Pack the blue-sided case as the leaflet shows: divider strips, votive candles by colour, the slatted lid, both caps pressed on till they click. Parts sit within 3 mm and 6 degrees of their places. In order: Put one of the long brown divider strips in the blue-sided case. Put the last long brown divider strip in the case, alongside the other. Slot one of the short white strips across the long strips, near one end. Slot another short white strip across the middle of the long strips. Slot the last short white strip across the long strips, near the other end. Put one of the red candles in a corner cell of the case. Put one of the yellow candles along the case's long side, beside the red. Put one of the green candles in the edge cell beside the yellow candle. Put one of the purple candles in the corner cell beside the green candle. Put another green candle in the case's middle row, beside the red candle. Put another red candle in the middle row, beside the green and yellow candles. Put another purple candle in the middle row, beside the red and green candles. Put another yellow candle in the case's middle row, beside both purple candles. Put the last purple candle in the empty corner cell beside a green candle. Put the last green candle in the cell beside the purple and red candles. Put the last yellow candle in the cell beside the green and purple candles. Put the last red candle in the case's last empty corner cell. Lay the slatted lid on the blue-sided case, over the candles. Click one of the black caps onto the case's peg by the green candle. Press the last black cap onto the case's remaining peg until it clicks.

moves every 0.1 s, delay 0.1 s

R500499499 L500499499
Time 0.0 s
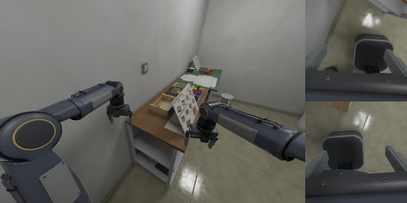C533 R558620331500600500599500488110e580541259 L454611362500600500599500487110e433544287 E507533

E492503
E470510
R500500499 E439520
E406531
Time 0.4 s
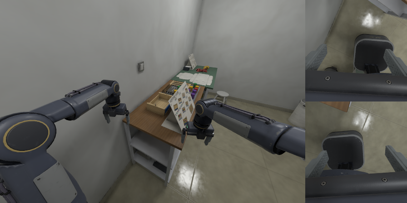C534 R552620335500600500600500494110e578541264 L446611359500600500600500493110e429543283 E504534

E378541
E358548
E351550
E356548
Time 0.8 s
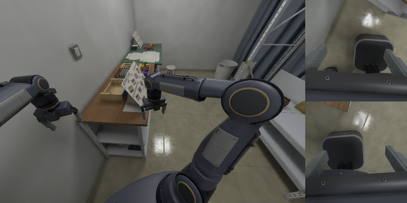C544 R493617348500600500590500544110e550538299 L389607317500600500590500544110e412540242 E474544

E370543
E396535
E430523
hold
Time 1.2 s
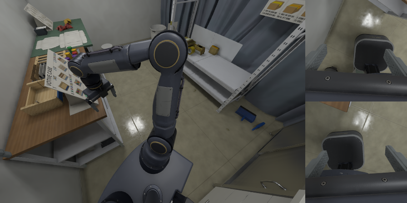C554 R434613330500600500554500584110e508534318 L360604249500600500555500584110e419537198 E443554

hold
hold
hold
hold
hold
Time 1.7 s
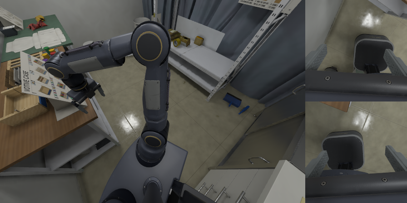C556 R425613324500600500547500588110e501534318 L360603237500600500547500588110e422536191 E438556

hold
R501498500 L501498500
R501494500e500494500 L501494500e500495500
R501487499e499488500 L501488499e500488500
R501481499e499482500 L501482499e500482500
R501477500e500480500 L501477500e500480500
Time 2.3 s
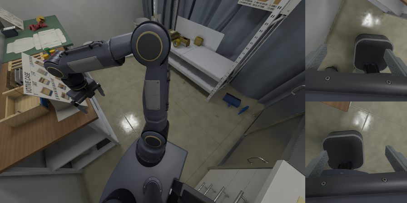C556 R425612324500600500547500588110e501535318 L360603237500600500547500588110e422537191 E438556

R501474500e500479500 L501473500e500479501
R501476499e500479500 L501475499e500479501
R501478499e499480500 L501478499e499480500
R500479500e499479500 L501479500e499480500
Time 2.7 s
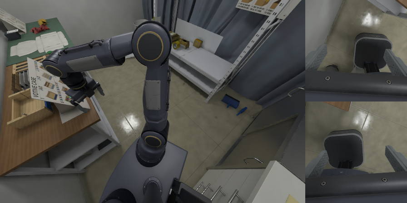C556 R425611324500600500547500588110e501535318 L360602237500600500547500588110e422537191 E438556

R501479500e499479500 L501479500e499479501
R501479500e499479501 L501479500e499479501
R501479500e499479501 L501479500e499479500
R501479499e499478500 L501478499e499479500
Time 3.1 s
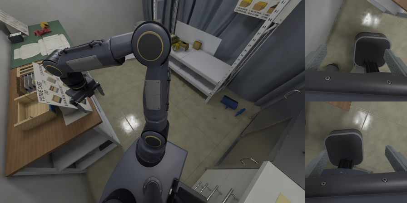C556 R425611324500600500547500588110e501535318 L360602238500600500547500588110e422537191 E438556

R501477499e499479500 L501477499e500479501
R501478500e500480500 L501478499e500480501
R501480500e499480500 L501480500e499480501
R501480499e499480500 L501480500e499480500
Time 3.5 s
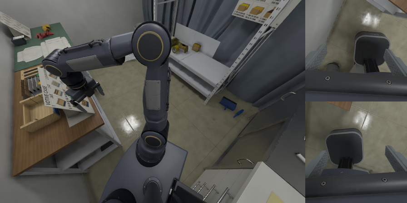C556 R425611324500600500547500588110e501535318 L360601237500600500547500588110e422537191 E438556

R501480499e499479501 L501479500e499480500
R501480500e499479501 L501479499e499479501
R501482500e498479501 L501483499e499479501
R501488500e498483500 L501488500e499483501
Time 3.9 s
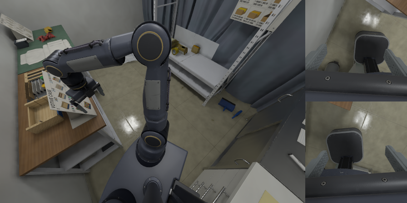C556 R425611324500600500547500588110e501535318 L360602237500600500547500588110e422537191 E438556

R501494499e498491500 Le499491501
hold
hold
hold
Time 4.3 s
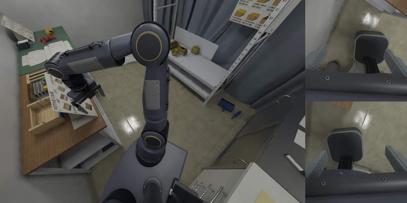C556 R425613324500600500547500588110e501534318 L360604237500600500547500588110e422536191 E438556

R501499500
hold
B502497499
B505491497
B509483495
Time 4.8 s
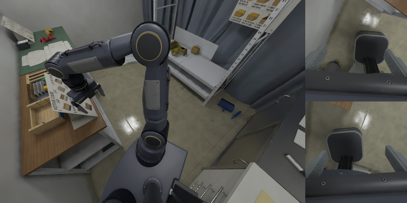C556 R425613324500600500547499588110e501534319 L360604238500600500547500588110e422536191 E438556

B512476492
B516469490
B519463488
B522457486
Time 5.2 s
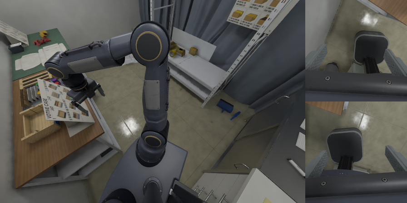C556 R425613325500600500547500588110e500534317 L359604238500600500547500588110e422536189 E438556

B525451484
B527448483
B528444482
B530439481
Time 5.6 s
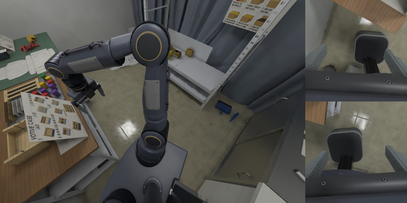C556 R425613324500600500547500588110e500534315 L360604238500600500547500588110e423536187 E438556

B531437480
B533436479
B533436480
B532437480
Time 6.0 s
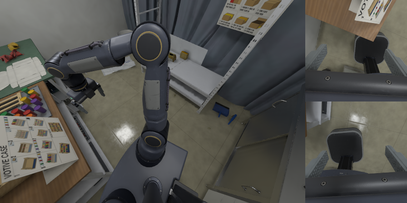C556 R425613324500600500547500588110e500534314 L360604237500600500547500588110e423536186 E438556

B532436479
B530440480
B529442482
B527446483
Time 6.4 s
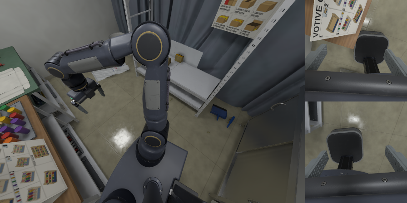C556 R425613324500600500547500588110e500534314 L360604237500600500547500588110e423536187 E438556

B526449484
B523456486
B520461487
B516468489
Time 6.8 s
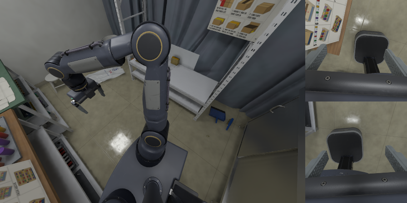C556 R425613324500600500547500588110e501534315 L360604237500600500547500588110e423536188 E438556

B513474492
B510480494
B507488496
hold
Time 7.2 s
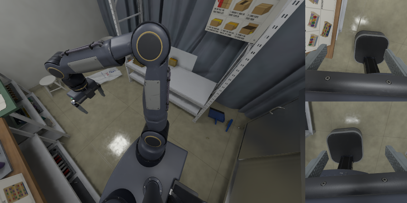C556 R425613324500600500547500588110e501534317 L360603237500600500547500588110e422536189 E438556

hold
hold
hold
hold
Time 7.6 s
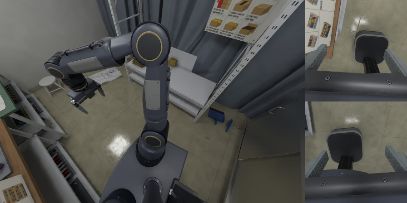C556 R425613324500600500547500588110e501534319 L360604237500600500547500588110e422536191 E438556

E501500
E511500
E529499
E554497
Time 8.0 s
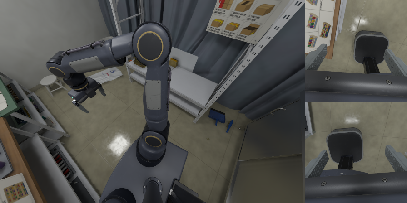C556 R427613326500600500549500587110e503534318 L360604241500600500549500587110e421536193 E439556

E581495
E606494
E628492
E647491
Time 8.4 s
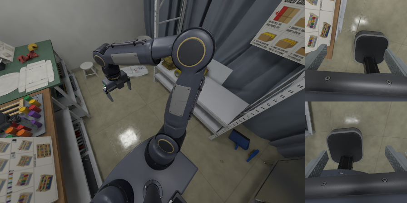C555 R464613345500600500576500565110e532534312 L371604288500600500576500565110e412537222 E459555

E663490
E674490
E678490
E678489
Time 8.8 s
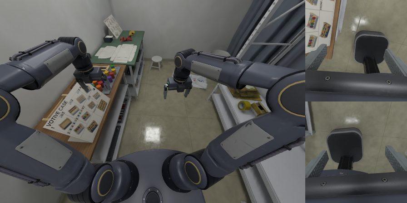C552 R544614342500600500600500501110e575535273 L437605358500600500600500501110e426537281 E499552

E672490
E663490
E649491
E630492
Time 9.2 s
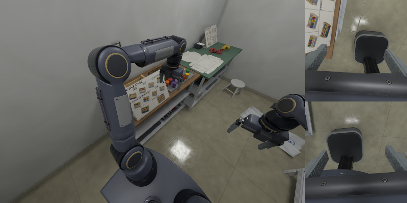C550 R606615283500600500575500433110e582536211 L538605368500600500574500433110e477538318 E542550

E608494
E583495
E555497
hold
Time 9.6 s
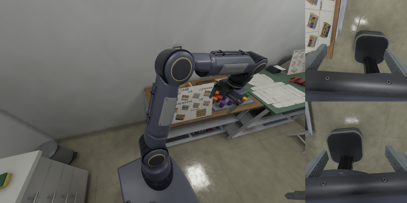C548 R618615231500600500538500407110e565536177 L594606337500600500537500407110e518539319 E568548

hold
hold
hold
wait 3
B501500500
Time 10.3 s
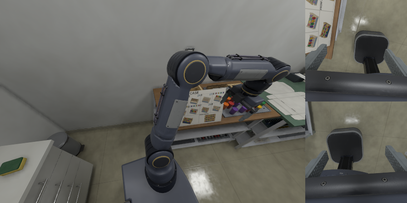C548 R618615222500600500531500405110e561536172 L601606330500600500531500405110e524539317 E572548

B505500500
B512499500
B519499500
B526499500
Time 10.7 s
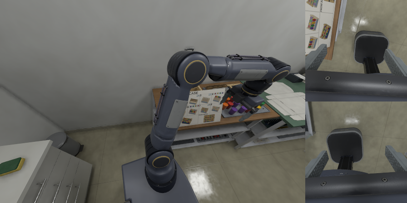C548 R618615223500600500531500405110e561536172 L601606330500600500531500405110e524539317 E572548

B532499500
B538499500
B543498500
B550498500
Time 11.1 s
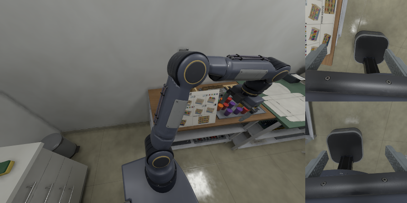C548 R618615223500600500531500405110e559536172 L601606330500600500531500405110e522539317 E572548

B555498500
B559498500
B561498500
B565498500
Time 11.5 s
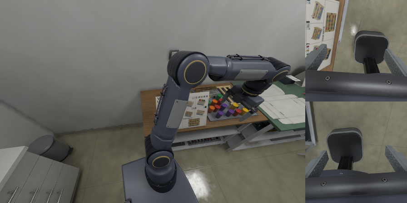C548 R618615222500600500531500405110e558536171 L601606330500600500531500405110e521539316 E572548

B568497500
B571497500
B573497500
B573497500
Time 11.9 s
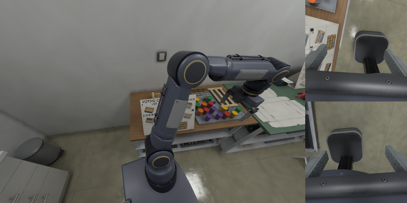C548 R618615223500600500531500405110e557536171 L601606330500600500531500405110e520539316 E572548

B574497500
B574498500
B573498500
B571497501
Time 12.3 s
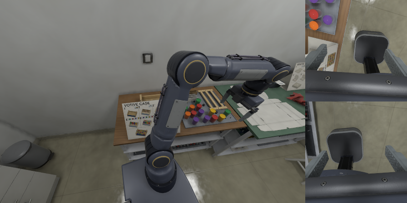C548 R618615222500600500531500405110e557536171 L601606330500600500531500405110e520539316 E572548

B568497501
B566498500
B563498500
B559498500
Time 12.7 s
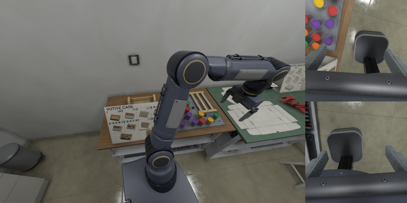C548 R617615222500600500531500405110e557536171 L601606330500600500531500405110e520539316 E572548

B554498500
B550498500
B544498500
B539498500
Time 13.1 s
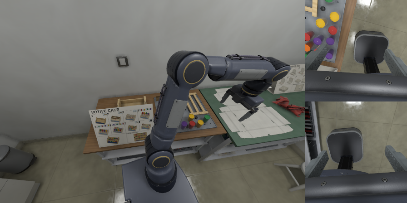C548 R617615222500600500531500405110e558536171 L601606330500600500531500405110e521539316 E572548

B533499500
B526499500
B519499500
B513499500
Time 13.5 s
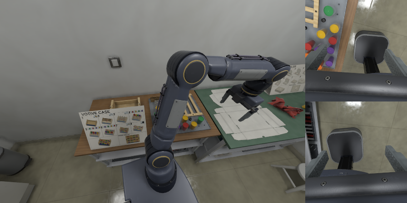C548 R617615222500600500531500405110e559536172 L600606330500600500531500405110e522539317 E572548

hold
hold
hold
hold
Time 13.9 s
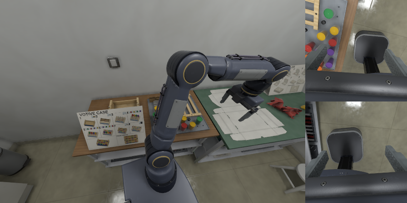C548 R617615222500600500531500405110e561536172 L601606330500600500531500405110e524539317 E572548

hold
L498493502500500500497
L494486506500501500491
L485483515
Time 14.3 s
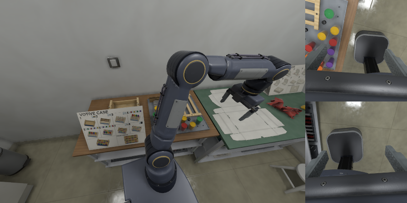C548 R618615222500600500531500405110e561536172 L600604331500600500530500405110e523539317 E572548

L478484526500501500487
L471489535500501500500
L467494540500501500495
L465497542500501500500
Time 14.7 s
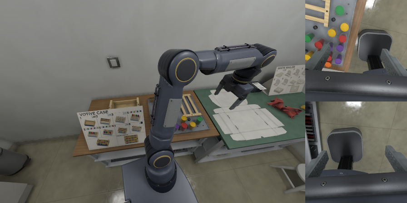C548 R618615222500600500531500405110e561536172 L591599343500600500529500404092e517538318 E572548

L464498544500502500494
L464499544
L465499542501501500495
L464499543501501500500
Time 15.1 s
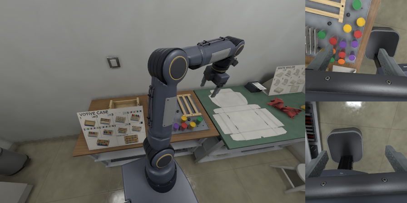C548 R618615222500600500531500405110e561536172 L576598362500600499527499404081e511537319 E572548

L465499542500501500495
L465499543500501500500
L465500543501501500494
L464500543501501501500
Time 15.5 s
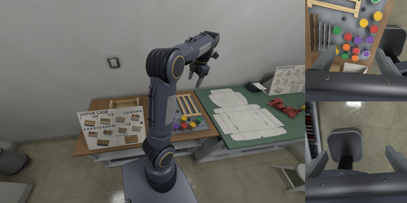C548 R618615222500600500531500405110e561536172 L561598380500600499525499403070e509538321 E572548

L465499543501502501495
L465499542
L465499542500501500493
L465500542500501500500
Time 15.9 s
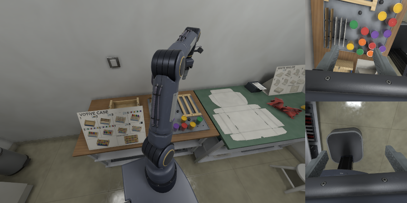C548 R618615222500600500531500405110e561536172 L546598399500600500523500403059e512542327 E572548

L465503542501502500489
L469514538501502500500
L471526534501502500493
L477539527500502500500
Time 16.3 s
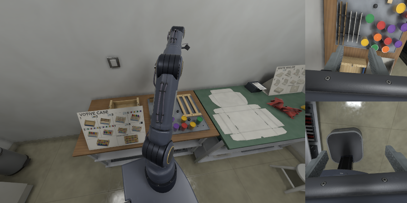C548 R618615222500600500531500405110e561536172 L533603417500600500520500402041e516550339 E572548

L484545519501502500494
L488551513501502500500
L491552509501502500494
L493553507
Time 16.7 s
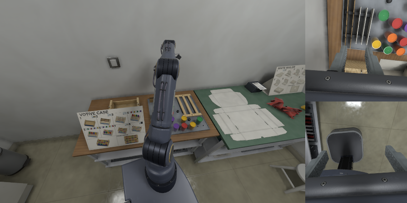C548 R618615222500600500531500405110e561536172 L526623425500600500517500401028e515558347 E572548

L494555505500501500496
L495554503
L496554502501501500496
L497553502
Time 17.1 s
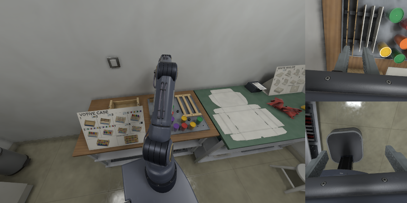C548 R618615222500600500531500405110e561536172 L524647428500600499516499401020e516564353 E572548

L498552501501501500500
L498548500
L499541499500501500500
L499531498
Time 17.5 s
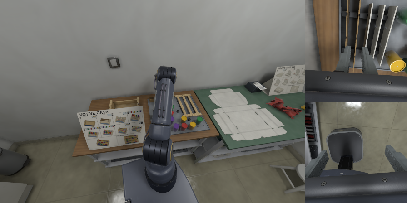C548 R618615222500600500531500405110e561536172 L523669428500600500514500401020e517573358 E572548

L500521499501500500497
L500509499
hold
hold
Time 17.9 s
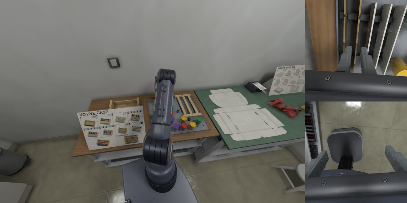C548 R618615222500600500531500405110e561536172 L523677428499600500514500401017e517578361 E572548

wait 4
L499498498
hold
hold
hold
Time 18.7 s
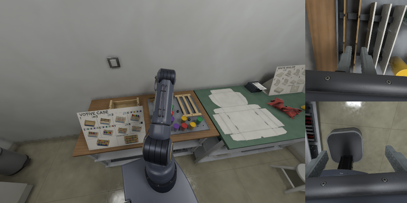C548 R618615222500600500531500405110e561536172 L523677428499600500514500401017e517578361 E572548

L499505499
L499512499
L499520499
L500524499
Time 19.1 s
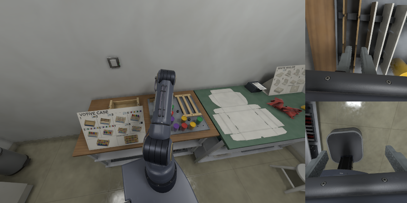C548 R618615222500600500531500405110e561536172 L523680428499600500514500401017e517579361 E572548

L500522498
L499515499500500499483
L499507499
L499503499500500500500
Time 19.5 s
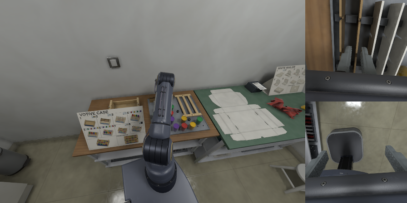C548 R618615222500600500531500405110e561536172 L523689428500600500514500401017e518585364 E572548

hold
hold
hold
hold
L500491499
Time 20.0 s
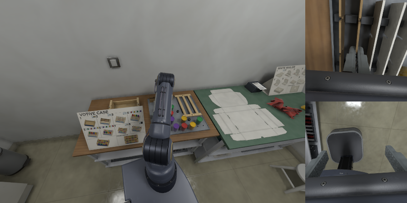C548 R618615222500600500531500405110e561536172 L523689428500600500514500401002e518585364 E572548

L500482499
L499469498
L498459498
L496451498
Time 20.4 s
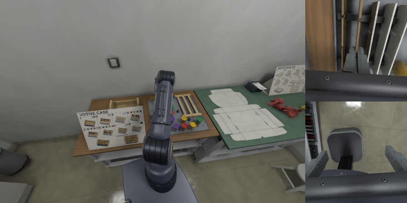C548 R618615222500600500531500405110e561536172 L523680428500600500514500401002e517581362 E572548

L492447497
L478454493499500501500
L463466488
L451480486
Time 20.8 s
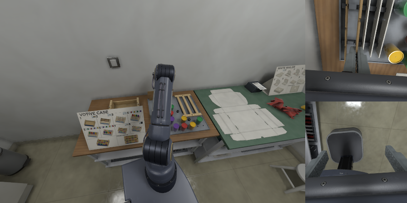C548 R618615222500600500531500405110e561536172 L516661426499600500514500401002e514569356 E572548

L447491485500500501500
L446498484
L445499483
L445499483500500501500
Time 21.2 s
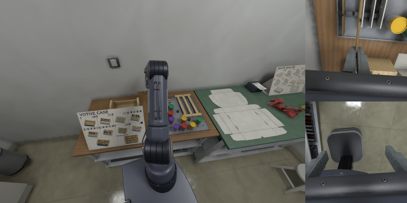C548 R618615222500600500531500405110e561536172 L494657420498600499514500401002e505562352 E572548

L446498484
L444498483500500501500
L444499483500500501500
L446499484
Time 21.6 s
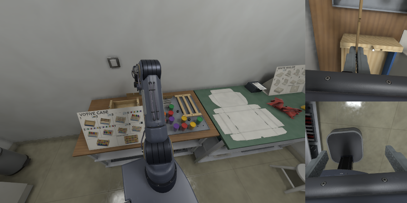C548 R618615222500600500531500405110e561536172 L471657413497600499514500401002e497560349 E572548

L445499484500500501500e483504500
L446501484e483506501
L448504484500500501500
L454511486
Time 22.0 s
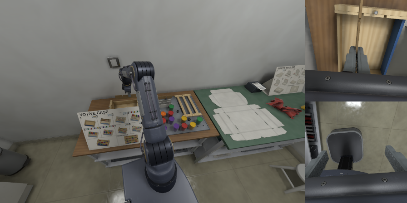C548 R618615222500600500531500405110e561536172 L448658407496600499514500401002e489562349 E572548

L464518489
L481520494501500501500
L493517497
L500510498
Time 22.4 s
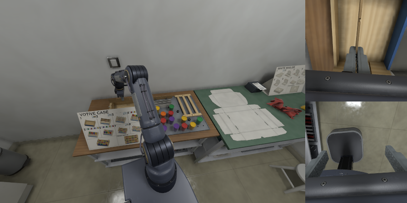C548 R618615222500600500531500405110e562536172 L435665404495600500514500401002e482567351 E572548

hold
hold
hold
L500503499
L500507499500500499500
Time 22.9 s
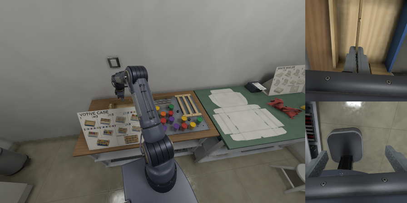C548 R618615222500600500531500405110e562536172 L435667404495600500514501401002e481568352 E572548

L500508499
L500507499
L501505499
L502504499
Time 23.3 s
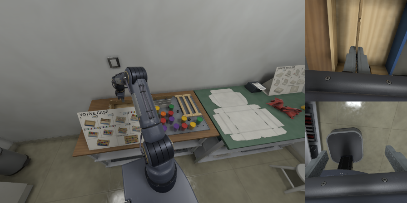C548 R618615222500600500531500405110e562536172 L435670404496600500514500401002e480570353 E572548

L502504499
L501505499
L500505499
L499505499500500499500
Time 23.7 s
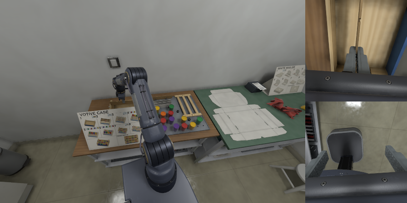C548 R618615222500600500531500405110e562536172 L436673404496600500514500401002e480571353 E572548

L499504499
hold
L500499499501500500500
L500498499
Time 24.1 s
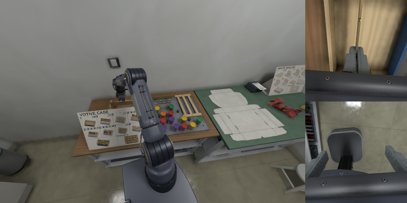C548 R618615222500600500531500405110e562536172 L436675404497600500514500401002e480572354 E572548

hold
L500500499500500499500
L499506499500500498500
L499514499501500496500
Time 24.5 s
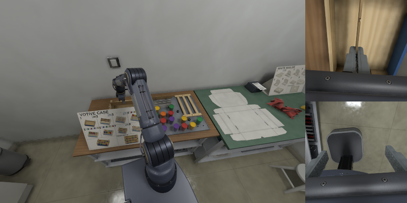C548 R618615222500600500531500405110e562536172 L436674404497600500514501401002e479572354 E572548

L499522499
L499527498
L500524499
L500517499500500500511
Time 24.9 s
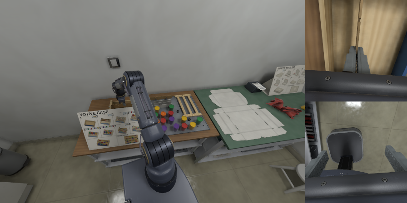C548 R618615222500600500531500405110e562536172 L435683403501600501514501401002e476578355 E572548

L500508499
L500503499
hold
hold
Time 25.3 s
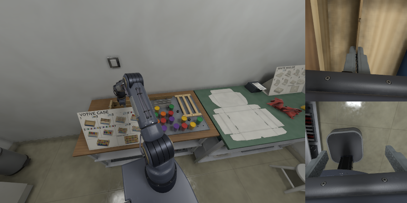C548 R618615222500600500531500405110e562536172 L435688403501600501514501401006e475581357 E572548

hold
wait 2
L500492499
L499483499
L499472499
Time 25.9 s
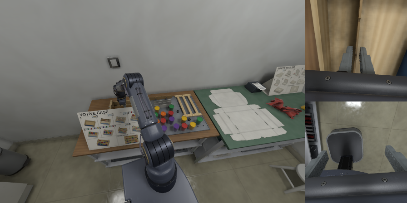C548 R618615222500600500531500405110e562536172 L436687403501600501514501401013e475580356 E572548

L502465500
L514464504
L528468509
L540479513
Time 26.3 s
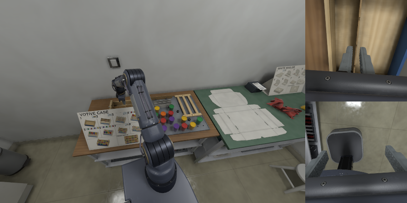C548 R618615222500600500531500405110e562536172 L438674404501600501514501401013e479572353 E572548

L546491515
L550497517
L550498518
L550499517
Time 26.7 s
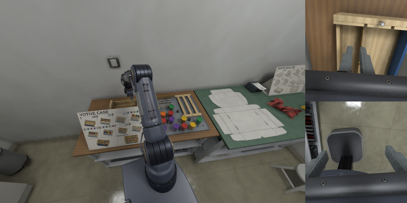C548 R618615222500600500531500405110e562536172 L456669411500600501514501401013e488567353 E572548

L549499517500500500503
L549499517
L550499517
L549499516
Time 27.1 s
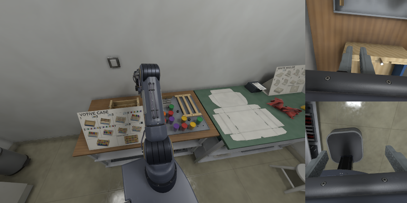C548 R618615222500600500531500405110e561536172 L478669419500600501514500401016e497568355 E572548

L549499517
L550499517500500500500e526513508
L548500516
L548502517500500500500
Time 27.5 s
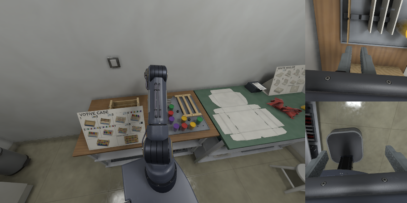C548 R618615222500600500531500405110e561536172 L499669427500600500514500401016e507572358 E572548

L547506516
L538515512
L527522509
L513521505
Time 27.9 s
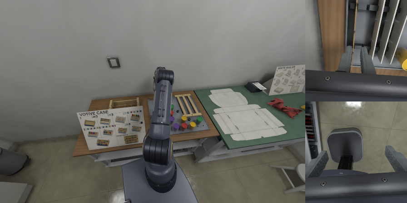C548 R618615222500600500531500405110e561536172 L519672433500600500514500401016e516580362 E572548

L503516501
L499508499
hold
hold
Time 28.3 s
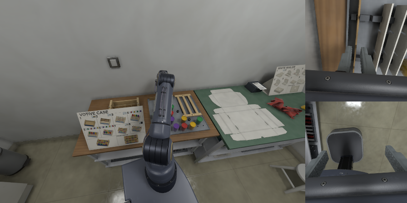C548 R618615222500600500531500405110e561536172 L522680435500600500514500401016e518586364 E572548

L500503499
L499509499
L499515499
L499518499
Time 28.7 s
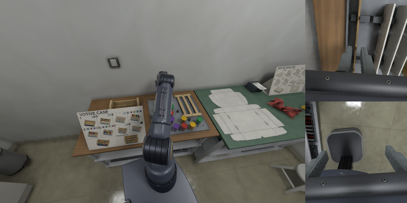C548 R618615222500600500531500405110e561536172 L522682435500600500514500401016e518587365 E572548

L499516499
L499511499500500500484
L500506499
hold
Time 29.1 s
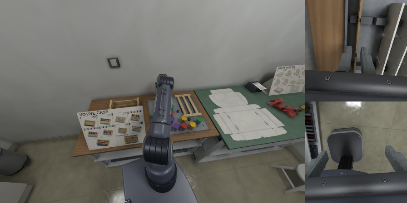C548 R618615222500600500531500405110e561536172 L522689435500600500514500401016e518592366 E572548

hold
L499499498
hold
hold
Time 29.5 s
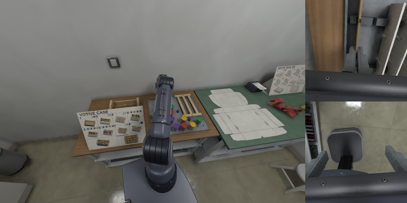C548 R618615222500600500531500405110e561536172 L522689435500600500514500401002e518592366 E572548

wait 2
L500492499
L500483499
L499471499
L499462498
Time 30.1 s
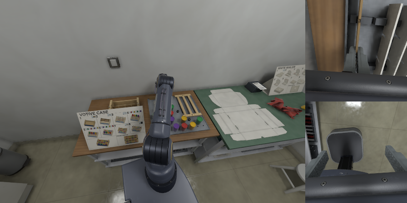C548 R618615222500600500531500405110e561536172 L522686435500600500514500401002e518590366 E572548

L498453498
L494450496
L482454490
L470463483500500501500
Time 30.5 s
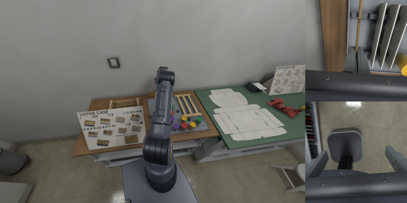C548 R618615222500600500531500405110e561536172 L521668434500600500514500401002e517579362 E572548

L460476478
L455488475499500501500
L452496474
L452498473500500501500
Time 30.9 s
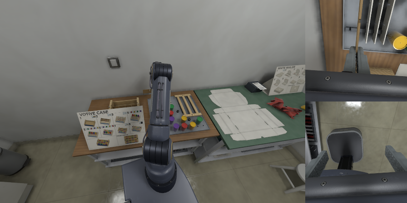C548 R618615222500600500531500405110e561536172 L506657426499600500514500401002e510566355 E572548

L453498473
L452498473500500501500
L452499473
L452499473
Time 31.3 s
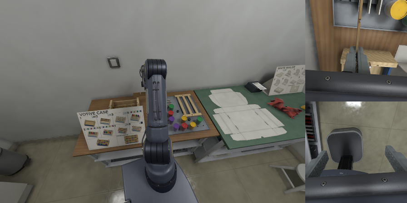C548 R618615222500600500531500405110e561536172 L486657415498600500514500401002e502559349 E572548

L451499473500500501500
L451499473
L452499473500500501500
L452499473
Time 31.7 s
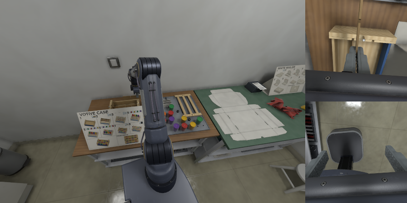C548 R618615222500600500531500405110e561536172 L465657404497600500514500401002e495556345 E572548

L453501473500500501500
L454504475
L462512479500500501500
L470519483e489511508
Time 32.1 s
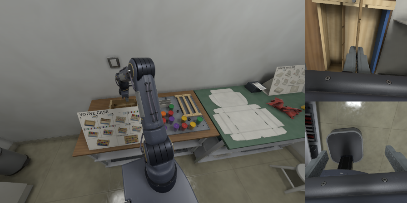C548 R618615222500600500531500405110e561536172 L445658394496600500514500401002e488555343 E572548

L485520490
L494517496500500501500
L499509499
L500502499
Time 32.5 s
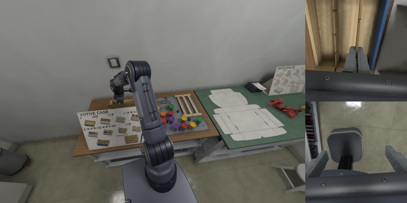C548 R618615222500600500531500405110e562536172 L437666389495600500514500401002e485560346 E572548

hold
hold
L501502499
L501506499500500499500
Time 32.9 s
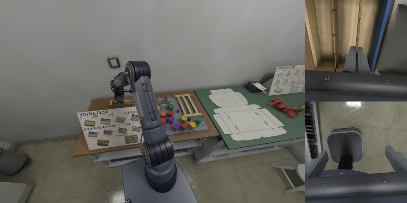C548 R618615222500600500531500405110e562536172 L437667389495600500514500401002e484560346 E572548

L501508499
L500507499
L502505499
L503504499
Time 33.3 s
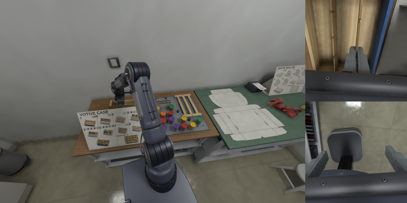C548 R618615222500600500531500405110e562536172 L438671389496600500514500401002e484562348 E572548

L502504499
L501504499
L500506499501500499500
L500506499
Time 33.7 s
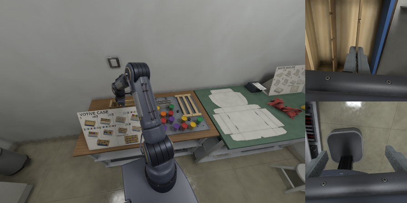C548 R618615222500600500531500405110e562536172 L438672389495600500514500401002e484563348 E572548

L500504499500500499500
hold
hold
hold
L499506499501500498500
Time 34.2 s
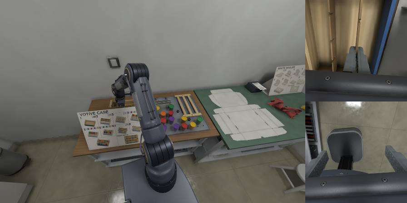C548 R618615222500600500531500405110e562536172 L438674389497600500514500401002e483564349 E572548

L499514499501500496500
L499523499
L499527499
L500523499
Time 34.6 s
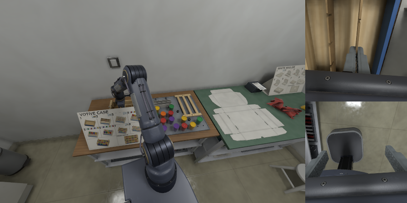C548 R618615222500600500531500405110e562536172 L438680389500600501514500401002e480568351 E572548

L500517499500500500511
L500509499
hold
L499499499
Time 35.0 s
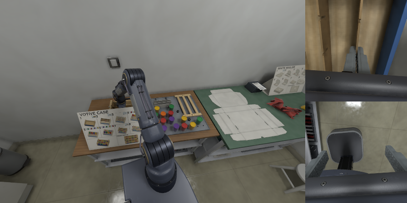C548 R618615222500600500531500405110e562536172 L438688389501600500514500401006e478573353 E572548

hold
hold
hold
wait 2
L500491499
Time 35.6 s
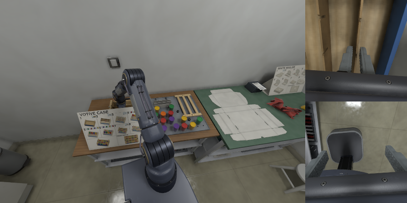C548 R618615222500600500531500405110e562536172 L438688389500600500514500401013e477573353 E572548

L500481499
L500469499
L504461500
L519463503
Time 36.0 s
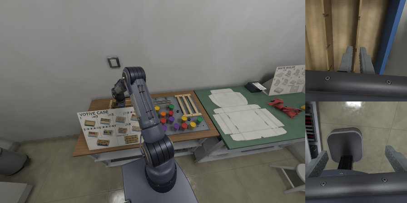C548 R618615222500600500531500405110e562536172 L438681389500600500514500401013e479568351 E572548

L537472507
L550484510
L554493510
L555498510
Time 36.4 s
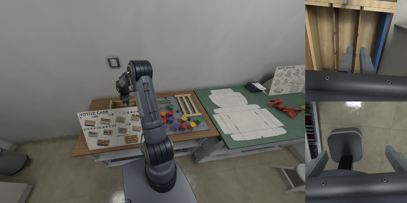C548 R618615222500600500531500405110e561536172 L451669392500600501514501401013e488559346 E572548

L555499510
L556499510
L554499510500500500503
L556499511
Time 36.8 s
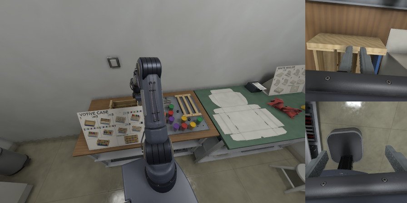C548 R618615222500600500531500405110e561536172 L475669397500600500514500401013e497555345 E572548

L555500510
L556499510
L554499510
L555501510
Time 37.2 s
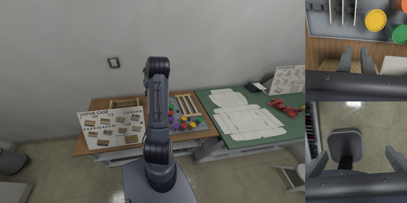C548 R618615222500600500531500405110e561536172 L499669402500600500514500401016e506555346 E572548

L553505509
L544514508e525515511
L532521506500500500500
L518523503
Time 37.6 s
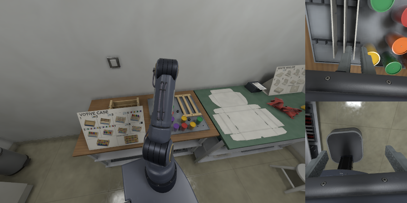C548 R618615222500600500531500405110e561536172 L521672406500600500514500401016e516560349 E572548

L506518500
L500509499
L499502499
hold
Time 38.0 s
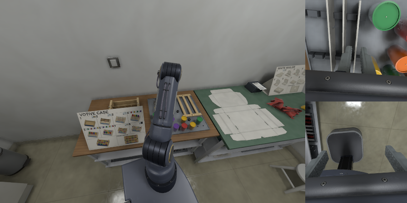C548 R618615222500600500531500405110e561536172 L526680407500600500514500401016e520565352 E572548

hold
L499503499
L499509499
L499515499
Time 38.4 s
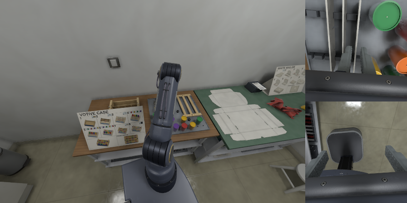C548 R618615222500600500531500405110e561536172 L526681407500600500514500401016e520566353 E572548

L499518499
L499516498
L500511499500500500484
L500506499
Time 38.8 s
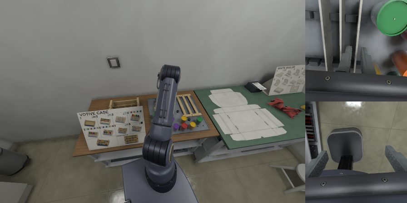C548 R618615222500600500531500405110e561536172 L526688407500600500514500401016e521570356 E572548

hold
hold
hold
hold
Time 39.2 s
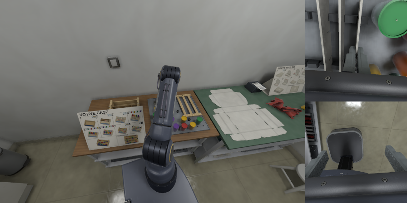C548 R618615222500600500531500405110e561536172 L526690407500600500514500401002e521571357 E572548

hold
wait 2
L499492499
L500483499
L500471498
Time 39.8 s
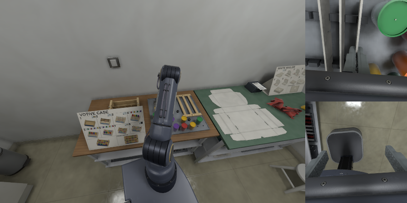C548 R618615222500600500531500405110e561536172 L526688407500600500514500401002e521571356 E572548

L499463499
L498461499500497500500
L496463499499493500500
L489468497499488500500
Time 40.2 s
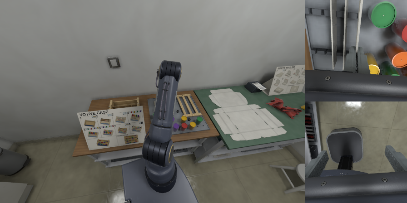C548 R618615222500600500531500405110e561536172 L526673407500600500517500401002e519562351 E572548

L481474496499484501500
L469481495499482501500
L459487494499481500500
L451492493500482500500
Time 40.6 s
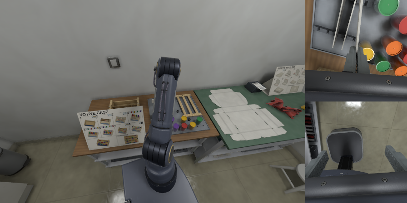C548 R618615222500600500531500405110e561536172 L516663406499600498539499408002e516556346 E572548

L450496493500483501500
L448498493499482501500
L449500492499482501500
L449499493499481501500
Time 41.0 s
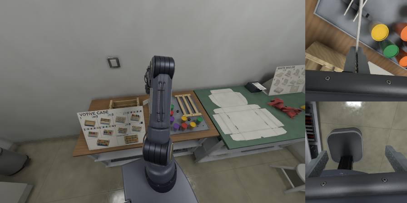C548 R618615222500600500531500405110e561536172 L494662403499600497562498422002e509555345 E572548

L450499493500482501500
L450499493500482501500
L449499492500482500500
L451499493499482500500
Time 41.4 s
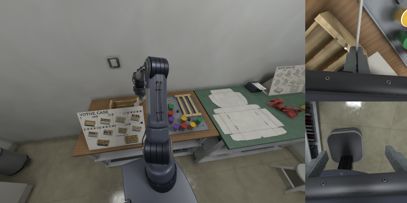C548 R618615222500600500531500405110e561536172 L473662401499600496581499442002e503556347 E572548

L450499493499481501500
L450499492500481501500
L450499492500482501500e484515510
L450499492500483501500
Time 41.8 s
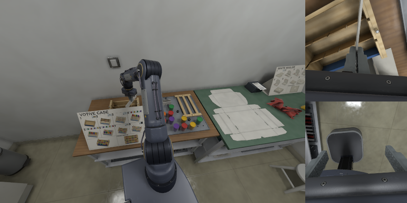C548 R618615222500600500531500405110e561536172 L452662398500600495594499466002e496561350 E572548

L450500493500484501500
L450503493500483501500
L454507493500482500500
L465513494500482500500
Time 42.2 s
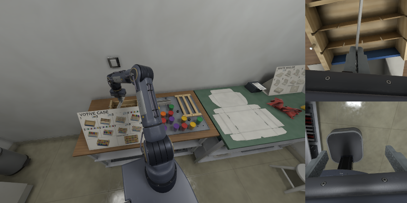C548 R618615222500600500531500405110e562536172 L431663396500600494600500491002e487569354 E572548

L476517496499483501500
L488517498499488501500
L496516499500494501500
L500509499501498500500
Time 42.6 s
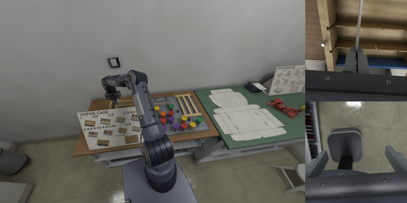C548 R618615222500600500531500405110e562536172 L422670394501600493599500513002e480578357 E572548

hold
hold
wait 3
L500500499
hold
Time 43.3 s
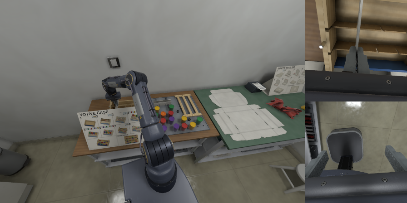C548 R618615222500600500531500405110e562536172 L422672394501600494599500513002e479579358 E572548

hold
hold
L500503499
L500507499
L500508499
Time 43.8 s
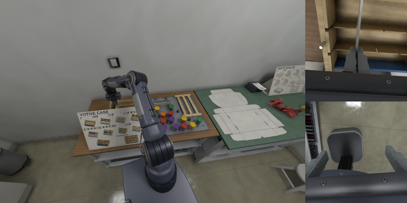C548 R618615222500600500531500405110e562536172 L422673394501600494599500513002e479580358 E572548

L500508499
L500508498
L500507499
L500505501
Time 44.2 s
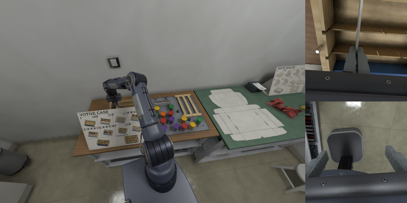C548 R618615222500600500531500405110e562536172 L422677394501600493599500513002e479582359 E572548

L499504502
L499503501
L500505500
L500506500
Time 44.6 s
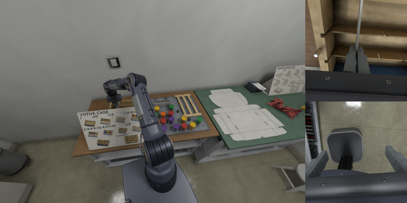C548 R618615222500600500531500405110e562536172 L422679395501600493599500513002e478584359 E572548

L501506500502500500500
L501503500
hold
L500500500
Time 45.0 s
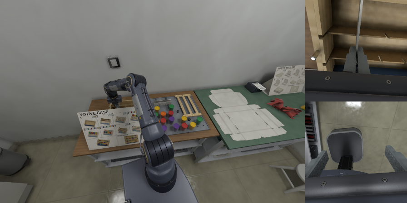C548 R618615222500600500531500405110e562536172 L422681395501600495599500513002e478584359 E572548

hold
hold
L500503499503500501500
L501508498506500501500
L501512499
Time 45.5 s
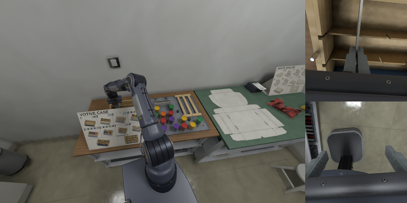C548 R618615222500600500531500405110e562536172 L422682395500600498599500513002e478584359 E572548

L500513499
L500513499
L500510499500500500511
L500505499
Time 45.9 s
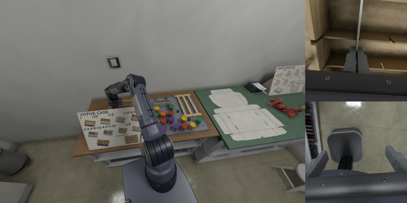C548 R618615222500600500531500405110e562536172 L422688394500600500599500513002e477585359 E572548

L499502499
hold
hold
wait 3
L500491499
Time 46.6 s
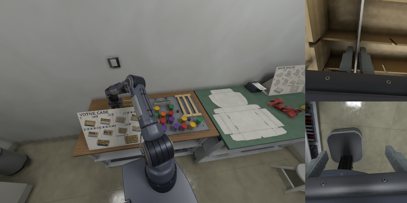C548 R618615222500600500531500405110e562536172 L422689395500600500599500513013e477587360 E572548

L500482499
L500472499
L501467499500501500500
L505469500500507500500
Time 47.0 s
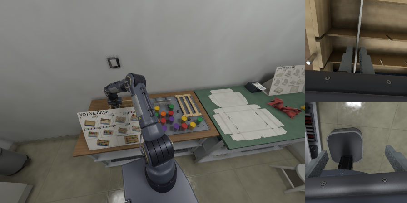C548 R618615222500600500531500405110e562536172 L422683394500600500599500513013e478582358 E572548

L513474501500514500500
L525480504500518500500e518482496
L536486507500519500500
L546492508500518500500
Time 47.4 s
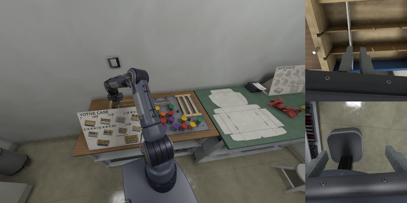C548 R618615222500600500531500405110e562536172 L428671396500600500600500496013e483573356 E572548

L551496509500517500500
L551498509499518500500
L552499509499519500500
L551499508500519499500
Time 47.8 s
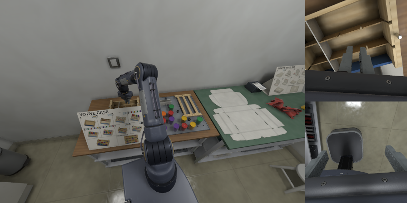C548 R618615222500600500531500405110e561536172 L448669400500600500595500469013e493566353 E572548

L550499508500519499503
L551499509500519500500
L551499509500519500500
L550499508500519500500
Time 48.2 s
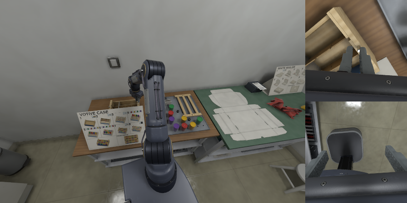C548 R618615222500600500531500405110e561536172 L470669404500600500583500444013e502562351 E572548

L549499508500519500500
L551499509500520499500
L550499509500519499500
L551500509501518500500
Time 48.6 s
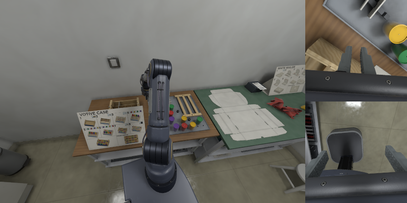C548 R618615222500600500531500405110e561536172 L492669408500600499563500423016e508560350 E572548

L551501508501518500500
L550503508500518500500
L545507508500519500500
L536514506500519499500
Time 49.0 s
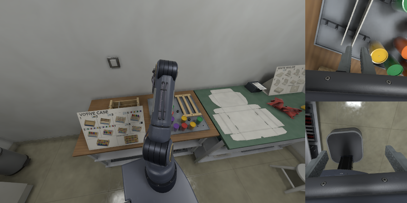C548 R618615222500600500531500405110e561536172 L513670412500600500541500409016e516562351 E572548

L523519503500518499500e512515509
L510519501501513500500e508513508
L504516500501507500500
L500509499
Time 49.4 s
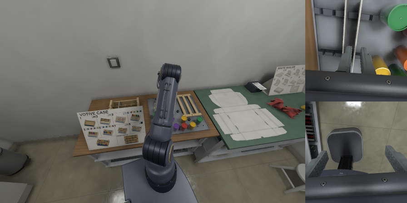C548 R618615222500600500531500405110e561536172 L525678414500600500516500401016e521568354 E572548

hold
hold
hold
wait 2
L498499498
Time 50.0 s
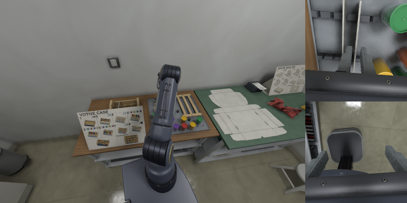C548 R618615222500600500531500405110e561536172 L525680414500600500514500401016e521570355 E572548

hold
hold
hold
L500503499
L500509499
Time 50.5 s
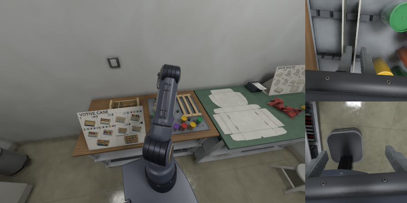C548 R618615222500600500531500405110e561536172 L525680414500600500514500401016e521569355 E572548

L500514500
L500516500
L500515499
L499511499500500500484
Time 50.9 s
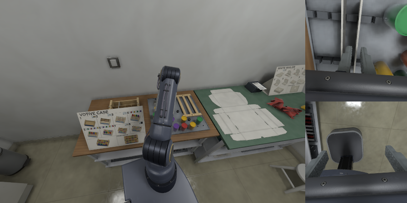C548 R618615222500600500531500405110e561536172 L525686414500600500514500401016e521573358 E572548

L499505499
L499501499
hold
hold
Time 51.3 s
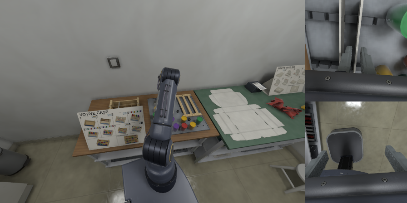C548 R618615222500600500531500405110e561536172 L525689414500600500514500401012e521575359 E572548

hold
hold
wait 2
L500492499
L500483499
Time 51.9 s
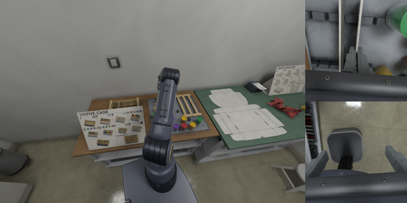C548 R618615222500600500531500405110e561536172 L525689414500600500514500401002e521575359 E572548

L499472499
L499465498
L499462498500497500500
L498463498499494500500
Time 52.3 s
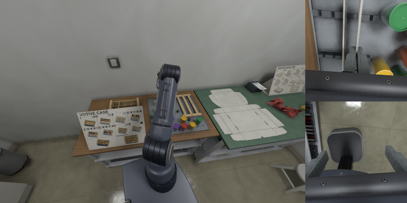C548 R618615222500600500531500405110e561536172 L525677414500600500515500401002e520569355 E572548

L492467497499489500500
L485474496499484500500
L475481494499482501500
L467486493499481501500
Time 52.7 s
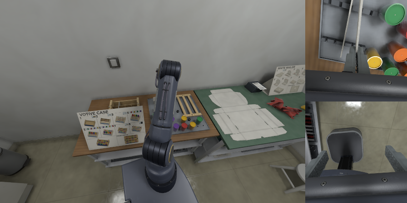C548 R618615222500600500531500405110e561536172 L520665413500600499533499406002e518561350 E572548

L460491491499482500500
L457496490500482500500
L455498490500482501500
L457499490499482501500
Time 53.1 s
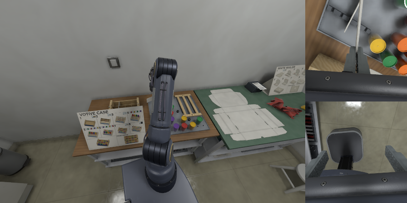C548 R618615222500600500531500405110e561536172 L504662410500600498557499418002e513558348 E572548

L455499490499482501500
L456499490499482501500
L456498490499482501500
L457499491500482501500
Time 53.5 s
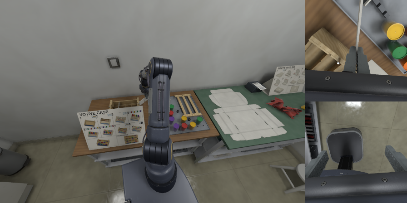C548 R618615222500600500531500405110e561536172 L485662406499600496577498437002e508558348 E572548

L457499490500482500500
L456499490500482500500e490507506
L457499490499482501500e490508507
L457499490499482501500e486509507
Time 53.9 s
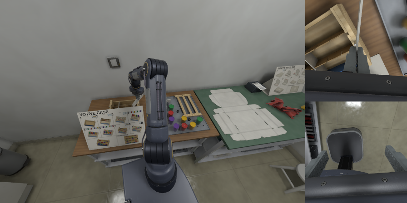C548 R618615222500600500531500405110e562536172 L467662403500600495591498459002e503560350 E572548

L455499490500482501500e483510507
L454500490500483501500
L457504490499483501500
L461507491500482500500
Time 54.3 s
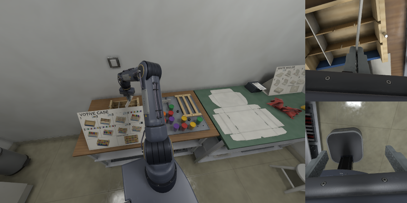C548 R618615222500600500531500405110e562536172 L448662399500600494599499484002e496564353 E572548

L470513493500482500500
L480516495500483501500
L490518496500488501500
L497515498500493501500
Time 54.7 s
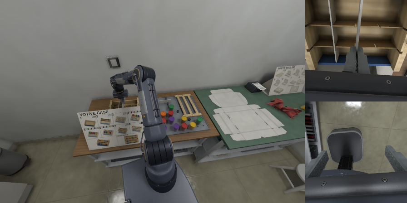C548 R618615222500600500531500405110e562536172 L437668396501600493599500510002e490571356 E572548

L500509499
L500503499
hold
hold
L500502499
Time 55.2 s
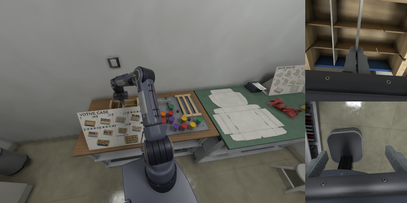C548 R618615222500600500531500405110e562536172 L436672396500600493599501514002e489574358 E572548

L500506499
L500509499
L500508499500500499500
L500507499
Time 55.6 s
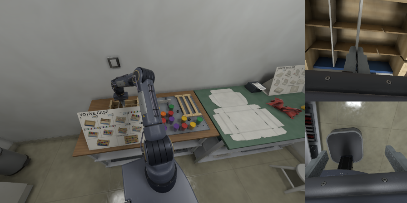C548 R618615222500600500531500405110e562536172 L436674396500600493599501514002e489575358 E572548

L500507499
L499505500
L499504502
L500504501
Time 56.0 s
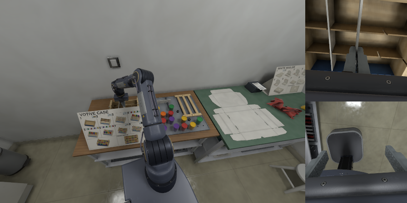C548 R618615222500600500531500405110e562536172 L436678396501600493599500514002e488578359 E572548

L500504500
L500505500501500500500
L500506499502500501500
L500504499
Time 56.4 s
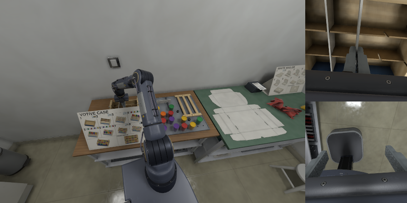C548 R618615222500600500531500405110e562536172 L436680397501600493599500514002e487579360 E572548

hold
hold
L500504499503500500500
L500509498506500500500
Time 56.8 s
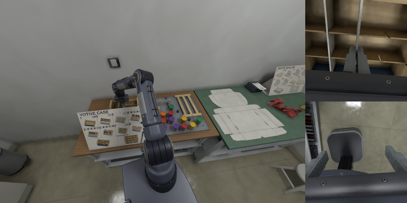C548 R618615222500600500531500405110e562536172 L436681397500600494599500514002e488579360 E572548

L500512498505500500500
L499513498
L500512498
L500510498500500500511
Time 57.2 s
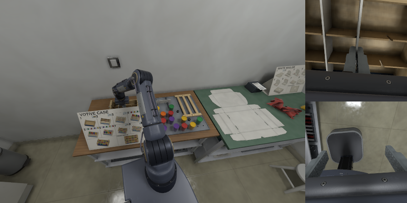C548 R618615222500600500531500405110e562536172 L436686396500600500599500514002e486579360 E572548

L500505498
L499502499
hold
L500500499
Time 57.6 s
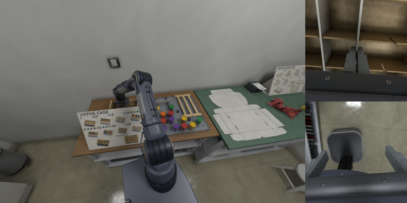C548 R618615222500600500531500405110e562536172 L436689396500600500599500514002e486581361 E572548

hold
hold
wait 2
L500491499
L499483499
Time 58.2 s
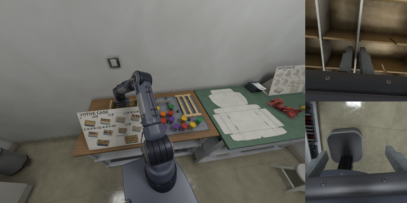C548 R618615222500600500531500405110e562536172 L436689396500600500599500514013e486581361 E572548

L499473498
L500467499500501500500
L504468500500507500500
L510475502500514500500
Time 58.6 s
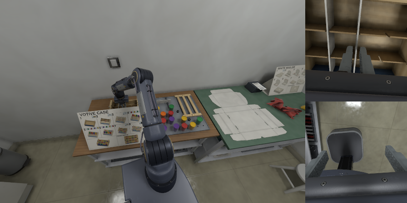C548 R618615222500600500531500405110e562536172 L436679396500600500599500513013e487575358 E572548

L520481505500518500500
L530486507500519500500e517487495
L538491510500518500500
L544495511500518500500
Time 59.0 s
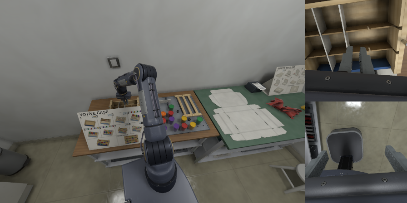C548 R618615222500600500531500405110e562536172 L444670398500600500599500489013e492568354 E572548

L545497512500518500500
L543499512500518500500
L544499512500519500500
L543499511500519500503
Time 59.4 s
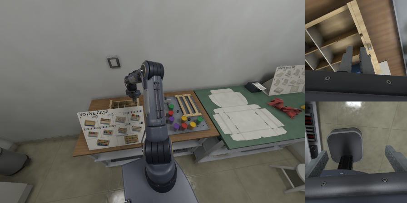C548 R618615222500600500531500405110e561536172 L463669404500600500593500463013e500564353 E572548

L543499511500519500500
L542499510500518500500
L543499511500519499500
L542499511500519499500
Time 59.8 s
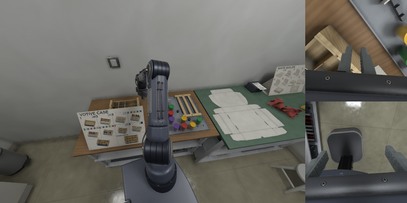C548 R618615222500600500531500405110e561536172 L482669409500600500579500438016e507562352 E572548

L543499511500519500500
L543499511500519500500
L545499512500519500500
L544501511500518500500
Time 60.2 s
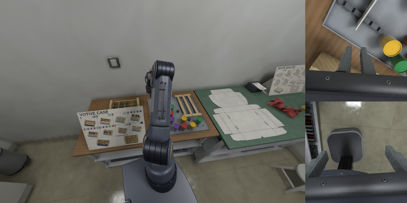C548 R618615222500600500531500405110e561536172 L501669414500600500558500419016e512564353 E572548

L542504510500518500500
L537508510501519500500
L528514507501519500500
L519518505500518499500
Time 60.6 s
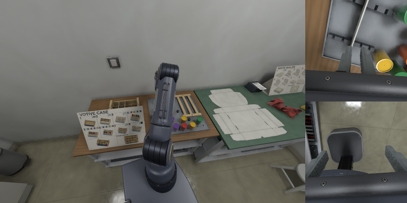C548 R618615222500600500531500405110e561536172 L518671419499600500534500406016e518568355 E572548

L509519502500513499500
L502517500500507500500
L500509499
L500502499
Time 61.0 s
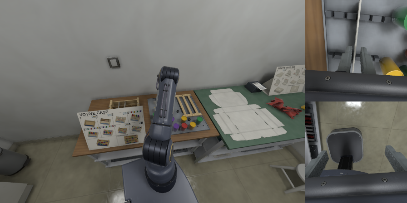C548 R618615222500600500531500405110e561536172 L524679421500600499515499401016e520574358 E572548

hold
hold
L499503499e504503501
L499508499
L500514499
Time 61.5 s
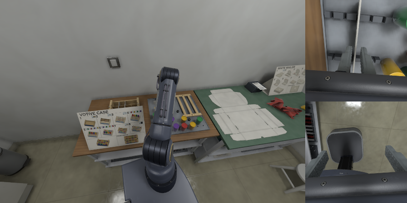C548 R618615222500600500531500405110e561536172 L524681421500600499514499401016e521575359 E572548

L499517499501500500500
L499516499
L499510499500500500484
L500506499
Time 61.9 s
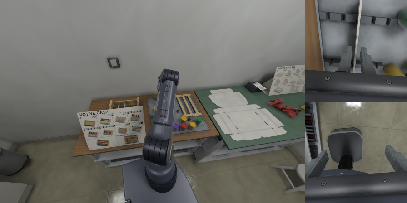C548 R618615222500600500531500405110e561536172 L524688421500600500514500401016e522579361 E572548

hold
hold
hold
hold
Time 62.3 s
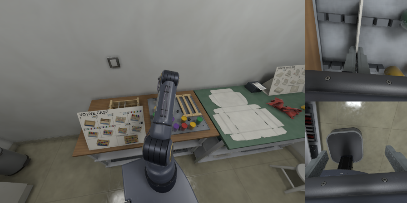C548 R618615222500600500531500405110e561536172 L524690421500600500514500401002e522580361 E572548

L499499499
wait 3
L500492499
L500483499
L499472498
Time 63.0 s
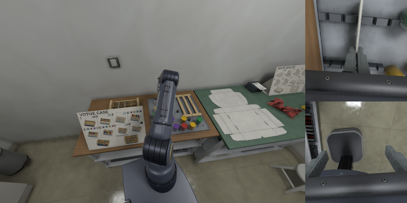C548 R618615222500600500531500405110e561536172 L524688421500600500514500401002e522580361 E572548

L499464498
L499462499500497500500
L498463499500494500500
L494469497499489500500
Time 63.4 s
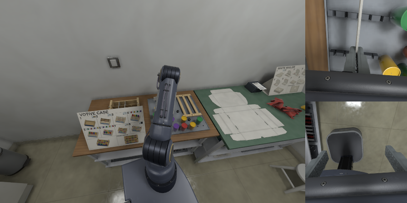C548 R618615222500600500531500405110e561536172 L524673421500600500517500402002e520571357 E572548

L489475495499485500500
L481480494499482501500
L475485491499481501500
L468491489499481501500
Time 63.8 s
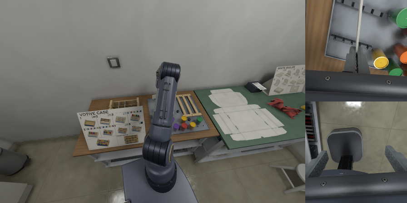C548 R618615222500600500531500405110e561536172 L518664419499600498539499408002e519565353 E572548

L464495488499482500500
L462498488499483500500
L462499487500482501500
L463499487500482501500
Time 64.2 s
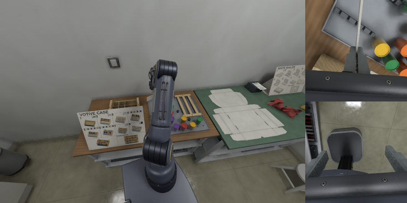C548 R618615222500600500531500405110e561536172 L503662415499600497562498422002e514562351 E572548

L463498487499482501500
L463499488499482501500
L463499488499482501500
L463499487500482500500e492501501
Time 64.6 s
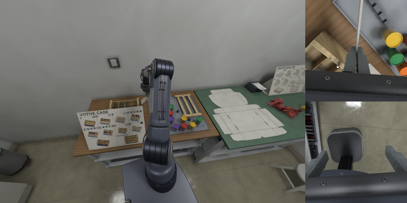C548 R618615222500600500531500405110e561536172 L487662410499600496581499441002e510560350 E572548

L463499487500482500500
L463499487499482501500
L464499488499482501500
L462499488500482501500
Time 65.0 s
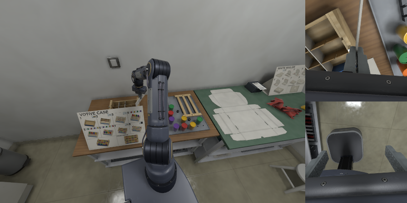C548 R618615222500600500531500405110e561536172 L472662405499600494594499465002e506561351 E572548

L462500487500483501500
L463504487499482500500
L468508489499482500500
L477512492500482501500
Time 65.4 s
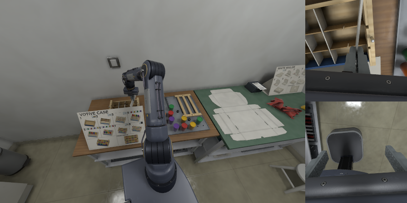C548 R618615222500600500531500405110e561536172 L456663400501600493600499492002e500563353 E572548

L485516494500483501500
L492517496500488501500
L497515498500494500500
L500508499
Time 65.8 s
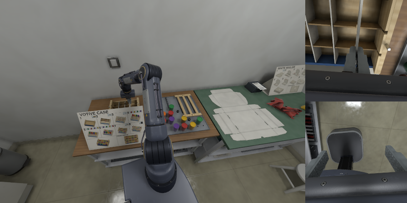C548 R618615222500600500531500405110e562536172 L451670398501600493599500513002e497569356 E572548

L500502499
hold
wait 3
L499503499
L499506499
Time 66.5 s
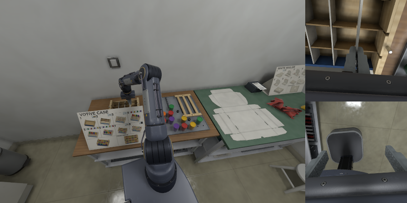C548 R618615222500600500531500405110e561536172 L451672398501600493599500513002e497570357 E572548

L500508499
L500508499
L500508498
L500507499
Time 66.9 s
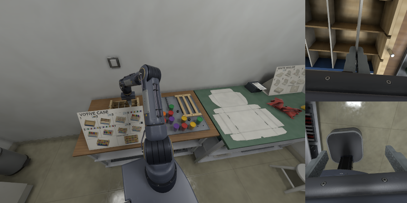C548 R618615222500600500531500405110e561536172 L451675398501600493599500513002e496572358 E572548

L500505501
L499504502
L499504501
L499505500
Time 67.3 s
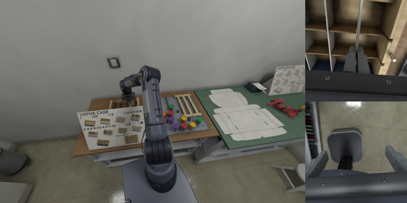C548 R618615222500600500531500405110e561536172 L451678399501600493599500513002e496574359 E572548

L500505499
L500505499502500500500
L500504499
hold
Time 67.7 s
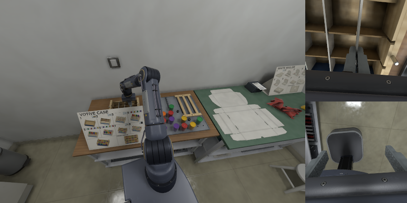C548 R618615222500600500531500405110e561536172 L451681399501600494599500513002e496575360 E572548

hold
hold
L500503499503500501500
L500508498506500501500
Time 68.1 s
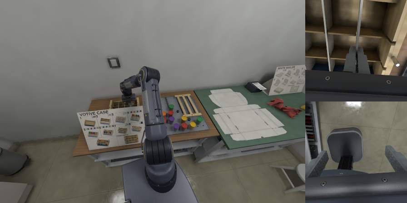C548 R618615222500600500531500405110e561536172 L451681399501600495599500513002e496575360 E572548

L500512498
L500513498
L500512499
L499510499500500501511
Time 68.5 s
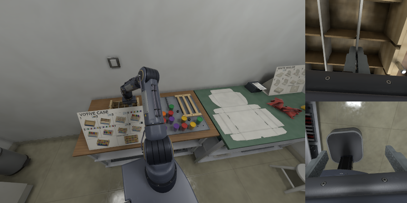C548 R618615222500600500531500405110e562536172 L451687398500600499599500513002e495575360 E572548

L499506498
L500502498
hold
hold
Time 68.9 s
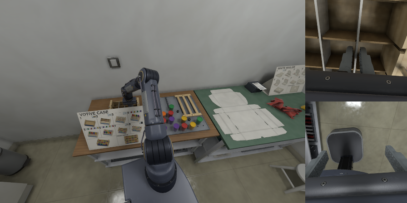C548 R618615222500600500531500405110e561536172 L451689398499600499599501513013e495577361 E572548

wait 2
L500492499
L499483499
L499471499
L502462499500498500508
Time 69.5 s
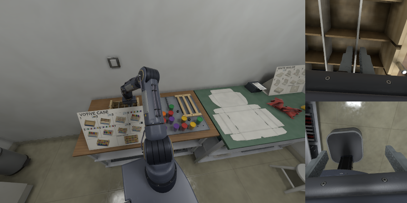C548 R618615222500600500531500405110e561536172 L451684398499600499599501513013e495575360 E572548

L513459499500492500500
L526462499500486500514
L540476498500484500500e528480487
L548489497500484500515
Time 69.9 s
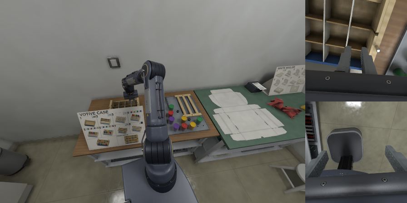C548 R618615222500600500531500405110e561536172 L458668398499600500596501527025e501564353 E572548

L553497492500484500500
L552499486500484500505
L551499480500484499500
L548499476500485499505
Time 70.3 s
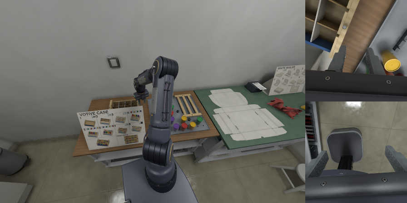C548 R618615222500600500531499405110e561536172 L481667394499600500587501549038e513557347 E572548

L547499471500486500500
L544499468500487500505
L542499465500488500500
L541500462500489500504
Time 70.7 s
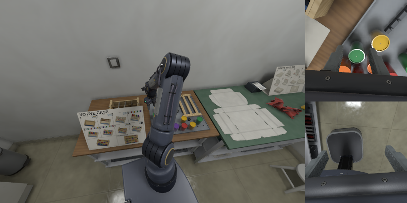C548 R618615222500600499531499405110e561536172 L501667382500600500575500566048e520550337 E572548

L539502462500489500500
L537505463500488499507
L533512468500486499500
L523518476500486500500
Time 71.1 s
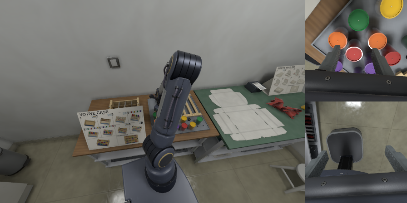C548 R618615223500600500531500405110e561536172 L517669367500600500563500578059e525544327 E572548

L513520486499490500500
L505517494500494499500
L499509499500498499500
hold
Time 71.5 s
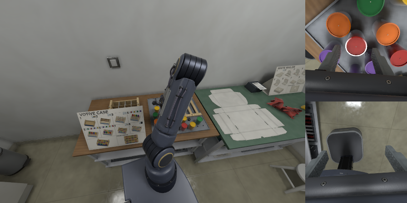C548 R618615222500600500531500405110e561536172 L522677362500600500552500586059e531547329 E572548

hold
L500499499
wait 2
L500507499
L500514499
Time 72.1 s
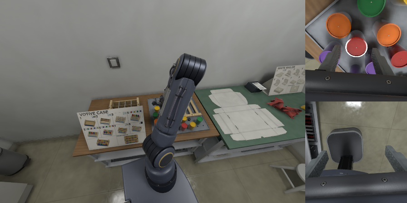C548 R618615222500600500531500405110e561536172 L522677362500600500552500585059e531547330 E572548

L499516500
L499514500500500500460
L499509499500500500460
L499504499500500500460
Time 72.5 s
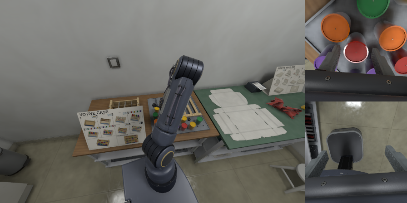C548 R618615222500600500531500405110e561536172 L522683362500600500552500586059e532552335 E572548

L499500499501500500460
L499500499501500500490
L499500500500500500490
L499500500500500500490
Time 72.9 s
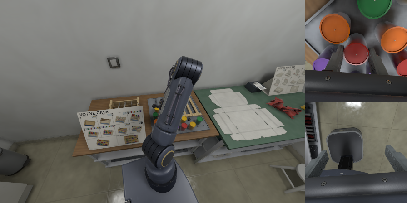C548 R618615222500600500531500405110e561536172 L522685362500600500552500585045e532552336 E572548

hold
hold
hold
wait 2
L499492499
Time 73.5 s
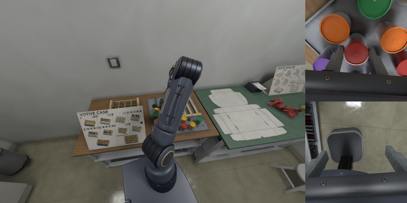C548 R618615222500600500531500405110e561536172 L522685362500600500552500585045e532552337 E572548

L499483499500500500500
L500471499
L500462499e498478467
L498453500500499500500e492475461
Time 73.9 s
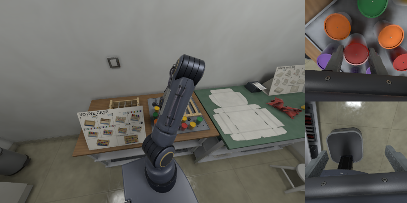C548 R618615222500600500531500405110e561536172 L522678362500600500552500585045e531548331 E572548

L495450503500498500500
L485456512500497500500
L474464523500496500500
L464477531500496500500
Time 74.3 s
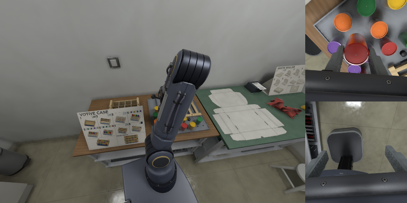C548 R618615223500600500531500405110e561536172 L520659364500600500550500587045e524538316 E572548

L460489534500496501500
L458496534500496501500
L457499533500496500500
L454499530501496500500
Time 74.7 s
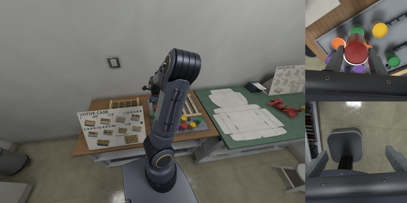C548 R618615222500600500531500405110e561536172 L504653378500600499544501590045e521541323 E572548

L451499527501496500500
L451499524501497500500
L449499522501497500500
L449499519501496500500
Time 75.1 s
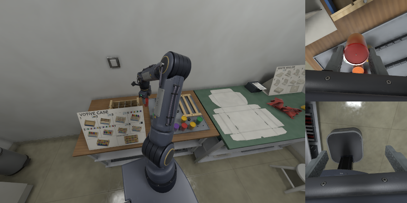C548 R618615222500600500531500405110e561536172 L484653390500600499540501592045e519549337 E572548

L447498517500496500500
L447498514500497500500
L447499512501497501500
L446499510501496501500
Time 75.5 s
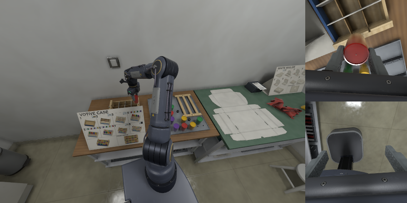C548 R618615222500600500531500405110e561536172 L462653398501600499535501594045e511559349 E572548

L447498509501496500500
L446498509501497500500
L446499508500497500500
L447502508500497500500
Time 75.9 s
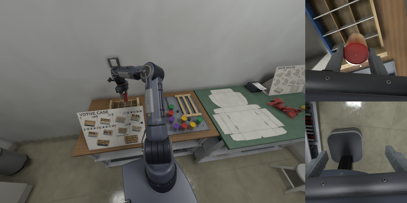C548 R618615222500600500531500405110e562536172 L439652403500600500530500595045e498570357 E572548

L447506508501497501500
L456512507501497501500
L466518505501496500500
L481519503
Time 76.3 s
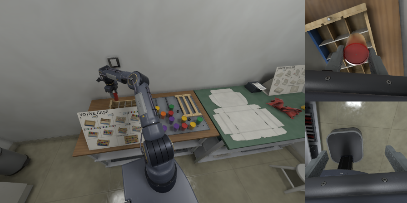C548 R618615222500600500531500405110e562536172 L418656407500600500526500597045e480584360 E572548

L493516501
L500508500500499501500
hold
L501499499500500500500
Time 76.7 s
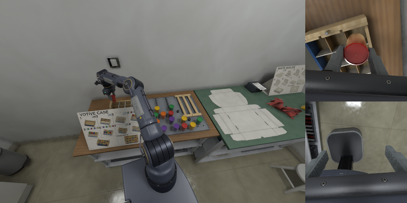C548 R618615222500600500531500405110e562536172 L413663408500600500523500597045e474591360 E572548

hold
L500499499
L500505499e502506502
L501512499
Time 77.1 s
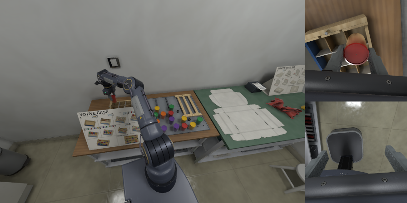C548 R618615222500600500531500405110e562536172 L413663408500600500523500597045e474591360 E572548

L501522499
L501528499
L500531499
L500528499
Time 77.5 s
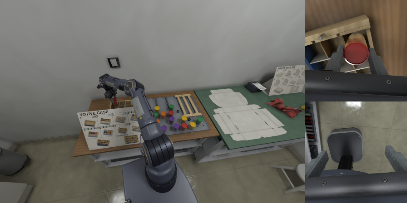C548 R618615222500600500531500405110e562536172 L413673408500600500523500597045e474596362 E572548

L500522499
L500515499500500500510
L500507499501500500508
hold
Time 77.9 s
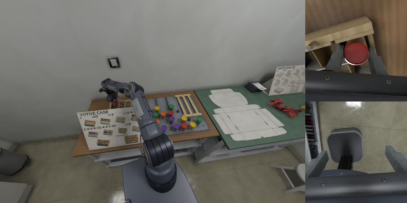C548 R618615222500600500531500405110e562536172 L413682408500600500523500597045e473601362 E572548

L500499499500500500500
hold
hold
hold
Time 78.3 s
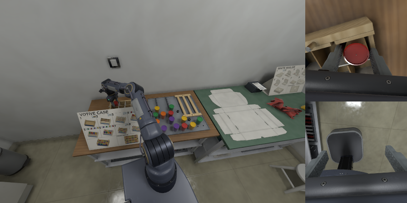C548 R618615222500600500531500405110e562536172 L413683408500600500523500597053e473602363 E572548

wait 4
L501499499
hold
hold
hold
L500492499
L501484499
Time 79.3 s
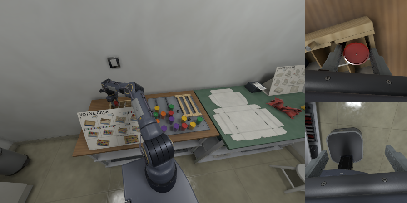C548 R618615222500600500531500405110e562536172 L414683408500600500523500597053e473602363 E572548

L505474499
L511468498
L525470496
L540478493500500500503e540466502
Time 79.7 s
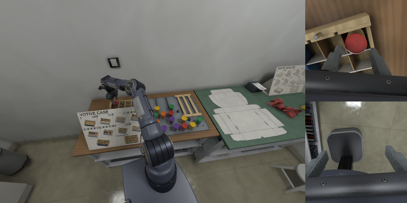C548 R618615222500600500531500405110e562536172 L416673408500600500523500597053e477594362 E572548

L550487492e547468501
L553494491
L553498491
L552499491
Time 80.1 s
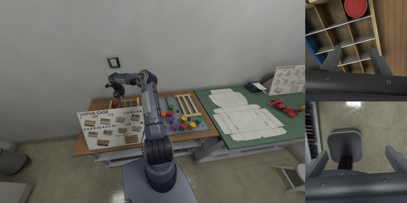C548 R618615222500600500531500405110e561536172 L435667405500600501523499597056e495580362 E572548

L553500491
L551499491
L553499491
L552499492500500500503
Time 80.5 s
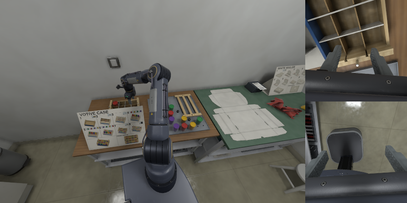C548 R618615222500600500531500405110e561536172 L458667401500600500523500597056e510570357 E572548

L553500492e530486485
L551499491e529488485
L552499491
L552499491
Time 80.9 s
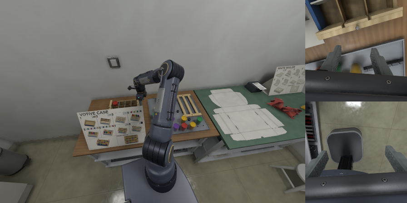C548 R618615222500600499531499405110e561536172 L480667398500600500523500597056e522563350 E572548

L552502491
L549505492499500499504
L540513493
L530519494500500500500
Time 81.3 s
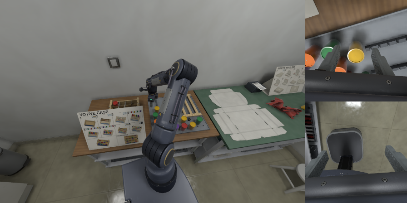C548 R618615222500600500531500405110e561536172 L502668395500600500523500597060e532559344 E572548

L517520496
L506516499
L499509499
hold
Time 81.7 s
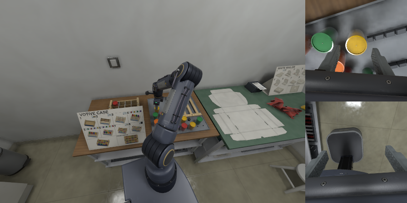C548 R618615222500600500531500405110e561536172 L511677394500600500523500597060e537563345 E572548

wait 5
L499499499
hold
hold
L499506499
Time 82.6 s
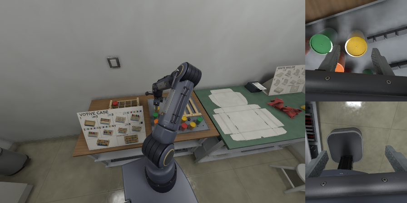C548 R618615222500600500531500405110e561536172 L510677394500600500523500597060e537563345 E572548

L498513499
L499516500
L499515500500500500460
L500509499500500500460
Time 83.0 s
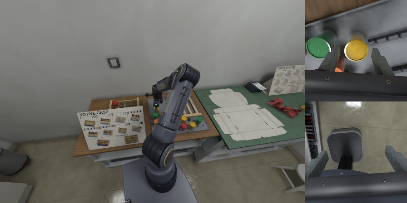C548 R618615222500600500531500405110e561536172 L510682394500600500523500597060e537566347 E572548

L499503499500500500460
L499499499501500500460
L499499499501500500490
L500499499500500500490
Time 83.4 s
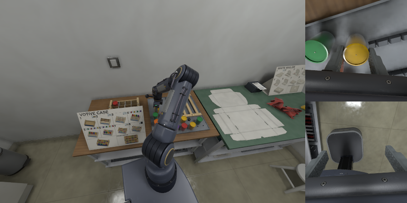C548 R618615222500600500531500405110e561536172 L510685394500600500523500597045e537568349 E572548

L500499499500500500490
hold
hold
hold
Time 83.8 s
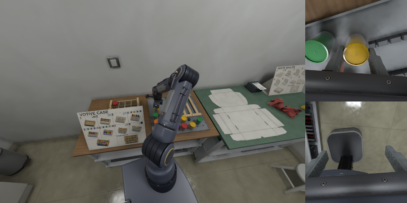C548 R618615222500600500531500405110e561536172 L510685394500600500523500597045e537568349 E572548

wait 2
L499492499
L499483499
L499471499
L500462499e501480482
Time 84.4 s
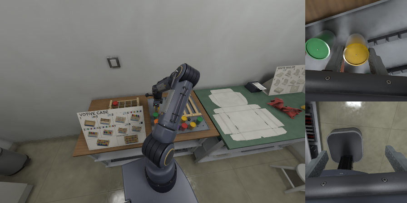C548 R618615222500600500531500405110e561536172 L510680394500600500523500597045e537566347 E572548

L498453499e499477478
L494449500
L481454502
L467464505
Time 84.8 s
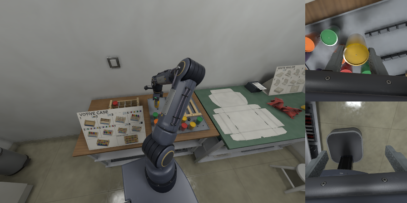C548 R618615222500600500531500405110e561536172 L508661394500600501523500597045e535556338 E572548

L455478508
L450490509
L446496510
L446498510
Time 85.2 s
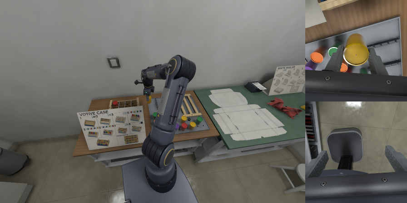C548 R618615222500600500531500405110e561536172 L490653398500600500523500597045e527553340 E572548

L446499509
L447499509
L446499509
L445499509
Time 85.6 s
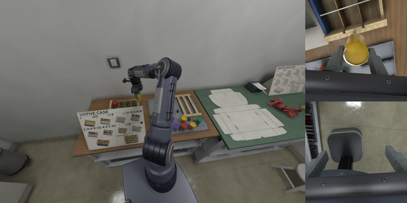C548 R618615222500600500531500405110e561536172 L467653402500600500523500597045e517560349 E572548

L447499508e471525520
L446499508
L446500509
L448503509
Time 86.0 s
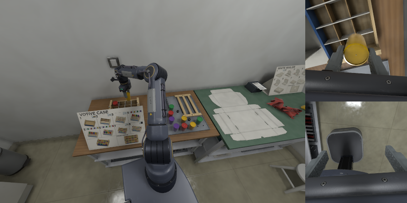C548 R618615222500600500531500405110e561536172 L444653406500600500523500597045e504570357 E572548

L457512507
L468519505
L484520502
L494516500
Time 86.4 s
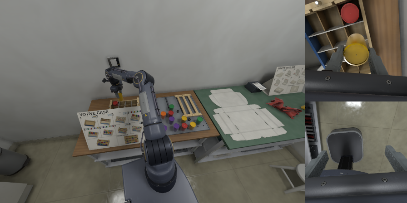C548 R618615222500600500531500405110e562536172 L428659410500600500523500597045e489583362 E572548

L500508499
hold
hold
L500499499
hold
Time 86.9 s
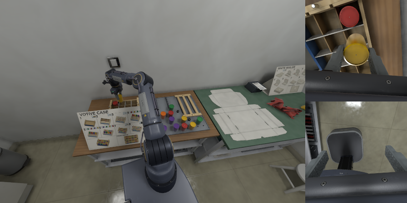C548 R618615222500600500531500405110e562536172 L427663410500600500523500597045e487585363 E572548

hold
hold
L500499499
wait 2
L501505499
L501513499
L500522499
L499528499
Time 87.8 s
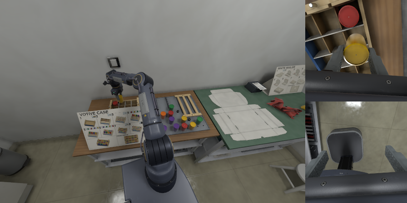C548 R618615222500600500531500405110e562536172 L428666410500600500523500597045e487587363 E572548

L500530499
L500529499
L500522498
L500515498500500500510
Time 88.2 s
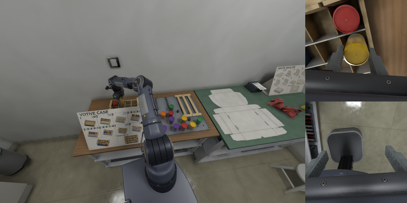C548 R618615222500600500531500405110e562536172 L428678410500600500523500597045e486593365 E572548

L500507499500500500508
hold
hold
hold
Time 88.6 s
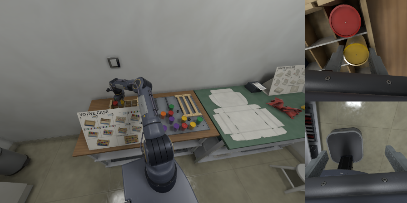C548 R618615222500600500531500405110e561536172 L428683410500600500523500597045e485596365 E572548

L499500499
hold
hold
hold
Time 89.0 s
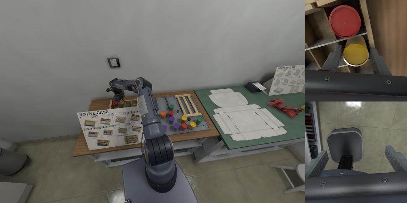C548 R618615222500600500531500405110e562536172 L427683410500600500523500597053e485596365 E572548

L500492499e503498500
L501483499e504494500
L505472499
L513466498
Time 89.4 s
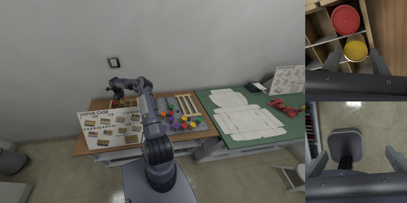C548 R618615222500600500531500405110e562536172 L428679410500600500523500597053e486594365 E572548

L529470497
L544479495500500500503
L553489494
L556494493
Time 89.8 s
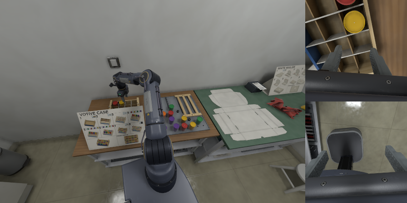C548 R618615222500600500531500405110e561536172 L442668409500600500523500597053e497582363 E572548

L556498493e539480490
L555499494e537483489
L555499494e535484487
L555499493
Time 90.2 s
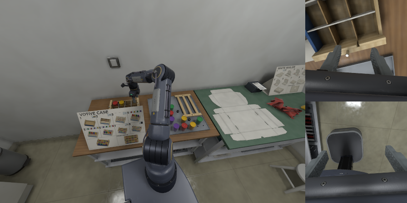C548 R618615222500600500531500405110e561536172 L466667406500600500523500597056e513572358 E572548

L555500493
L556499494
L555499494
L556499493500500499503
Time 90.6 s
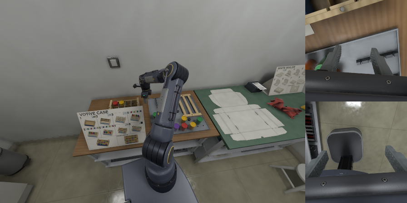C548 R618615222500600499531499405110e561536172 L490667404500600500523500597056e526566352 E572548

L554499493
L554499494e528497484
L555499494
L556500494
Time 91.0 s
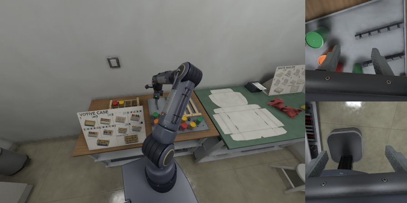C548 R618615222500600500531500405110e561536172 L514667402500600500523500597059e538563344 E572548

L553502494
L553505494
L545512494
L536518495
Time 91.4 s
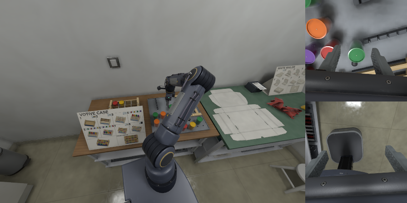C548 R618615222500600500531500405110e561536172 L537669400500600500523500597059e548564338 E572548

L519519497
L507517499
L500509499
hold
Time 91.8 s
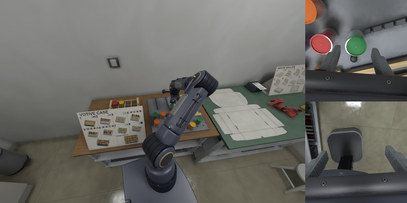C548 R617615222500600500531500405110e561536172 L544677399500600500523500597059e554569338 E572548

L499499499
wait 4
L498499500
hold
hold
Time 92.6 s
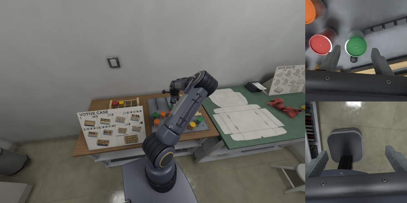C548 R618615222500600500531500405110e561536172 L544677399500600500523500597059e554569338 E572548

hold
L499506498
L499513498
L499516499
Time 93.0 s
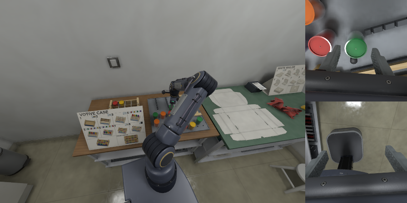C548 R618615222500600500531500405110e561536172 L543679399500600500523500597059e554570339 E572548

L500515499500500500460
L500509499500500500460
L500503499500500500460
L500499499500500500460
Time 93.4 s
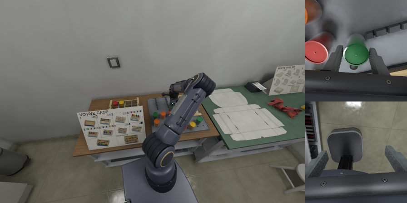C548 R618615222500600500531500405110e561536172 L544685399500600500523500597045e554574341 E572548

L499499499500500500490
L499499499500500500490
L499499499500500500490
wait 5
L499491499e503498496
L499482499
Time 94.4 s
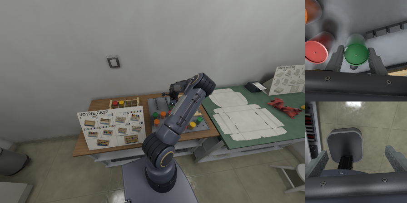C548 R618615222500600500531500405110e561536172 L543684399500600500523500597044e554574341 E572548

L500470499
L499459499
L497451500
L491448500
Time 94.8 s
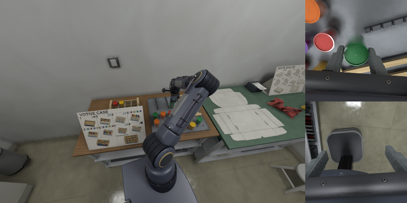C548 R617615222500600500531500405110e561536172 L543670399500600500523500597044e553567337 E572548

L476455502
L461467504
L450480506
L446491506e479497512
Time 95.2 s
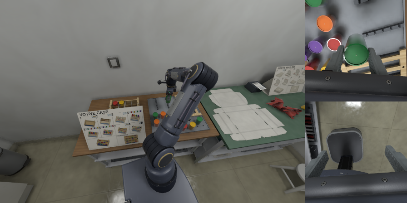C548 R618615222500600500531500405110e561536172 L531654400500600500523500597044e546557333 E572548

L444497506e480501515
L443499506e478503517
L443499506e477504518
L443498506e477506518
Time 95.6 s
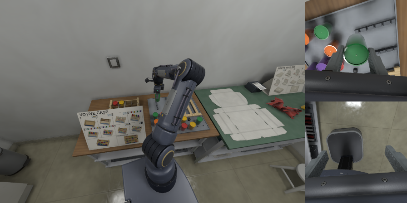C548 R618615222500600500531500405110e561536172 L508653403500600499523501597044e536557339 E572548

L443498506
L445499506
L444499506
L444498506
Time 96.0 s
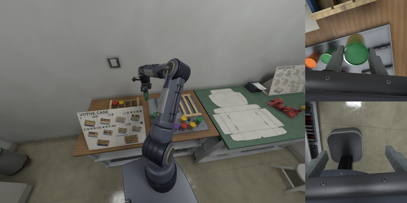C548 R618615222500600500531500405110e561536172 L484653406500600499523501597044e526560347 E572548

L444498506
L444499506
L444501505
L447504505
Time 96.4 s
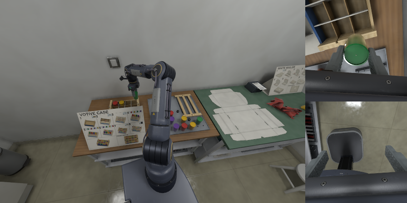C548 R618615222500600500531500405110e561536172 L460653409500600499523501597044e513567355 E572548

L453511504e470527515
L463518503
L479520502
L492517500
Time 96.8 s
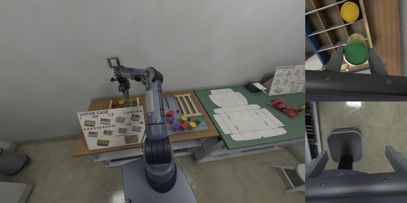C548 R618615222500600500531500405110e562536172 L442659411500600499523501597044e500578361 E572548

L499509499
hold
hold
hold
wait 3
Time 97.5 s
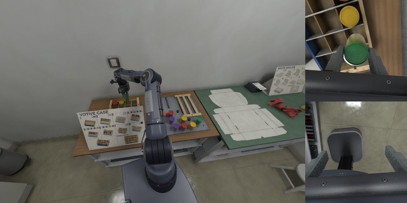C548 R618615222500600500531500405110e561536172 L442663412500600500523500597044e498581363 E572548

hold
L501505499
L501512499
L501522499
L500528498
L500530498
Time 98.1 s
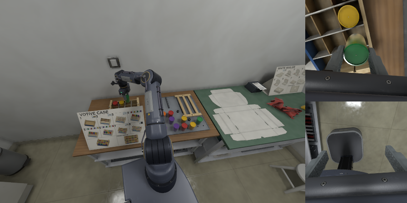C548 R618615222500600500531500405110e561536172 L442668412500600500523500597044e498583364 E572548

L500528499
L500522499
L499516499501500500510
L499507499501500500508
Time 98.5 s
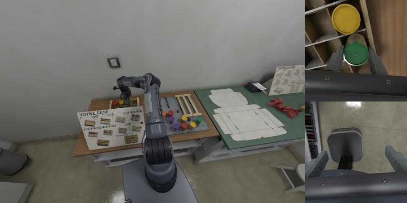C548 R618615222500600500531500405110e562536172 L442680412500600499523501597044e497590366 E572548

hold
hold
L500499499
hold
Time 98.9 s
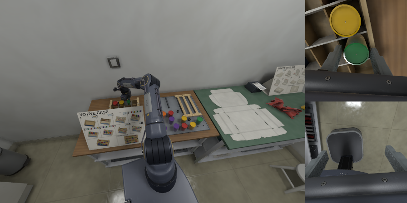C548 R618615222500600500531500405110e561536172 L442682412500600500523500597054e497591366 E572548

hold
hold
hold
L500492499
L501483499
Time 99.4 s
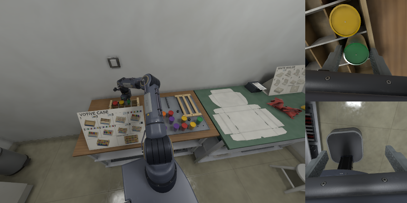C548 R618615222500600500531500405110e561536172 L442682412500600500523500597052e497591366 E572548

L504473498e508486496
L510467496
L526471494
L542478491500500500503
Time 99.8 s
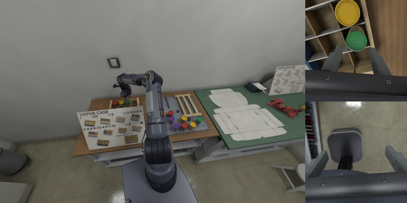C548 R618615222500600500531500405110e562536172 L445671411500600500523500597052e500584364 E572548

L551488489
L551494488
L550498485
L550499482e532480482
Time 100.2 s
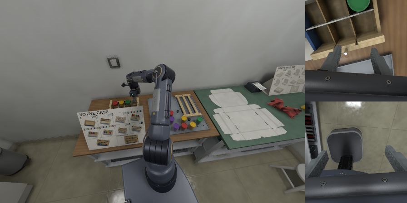C548 R618615222500600500531500405110e561536172 L466667407500600501523499597055e514572358 E572548

L549500477e531480480
L546499473
L543499468
L539499465499500500503
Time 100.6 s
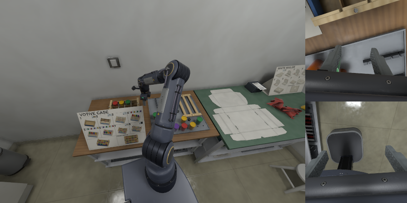C548 R618615222500600499531499405110e561536172 L487667397500600501523499597055e526563349 E572548

L538499461
L534499460
L532499456
L528499455e506481468
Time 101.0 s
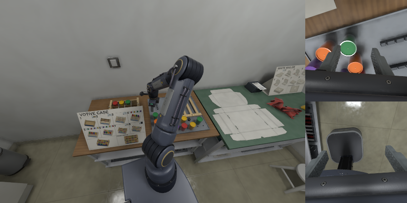C548 R618615222500600500531500405110e561536172 L503667380500600500523500597058e532553336 E572548

L526500453e505482468
R499499499 L525501451e503483468
L524502452e503486471
L523506453e503490475
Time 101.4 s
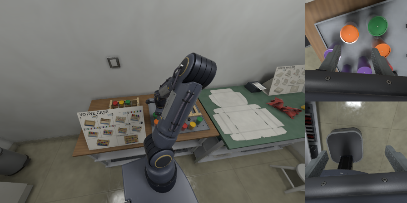C548 R618615222500600500531500405110e561536172 L515667360500600500523500597058e534544323 E572548

L519513461e503496488
L514518471e502502503
L507519483e501506514
L502516493500500499500e499508518
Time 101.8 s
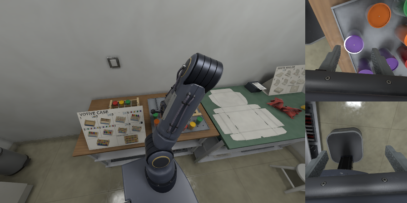C548 R618615223500600500531500405110e561536172 L522673345499600500523500597058e535542317 E572548

L500509499e499505512
Le499502504
hold
hold
hold
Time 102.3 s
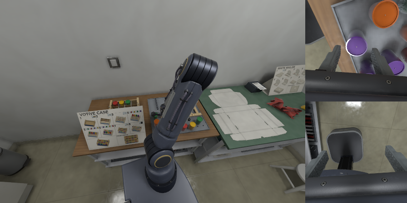C548 R618615222500600500531500405110e561536172 L523677345500600500523500597058e535544322 E572548

hold
L499500500
hold
L499500500
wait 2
L499507500
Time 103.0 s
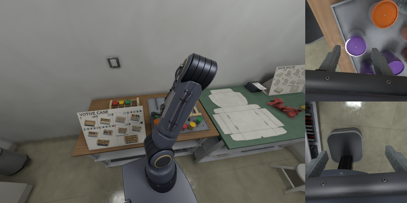C548 R618615222500600500531500405110e561536172 L522677345500600500523500597058e535544322 E572548

L498514500
L498517500
L499515500500500500460
L499509499500500500460
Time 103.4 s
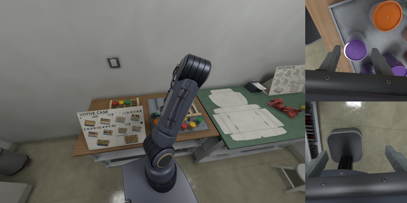C548 R618615222500600500531500405110e561536172 L522682345500600500523500597058e533548329 E572548

L499503499500500500460
hold
hold
L500500499500500500460
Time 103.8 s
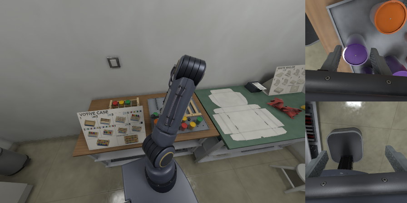C548 R618615222500600500531500405110e561536172 L522685345500600500523500597047e532549332 E572548

L500500499500500500490
L499500500500500500490
L499500500500500500490
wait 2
L499493499
L500484500
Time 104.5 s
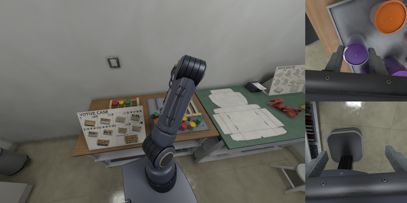C548 R618615222500600500531500405110e561536172 L522685345500600500523500597045e533550332 E572548

L500471499
L499462499
L498457500
L498456503
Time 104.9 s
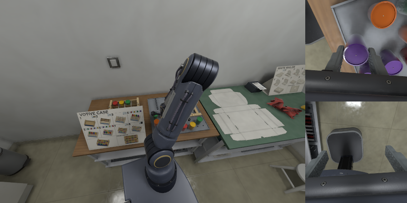C548 R618615222500600500531500405110e561536172 L522674345500600500523500597045e535543318 E572548

L494459512e491487465
L487465526e489493487
L480473539
L477484547
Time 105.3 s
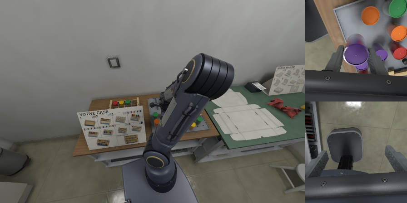C548 R618615223500600500531500405110e561536173 L520657351500600500523500597045e531537304 E572548

L475493549
L474498548
L471498548
L470499545
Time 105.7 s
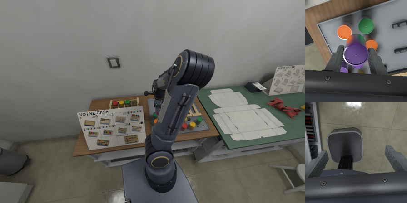C548 R618615222500600500531500405110e561536172 L510653371500600499523501597045e527540318 E572548

L467499543
L463499542
L461499539
L457499536
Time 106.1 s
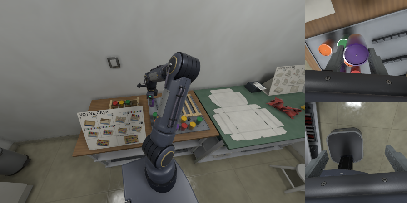C548 R618615222500600500531500405110e561536172 L496653390500600499523501597045e526548334 E572548

L454498532
L452498528
L450500525
L449502521e475530527
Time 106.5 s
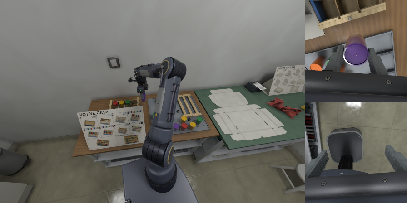C548 R618615222500600500531500405110e561536172 L478653404500600499523501597045e519560348 E572548

L453507518
L462515514
L476519508501500500500
L489519503
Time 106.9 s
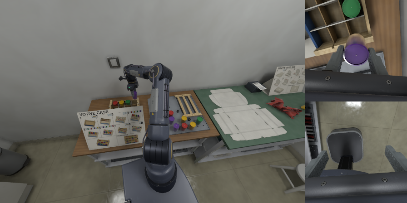C548 R618615222500600500531500405110e561536172 L459656413500600499523501597045e509572358 E572548

L498512500
L500505498
hold
hold
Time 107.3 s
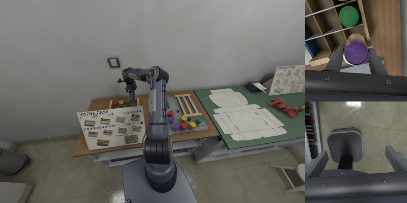C548 R618615222500600500531500405110e561536172 L456662414500600500523500597045e506576361 E572548

hold
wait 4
L499505498
L500512498
L500521498
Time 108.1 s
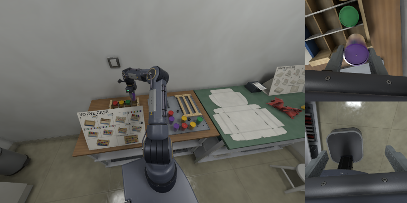C548 R618615222500600500531500405110e561536172 L456663414500600500523500597045e506576361 E572548

L500528498
L499530499
L500530499
L499523499
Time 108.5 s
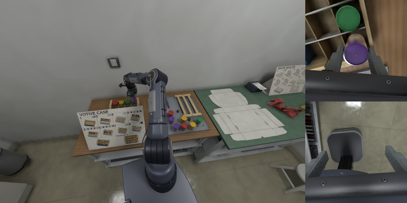C548 R618615222500600500531500405110e561536172 L456675414500600500523500597045e506582364 E572548

L499515498500500500510
L500507499500500500508
L500502499
hold
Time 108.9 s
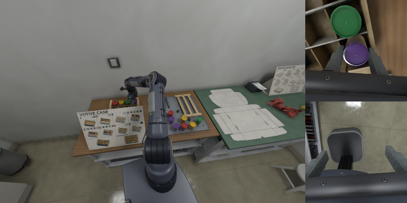C548 R618615222500600500531500405110e561536172 L456683413500600500523500597045e505586365 E572548

hold
hold
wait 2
L499492499
L500483498
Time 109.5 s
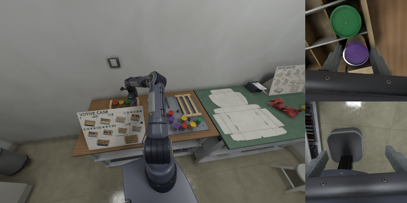C548 R618615222500600500531500405110e561536172 L456683414500600500523500597053e505586365 E572548

L502472497500502500500
L507466494500504500503e510478491
L519469484500506500500
L533478475500507500500
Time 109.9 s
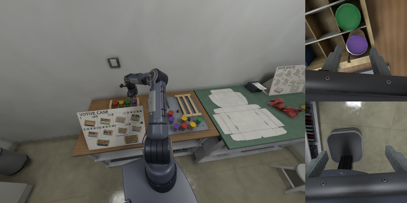C548 R618615222500600500531500405110e561536172 L457673412500600500526500597053e507580363 E572548

L539489470500508500500
L541496468500508500500
L543499466499507500500
L543499467499507500500
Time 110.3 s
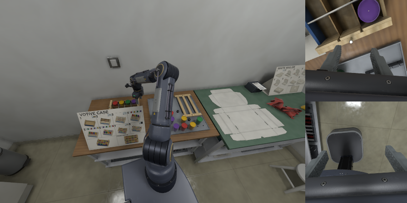C548 R618615222500600500531500405110e561536172 L473667401500600500536500593056e517565353 E572548

L543499467500507500503
L543500467500507500500
L542501467499506500500e514482474
L540503469499506499504e514486477
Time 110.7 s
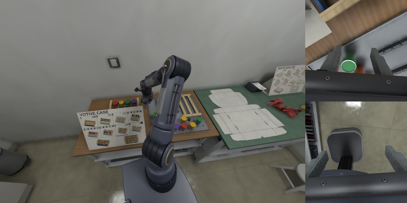C548 R618615222500600499531500405110e561536172 L492667387499600500546500589056e524553341 E572548

L533512474500507499500e511494488
L523520482500507500500e508502500
L512521490e505508508
L503517496500502500500e503509510
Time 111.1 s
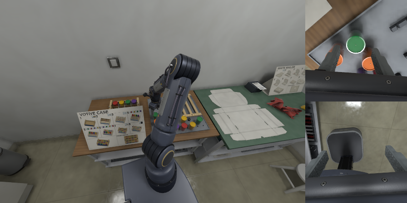C548 R618615223500600500531500405110e561536172 L506672377500600500555500584060e529551336 E572548

L499510499
hold
L500499499
hold
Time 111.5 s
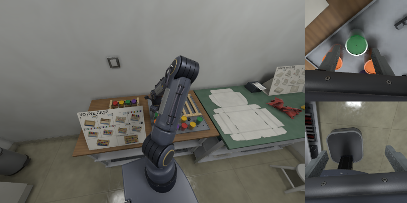C548 R618615222500600500531500405110e561536172 L507677376499600500556500583060e530553338 E572548

L500500499
L499506499
L499513500
L498516500
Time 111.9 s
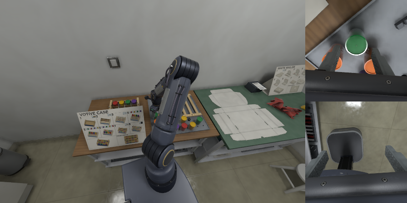C548 R618615222500600500531500405110e561536172 L507678376499600500556500583060e530554339 E572548

L499515499500500499460
L500509499500500499460
L500503499500500500460
hold
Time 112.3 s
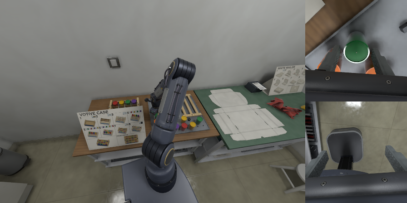C548 R618615222500600500531500405110e561536172 L507684376500600500556500583060e529558343 E572548

L499499499500500500460
L499499499500500500490
L499499499500500500490
L499499499500500500490
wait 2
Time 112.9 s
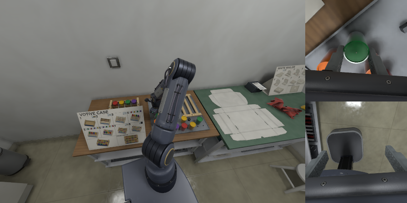C548 R618615222500600500531500405110e561536172 L507684376500600500556500583045e529558344 E572548

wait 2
L499492499
L499483499
L500472498
L500463499
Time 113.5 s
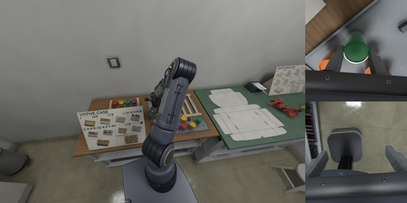C548 R618615222500600500531500405110e561536172 L507681376500600500556500583045e529556341 E572548

L499454500
L496449501500499500500
L485453507500497500500
L473461514500496500500
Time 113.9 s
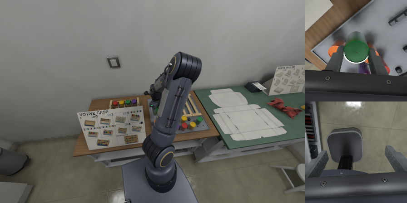C548 R618615222500600500531500405110e561536172 L507663376500600500556500583045e526545329 E572548

L462477521500496500500
L455490524500497500500
L451498522500497500500
L448499519501497500500
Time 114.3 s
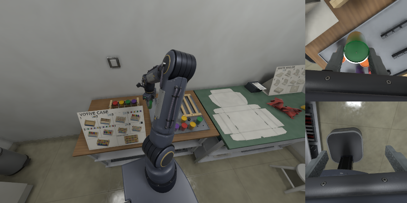C548 R618615222500600500531500405110e561536172 L493652384500600499551500586045e521545330 E572548

L447499514501497500500
L447498510500497500500
L446498507500497501500
L447499505501497501500e482521523
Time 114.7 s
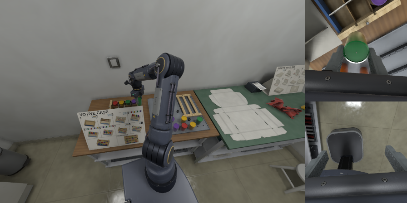C548 R618615222500600500531500405110e561536172 L470652391501600499547500588045e515553342 E572548

L447499503501498500500
L445499502501498500500
L445499500500498500500
L447499499500498501500
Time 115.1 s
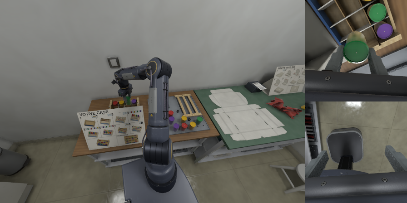C548 R618615222500600500531500405110e561536172 L447652393501600500544500590045e505562351 E572548

L447501498501498501500
L449505498501497500500
L457512498500497500500
L467518499500497501500
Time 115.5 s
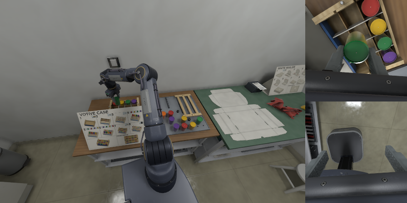C548 R618615222500600500531500405110e561536172 L425654393500600500541500591045e490572357 E572548

L482519500501498501500
L494515499
L500508499
hold
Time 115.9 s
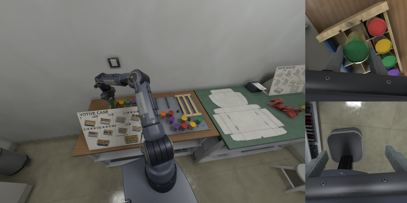C548 R618615222500600500531500405110e562536172 L416662393500600500538500592045e483580359 E572548

hold
hold
L500505498
L501512498
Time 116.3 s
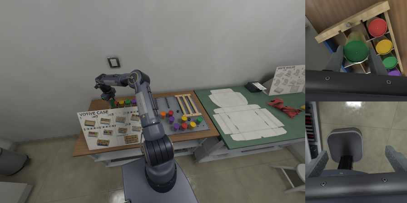C548 R618615222500600500531500405110e562536172 L416662393500600500538500592045e483580359 E572548

L501522499
L500528499e498517507
L499531499e497520507
L500529499
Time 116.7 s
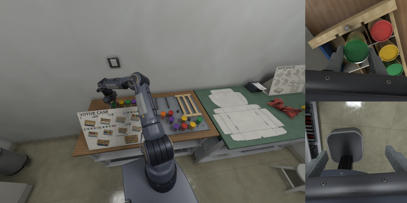C548 R618615222500600500531500405110e562536172 L416673393500600500538500592045e482585361 E572548

L500523498
L500515499500500500510
L500508499500500500508
hold
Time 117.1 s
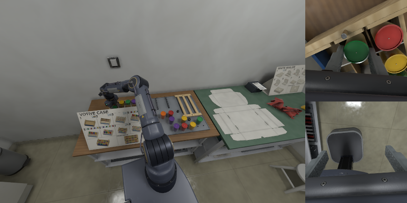C548 R618615222500600500531500405110e562536172 L416682393500600500538500592045e481590363 E572548

hold
L500499499
hold
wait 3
L500492499
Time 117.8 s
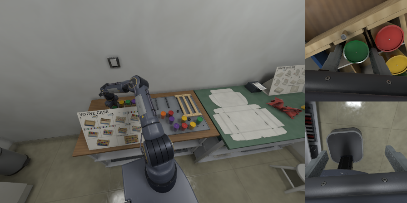C548 R618615222500600500531500405110e561536172 L416682393500600500538500592053e481591363 E572548

L501483499
L505473499500501500500
L512467498500502500500
L528471496500503500500
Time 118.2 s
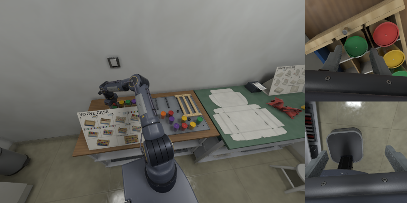C548 R618615222500600500531500405110e562536172 L417676393500600500539500592053e482587362 E572548

L543479495500503500500
L552488494500503500500e540471493
L553495494500503500503
L554498494500503499500
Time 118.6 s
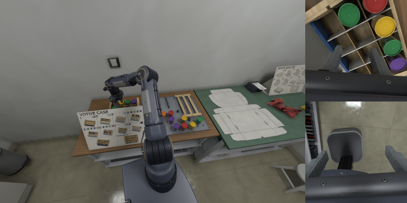C548 R618615222500600500531500405110e561536172 L433667391499600500543500590053e495573359 E572548

L553499494499503499500
L555499494499503500500
L555499493500503500500
L552499493
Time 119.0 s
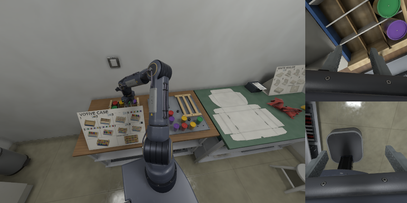C548 R618615222500600500531499405110e561536172 L457667389500600500547500588053e510563353 E572548

L553499494500502499504
L553499494500503500500e526487483
L554499494500503500500
L554500494500502500500
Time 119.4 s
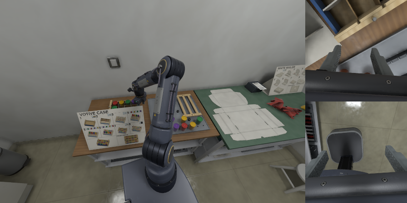C548 R618615222500600500531500405110e561536172 L480667387500600500550500587057e520556345 E572548

L554500494500502499500
L553499494500503499500
L552499493500503500503
L553499493500503500500
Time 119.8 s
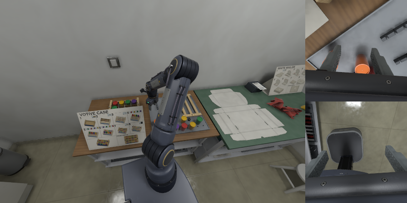C548 R618615222500600500531500405110e561536172 L503667385500600501553499585057e530552337 E572548

L554500494500503500500
L553501494500504499500e527504485
L552504494500504499500e528507487
L542512495500503500500e523510495
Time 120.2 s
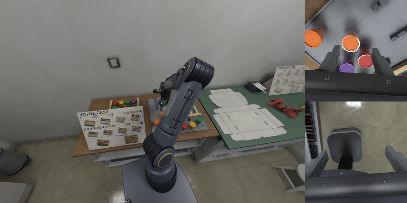C548 R618615222500600500531500405110e561536172 L526667382500600501557500582060e541552330 E572548

L532519496500503500500e519514503
L516521498
L505517499
L500509499
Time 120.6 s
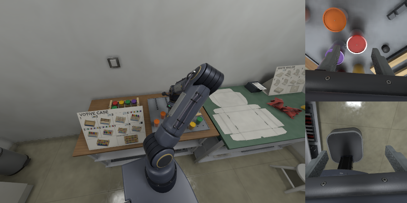C548 R617615222500600500531500405110e561536172 L540675381499600500560500580060e549557330 E572548

hold
L499499500
hold
L499501499
L499506499
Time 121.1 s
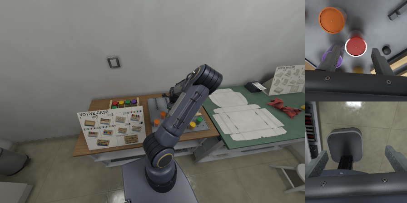C548 R618615222500600500531500405110e561536172 L540677381500600500560500580060e549558331 E572548

L498513500
L498516500
L499515499500500500460
L500509499500500500460
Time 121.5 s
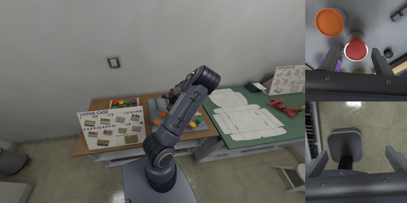C548 R618615222500600500531500405110e561536172 L540682381500600500560500580060e550561334 E572548

L499503500500500500460
hold
L499500499500500500460
L500500499500500500490
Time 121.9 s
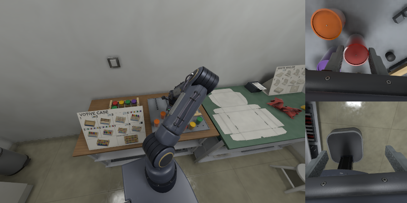C548 R618615222500600500531500405110e561536172 L540685381500600500560500580045e550563335 E572548

L500500499500500500490
L500500499500500500490
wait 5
L499492499
L499483499
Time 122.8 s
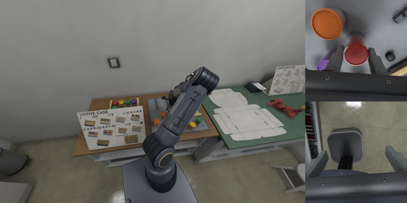C548 R618615222500600500531500405110e561536172 L540684381499600500560500580045e551563335 E572548

L499470499
L499460499
L497452499
L492449500
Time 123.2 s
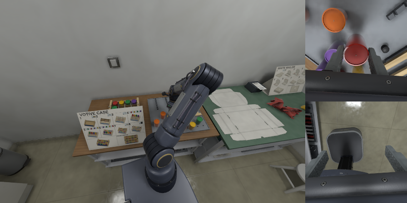C548 R617615222500600500531500405110e561536172 L540671381500600500560500580045e548556329 E572548

L478455502e481479483
L463465504
L451479506
L447490506
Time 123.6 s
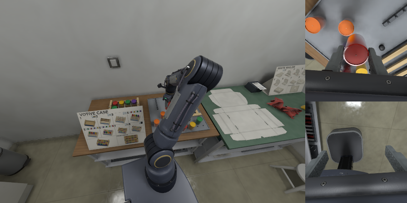C548 R617615222500600500531500405110e561536172 L528654383500600500560500580045e539546322 E572548

L445497507
L445499506
L446499506
L446498506
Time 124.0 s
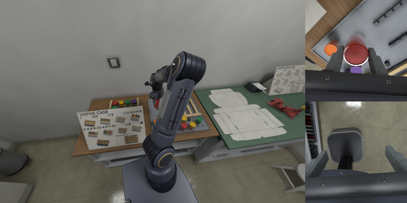C548 R618615222500600500531500405110e561536172 L505653386500600500560500580045e528545328 E572548

L445498506
L446499506
L445499506
L445499506
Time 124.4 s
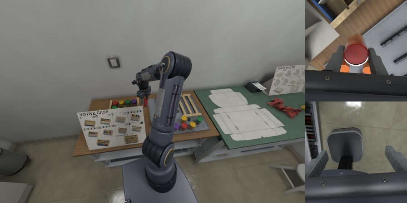C548 R618615222500600500531500405110e561536172 L482653389500600500560500580045e520548335 E572548

L444498506e483519525
L445499506
L444499506
L445499506
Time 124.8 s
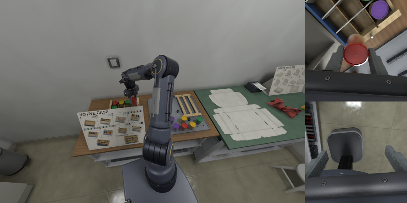C548 R618615222500600500531500405110e561536172 L459653392500600500560500580045e512556346 E572548

L446501506
L447505505
L454512504
L464518503
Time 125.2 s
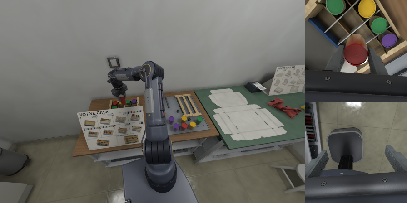C548 R618615222500600500531500405110e561536172 L436655395500600500560500580045e500566355 E572548

L481518501
L493515500
L500509499
L500503499500500500500
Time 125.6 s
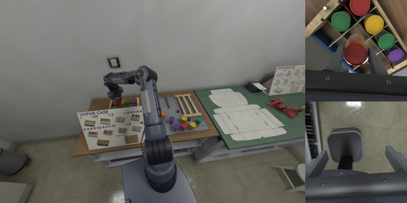C548 R618615222500600500531500405110e562536172 L429662395500600500560500580045e492574359 E572548

hold
hold
L500505499
L501512499
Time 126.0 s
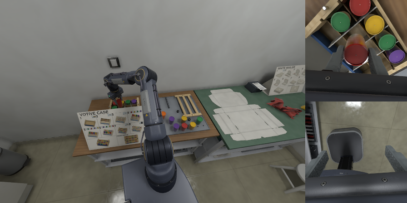C548 R618615222500600500531500405110e561536172 L429663396500600500560500580045e492575359 E572548

L501522498
L500528498e498517508
L500531499e497520509
L500529500
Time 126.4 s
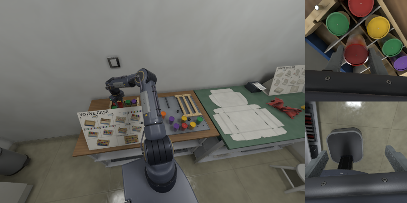C548 R618615222500600500531500405110e561536172 L429673395500600500560500580045e491579361 E572548

L500523499
L499515498501500500510
L499507499501500500508
L500502499
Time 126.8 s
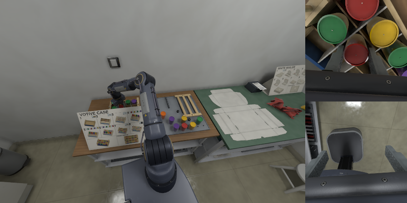C548 R618615222500600500531500405110e561536172 L429682395500600500560500580045e490585363 E572548

hold
hold
hold
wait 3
L500492499
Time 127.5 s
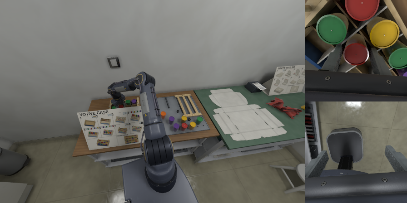C548 R618615222500600500531500405110e561536172 L429683395500600500560500580053e490586363 E572548

L501483499
L505472499
L513466499
L529470497
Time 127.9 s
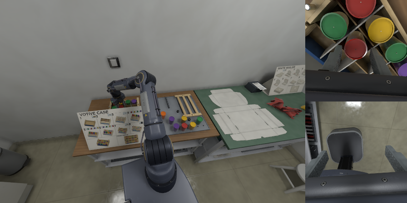C548 R618615222500600500531500405110e562536172 L430676395500600501560500580053e491581362 E572548

L544480496500500500503
L552490496e536476489
L554495496e536480488
L555498495
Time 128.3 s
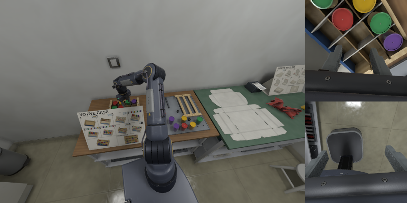C548 R618615222500600500531500405110e561536172 L447667395500600501560499580053e504569357 E572548

L554499493
L555499490
L553499488
L553499487
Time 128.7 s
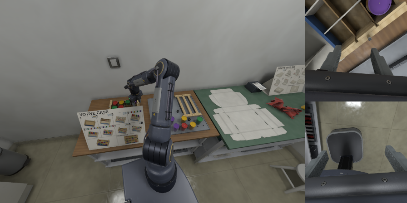C548 R618615222500600500531499405110e561536172 L470667392500600501560500580056e517561350 E572548

L552499486
L553500483
L551500481499500499503e523489478
L550499480e523490478
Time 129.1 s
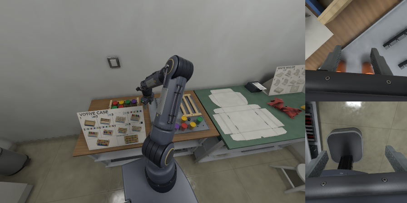C548 R618615222500600500531500405110e561536172 L493667386500600501560500580056e526553340 E572548

L551499478
L549499477
L550500476
L550502475
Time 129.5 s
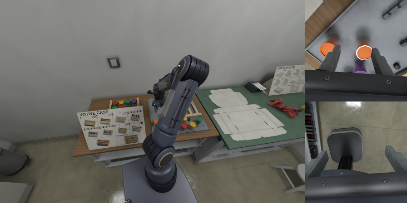C548 R618615222500600500531500405110e561536172 L515667377500600500560500580059e535549330 E572548

L548506476
L540512479
L531518484
L518520490
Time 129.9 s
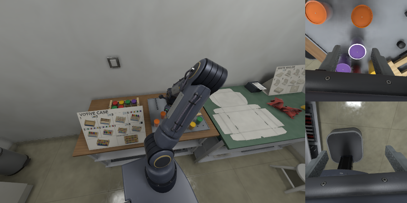C548 R618615222500600500531500405110e561536172 L535670368500600500560500580059e544549321 E572548

L506517496
L500510499
hold
L499499500
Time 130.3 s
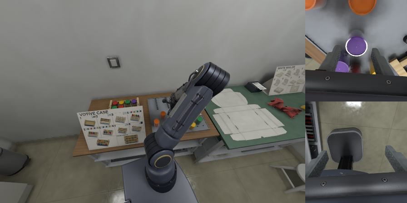C548 R617615222500600500531500405110e561536172 L540677365500600500560500580059e548553323 E572548

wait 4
L499499500
hold
hold
hold
L499507499
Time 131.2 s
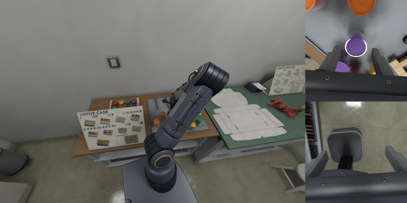C548 R618615222500600500531500405110e561536172 L540677366500600500560500580059e548553324 E572548

L499514499
L499518500
L499515500500500500460
L499509499500500500460
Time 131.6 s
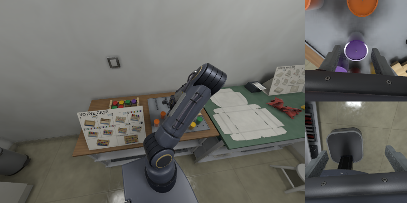C548 R618615222500600500531500405110e561536172 L540682366500600500560500580059e549556328 E572548

L499504499500500500460
hold
hold
L500499499501500500460
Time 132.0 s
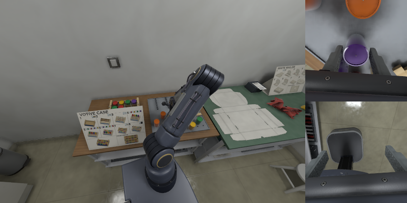C548 R618615222500600500531500405110e561536172 L540685366500600500560500580045e550557330 E572548

L500499499500500500490
L499499499500500500490
L499499500500500500490
hold
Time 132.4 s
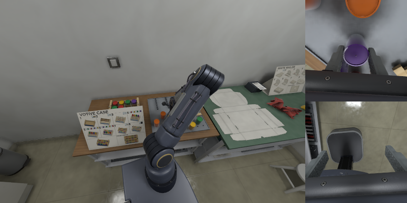C548 R618615222500600500531500405110e561536172 L540685366500600500560500580044e550557329 E572548

hold
hold
hold
L499492499
L499483499
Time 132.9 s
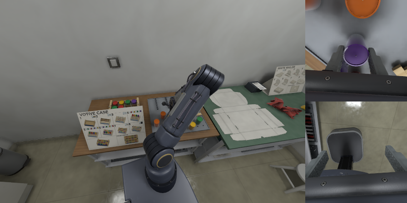C548 R618615222500600500531500405110e561536172 L540685366500600500560500580044e550557329 E572548

L500471499e498484478
L499460500e496480472
L497451500
L492449502
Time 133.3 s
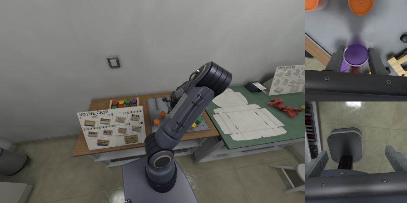C548 R617615222500600500531500405110e561536172 L539671366500600500560500580044e548551321 E572548

L479456509
L464467516
L455481520
L451491521
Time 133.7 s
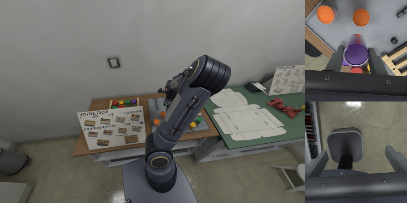C548 R618615222500600500531500405110e561536172 L529654371500600500560500580044e538542314 E572548

L449496522
L447498521
L447499520
L446499520
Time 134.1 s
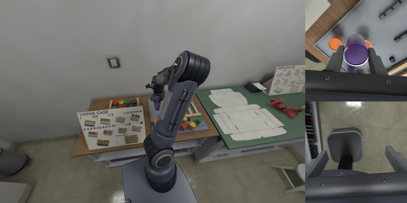C548 R618615222500600500531500405110e561536172 L507653380500600500560500580044e529543323 E572548

L447499518
L447499517
L446498515e487518527
L445498514
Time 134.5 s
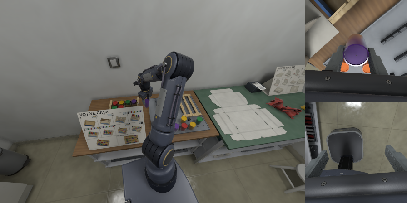C548 R618615222500600500531500405110e561536172 L485653388500600500560500580044e522548335 E572548

L446499512
L445499512
L444501511
L447504510
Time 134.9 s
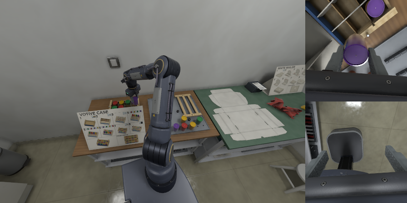C548 R618615222500600500531500405110e561536172 L462653394500600499561500580044e514557346 E572548

L454511507
L465518505
L481519503
L493516500
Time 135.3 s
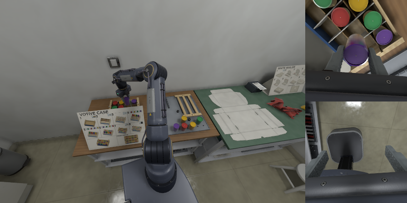C548 R618615222500600500531500405110e562536172 L444659397500600500560500580044e503567356 E572548

L499509499
hold
hold
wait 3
L500499498
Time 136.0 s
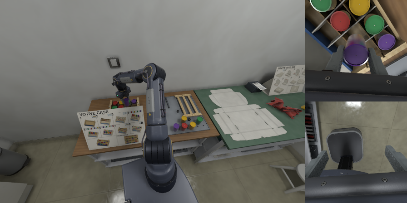C548 R618615222500600500531500405110e561536172 L444663398500600500560500580044e502570357 E572548

hold
hold
hold
L500505498
L500513498
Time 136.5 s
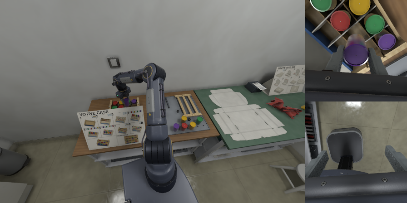C548 R618615222500600500531500405110e561536172 L444663397500600500560500580044e502570357 E572548

L499522499500500501500
L499527500e500517510
L500530499e499519510
L499529498e497518509
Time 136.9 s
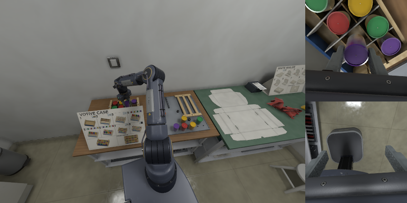C548 R618615222500600500531500405110e561536172 L444672397499600500560501580044e502575360 E572548

L499522498501500500500
L500515499501500500510
L500507499500500500508
hold
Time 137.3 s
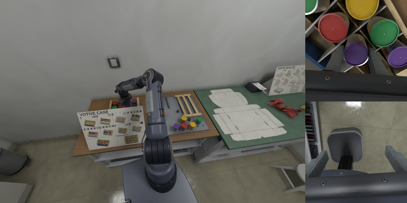C548 R618615222500600500531500405110e561536172 L444682397499600500560500580044e500581363 E572548

L500499499
hold
hold
hold
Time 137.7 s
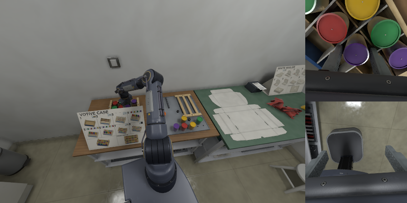C548 R618615222500600500531500405110e561536172 L444683397499600500560500580052e500582363 E572548

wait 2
L499492499
L500483499
L505472497
L512467495
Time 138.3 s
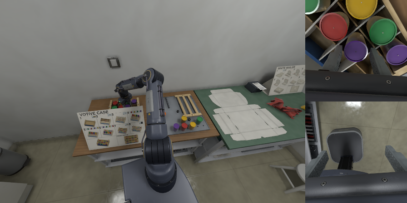C548 R618615222500600500531500405110e561536172 L444678397499600500560500580052e501580362 E572548

L526470492
L541479489500500500503
L550488487
L551494486e530478481
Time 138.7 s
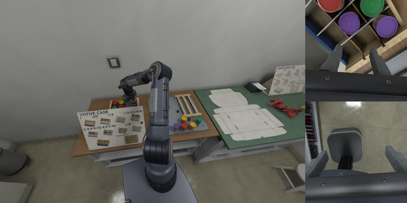C548 R618615222500600500531500405110e561536172 L457667394499600500560500580052e509567356 E572548

L552498486e529482481
L552499486e526483480
L553499486
L552499486
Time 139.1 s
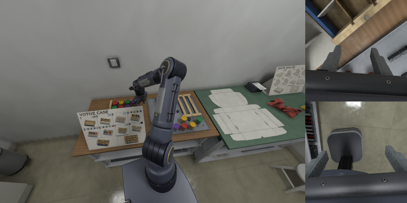C548 R618615222500600499531499405110e561536172 L480667388499600500560500580055e521558347 E572548

L552500486
L552499486
L551499486
L551499486500500499503
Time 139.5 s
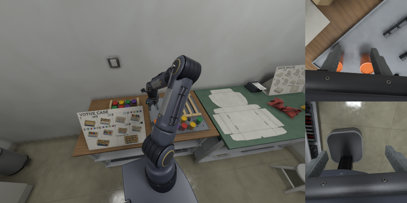C548 R618615222500600500531500405110e561536172 L503667383499600500560500580055e530552337 E572548

L552500486e526497479
L552500486
L553499486
L551499486
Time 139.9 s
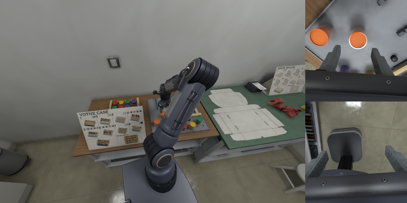C548 R618615222500600500531500405110e561536172 L525667377499600500560500580058e541551328 E572548

L551500487
L553500487
L553502486
L551506486
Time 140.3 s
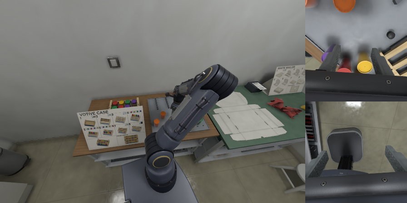C548 R618615222500600500531500405110e561536172 L548667372499600500560500580058e551552318 E572548

L541512489
L531518492
L517519496
L506517498
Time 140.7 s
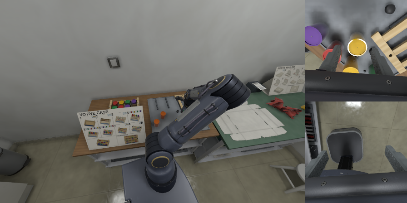C548 R617615222500600500531500405110e561536172 L564673367499600500560500580058e561557313 E572548

L500509499
hold
hold
hold
hold
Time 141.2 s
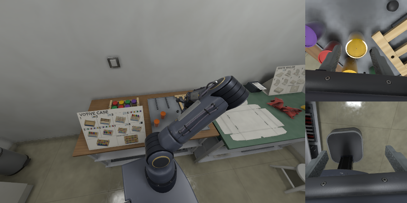C548 R617615222500600500531500405110e561536172 L565677367500600500560500580058e563560315 E572548

hold
L499499500
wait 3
L499507500
L499514500e507511506
L499518500
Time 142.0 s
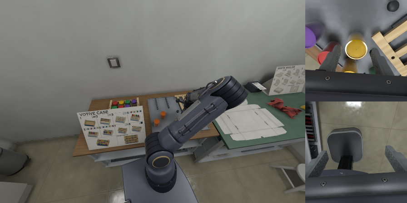C548 R617615222500600500531500405110e561536172 L565679367500600500560500580058e563560316 E572548

L499515500500500500460
L499510500500500500460
L499504500500500499460
hold
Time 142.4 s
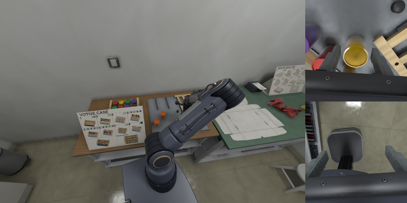C548 R617615222500600500531500405110e561536172 L565685368500600500560500580058e565565318 E572548

L499499499500500500500
L499499499500500500460
L499499499500500500490
L499499499500500500490
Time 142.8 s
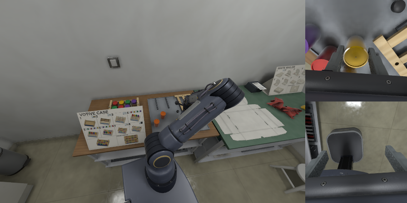C548 R617615222500600500531500405110e561536172 L565685368500600500560500580044e565565319 E572548

L499499499500500500490
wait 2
L499491500
L499482500
L500470499
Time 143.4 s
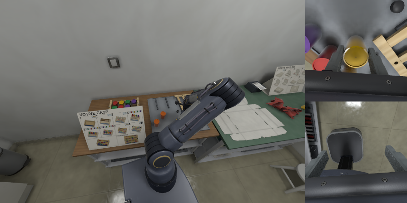C548 R617615222500600500531500405110e561536172 L565683368500600500560500580044e565564318 E572548

L499460499500499500500
L498452500500496500500
L493452501500491500500e488480477
L482460504500486500500
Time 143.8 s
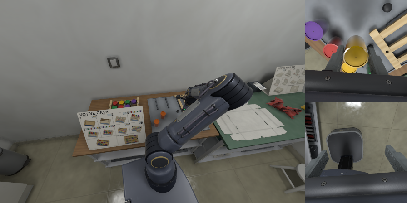C548 R617615222500600500531500405110e561536172 L564665368501600500557499582044e560555311 E572548

L470469508500483500500
L458479512500482500500
L450488514500483501500
L445494515500483501500
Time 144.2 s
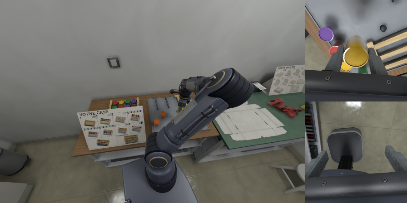C548 R617615222500600500531500405110e561536172 L550653372501600500535499594044e553549308 E572548

L444497515500483500500
L444499515500483500500
L445499515500484500500
L445499516500484500500
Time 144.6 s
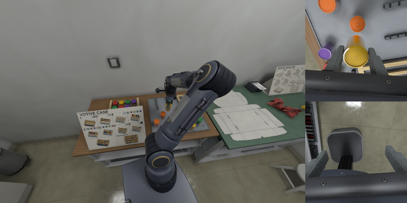C548 R618615222500600500531500405110e561536172 L527653378500600500511500599044e547548316 E572548

L446499515500484500500e487508528
L444499515500483501500
L444499515501483500500
L446499515501484500500
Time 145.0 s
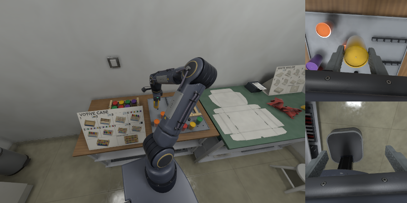C548 R618615222500600500531500405110e561536172 L504653385500600500486500599044e540551329 E572548

L444498515500483500500
L446498515500484500500
L445499515501484500500
L445502514501485501500
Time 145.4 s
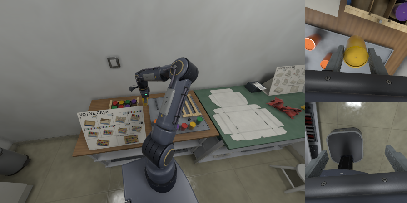C548 R618615222500600500531500405110e561536172 L481653392501600500463500593044e531557342 E572548

L447505514500485501500e475528531
L456511511500484500500e478530528
L466517508501484500500
L481518504501488500500
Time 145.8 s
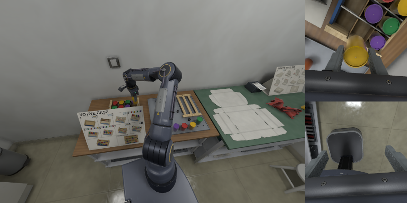C548 R618615222500600500531500405110e561536172 L460657398500600499442501581044e521568355 E572548

L493516501501493501500
L499510499
L500502498500499500500
hold
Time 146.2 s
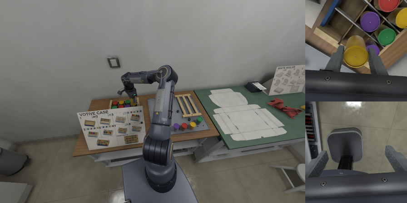C548 R618615222500600500531500405110e561536172 L457663399500600500435499576044e518574359 E572548

hold
L499505499
L499513499
L500522499
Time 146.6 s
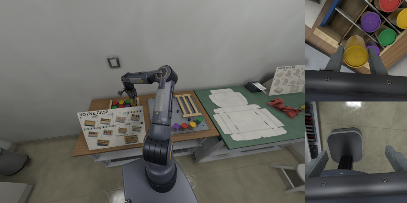C548 R618615222500600500531500405110e561536172 L457665399500600500434500575044e517575359 E572548

L500527498
L500531498
L499529499
L500522499
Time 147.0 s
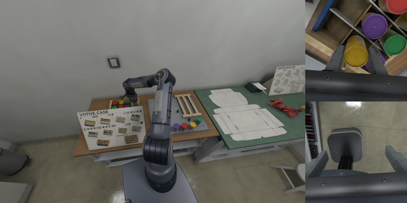C548 R618615222500600500531500405110e561536172 L457677399500600500434500575044e516581362 E572548

L499515499500500500510
L500507499500500500508
L500502499
L500500499
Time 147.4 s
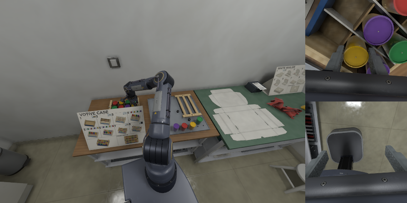C548 R618615222500600500531500405110e561536172 L457683399500600500434500576050e515585364 E572548

hold
hold
hold
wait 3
L499491499e503498499
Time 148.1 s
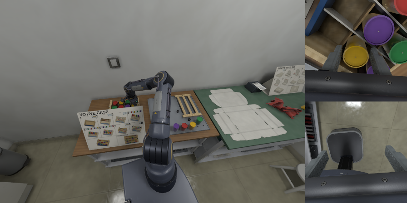C548 R618615222500600500531500405110e561536172 L457683399500600500434500576052e515585364 E572548

L500482499
L504470499500504500500
L509463498500508500500
L525469496500512500500
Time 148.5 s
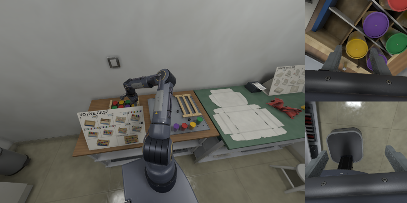C548 R618615222500600500531500405110e561536172 L458674399500600500437500578052e517582363 E572548

L541480493500515500503
L551491488500518500500e531476477
L552497483500518500500e530479476
L551499478500518500500
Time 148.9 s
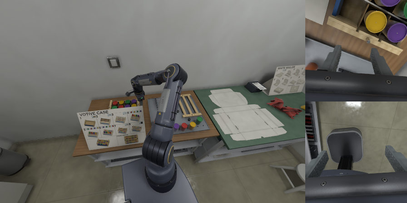C548 R618615222500600499531499405110e561536172 L476667395500600500457500590055e527569354 E572548

L550499474500517500500
L548499471499515500500
L548499469499514500500
L547499468500513499500
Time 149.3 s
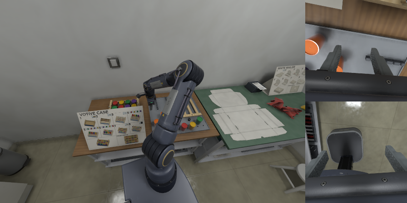C548 R618615222500600500531500405110e561536172 L498667384499600500480500598055e537559341 E572548

L546500468500512499503
L545500467499513500500e517486466
L545499466499515500500e517488465
L545499465500516500500
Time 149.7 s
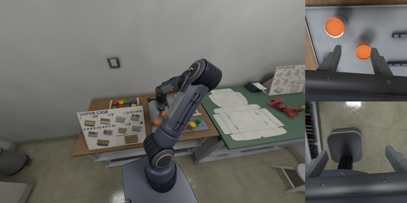C548 R618615222500600500531500405110e561536172 L518667371500600500500500600055e543551327 E572548

L545500465500515500500
L546503465499514500500
L543506468499514499500
L538512472500516499500
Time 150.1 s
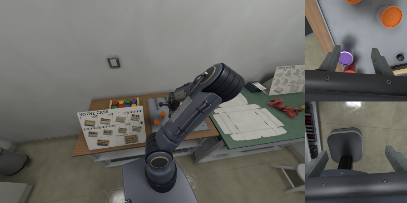C548 R618615222500600500531500405110e561536172 L537668356499600500522500598058e549547312 E572548

L529517478500517499500
L516519487500513500500
L505518495500507500500
L500510499
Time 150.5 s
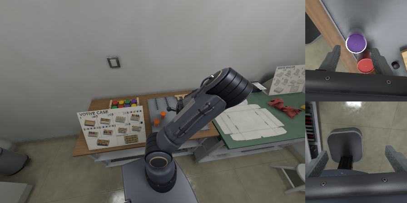C548 R618615222500600500531500405110e561536172 L548675349499600500541500591058e553549308 E572548

L499503500
hold
hold
L499506500
L499514500
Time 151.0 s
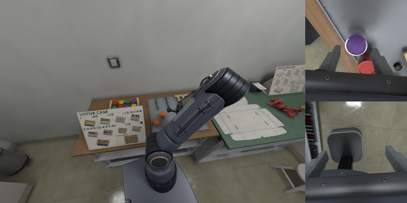C548 R617615222500600500531500405110e561536172 L548677349500600500542500591058e554550311 E572548

L498517499
L499515499500500499460
L499509499500500499460
L499503500500500500460
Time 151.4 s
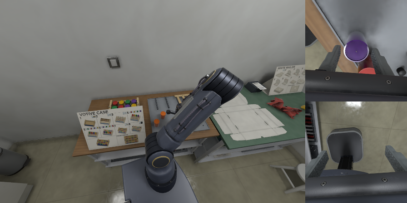C548 R618615222500600500531500405110e561536172 L547684349500600500542500591058e555554317 E572548

L499500500500500500460
L500499499500500500490
L500499499500500500490
L499499500500500500490
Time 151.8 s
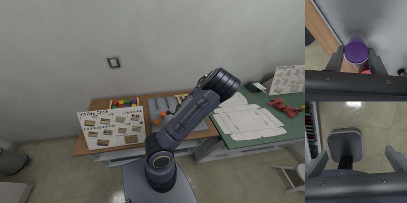C548 R618615222500600500531500405110e561536172 L548685349500600500542500591044e555554318 E572548

hold
hold
hold
hold
L499492499
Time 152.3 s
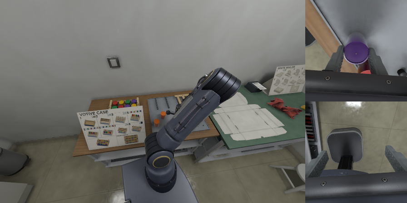C548 R617615222500600500531500405110e561536172 L547685349500600500542500591044e555554318 E572548

L499483499
L499472499
L499463500e493482467
L498454501e489480462
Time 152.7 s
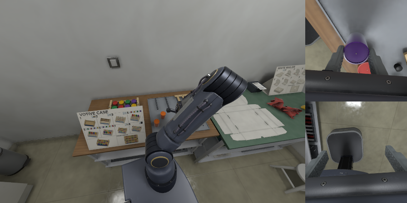C548 R617615222500600500531500405110e561536172 L547676349500600500542500591044e553550312 E572548

L494449504
L482456512
L470467521
L462479528
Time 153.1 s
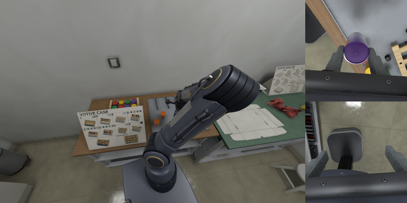C548 R617615223500600500531500405110e561536173 L542657353500600500542500591044e546542299 E572548

L457489532
L455495533
L456498532
L456499531
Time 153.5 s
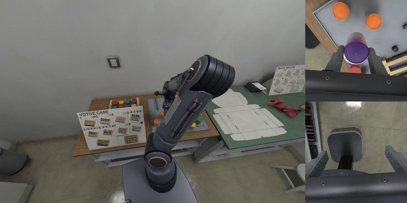C548 R618615222500600500531500405110e561536172 L525653366500600499542501591044e537540309 E572548

L455499532
L455499532
L455499530
L453498528
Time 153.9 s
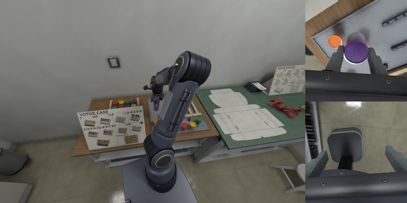C548 R618615222500600500531500405110e561536172 L506653379500600499542501591044e530543323 E572548

L450498525
L450499520
L448499516
L447499511e484517525
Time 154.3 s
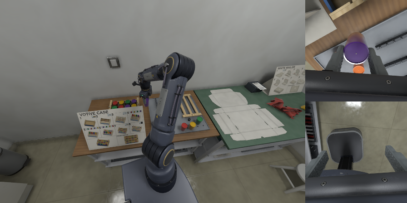C548 R618615222500600500531500405110e561536172 L485653390500600499542501591044e524549336 E572548

L446499506e482517523
L445499501e478515520
L446498496e475513516
L446498491e474512514
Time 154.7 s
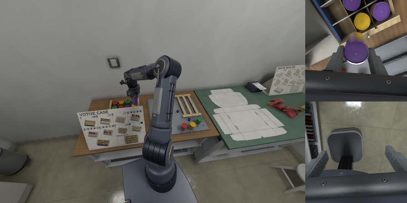C548 R618615222500600500531500405110e561536172 L463653392500600499542501591044e515557346 E572548

L446498487e473513512
L448499484e472512510
L449500482e471512509
L447501480e469515509
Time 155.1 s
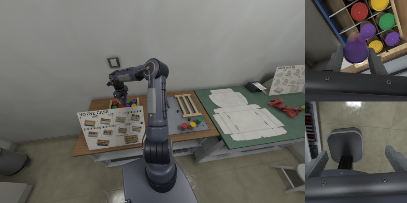C548 R618615222500600500531500405110e561536172 L440653387500600499542500591044e504562351 E572548

L450505480e469517508
L458512482e471519507
L467517486e476518506
L482519492e485515506
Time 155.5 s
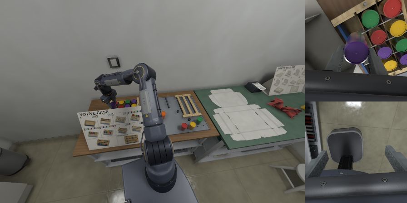C548 R618615222500600500531500405110e562536172 L421657380500600499542500591044e491569355 E572548

L493516497
L500508499
L501502499
hold
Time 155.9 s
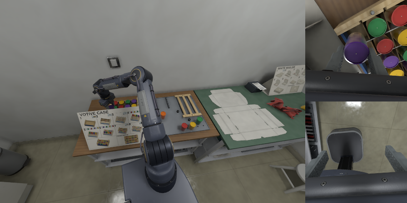C548 R618615222500600500531500405110e562536172 L418663379500600500542500591044e486574357 E572548

hold
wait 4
L501505498501500500500
L501513498
L500522499
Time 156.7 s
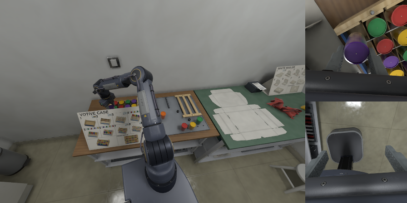C548 R618615222500600500531500405110e562536172 L418664379500600500542500591044e486574357 E572548

L500528499
L500530499
L499528498
L500522499
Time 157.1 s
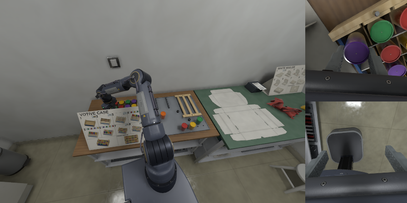C548 R618615222500600500531500405110e562536172 L418675379500600500542500591044e484580360 E572548

L500515499500501500510
L500507499500501500508
L500502499500500500500
hold
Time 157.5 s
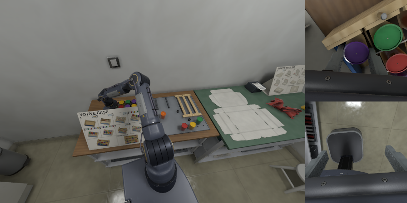C548 R618615222500600500531500405110e562536172 L418683379500600500543500590046e483584361 E572548

hold
hold
hold
L500492499
L501483499
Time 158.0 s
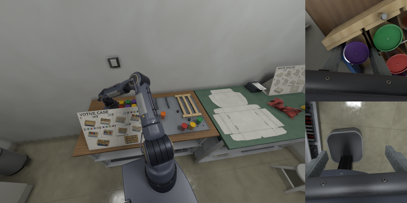C548 R618615222500600500531500405110e562536172 L418683379500600500543500590052e483584361 E572548

L505473500
L512467501e516480495
L528472503
L543480504
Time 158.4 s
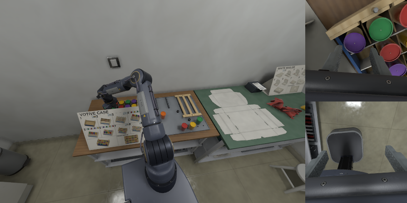C548 R618615222500600500531500405110e562536172 L420673379500600500543500590052e487578359 E572548

L553488506
L553494505500500500503
L554498506
L553499506
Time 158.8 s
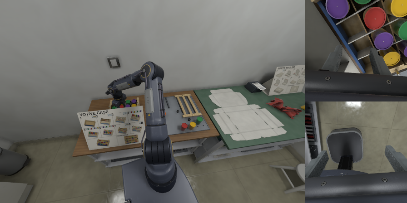C548 R618615222500600500531500405110e561536172 L441667382500600501543500590052e501566355 E572548

L553499506e531488489
L553499506
L555499506
L554499504
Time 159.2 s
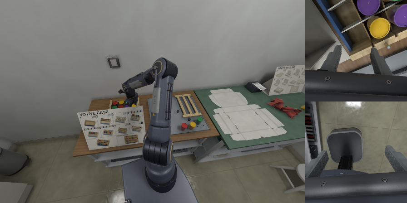C548 R618615222500600500531499405110e561536172 L464667385500600500543500590055e515560349 E572548

L554500503
L554500502
L553499500
L553499499e527497485
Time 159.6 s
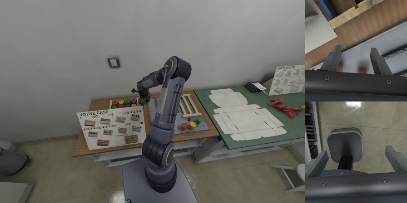C548 R618615222500600500531500405110e561536172 L487667387500600500543500590055e526556343 E572548

L553499497e528498484
L555500495500500499503e527498483
L554499493
L553499491
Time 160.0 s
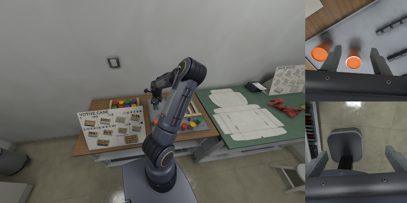C548 R618615222500600500531500405110e561536172 L511667386500600500543500590055e537554336 E572548

L553499490
L553500489
L552499487
L553499485
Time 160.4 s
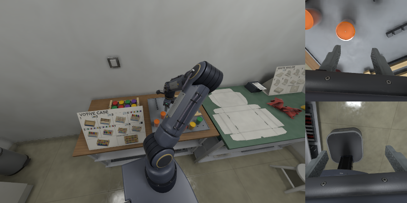C548 R618615222500600500531500405110e561536172 L533667382500600500542500591058e547554327 E572548

L553499485
L553500485e526509477
L552500484
L551499485500500500500
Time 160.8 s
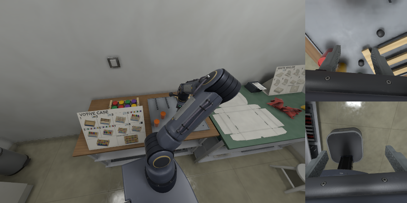C548 R618615222500600500531500405110e561536172 L557667376500600500543500591058e558556317 E572548

L552499485
L550500485
L551502485
L551506485500500499503
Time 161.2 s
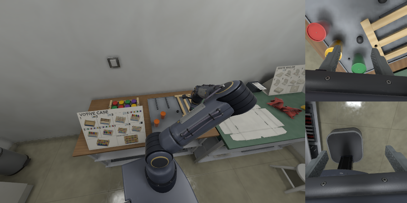C548 R617615222500600500531500405110e561536172 L579667370500600500542500591058e566561308 E572548

L542513488
L532518491
L518519495
L505516498
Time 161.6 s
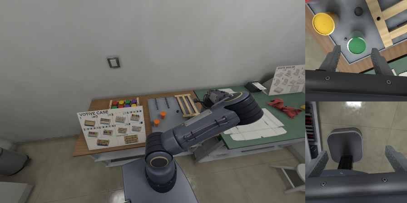C548 R617615222500600500531500405110e560536172 L597673365500600500542500591061e574569304 E572548

L499509500
hold
hold
hold
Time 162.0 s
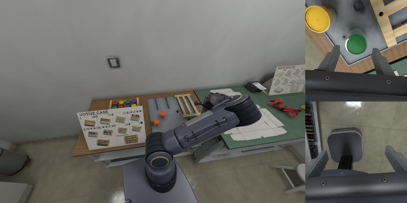C548 R617615222500600500531500405110e561536172 L599677364500600500542500591061e575572305 E572548

hold
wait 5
L499507500e505508500
L498514500
L498517500
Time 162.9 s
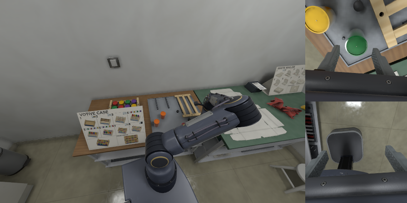C548 R617615222500600500531500405110e561536172 L599679364500600500542500591061e576573305 E572548

L499515500500500500460
L499510500500500500460
L499504500500500500460
hold
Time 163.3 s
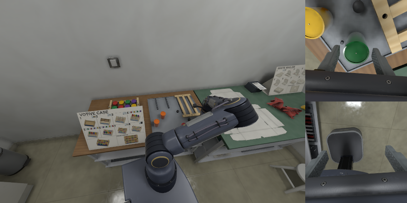C548 R617615222500600500531500405110e560536172 L599685364500600500543500591057e578577307 E572548

L499499499500500500460
L499499499500500500490
L499499499500500500490
L499499500500500500490
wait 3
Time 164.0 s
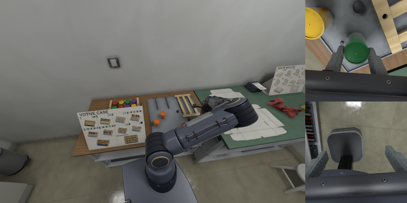C548 R617615222500600500531500405110e561536172 L598685364500600500543500590044e578577307 E572548

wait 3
L499492499
L499483499
L500471499
L499461500
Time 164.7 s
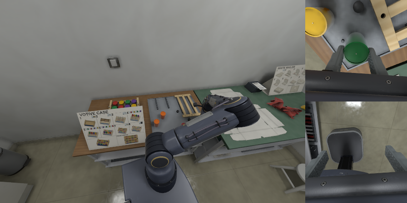C548 R617615222500600500531500405110e560536172 L598680364500600500542500591044e577575306 E572548

L497452501
L492449502
L478456506
L464465511e480477500
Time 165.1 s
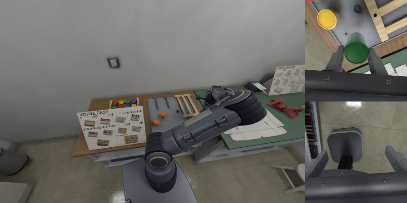C548 R617615222500600500531500405110e560536172 L596661365500600501543499590044e571564302 E572548

L453479514
L449489515
L447495515
L446498516
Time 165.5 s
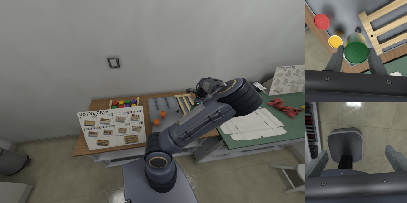C548 R617615222500600500531500405110e561536172 L576653371500600500543500590044e562555305 E572548

L448499516
L447499516
L446499516
L448499514e483497519
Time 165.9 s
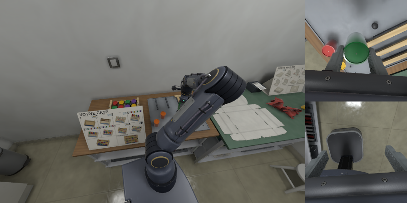C548 R617615222500600500531500405110e561536172 L554653378500600500543500591044e553550313 E572548

L447499513
L446499513
L446498511
L445498509
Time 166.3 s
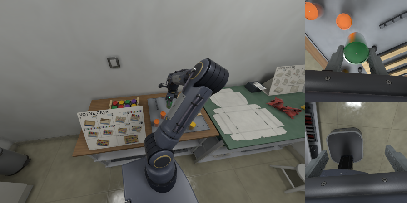C548 R618615222500600500531500405110e561536172 L531653385500600500543500590044e544548321 E572548

L446499506
L445499505
L445499503
L445499501
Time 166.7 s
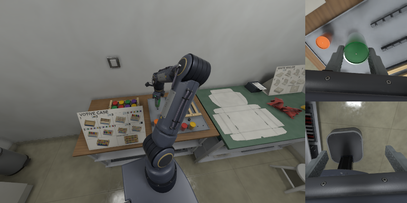C548 R618615222500600500531500405110e561536172 L508653387500600500543500590044e533547328 E572548

L445498499e481504516
L444498498e481506516
L444499496
L444499494
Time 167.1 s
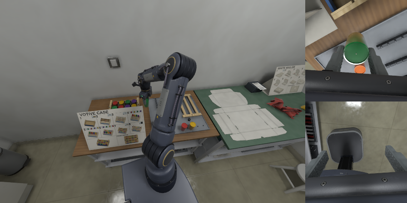C548 R618615222500600500531500405110e561536172 L485653387500600500543500590044e524549335 E572548

L445498493
L446498492
L444499491
L445500492
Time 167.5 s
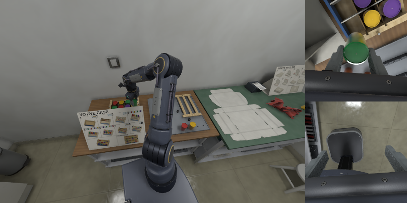C548 R618615222500600500531500405110e561536172 L461653385500600500543500590044e514552342 E572548

L446502492
L447505492
L456511493
L465517494e479524517
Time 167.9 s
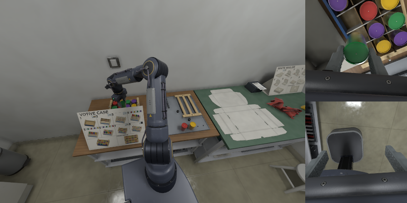C548 R618615222500600500531500405110e562536172 L439655382500600500543500590044e503560350 E572548

L481518496
L493516498
L499509499
hold
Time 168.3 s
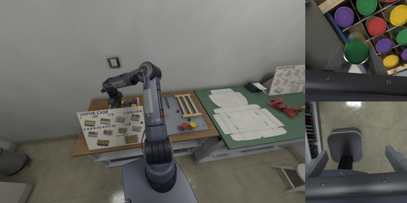C548 R618615222500600500531500405110e561536172 L432662381500600500543500590044e497567355 E572548

hold
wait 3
L500499498
hold
hold
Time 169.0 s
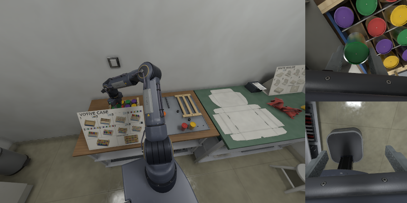C548 R618615222500600500531500405110e561536172 L432663381500600500543500591044e497568355 E572548

hold
L501505499
L501512498
L500522498
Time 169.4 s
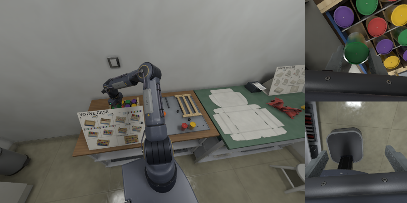C548 R618615222500600500531500405110e561536172 L432664381500600500543500591044e496568356 E572548

L499528498
L499530499
L500529499
L500523499
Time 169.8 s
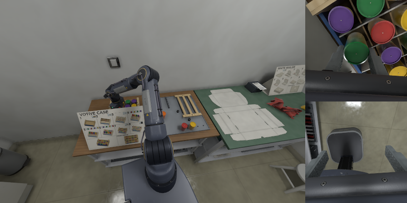C548 R618615222500600500531500405110e561536172 L432677381500600500542500591044e494574359 E572548

L499515498500500500510
L500508499500500500508
hold
hold
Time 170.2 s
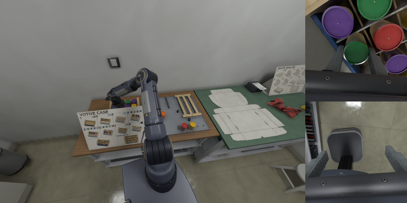C548 R618615222500600500531500405110e561536172 L432683381500600500543500591045e493579361 E572548

hold
hold
hold
L500491499
L501482499
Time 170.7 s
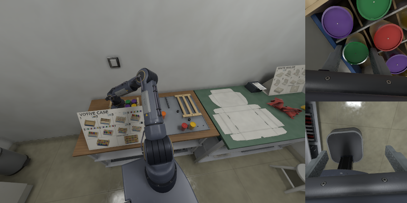C548 R618615222500600500531500405110e561536172 L432683381500600500543500591052e493579361 E572548

L507471500
L515466501e518478490
L531470504
L546481506
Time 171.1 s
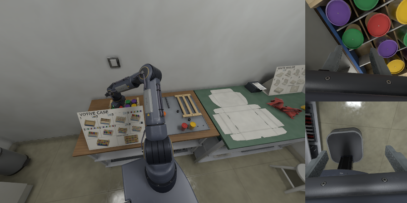C548 R618615222500600500531500405110e561536172 L437671381500600500542500591052e497571358 E572548

L555489507
L556495507500500500503
L557498507
L556499506e531489487
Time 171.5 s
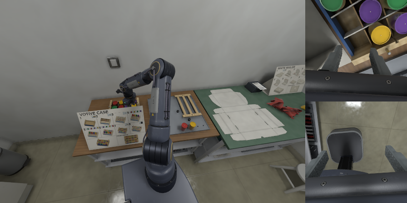C548 R618615222500600500531500405110e561536172 L460667385500600500543500590052e511562351 E572548

L555500505
L557500503
L556499500
L557499497
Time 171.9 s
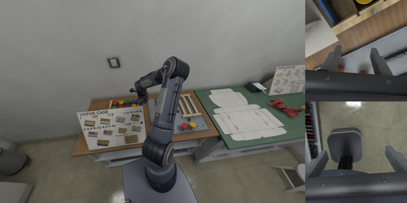C548 R618615222500600499531499405110e561536172 L484667387500600500543500591055e523557345 E572548

L556500494
L554500491e527495481
L554499488e527495479
L554499485500500499503e525495477
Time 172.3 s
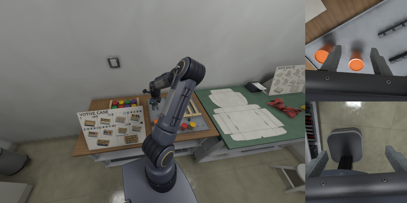C548 R618615222500600500531500405110e561536172 L508667384500600500543500591055e535554337 E572548

L553499482
L551499480
L551499478
L551500476
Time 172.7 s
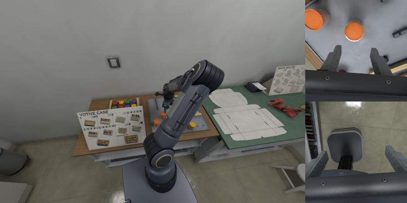C548 R618615222500600500531500405110e561536172 L531667377500600500542500591058e545552326 E572548

L551500474
L550499473
L549499474
L550500474
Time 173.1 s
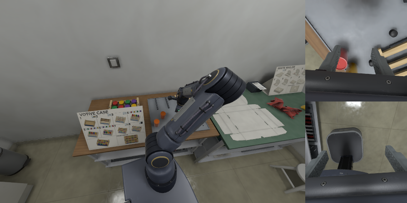C548 R618615222500600500531500405110e561536172 L553667366500600500542500591058e554551314 E572548

L550502474e523510469
L548505475
L543512478
L532518484
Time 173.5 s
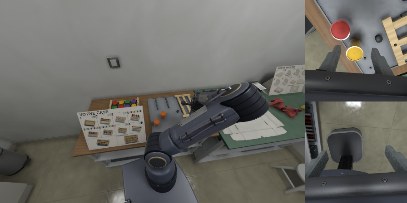C548 R617615222500600500531500405110e561536172 L574669356500600500542500591058e563555301 E572548

L519520490
L506517496
L500510499
hold
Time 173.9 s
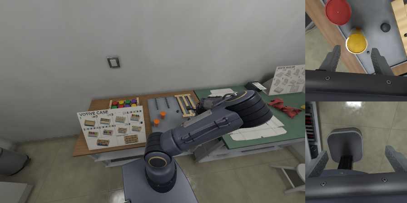C548 R617615222500600500531500405110e561536172 L581677352500600500542500591058e569561299 E572548

hold
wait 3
L498499501
hold
hold
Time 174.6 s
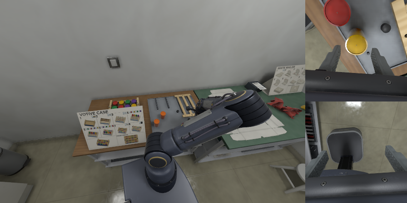C548 R617615222500600500531500405110e561536172 L581677352500600500542500591058e569561299 E572548

hold
L499507499
L499514500
L499517500
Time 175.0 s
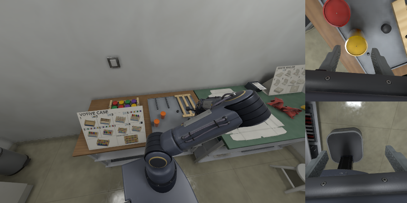C548 R617615222500600500531500405110e561536172 L581679352500600500542500591058e570562300 E572548

L499515500500500500460
L499510499500500500460
L499504500500500500460
L499500500500500500460
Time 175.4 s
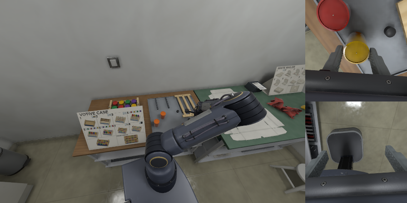C548 R617615222500600500531500405110e561536172 L581685352500600500542500591045e572566303 E572548

L499500500500500500490
L499500500500500500490
L499500500500500500490
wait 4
L499492500
L499482500
L500469499
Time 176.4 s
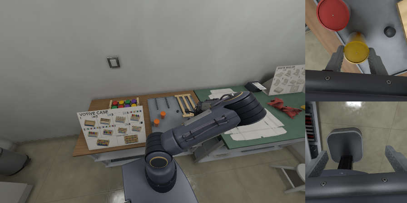C548 R617615222500600500531500405110e561536172 L581684352500600500542500591044e572565302 E572548

L499458499
L496450501e482477481
L489449503e480477483
L475457509
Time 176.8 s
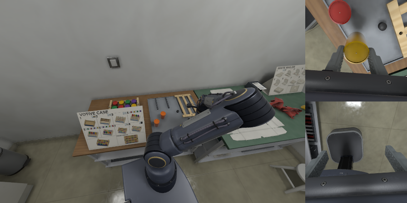C548 R617615222500600500531500405110e561536172 L580667353500600500543500591044e565556296 E572548

L461470515
L452483520
L448491522
L447497521
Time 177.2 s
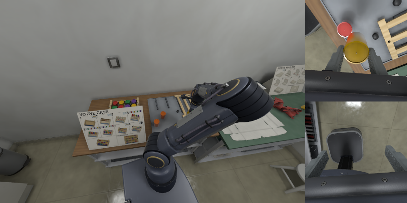C548 R617615222500600500531500405110e561536172 L566653358500600500543500591044e555547297 E572548

L446498521
L445499521
L446499521
L448499521
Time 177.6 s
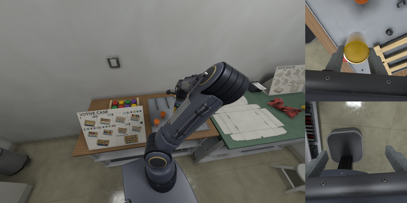C548 R618615222500600500531500405110e561536172 L543653368500600500542500591044e545544308 E572548

L447499521
L446499521
L447499520
L446498519
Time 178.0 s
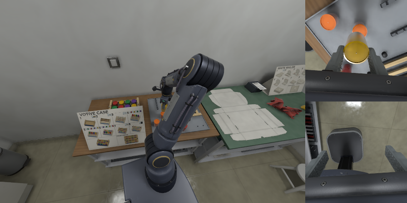C548 R618615222500600500531500405110e561536172 L521653377500600500543500591044e535543319 E572548

L445498517e483508525
L447499515
L445499513
L443499509
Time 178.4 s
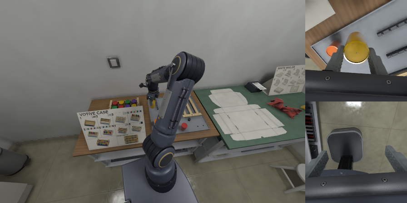C548 R618615222500600500531500405110e561536172 L498653385500600499543501590044e527546330 E572548

L442499505
L442499501
L442498497
L442499492
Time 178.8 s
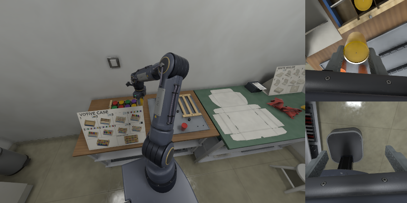C548 R618615222500600500531500405110e561536172 L474653388500600499543500590044e518551340 E572548

L444502488
L455511488e480517518
L464519490e483520519
L480520494e489516514
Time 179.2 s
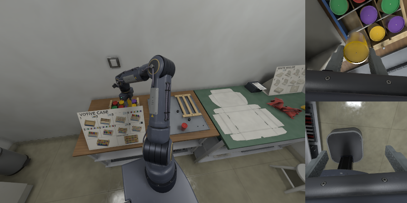C548 R618615222500600500531500405110e562536172 L451655384500600500542500591044e508557348 E572548

L493517497e495511509
L500510498e499506505
hold
hold
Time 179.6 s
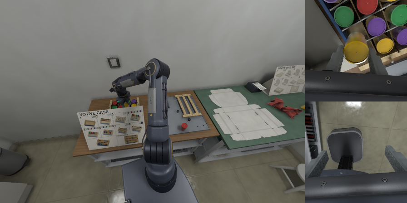C548 R618615222500600500531500405110e561536172 L446663383500600500543500591044e505562352 E572548

hold
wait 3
L500498498
hold
hold
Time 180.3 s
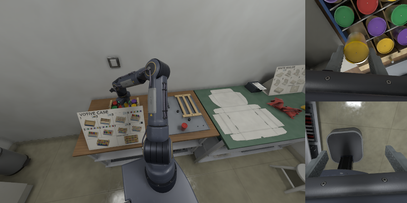C548 R618615222500600500531500405110e561536172 L447662383500600500542500591044e505562352 E572548

hold
L500505499
L500513499501500500500
L500522498
L499528498
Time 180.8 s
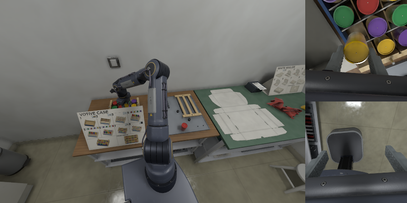C548 R618615222500600500531500405110e561536172 L447665383500600500542500591044e505564353 E572548

L499531499
L500528499
L500523499
L500515498500500500510
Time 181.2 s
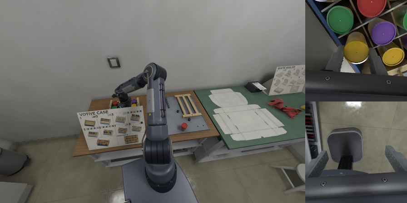C548 R618615222500600500531500405110e561536172 L447678382500600500542500591044e503571358 E572548

L499508499500500500508
L500503499
hold
hold
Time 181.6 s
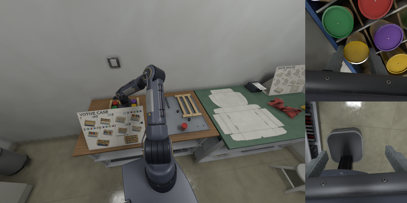C548 R618615222500600500531500405110e561536172 L446683382500600500542500591044e502574359 E572548

hold
hold
hold
L500492499
L500483499
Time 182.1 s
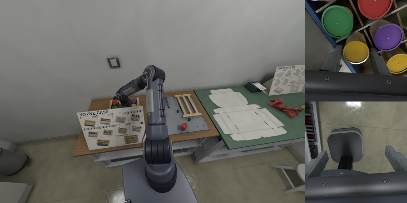C548 R618615222500600500531500405110e561536172 L447683382500600500543500591052e502574359 E572548

L504471500500504500500
L509465503500509500500
L524469510500513500500e518479486
L539479517500515500503e524484487
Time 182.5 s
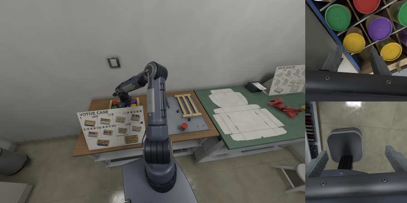C548 R618615222500600500531500405110e561536172 L449672383500600500548500588052e504566355 E572548

L549490517500517500500e525487488
L552497513500518500500
L553499506500517500500
L555499498500517499500
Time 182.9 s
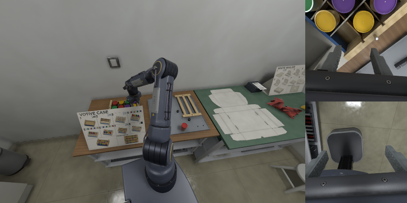C548 R618615222500600500531500405110e561536172 L467667390499600500568500573055e514560349 E572548

L555499491500516499500
L553499485500515500500
L552499481500513500500
L550499478500512500503
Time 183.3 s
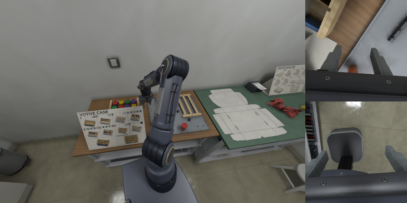C548 R618615222500600500531499405110e561536172 L491667387500600500584500555055e522553341 E572548

L550499475500513500500
L548499473500513500500
L547499472500513499500
L548500471500514499500e514491478
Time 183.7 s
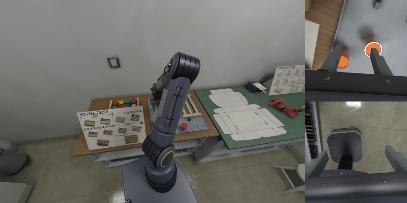C548 R618615222500600500531500405110e561536172 L513667378499600501592500538057e527547331 E572548

L547500472500513500500
L548499472499514500500
L547499472499513500500
L547500472500513500500
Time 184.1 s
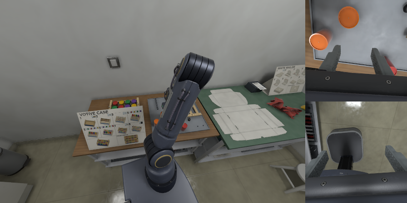C548 R618615222500600500531500405110e561536172 L534667366500600501598500518058e533543321 E572548

L549502472500513499500
L546505473500513499500
L540512476500514500500
L530518482500514500500
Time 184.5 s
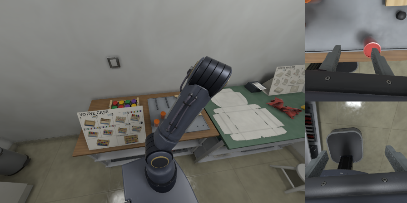C548 R618615222500600500531500405110e561536172 L554668354500600501600500499058e541543313 E572548

L517520490500511499500
L506517496499507499500
L499509499
L499503500
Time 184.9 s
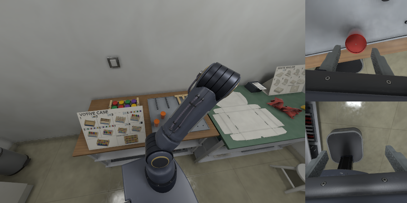C548 R617615222500600500531500405110e561536172 L563676349499600500598501483058e548548315 E572548

hold
hold
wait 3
L498499500
hold
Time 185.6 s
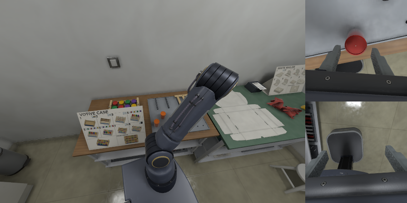C548 R617615222500600500531500405110e561536172 L563677349500600500598500482058e549549316 E572548

hold
hold
L499507500
L499514500
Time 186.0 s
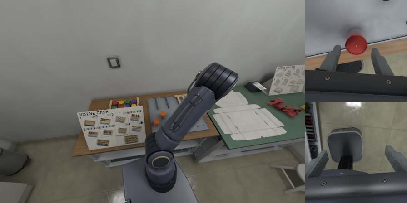C548 R618615222500600500531500405110e561536172 L563677349500600500598500482058e549549316 E572548

L499517500
L500515500500500500460
L499509499500500500460
L499503499501500499460
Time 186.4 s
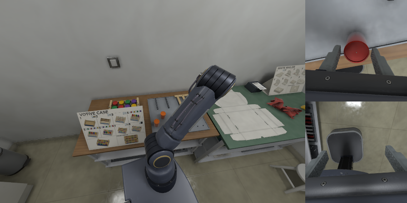C548 R617615222500600500531500405110e561536172 L563684349499600500598500483058e552553320 E572548

hold
L500499500500500500460
L500499500500500500490
L499499500500500500490
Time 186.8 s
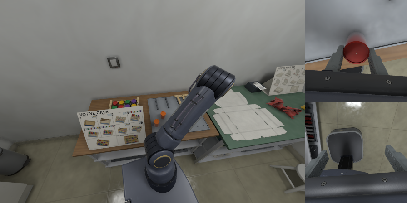C548 R617615222500600500531500405110e561536172 L563685349500600500598500483044e552554321 E572548

L499499500500500500490
hold
hold
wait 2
L499492499
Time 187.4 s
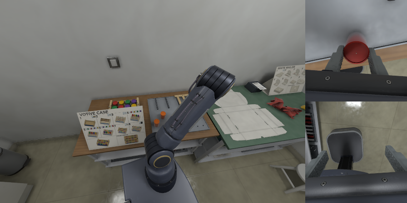C548 R617615222500600500531500405110e561536172 L563685349500600500598500483044e552554321 E572548

L499483499
L499471499
L499462500
L497452501500503500500
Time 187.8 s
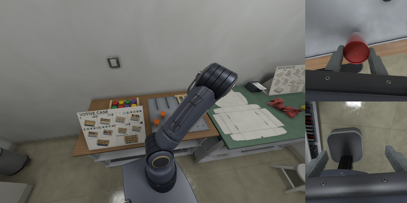C548 R617615222500600500531500405110e561536172 L563676349500600500598500482044e549549317 E572548

L492449503500506500500
L479457509500508500500e462479487
L466467516500510500500
L456479521500510501500
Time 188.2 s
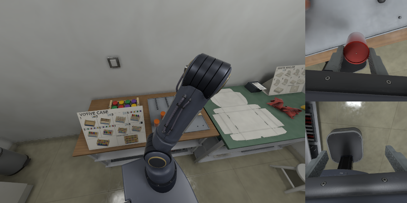C548 R617615222500600500531500405110e561536172 L557657352501600500596500473044e534539308 E572548

L452490523500509501500
L451496524500509500500
L450498524500509500500
L449499525501509501500
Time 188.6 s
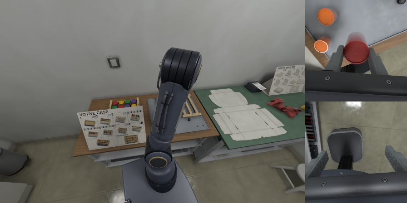C548 R618615222500600500531500405110e561536172 L537653362501600500592499460044e518536313 E572548

L449499524501508501500
L451499524500507500500
L450499523500507500500
L450499521501508500500
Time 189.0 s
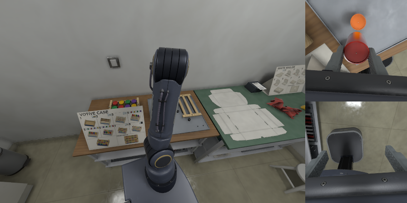C548 R618615222500600500531500405110e561536172 L515653373500600500586499450044e512537318 E572548

L449499520501508500500
L447499519500508500500
L447499516500508501500
L446499513501509501500
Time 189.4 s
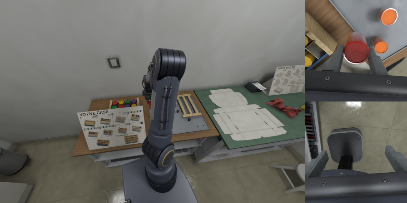C548 R618615222500600500531500405110e561536172 L494653382501600500580499440044e512541326 E572548

L446499509501510500500
L445500504500511500500
L447502500500511500500
L455511498501510500500
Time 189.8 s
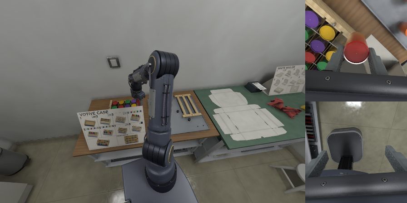C548 R618615222500600500531500405110e561536172 L471653385501600500570499428044e509546335 E572548

L468519498501509501500
L483521498500506501500
L494517499
L499509498
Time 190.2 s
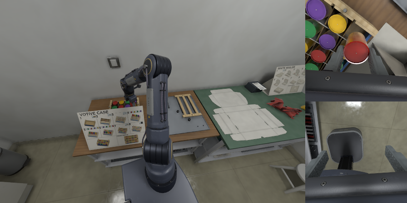C548 R618615222500600500531500405110e561536172 L459661385500600500562500421044e505553343 E572548

L500502498
hold
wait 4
L500498498
hold
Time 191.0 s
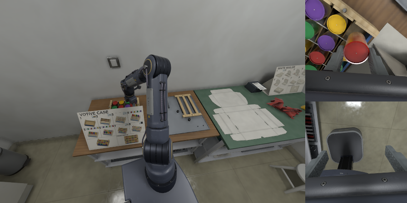C548 R618615222500600500531500405110e561536172 L459663385500600500562500421044e504554345 E572548

hold
hold
L499505498
L499512498e502508508
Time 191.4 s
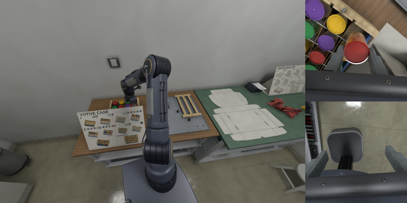C548 R618615222500600500531500405110e561536172 L459663385500600500562500421044e504554344 E572548

L499522498
L500528499
L500530499
L499529499
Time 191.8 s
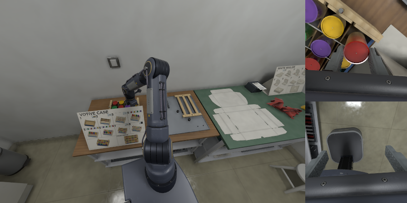C548 R618615222500600500531500405110e561536172 L459673384500600500562500421044e504559349 E572548

L499523499
L499515499501501500510
L500507498501501500508
L500502499
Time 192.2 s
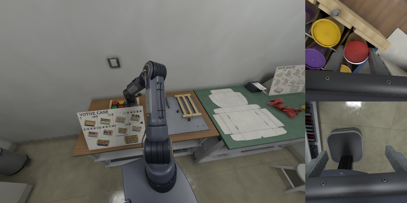C548 R618615222500600500531500405110e561536172 L459683384500600500561500421044e502565354 E572548

hold
hold
hold
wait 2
L500492499
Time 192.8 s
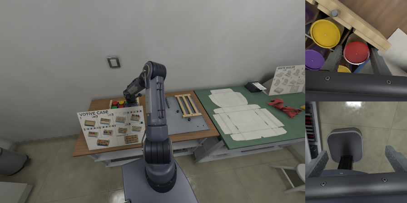C548 R618615222500600500531500405110e561536172 L459683384500600501561501421052e502566354 E572548

L500483499
L501471499500498500500
L503462500500495500500
L511456502500491500500
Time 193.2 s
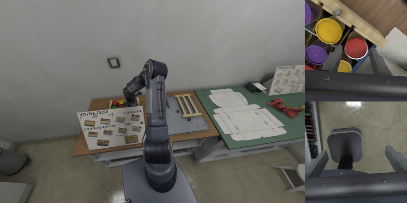C548 R618615222500600500531500405110e561536172 L459676384500600500562500422052e503562351 E572548

L521456504500488500497e517475476
L534468507500487500500e520481479
L545482509500486499500e521488484
L551492511500486499500
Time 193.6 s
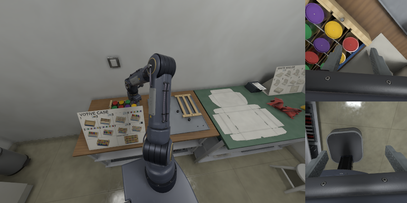C548 R618615222500600500531500405110e561536172 L468660387500600501574501432050e510551342 E572548

L552497511500487500500
L552500511500488500500
L553500511500489500497
L553499512500489500500
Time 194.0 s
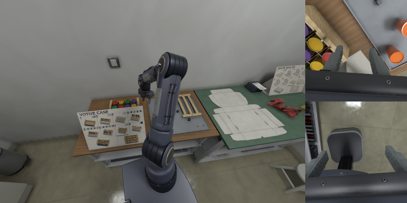C548 R618615222500600500531500405110e561536172 L491658392500600501585501448049e519549337 E572548

L553499512500490499500e529507498
L552499511500490499500
L553499511500490499500
L552499511500491500500
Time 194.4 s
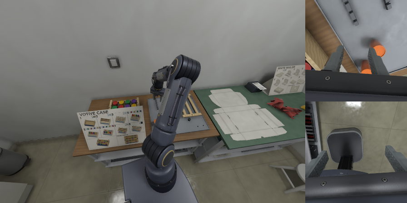C548 R618615222500600500531500405110e561536172 L514658397500600500593501462046e531552336 E572548

L552500511500491500497
L552500512500490499500
L552499512500490499500e528518499
L552499511501490500500e529519499
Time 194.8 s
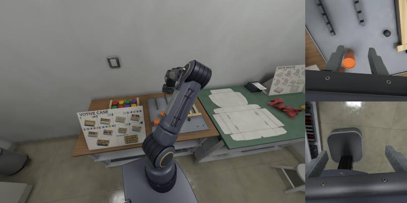C548 R618615222500600500531500405110e561536172 L536658402500600500597501476043e542558336 E572548

L552499511501490500500e526521500
L553499511500490499500e523523503
L553500511500490499500e521526504
L553502511500490499497e520529506
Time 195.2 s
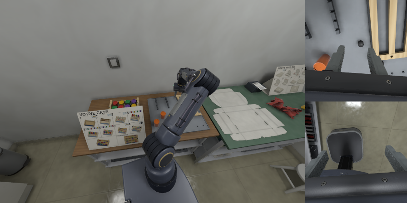C548 R617615222500600500531500405110e561536172 L559658408499600500600501491043e553567336 E572548

L549506511500490500500
L542512510500489500500
L533518507501489499500
L517519504501492499500
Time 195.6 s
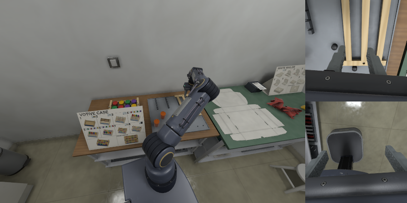C548 R617615222500600500531500405110e561536172 L580661412499600500600501506040e561580340 E572548

L506516501500496499500
L500509500
L499502499
L499499499501500500500
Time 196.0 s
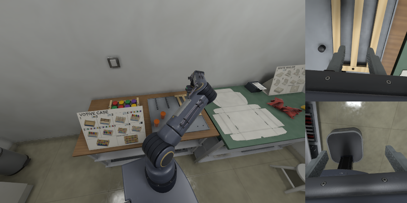C548 R617615222500600500531500405110e561536172 L585668414500600500599500514040e562587342 E572548

hold
hold
hold
hold
L500506498
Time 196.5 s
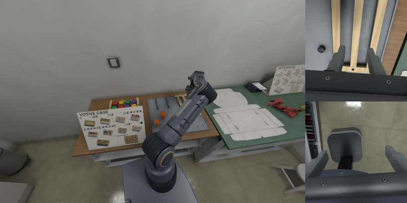C548 R617615222500600500531500405110e561536172 L585668414500600500599500514040e562587341 E572548

L500516498
L499528499
L499535500
L499540500
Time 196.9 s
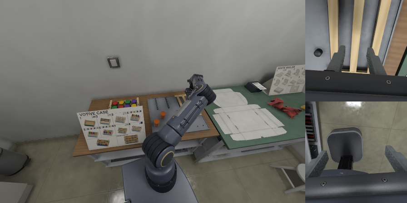C548 R617615222500600500531500405110e561536172 L585677413499600500599501514040e563590342 E572548

L499540499
L499530499
L500521499500500499460
L499510499
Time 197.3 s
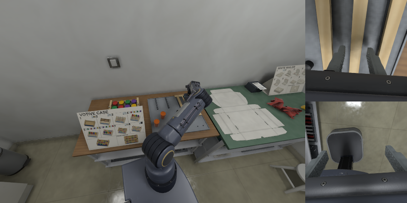C548 R617615222500600500531500405110e561536172 L585692413500600500599500514040e564599345 E572548

L499503499
hold
hold
hold
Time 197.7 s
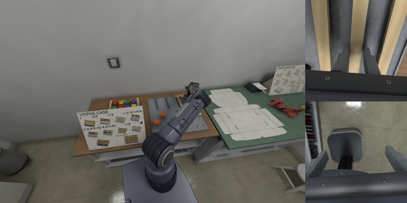C548 R617615222500600500531500405110e561536172 L585694414500600500599500514022e564601346 E572548

hold
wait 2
L499491499e502498498
L499482499e502492496
L500470499e500483494
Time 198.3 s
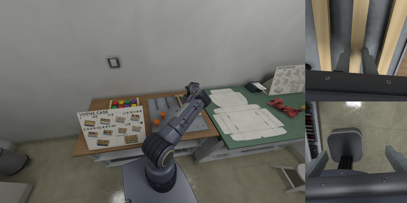C548 R617615222500600500531500405110e561536172 L585693413500600500599500514021e564601345 E572548

L499459498500499500500e499477494
L496449498500494500500
L490446498500488500500
L478453497500484500500
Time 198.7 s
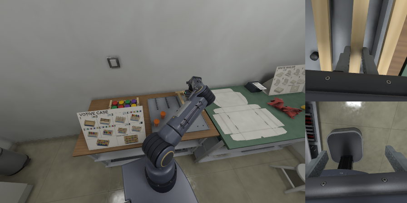C548 R617615222500600500531500405110e560536172 L584677413500600500598500518021e563591342 E572548

L465461495500482500500
L455475493500483500500
L448485493500484500500e490476493
L445493493500486500500
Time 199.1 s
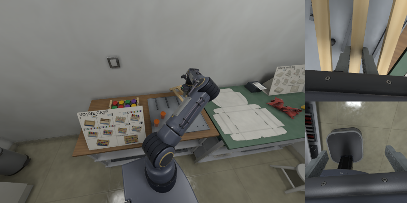C548 R617615222500600500531500405110e561536172 L571661412501600501591499542021e559576338 E572548

L445497493500486500500
L443498492500486501500
L443499492500486501500
L444498492500486500500e485491505
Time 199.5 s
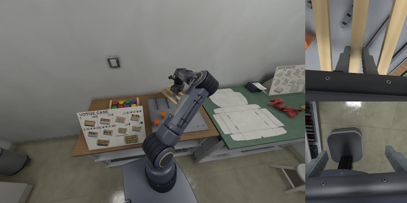C548 R617615222500600500531500405110e561536172 L548660409500600501580499560021e553568338 E572548

L443498493500485500500
L443499493500485500500
L444499493500486500500
L443498492500486500500
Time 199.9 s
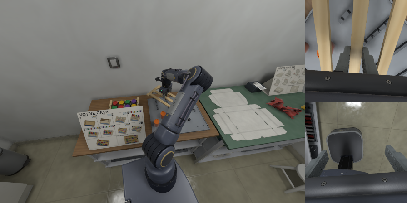C548 R617615222500600500531500405110e561536172 L524660406500600501565499576021e546564340 E572548

L443498492500486500500e482500511
L444499492500486500500
L444499492500485501500
L444498492500486501500
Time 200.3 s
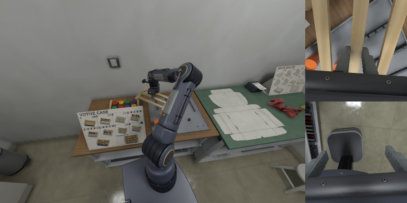C548 R618615222500600500531500405110e561536172 L500660404501600501548499588021e537564345 E572548

L444498493500486500500
L444498493500486500500e475509516
L443499492501486500500e475512516
L443499492501486500500
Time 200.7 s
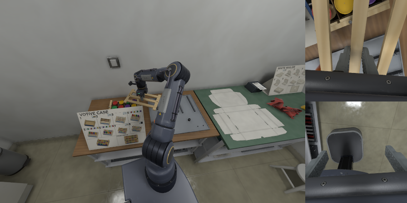C548 R618615222500600500531500405110e561536172 L476660401500600500528500596021e527566352 E572548

L444499492500486500500
L444501493500487501500
L446504493501487501500
L453511493501486500500
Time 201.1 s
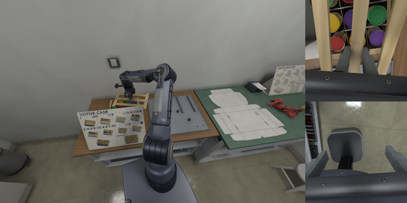C548 R618615222500600500531500405110e561536172 L452660398500600500508500600021e513572358 E572548

L463517494500485500500
L480519497500489500500e487521510
L492516498501494500500
L499509499501498501500
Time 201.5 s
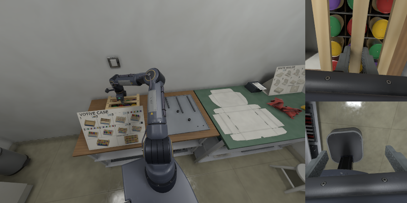C548 R618615222500600500531500405110e562536172 L437667396500600501488500599021e503582363 E572548

hold
L500498499500500500500
L500498499
L500499499
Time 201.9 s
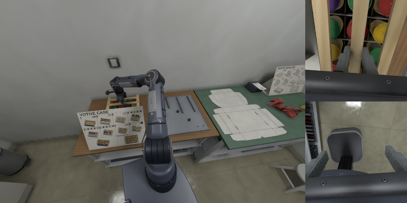C548 R618615222500600500531500405110e561536172 L436670396499600501486499599021e503583364 E572548

L500503499
L500507499
L499508499
L499507499
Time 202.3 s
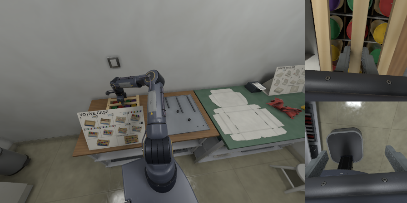C548 R618615222500600500531500405110e561536172 L437671396500600501486499599021e503584364 E572548

L500507499
L500508498
L499509498
L499509499
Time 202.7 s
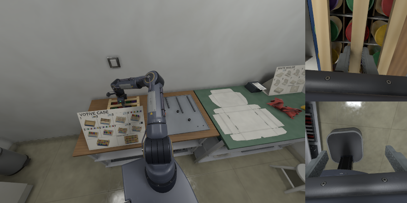C548 R618615222500600500531500405110e561536172 L437675396500600501486499599021e502586365 E572548

L500505499
hold
hold
L500499499500500500511
hold
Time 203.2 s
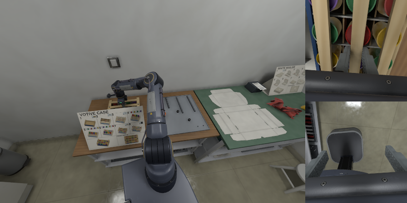C548 R618615222500600500531500405110e561536172 L436678396500600501486499599021e502587366 E572548

hold
hold
L500498499
L500492499
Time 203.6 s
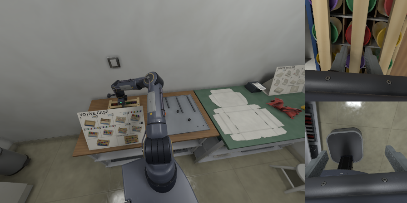C548 R618615222500600500531500405110e561536172 L436678396500600501486499599032e502588366 E572548

L502484499
L513477498
L526475498
L541480499500501500500e534479489
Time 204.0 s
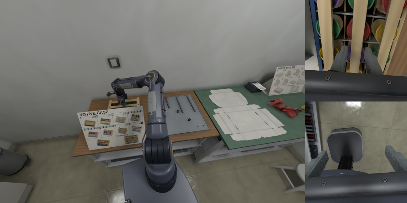C548 R618615222500600500531500405110e562536172 L439672396500600501486499599032e504583364 E572548

L551489499e540482488
L557495498
L555498498
L555500498500501500500
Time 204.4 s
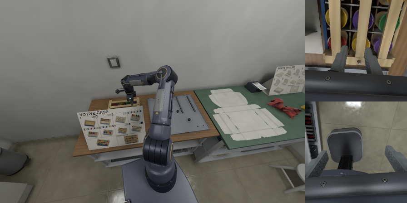C548 R618615222500600500531500405110e561536172 L459667396499600501487499599032e519574358 E572548

L555499498e535490482
L556499498500501499500e534493482
L557499499499501499503
L556499499
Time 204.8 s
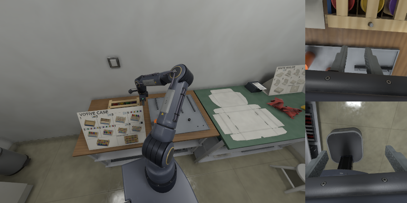C548 R618615222500600499531499405110e561536172 L483667396500600501488499599032e535569350 E572548

L555500498
L556499498
L556499498500501500500e530501478
L557499498e530503478
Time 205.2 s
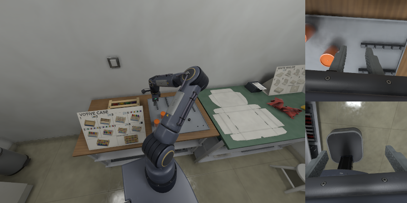C548 R618615222500600500531500405110e561536172 L507667395500600500489500599035e547567342 E572548

L556500498e527505479
L556499499e524505480
L555500499500501499500e522507481
L555502499e521509483
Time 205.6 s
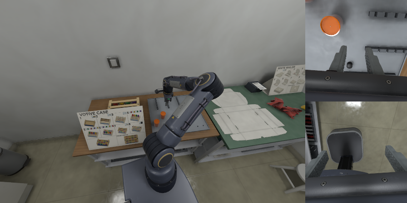C548 R618615222500600500531500405110e561536172 L532667395499600500490500599035e559569333 E572548

L554505498e521513486
L546512498500501500500
L535520499
L520521499
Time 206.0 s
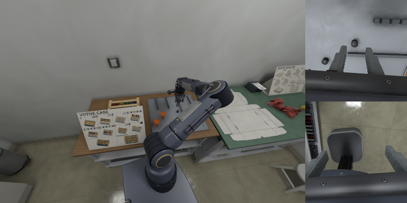C548 R617615222500600500531500405110e561536172 L554670395500600500491500600035e567574327 E572548

L506518499
L500510499
hold
hold
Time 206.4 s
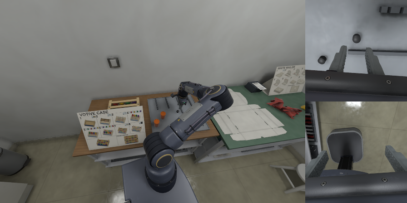C548 R617615222500600500531500405110e561536172 L560677394500600500491500600035e570579327 E572548

hold
L499504500
L499511500
L499519500
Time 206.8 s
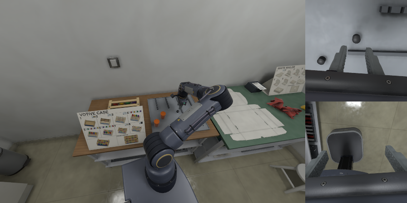C548 R617615222500600500531500405110e561536172 L560679395500600500491500600035e570580328 E572548

L499525500
L500529499
L499527499
L499521499e503516505
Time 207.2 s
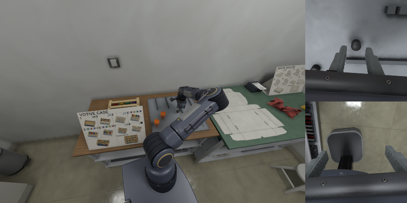C548 R617615222500600500531500405110e561536172 L560690395500600500491500600035e571585331 E572548

L499515499500500500465e503513503
L500507499e502507501
L500502499e500502501
Le500501500
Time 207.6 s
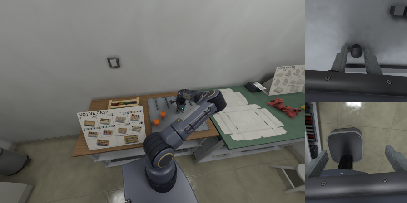C548 R617615222500600500531500405110e561536172 L560696395500600500491500600024e572590333 E572548

hold
hold
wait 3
L499492499
L500482499
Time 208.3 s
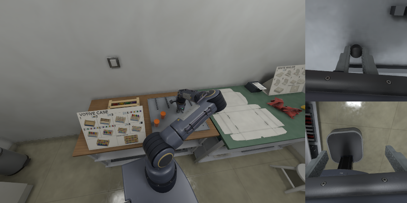C548 R617615222500600500531500405110e561536172 L560696395500600500491500600021e572590333 E572548

L500470499
L500460499
L498451499e496474487
L496447499e495474486
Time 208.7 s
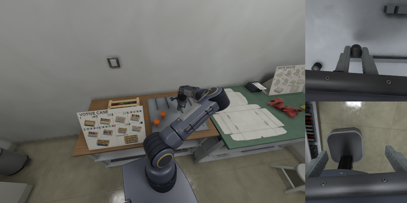C548 R617615222500600500531500405110e561536172 L560684395500600500491500600021e570582329 E572548

L488447499
L479450499
L465460498
L454470498
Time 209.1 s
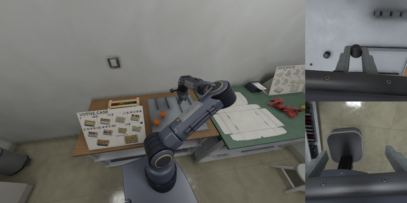C548 R617615222500600500531500405110e561536172 L555662395500600500491500600021e566570324 E572548

L447483499e481485508
L445493499e481490512
L444498498e480492515
L443498498e478493516
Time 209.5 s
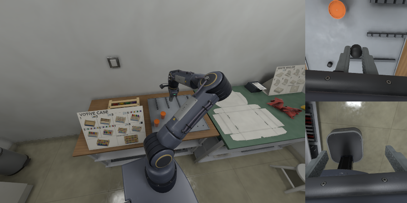C548 R617615222500600500531500405110e561536172 L535654394500600500491500600021e557562327 E572548

L444499498e477495518
L443500498e475497519
L443499498e474498519
L444499498e473500519
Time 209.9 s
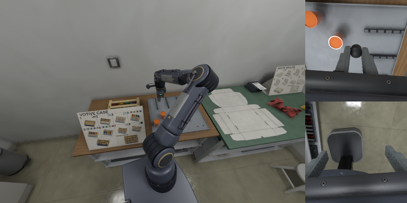C548 R618615222500600500531500405110e561536172 L510654394500600500491500600021e547560335 E572548

L443499498e472501520
L443499498e471503521
L444499498e470505520
L445499498e470508520
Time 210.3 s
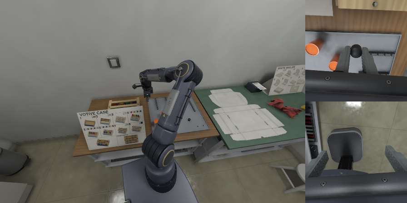C548 R618615222500600500531500405110e561536172 L487654393500600500491500600021e535560343 E572548

L444499498e469511520
L443499498e467513520
L443499498e464515519
L444499498e463516517
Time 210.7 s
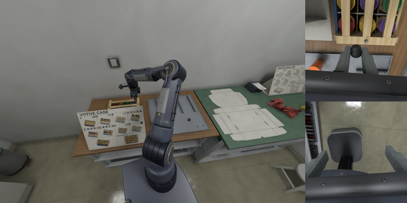C548 R618615222500600500531500405110e561536172 L463654393500600500491500600021e521564352 E572548

L444499498e462518516
L444499498e460519514
L443499497e457521512
L445500498e457522508
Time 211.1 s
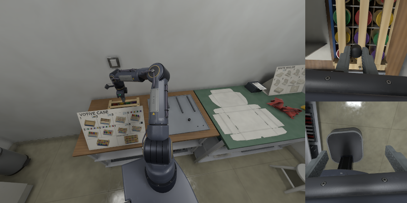C548 R618615222500600500531500405110e561536172 L439654393500600499491501600021e505572359 E572548

L443502498e453525506
L444505497e452527502
L453512498e457527500
L464518498e465526499
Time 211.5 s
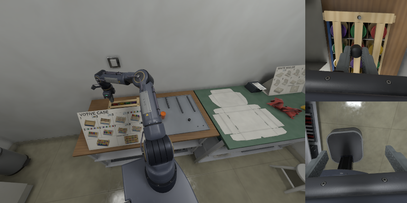C548 R618615222500600500531500405110e562536172 L415655392500600499491501600021e486583361 E572548

L480519499
L493517499
L500509500
L501503499
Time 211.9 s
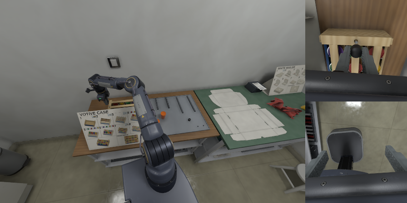C548 R618615222500600500531500405110e562536172 L405663392500600500491500600021e476591361 E572548

hold
L500499499
L500500499
L500505499
L500511499
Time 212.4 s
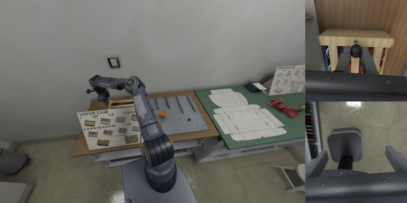C548 R618615222500600500531500405110e562536172 L405664392500600500491500600021e476591361 E572548

L500515500
L500515500
L500511499
L500508499
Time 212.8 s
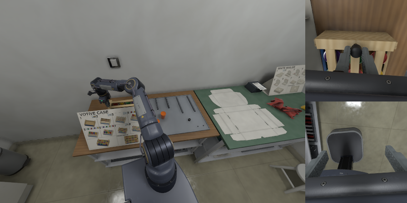C548 R618615222500600500531500405110e562536172 L405670392500600500491500600021e475594362 E572548

L500507499
L500508499
L500505499
hold
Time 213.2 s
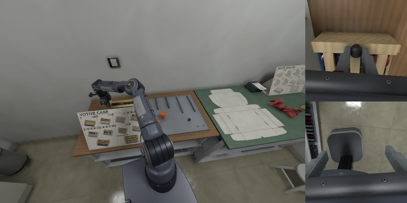C548 R618615222500600500531500405110e562536172 L405674392500600500491500600021e475596362 E572548

hold
hold
L500503499
L500505499
L500508499
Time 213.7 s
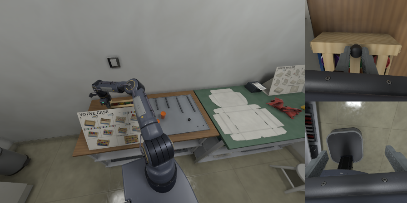C548 R618615223500600500531500405110e561536172 L405674392500600500491500600021e475596362 E572548

L500509499
L500510499
L500509499
L500504499
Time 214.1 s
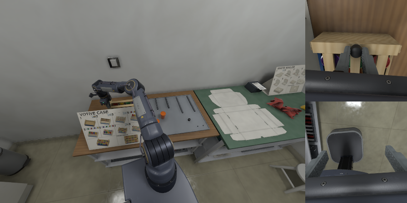C548 R618615223500600500531500405110e561536173 L405674393499600500491500600021e475596363 E572548

L500499499
L500498499
hold
hold
L500497499
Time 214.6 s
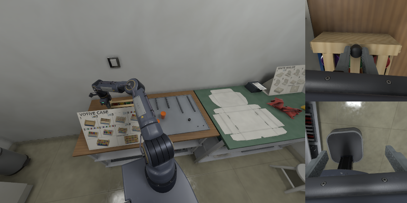C548 R618615222500600500531500405110e562536172 L405674392500600500491500600021e475596362 E572548

hold
hold
L500496499500500500510
L500496499500500500509
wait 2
L500499499
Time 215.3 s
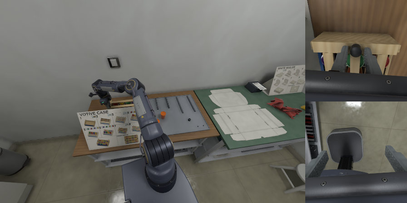C548 R618615222500600500531500405110e562536172 L405673392499600500491500600030e476595362 E572548

hold
L500497499
L500491499
L506483499
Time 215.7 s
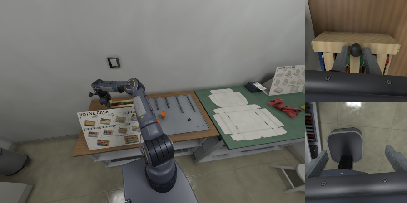C548 R618615222500600500531500405110e562536172 L405672392500600500491500600030e475595362 E572548

L516475498500502500500e518483502
L531475498500503500500
L545483497500503500500
L553492497500503500500
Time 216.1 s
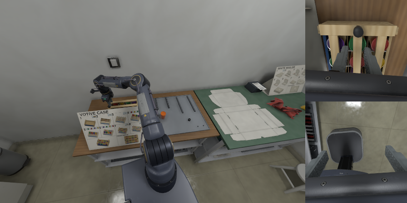C548 R618615222500600500531500405110e562536172 L415663392499600500494500600030e483588362 E572548

L556496497
L557498496500502499500e545477493
L556499496499503499500
L555499497499503500500
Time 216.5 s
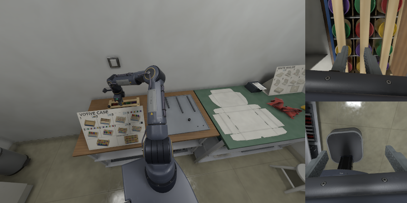C548 R618615222500600500531500405110e561536172 L438662391500600501498499600030e502575360 E572548

L556499497500502500500
L556499496500502500503
L556499495500503500500e535483482
L554500495e533487482
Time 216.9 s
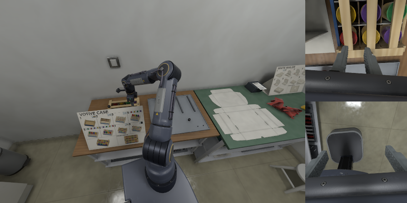C548 R618615222500600500531500405110e561536172 L463662390499600500501500600030e519566353 E572548

L555500495500502499500e532487479
L555499494499503499500
L556499493499503499500
L554499493500503500500
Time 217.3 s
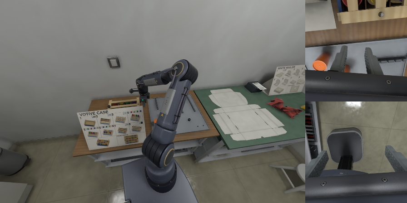C548 R618615222500600499531499405110e561536172 L486662388500600500505500600033e533560344 E572548

L555499493
L555499492500502500500e529497475
L554500491500503500500e529499476
L554500490500503499500e526500475
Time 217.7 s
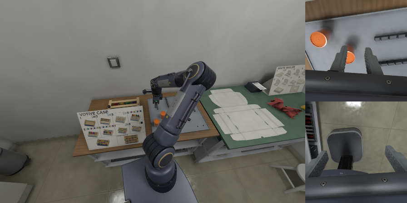C548 R618615222500600500531500405110e561536172 L510662385499600500509500600033e544557334 E572548

L555500489500503499500
L555499489
L554498490500502500500
L554499490500503499500
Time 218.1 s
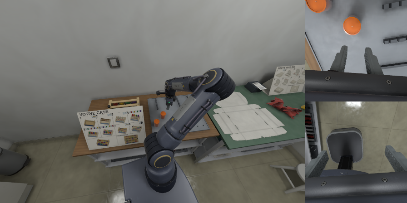C548 R618615222500600500531500405110e561536172 L534662381499600500512500599033e555557322 E572548

L555500489500503499500
L553500490500503500503e521510478
L555500489500503500500e522512478
L554504489500503499500e520514482
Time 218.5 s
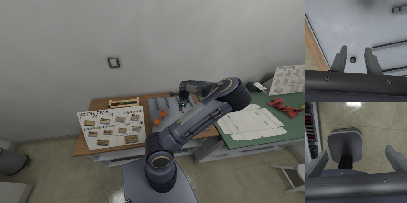C548 R617615222500600500531500405110e561536172 L558662376499600500517500599033e564560312 E572548

L551510490500503499500
L545519491
L533527494500503500500
L518529497
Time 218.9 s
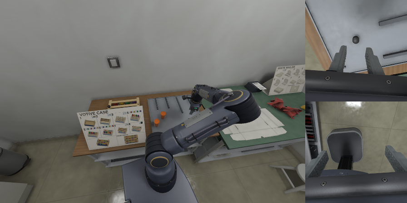C548 R617615222500600500531500405110e561536172 L578668372500600500520500598036e572567306 E572548

L506524498500501499500
L500515499
hold
hold
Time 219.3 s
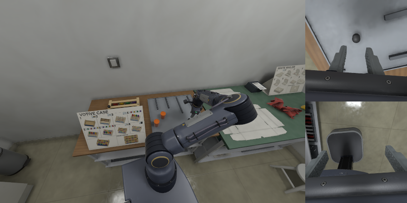C548 R617615222500600500531500405110e561536172 L581677372500600500522500598036e576573308 E572548

hold
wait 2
L499500501
hold
L499499500
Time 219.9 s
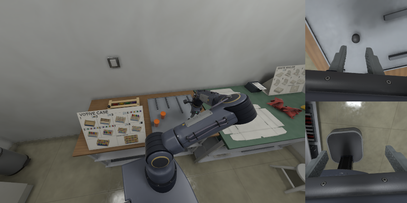C548 R617615222500600500531500405110e561536172 L581677372500600500522500598036e576573308 E572548

hold
hold
L499505499
L499511499
L499519499
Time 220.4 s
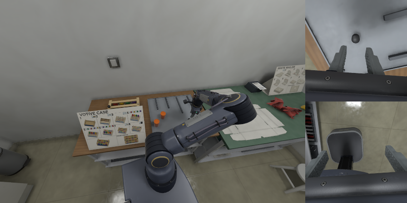C548 R617615222500600500531500405110e561536172 L581678372500600500522500597036e576574309 E572548

L500525499500501500500
L499529500e508521507
L499528499
L499522499
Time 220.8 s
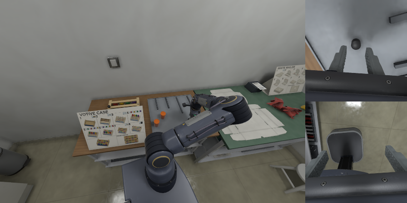C548 R617615222500600500531500405110e561536172 L581688372500600500523500597036e578580311 E572548

L499514499500500500464
L499506500
L500503500
hold
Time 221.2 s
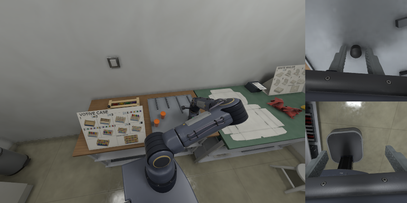C548 R617615222500600500531500405110e560536172 L581695372500600500523500597036e579584313 E572548

L499499499
hold
hold
hold
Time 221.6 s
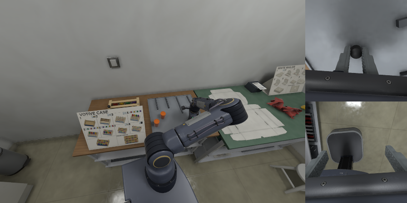C548 R617615222500600500531500405110e561536172 L581696372500600500523500597021e579585314 E572548

hold
L499492500
L499483500
L499471499
L499461499
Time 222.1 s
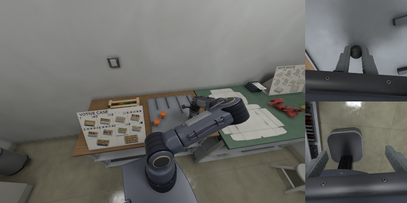C548 R617615222500600500531500405110e560536172 L581691372500600500523500597021e579582313 E572548

L499452499e492475485
L496447501e490474485
L489448502e486473488
L481450504
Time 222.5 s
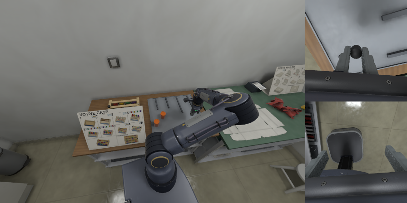C548 R617615222500600500531500405110e561536172 L580670372500600500523500597021e575571307 E572548

L468459507
L457471510
L451484512
L446492514
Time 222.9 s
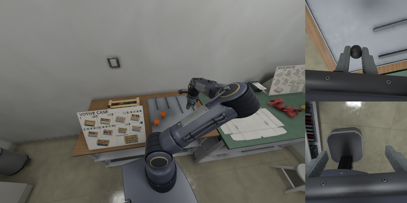C548 R617615222500600500531500405110e561536172 L566655376500600500523500597021e566560306 E572548

L445497514e484492521
L446499513e484495521
L447500513e482495523
L445499513e479496524
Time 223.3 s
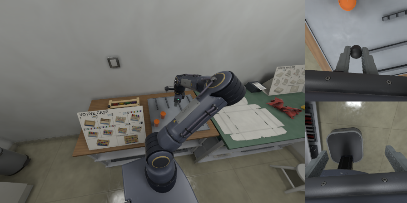C548 R617615222500600500531500405110e561536172 L543654382500600500523500597021e558555315 E572548

L445499513e478497525
L447499512e478499525
L448499512e478501525
L446499513e476503526
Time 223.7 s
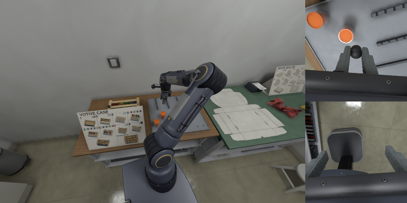C548 R618615222500600500531500405110e561536172 L520654388500600500523500597021e548554326 E572548

L446499513e475505526
L446499512e475507526
L446499512e475509526
L445500513e474512527
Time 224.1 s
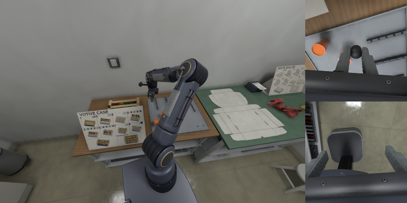C548 R618615222500600500531500405110e561536172 L497654393500600500523500597021e538556337 E572548

L447502513e473515527
L447505512e473518527
L455512510e476520525
L464518508e480521522
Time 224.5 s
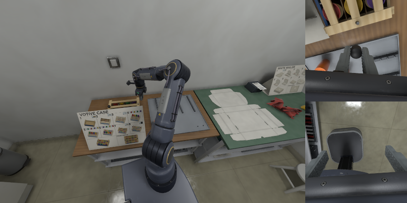C548 R618615222500600500531500405110e561536172 L475656399500600500523500597021e527562349 E572548

L480519504e488517515
L493516501e496511508
L499509499
hold
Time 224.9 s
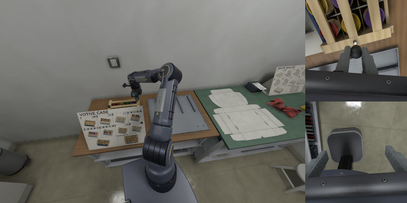C548 R618615222500600500531500405110e561536172 L468664401500600500523500597021e521569355 E572548

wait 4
L500499498
hold
L500499498
hold
hold
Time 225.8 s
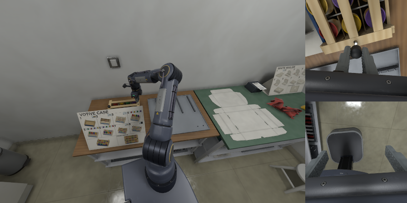C548 R618615222500600500531500405110e561536172 L468664401500600500523500597021e521570356 E572548

L499505499
L499512499
L500516498
L500515498
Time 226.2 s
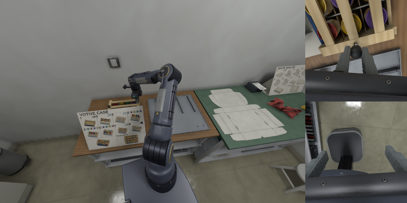C548 R618615222500600500531500405110e561536172 L468667401500600500523500597021e521571357 E572548

L499511499
L499508499
L499507499
L500507499
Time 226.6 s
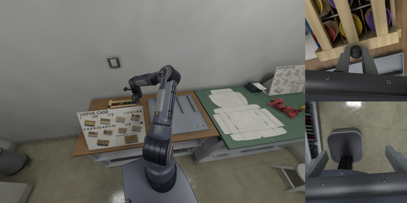C548 R618615222500600500531500405110e561536172 L468673401500600500523500597021e520574358 E572548

L500504499
hold
hold
L499503499
L499505499
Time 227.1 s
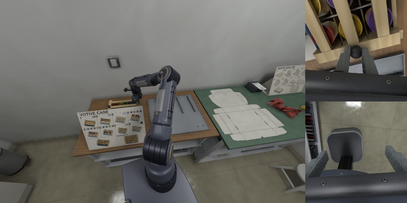C548 R618615222500600500531500405110e561536172 L468674401500600500523500597021e520575359 E572548

L500507499
L500508499
L500509499
L500508499
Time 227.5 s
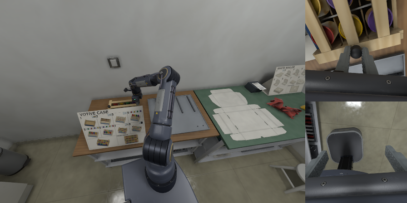C548 R618615223500600500531500405110e561536173 L468674401500600500523500597021e520575360 E572548

L500502499
L500497499
L500496499
hold
hold
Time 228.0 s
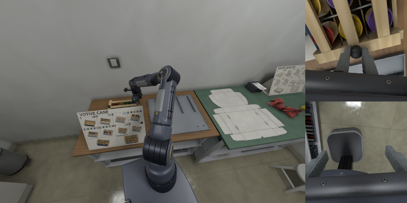C548 R618615222500600500531500405110e561536172 L468674400500600500523500597021e520575359 E572548

L500496499500500500510
L500496499500500500509
hold
hold
hold
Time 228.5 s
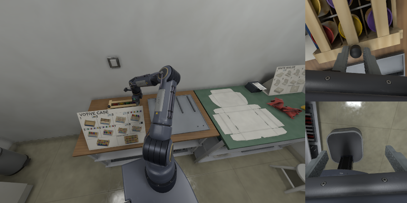C548 R618615222500600500531500405110e561536172 L468674401499600500523500597031e520575359 E572548

hold
L499499499
L499495498
L499488498500500500503
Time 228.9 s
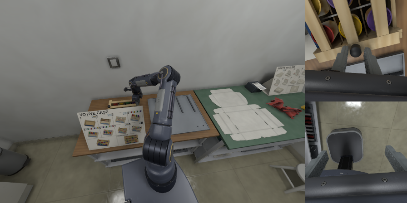C548 R618615222500600500531500405110e561536172 L468673401499600500523501597030e520574359 E572548

L499478498e503491494
L500468499500500500513
L506459498
L514456498500500500510
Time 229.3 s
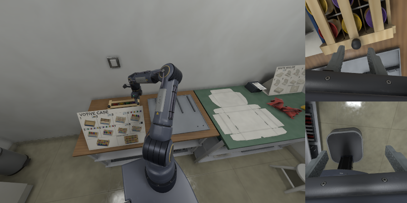C548 R618615222500600500531500405110e561536172 L468663401499600500523501597043e521570356 E572548

L526463496
L537471495500500499508
L544478495e523483476
L545483495500500500506
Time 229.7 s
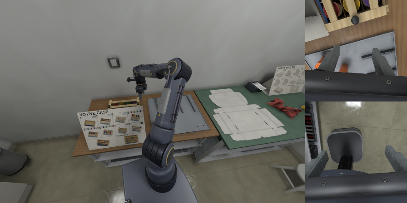C548 R618615222500600500531500405110e561536172 L481648399500600500523500597061e526559346 E572548

L541488495
L534489495500500500503
L525491496
L516494497
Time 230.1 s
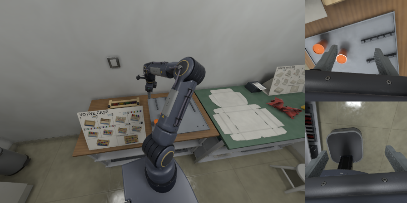C548 R618615222500600500531500405110e561536172 L498643398499600500523500597070e535554337 E572548

L508497499
L502499499
hold
hold
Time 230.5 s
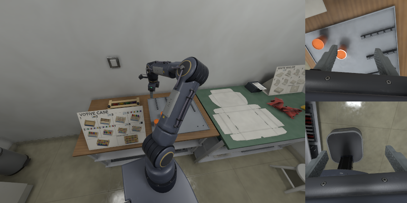C548 R618615222500600500531500405110e561536172 L501642398499600500523500597070e537553335 E572548

hold
hold
hold
hold
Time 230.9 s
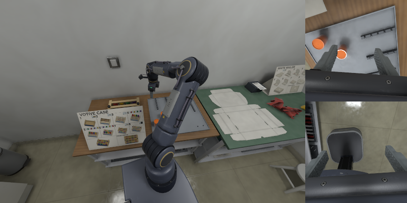C548 R618615222500600500531500405110e561536172 L501642398500600500523500597070e537553335 E572548

hold
hold
hold
hold
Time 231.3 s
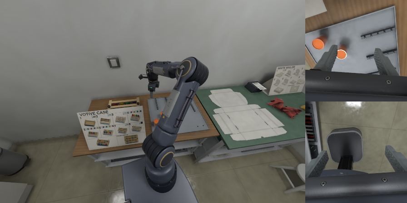C548 R618615222500600500531500405110e561536172 L501642398500600500523500597070e536553335 E572548

done
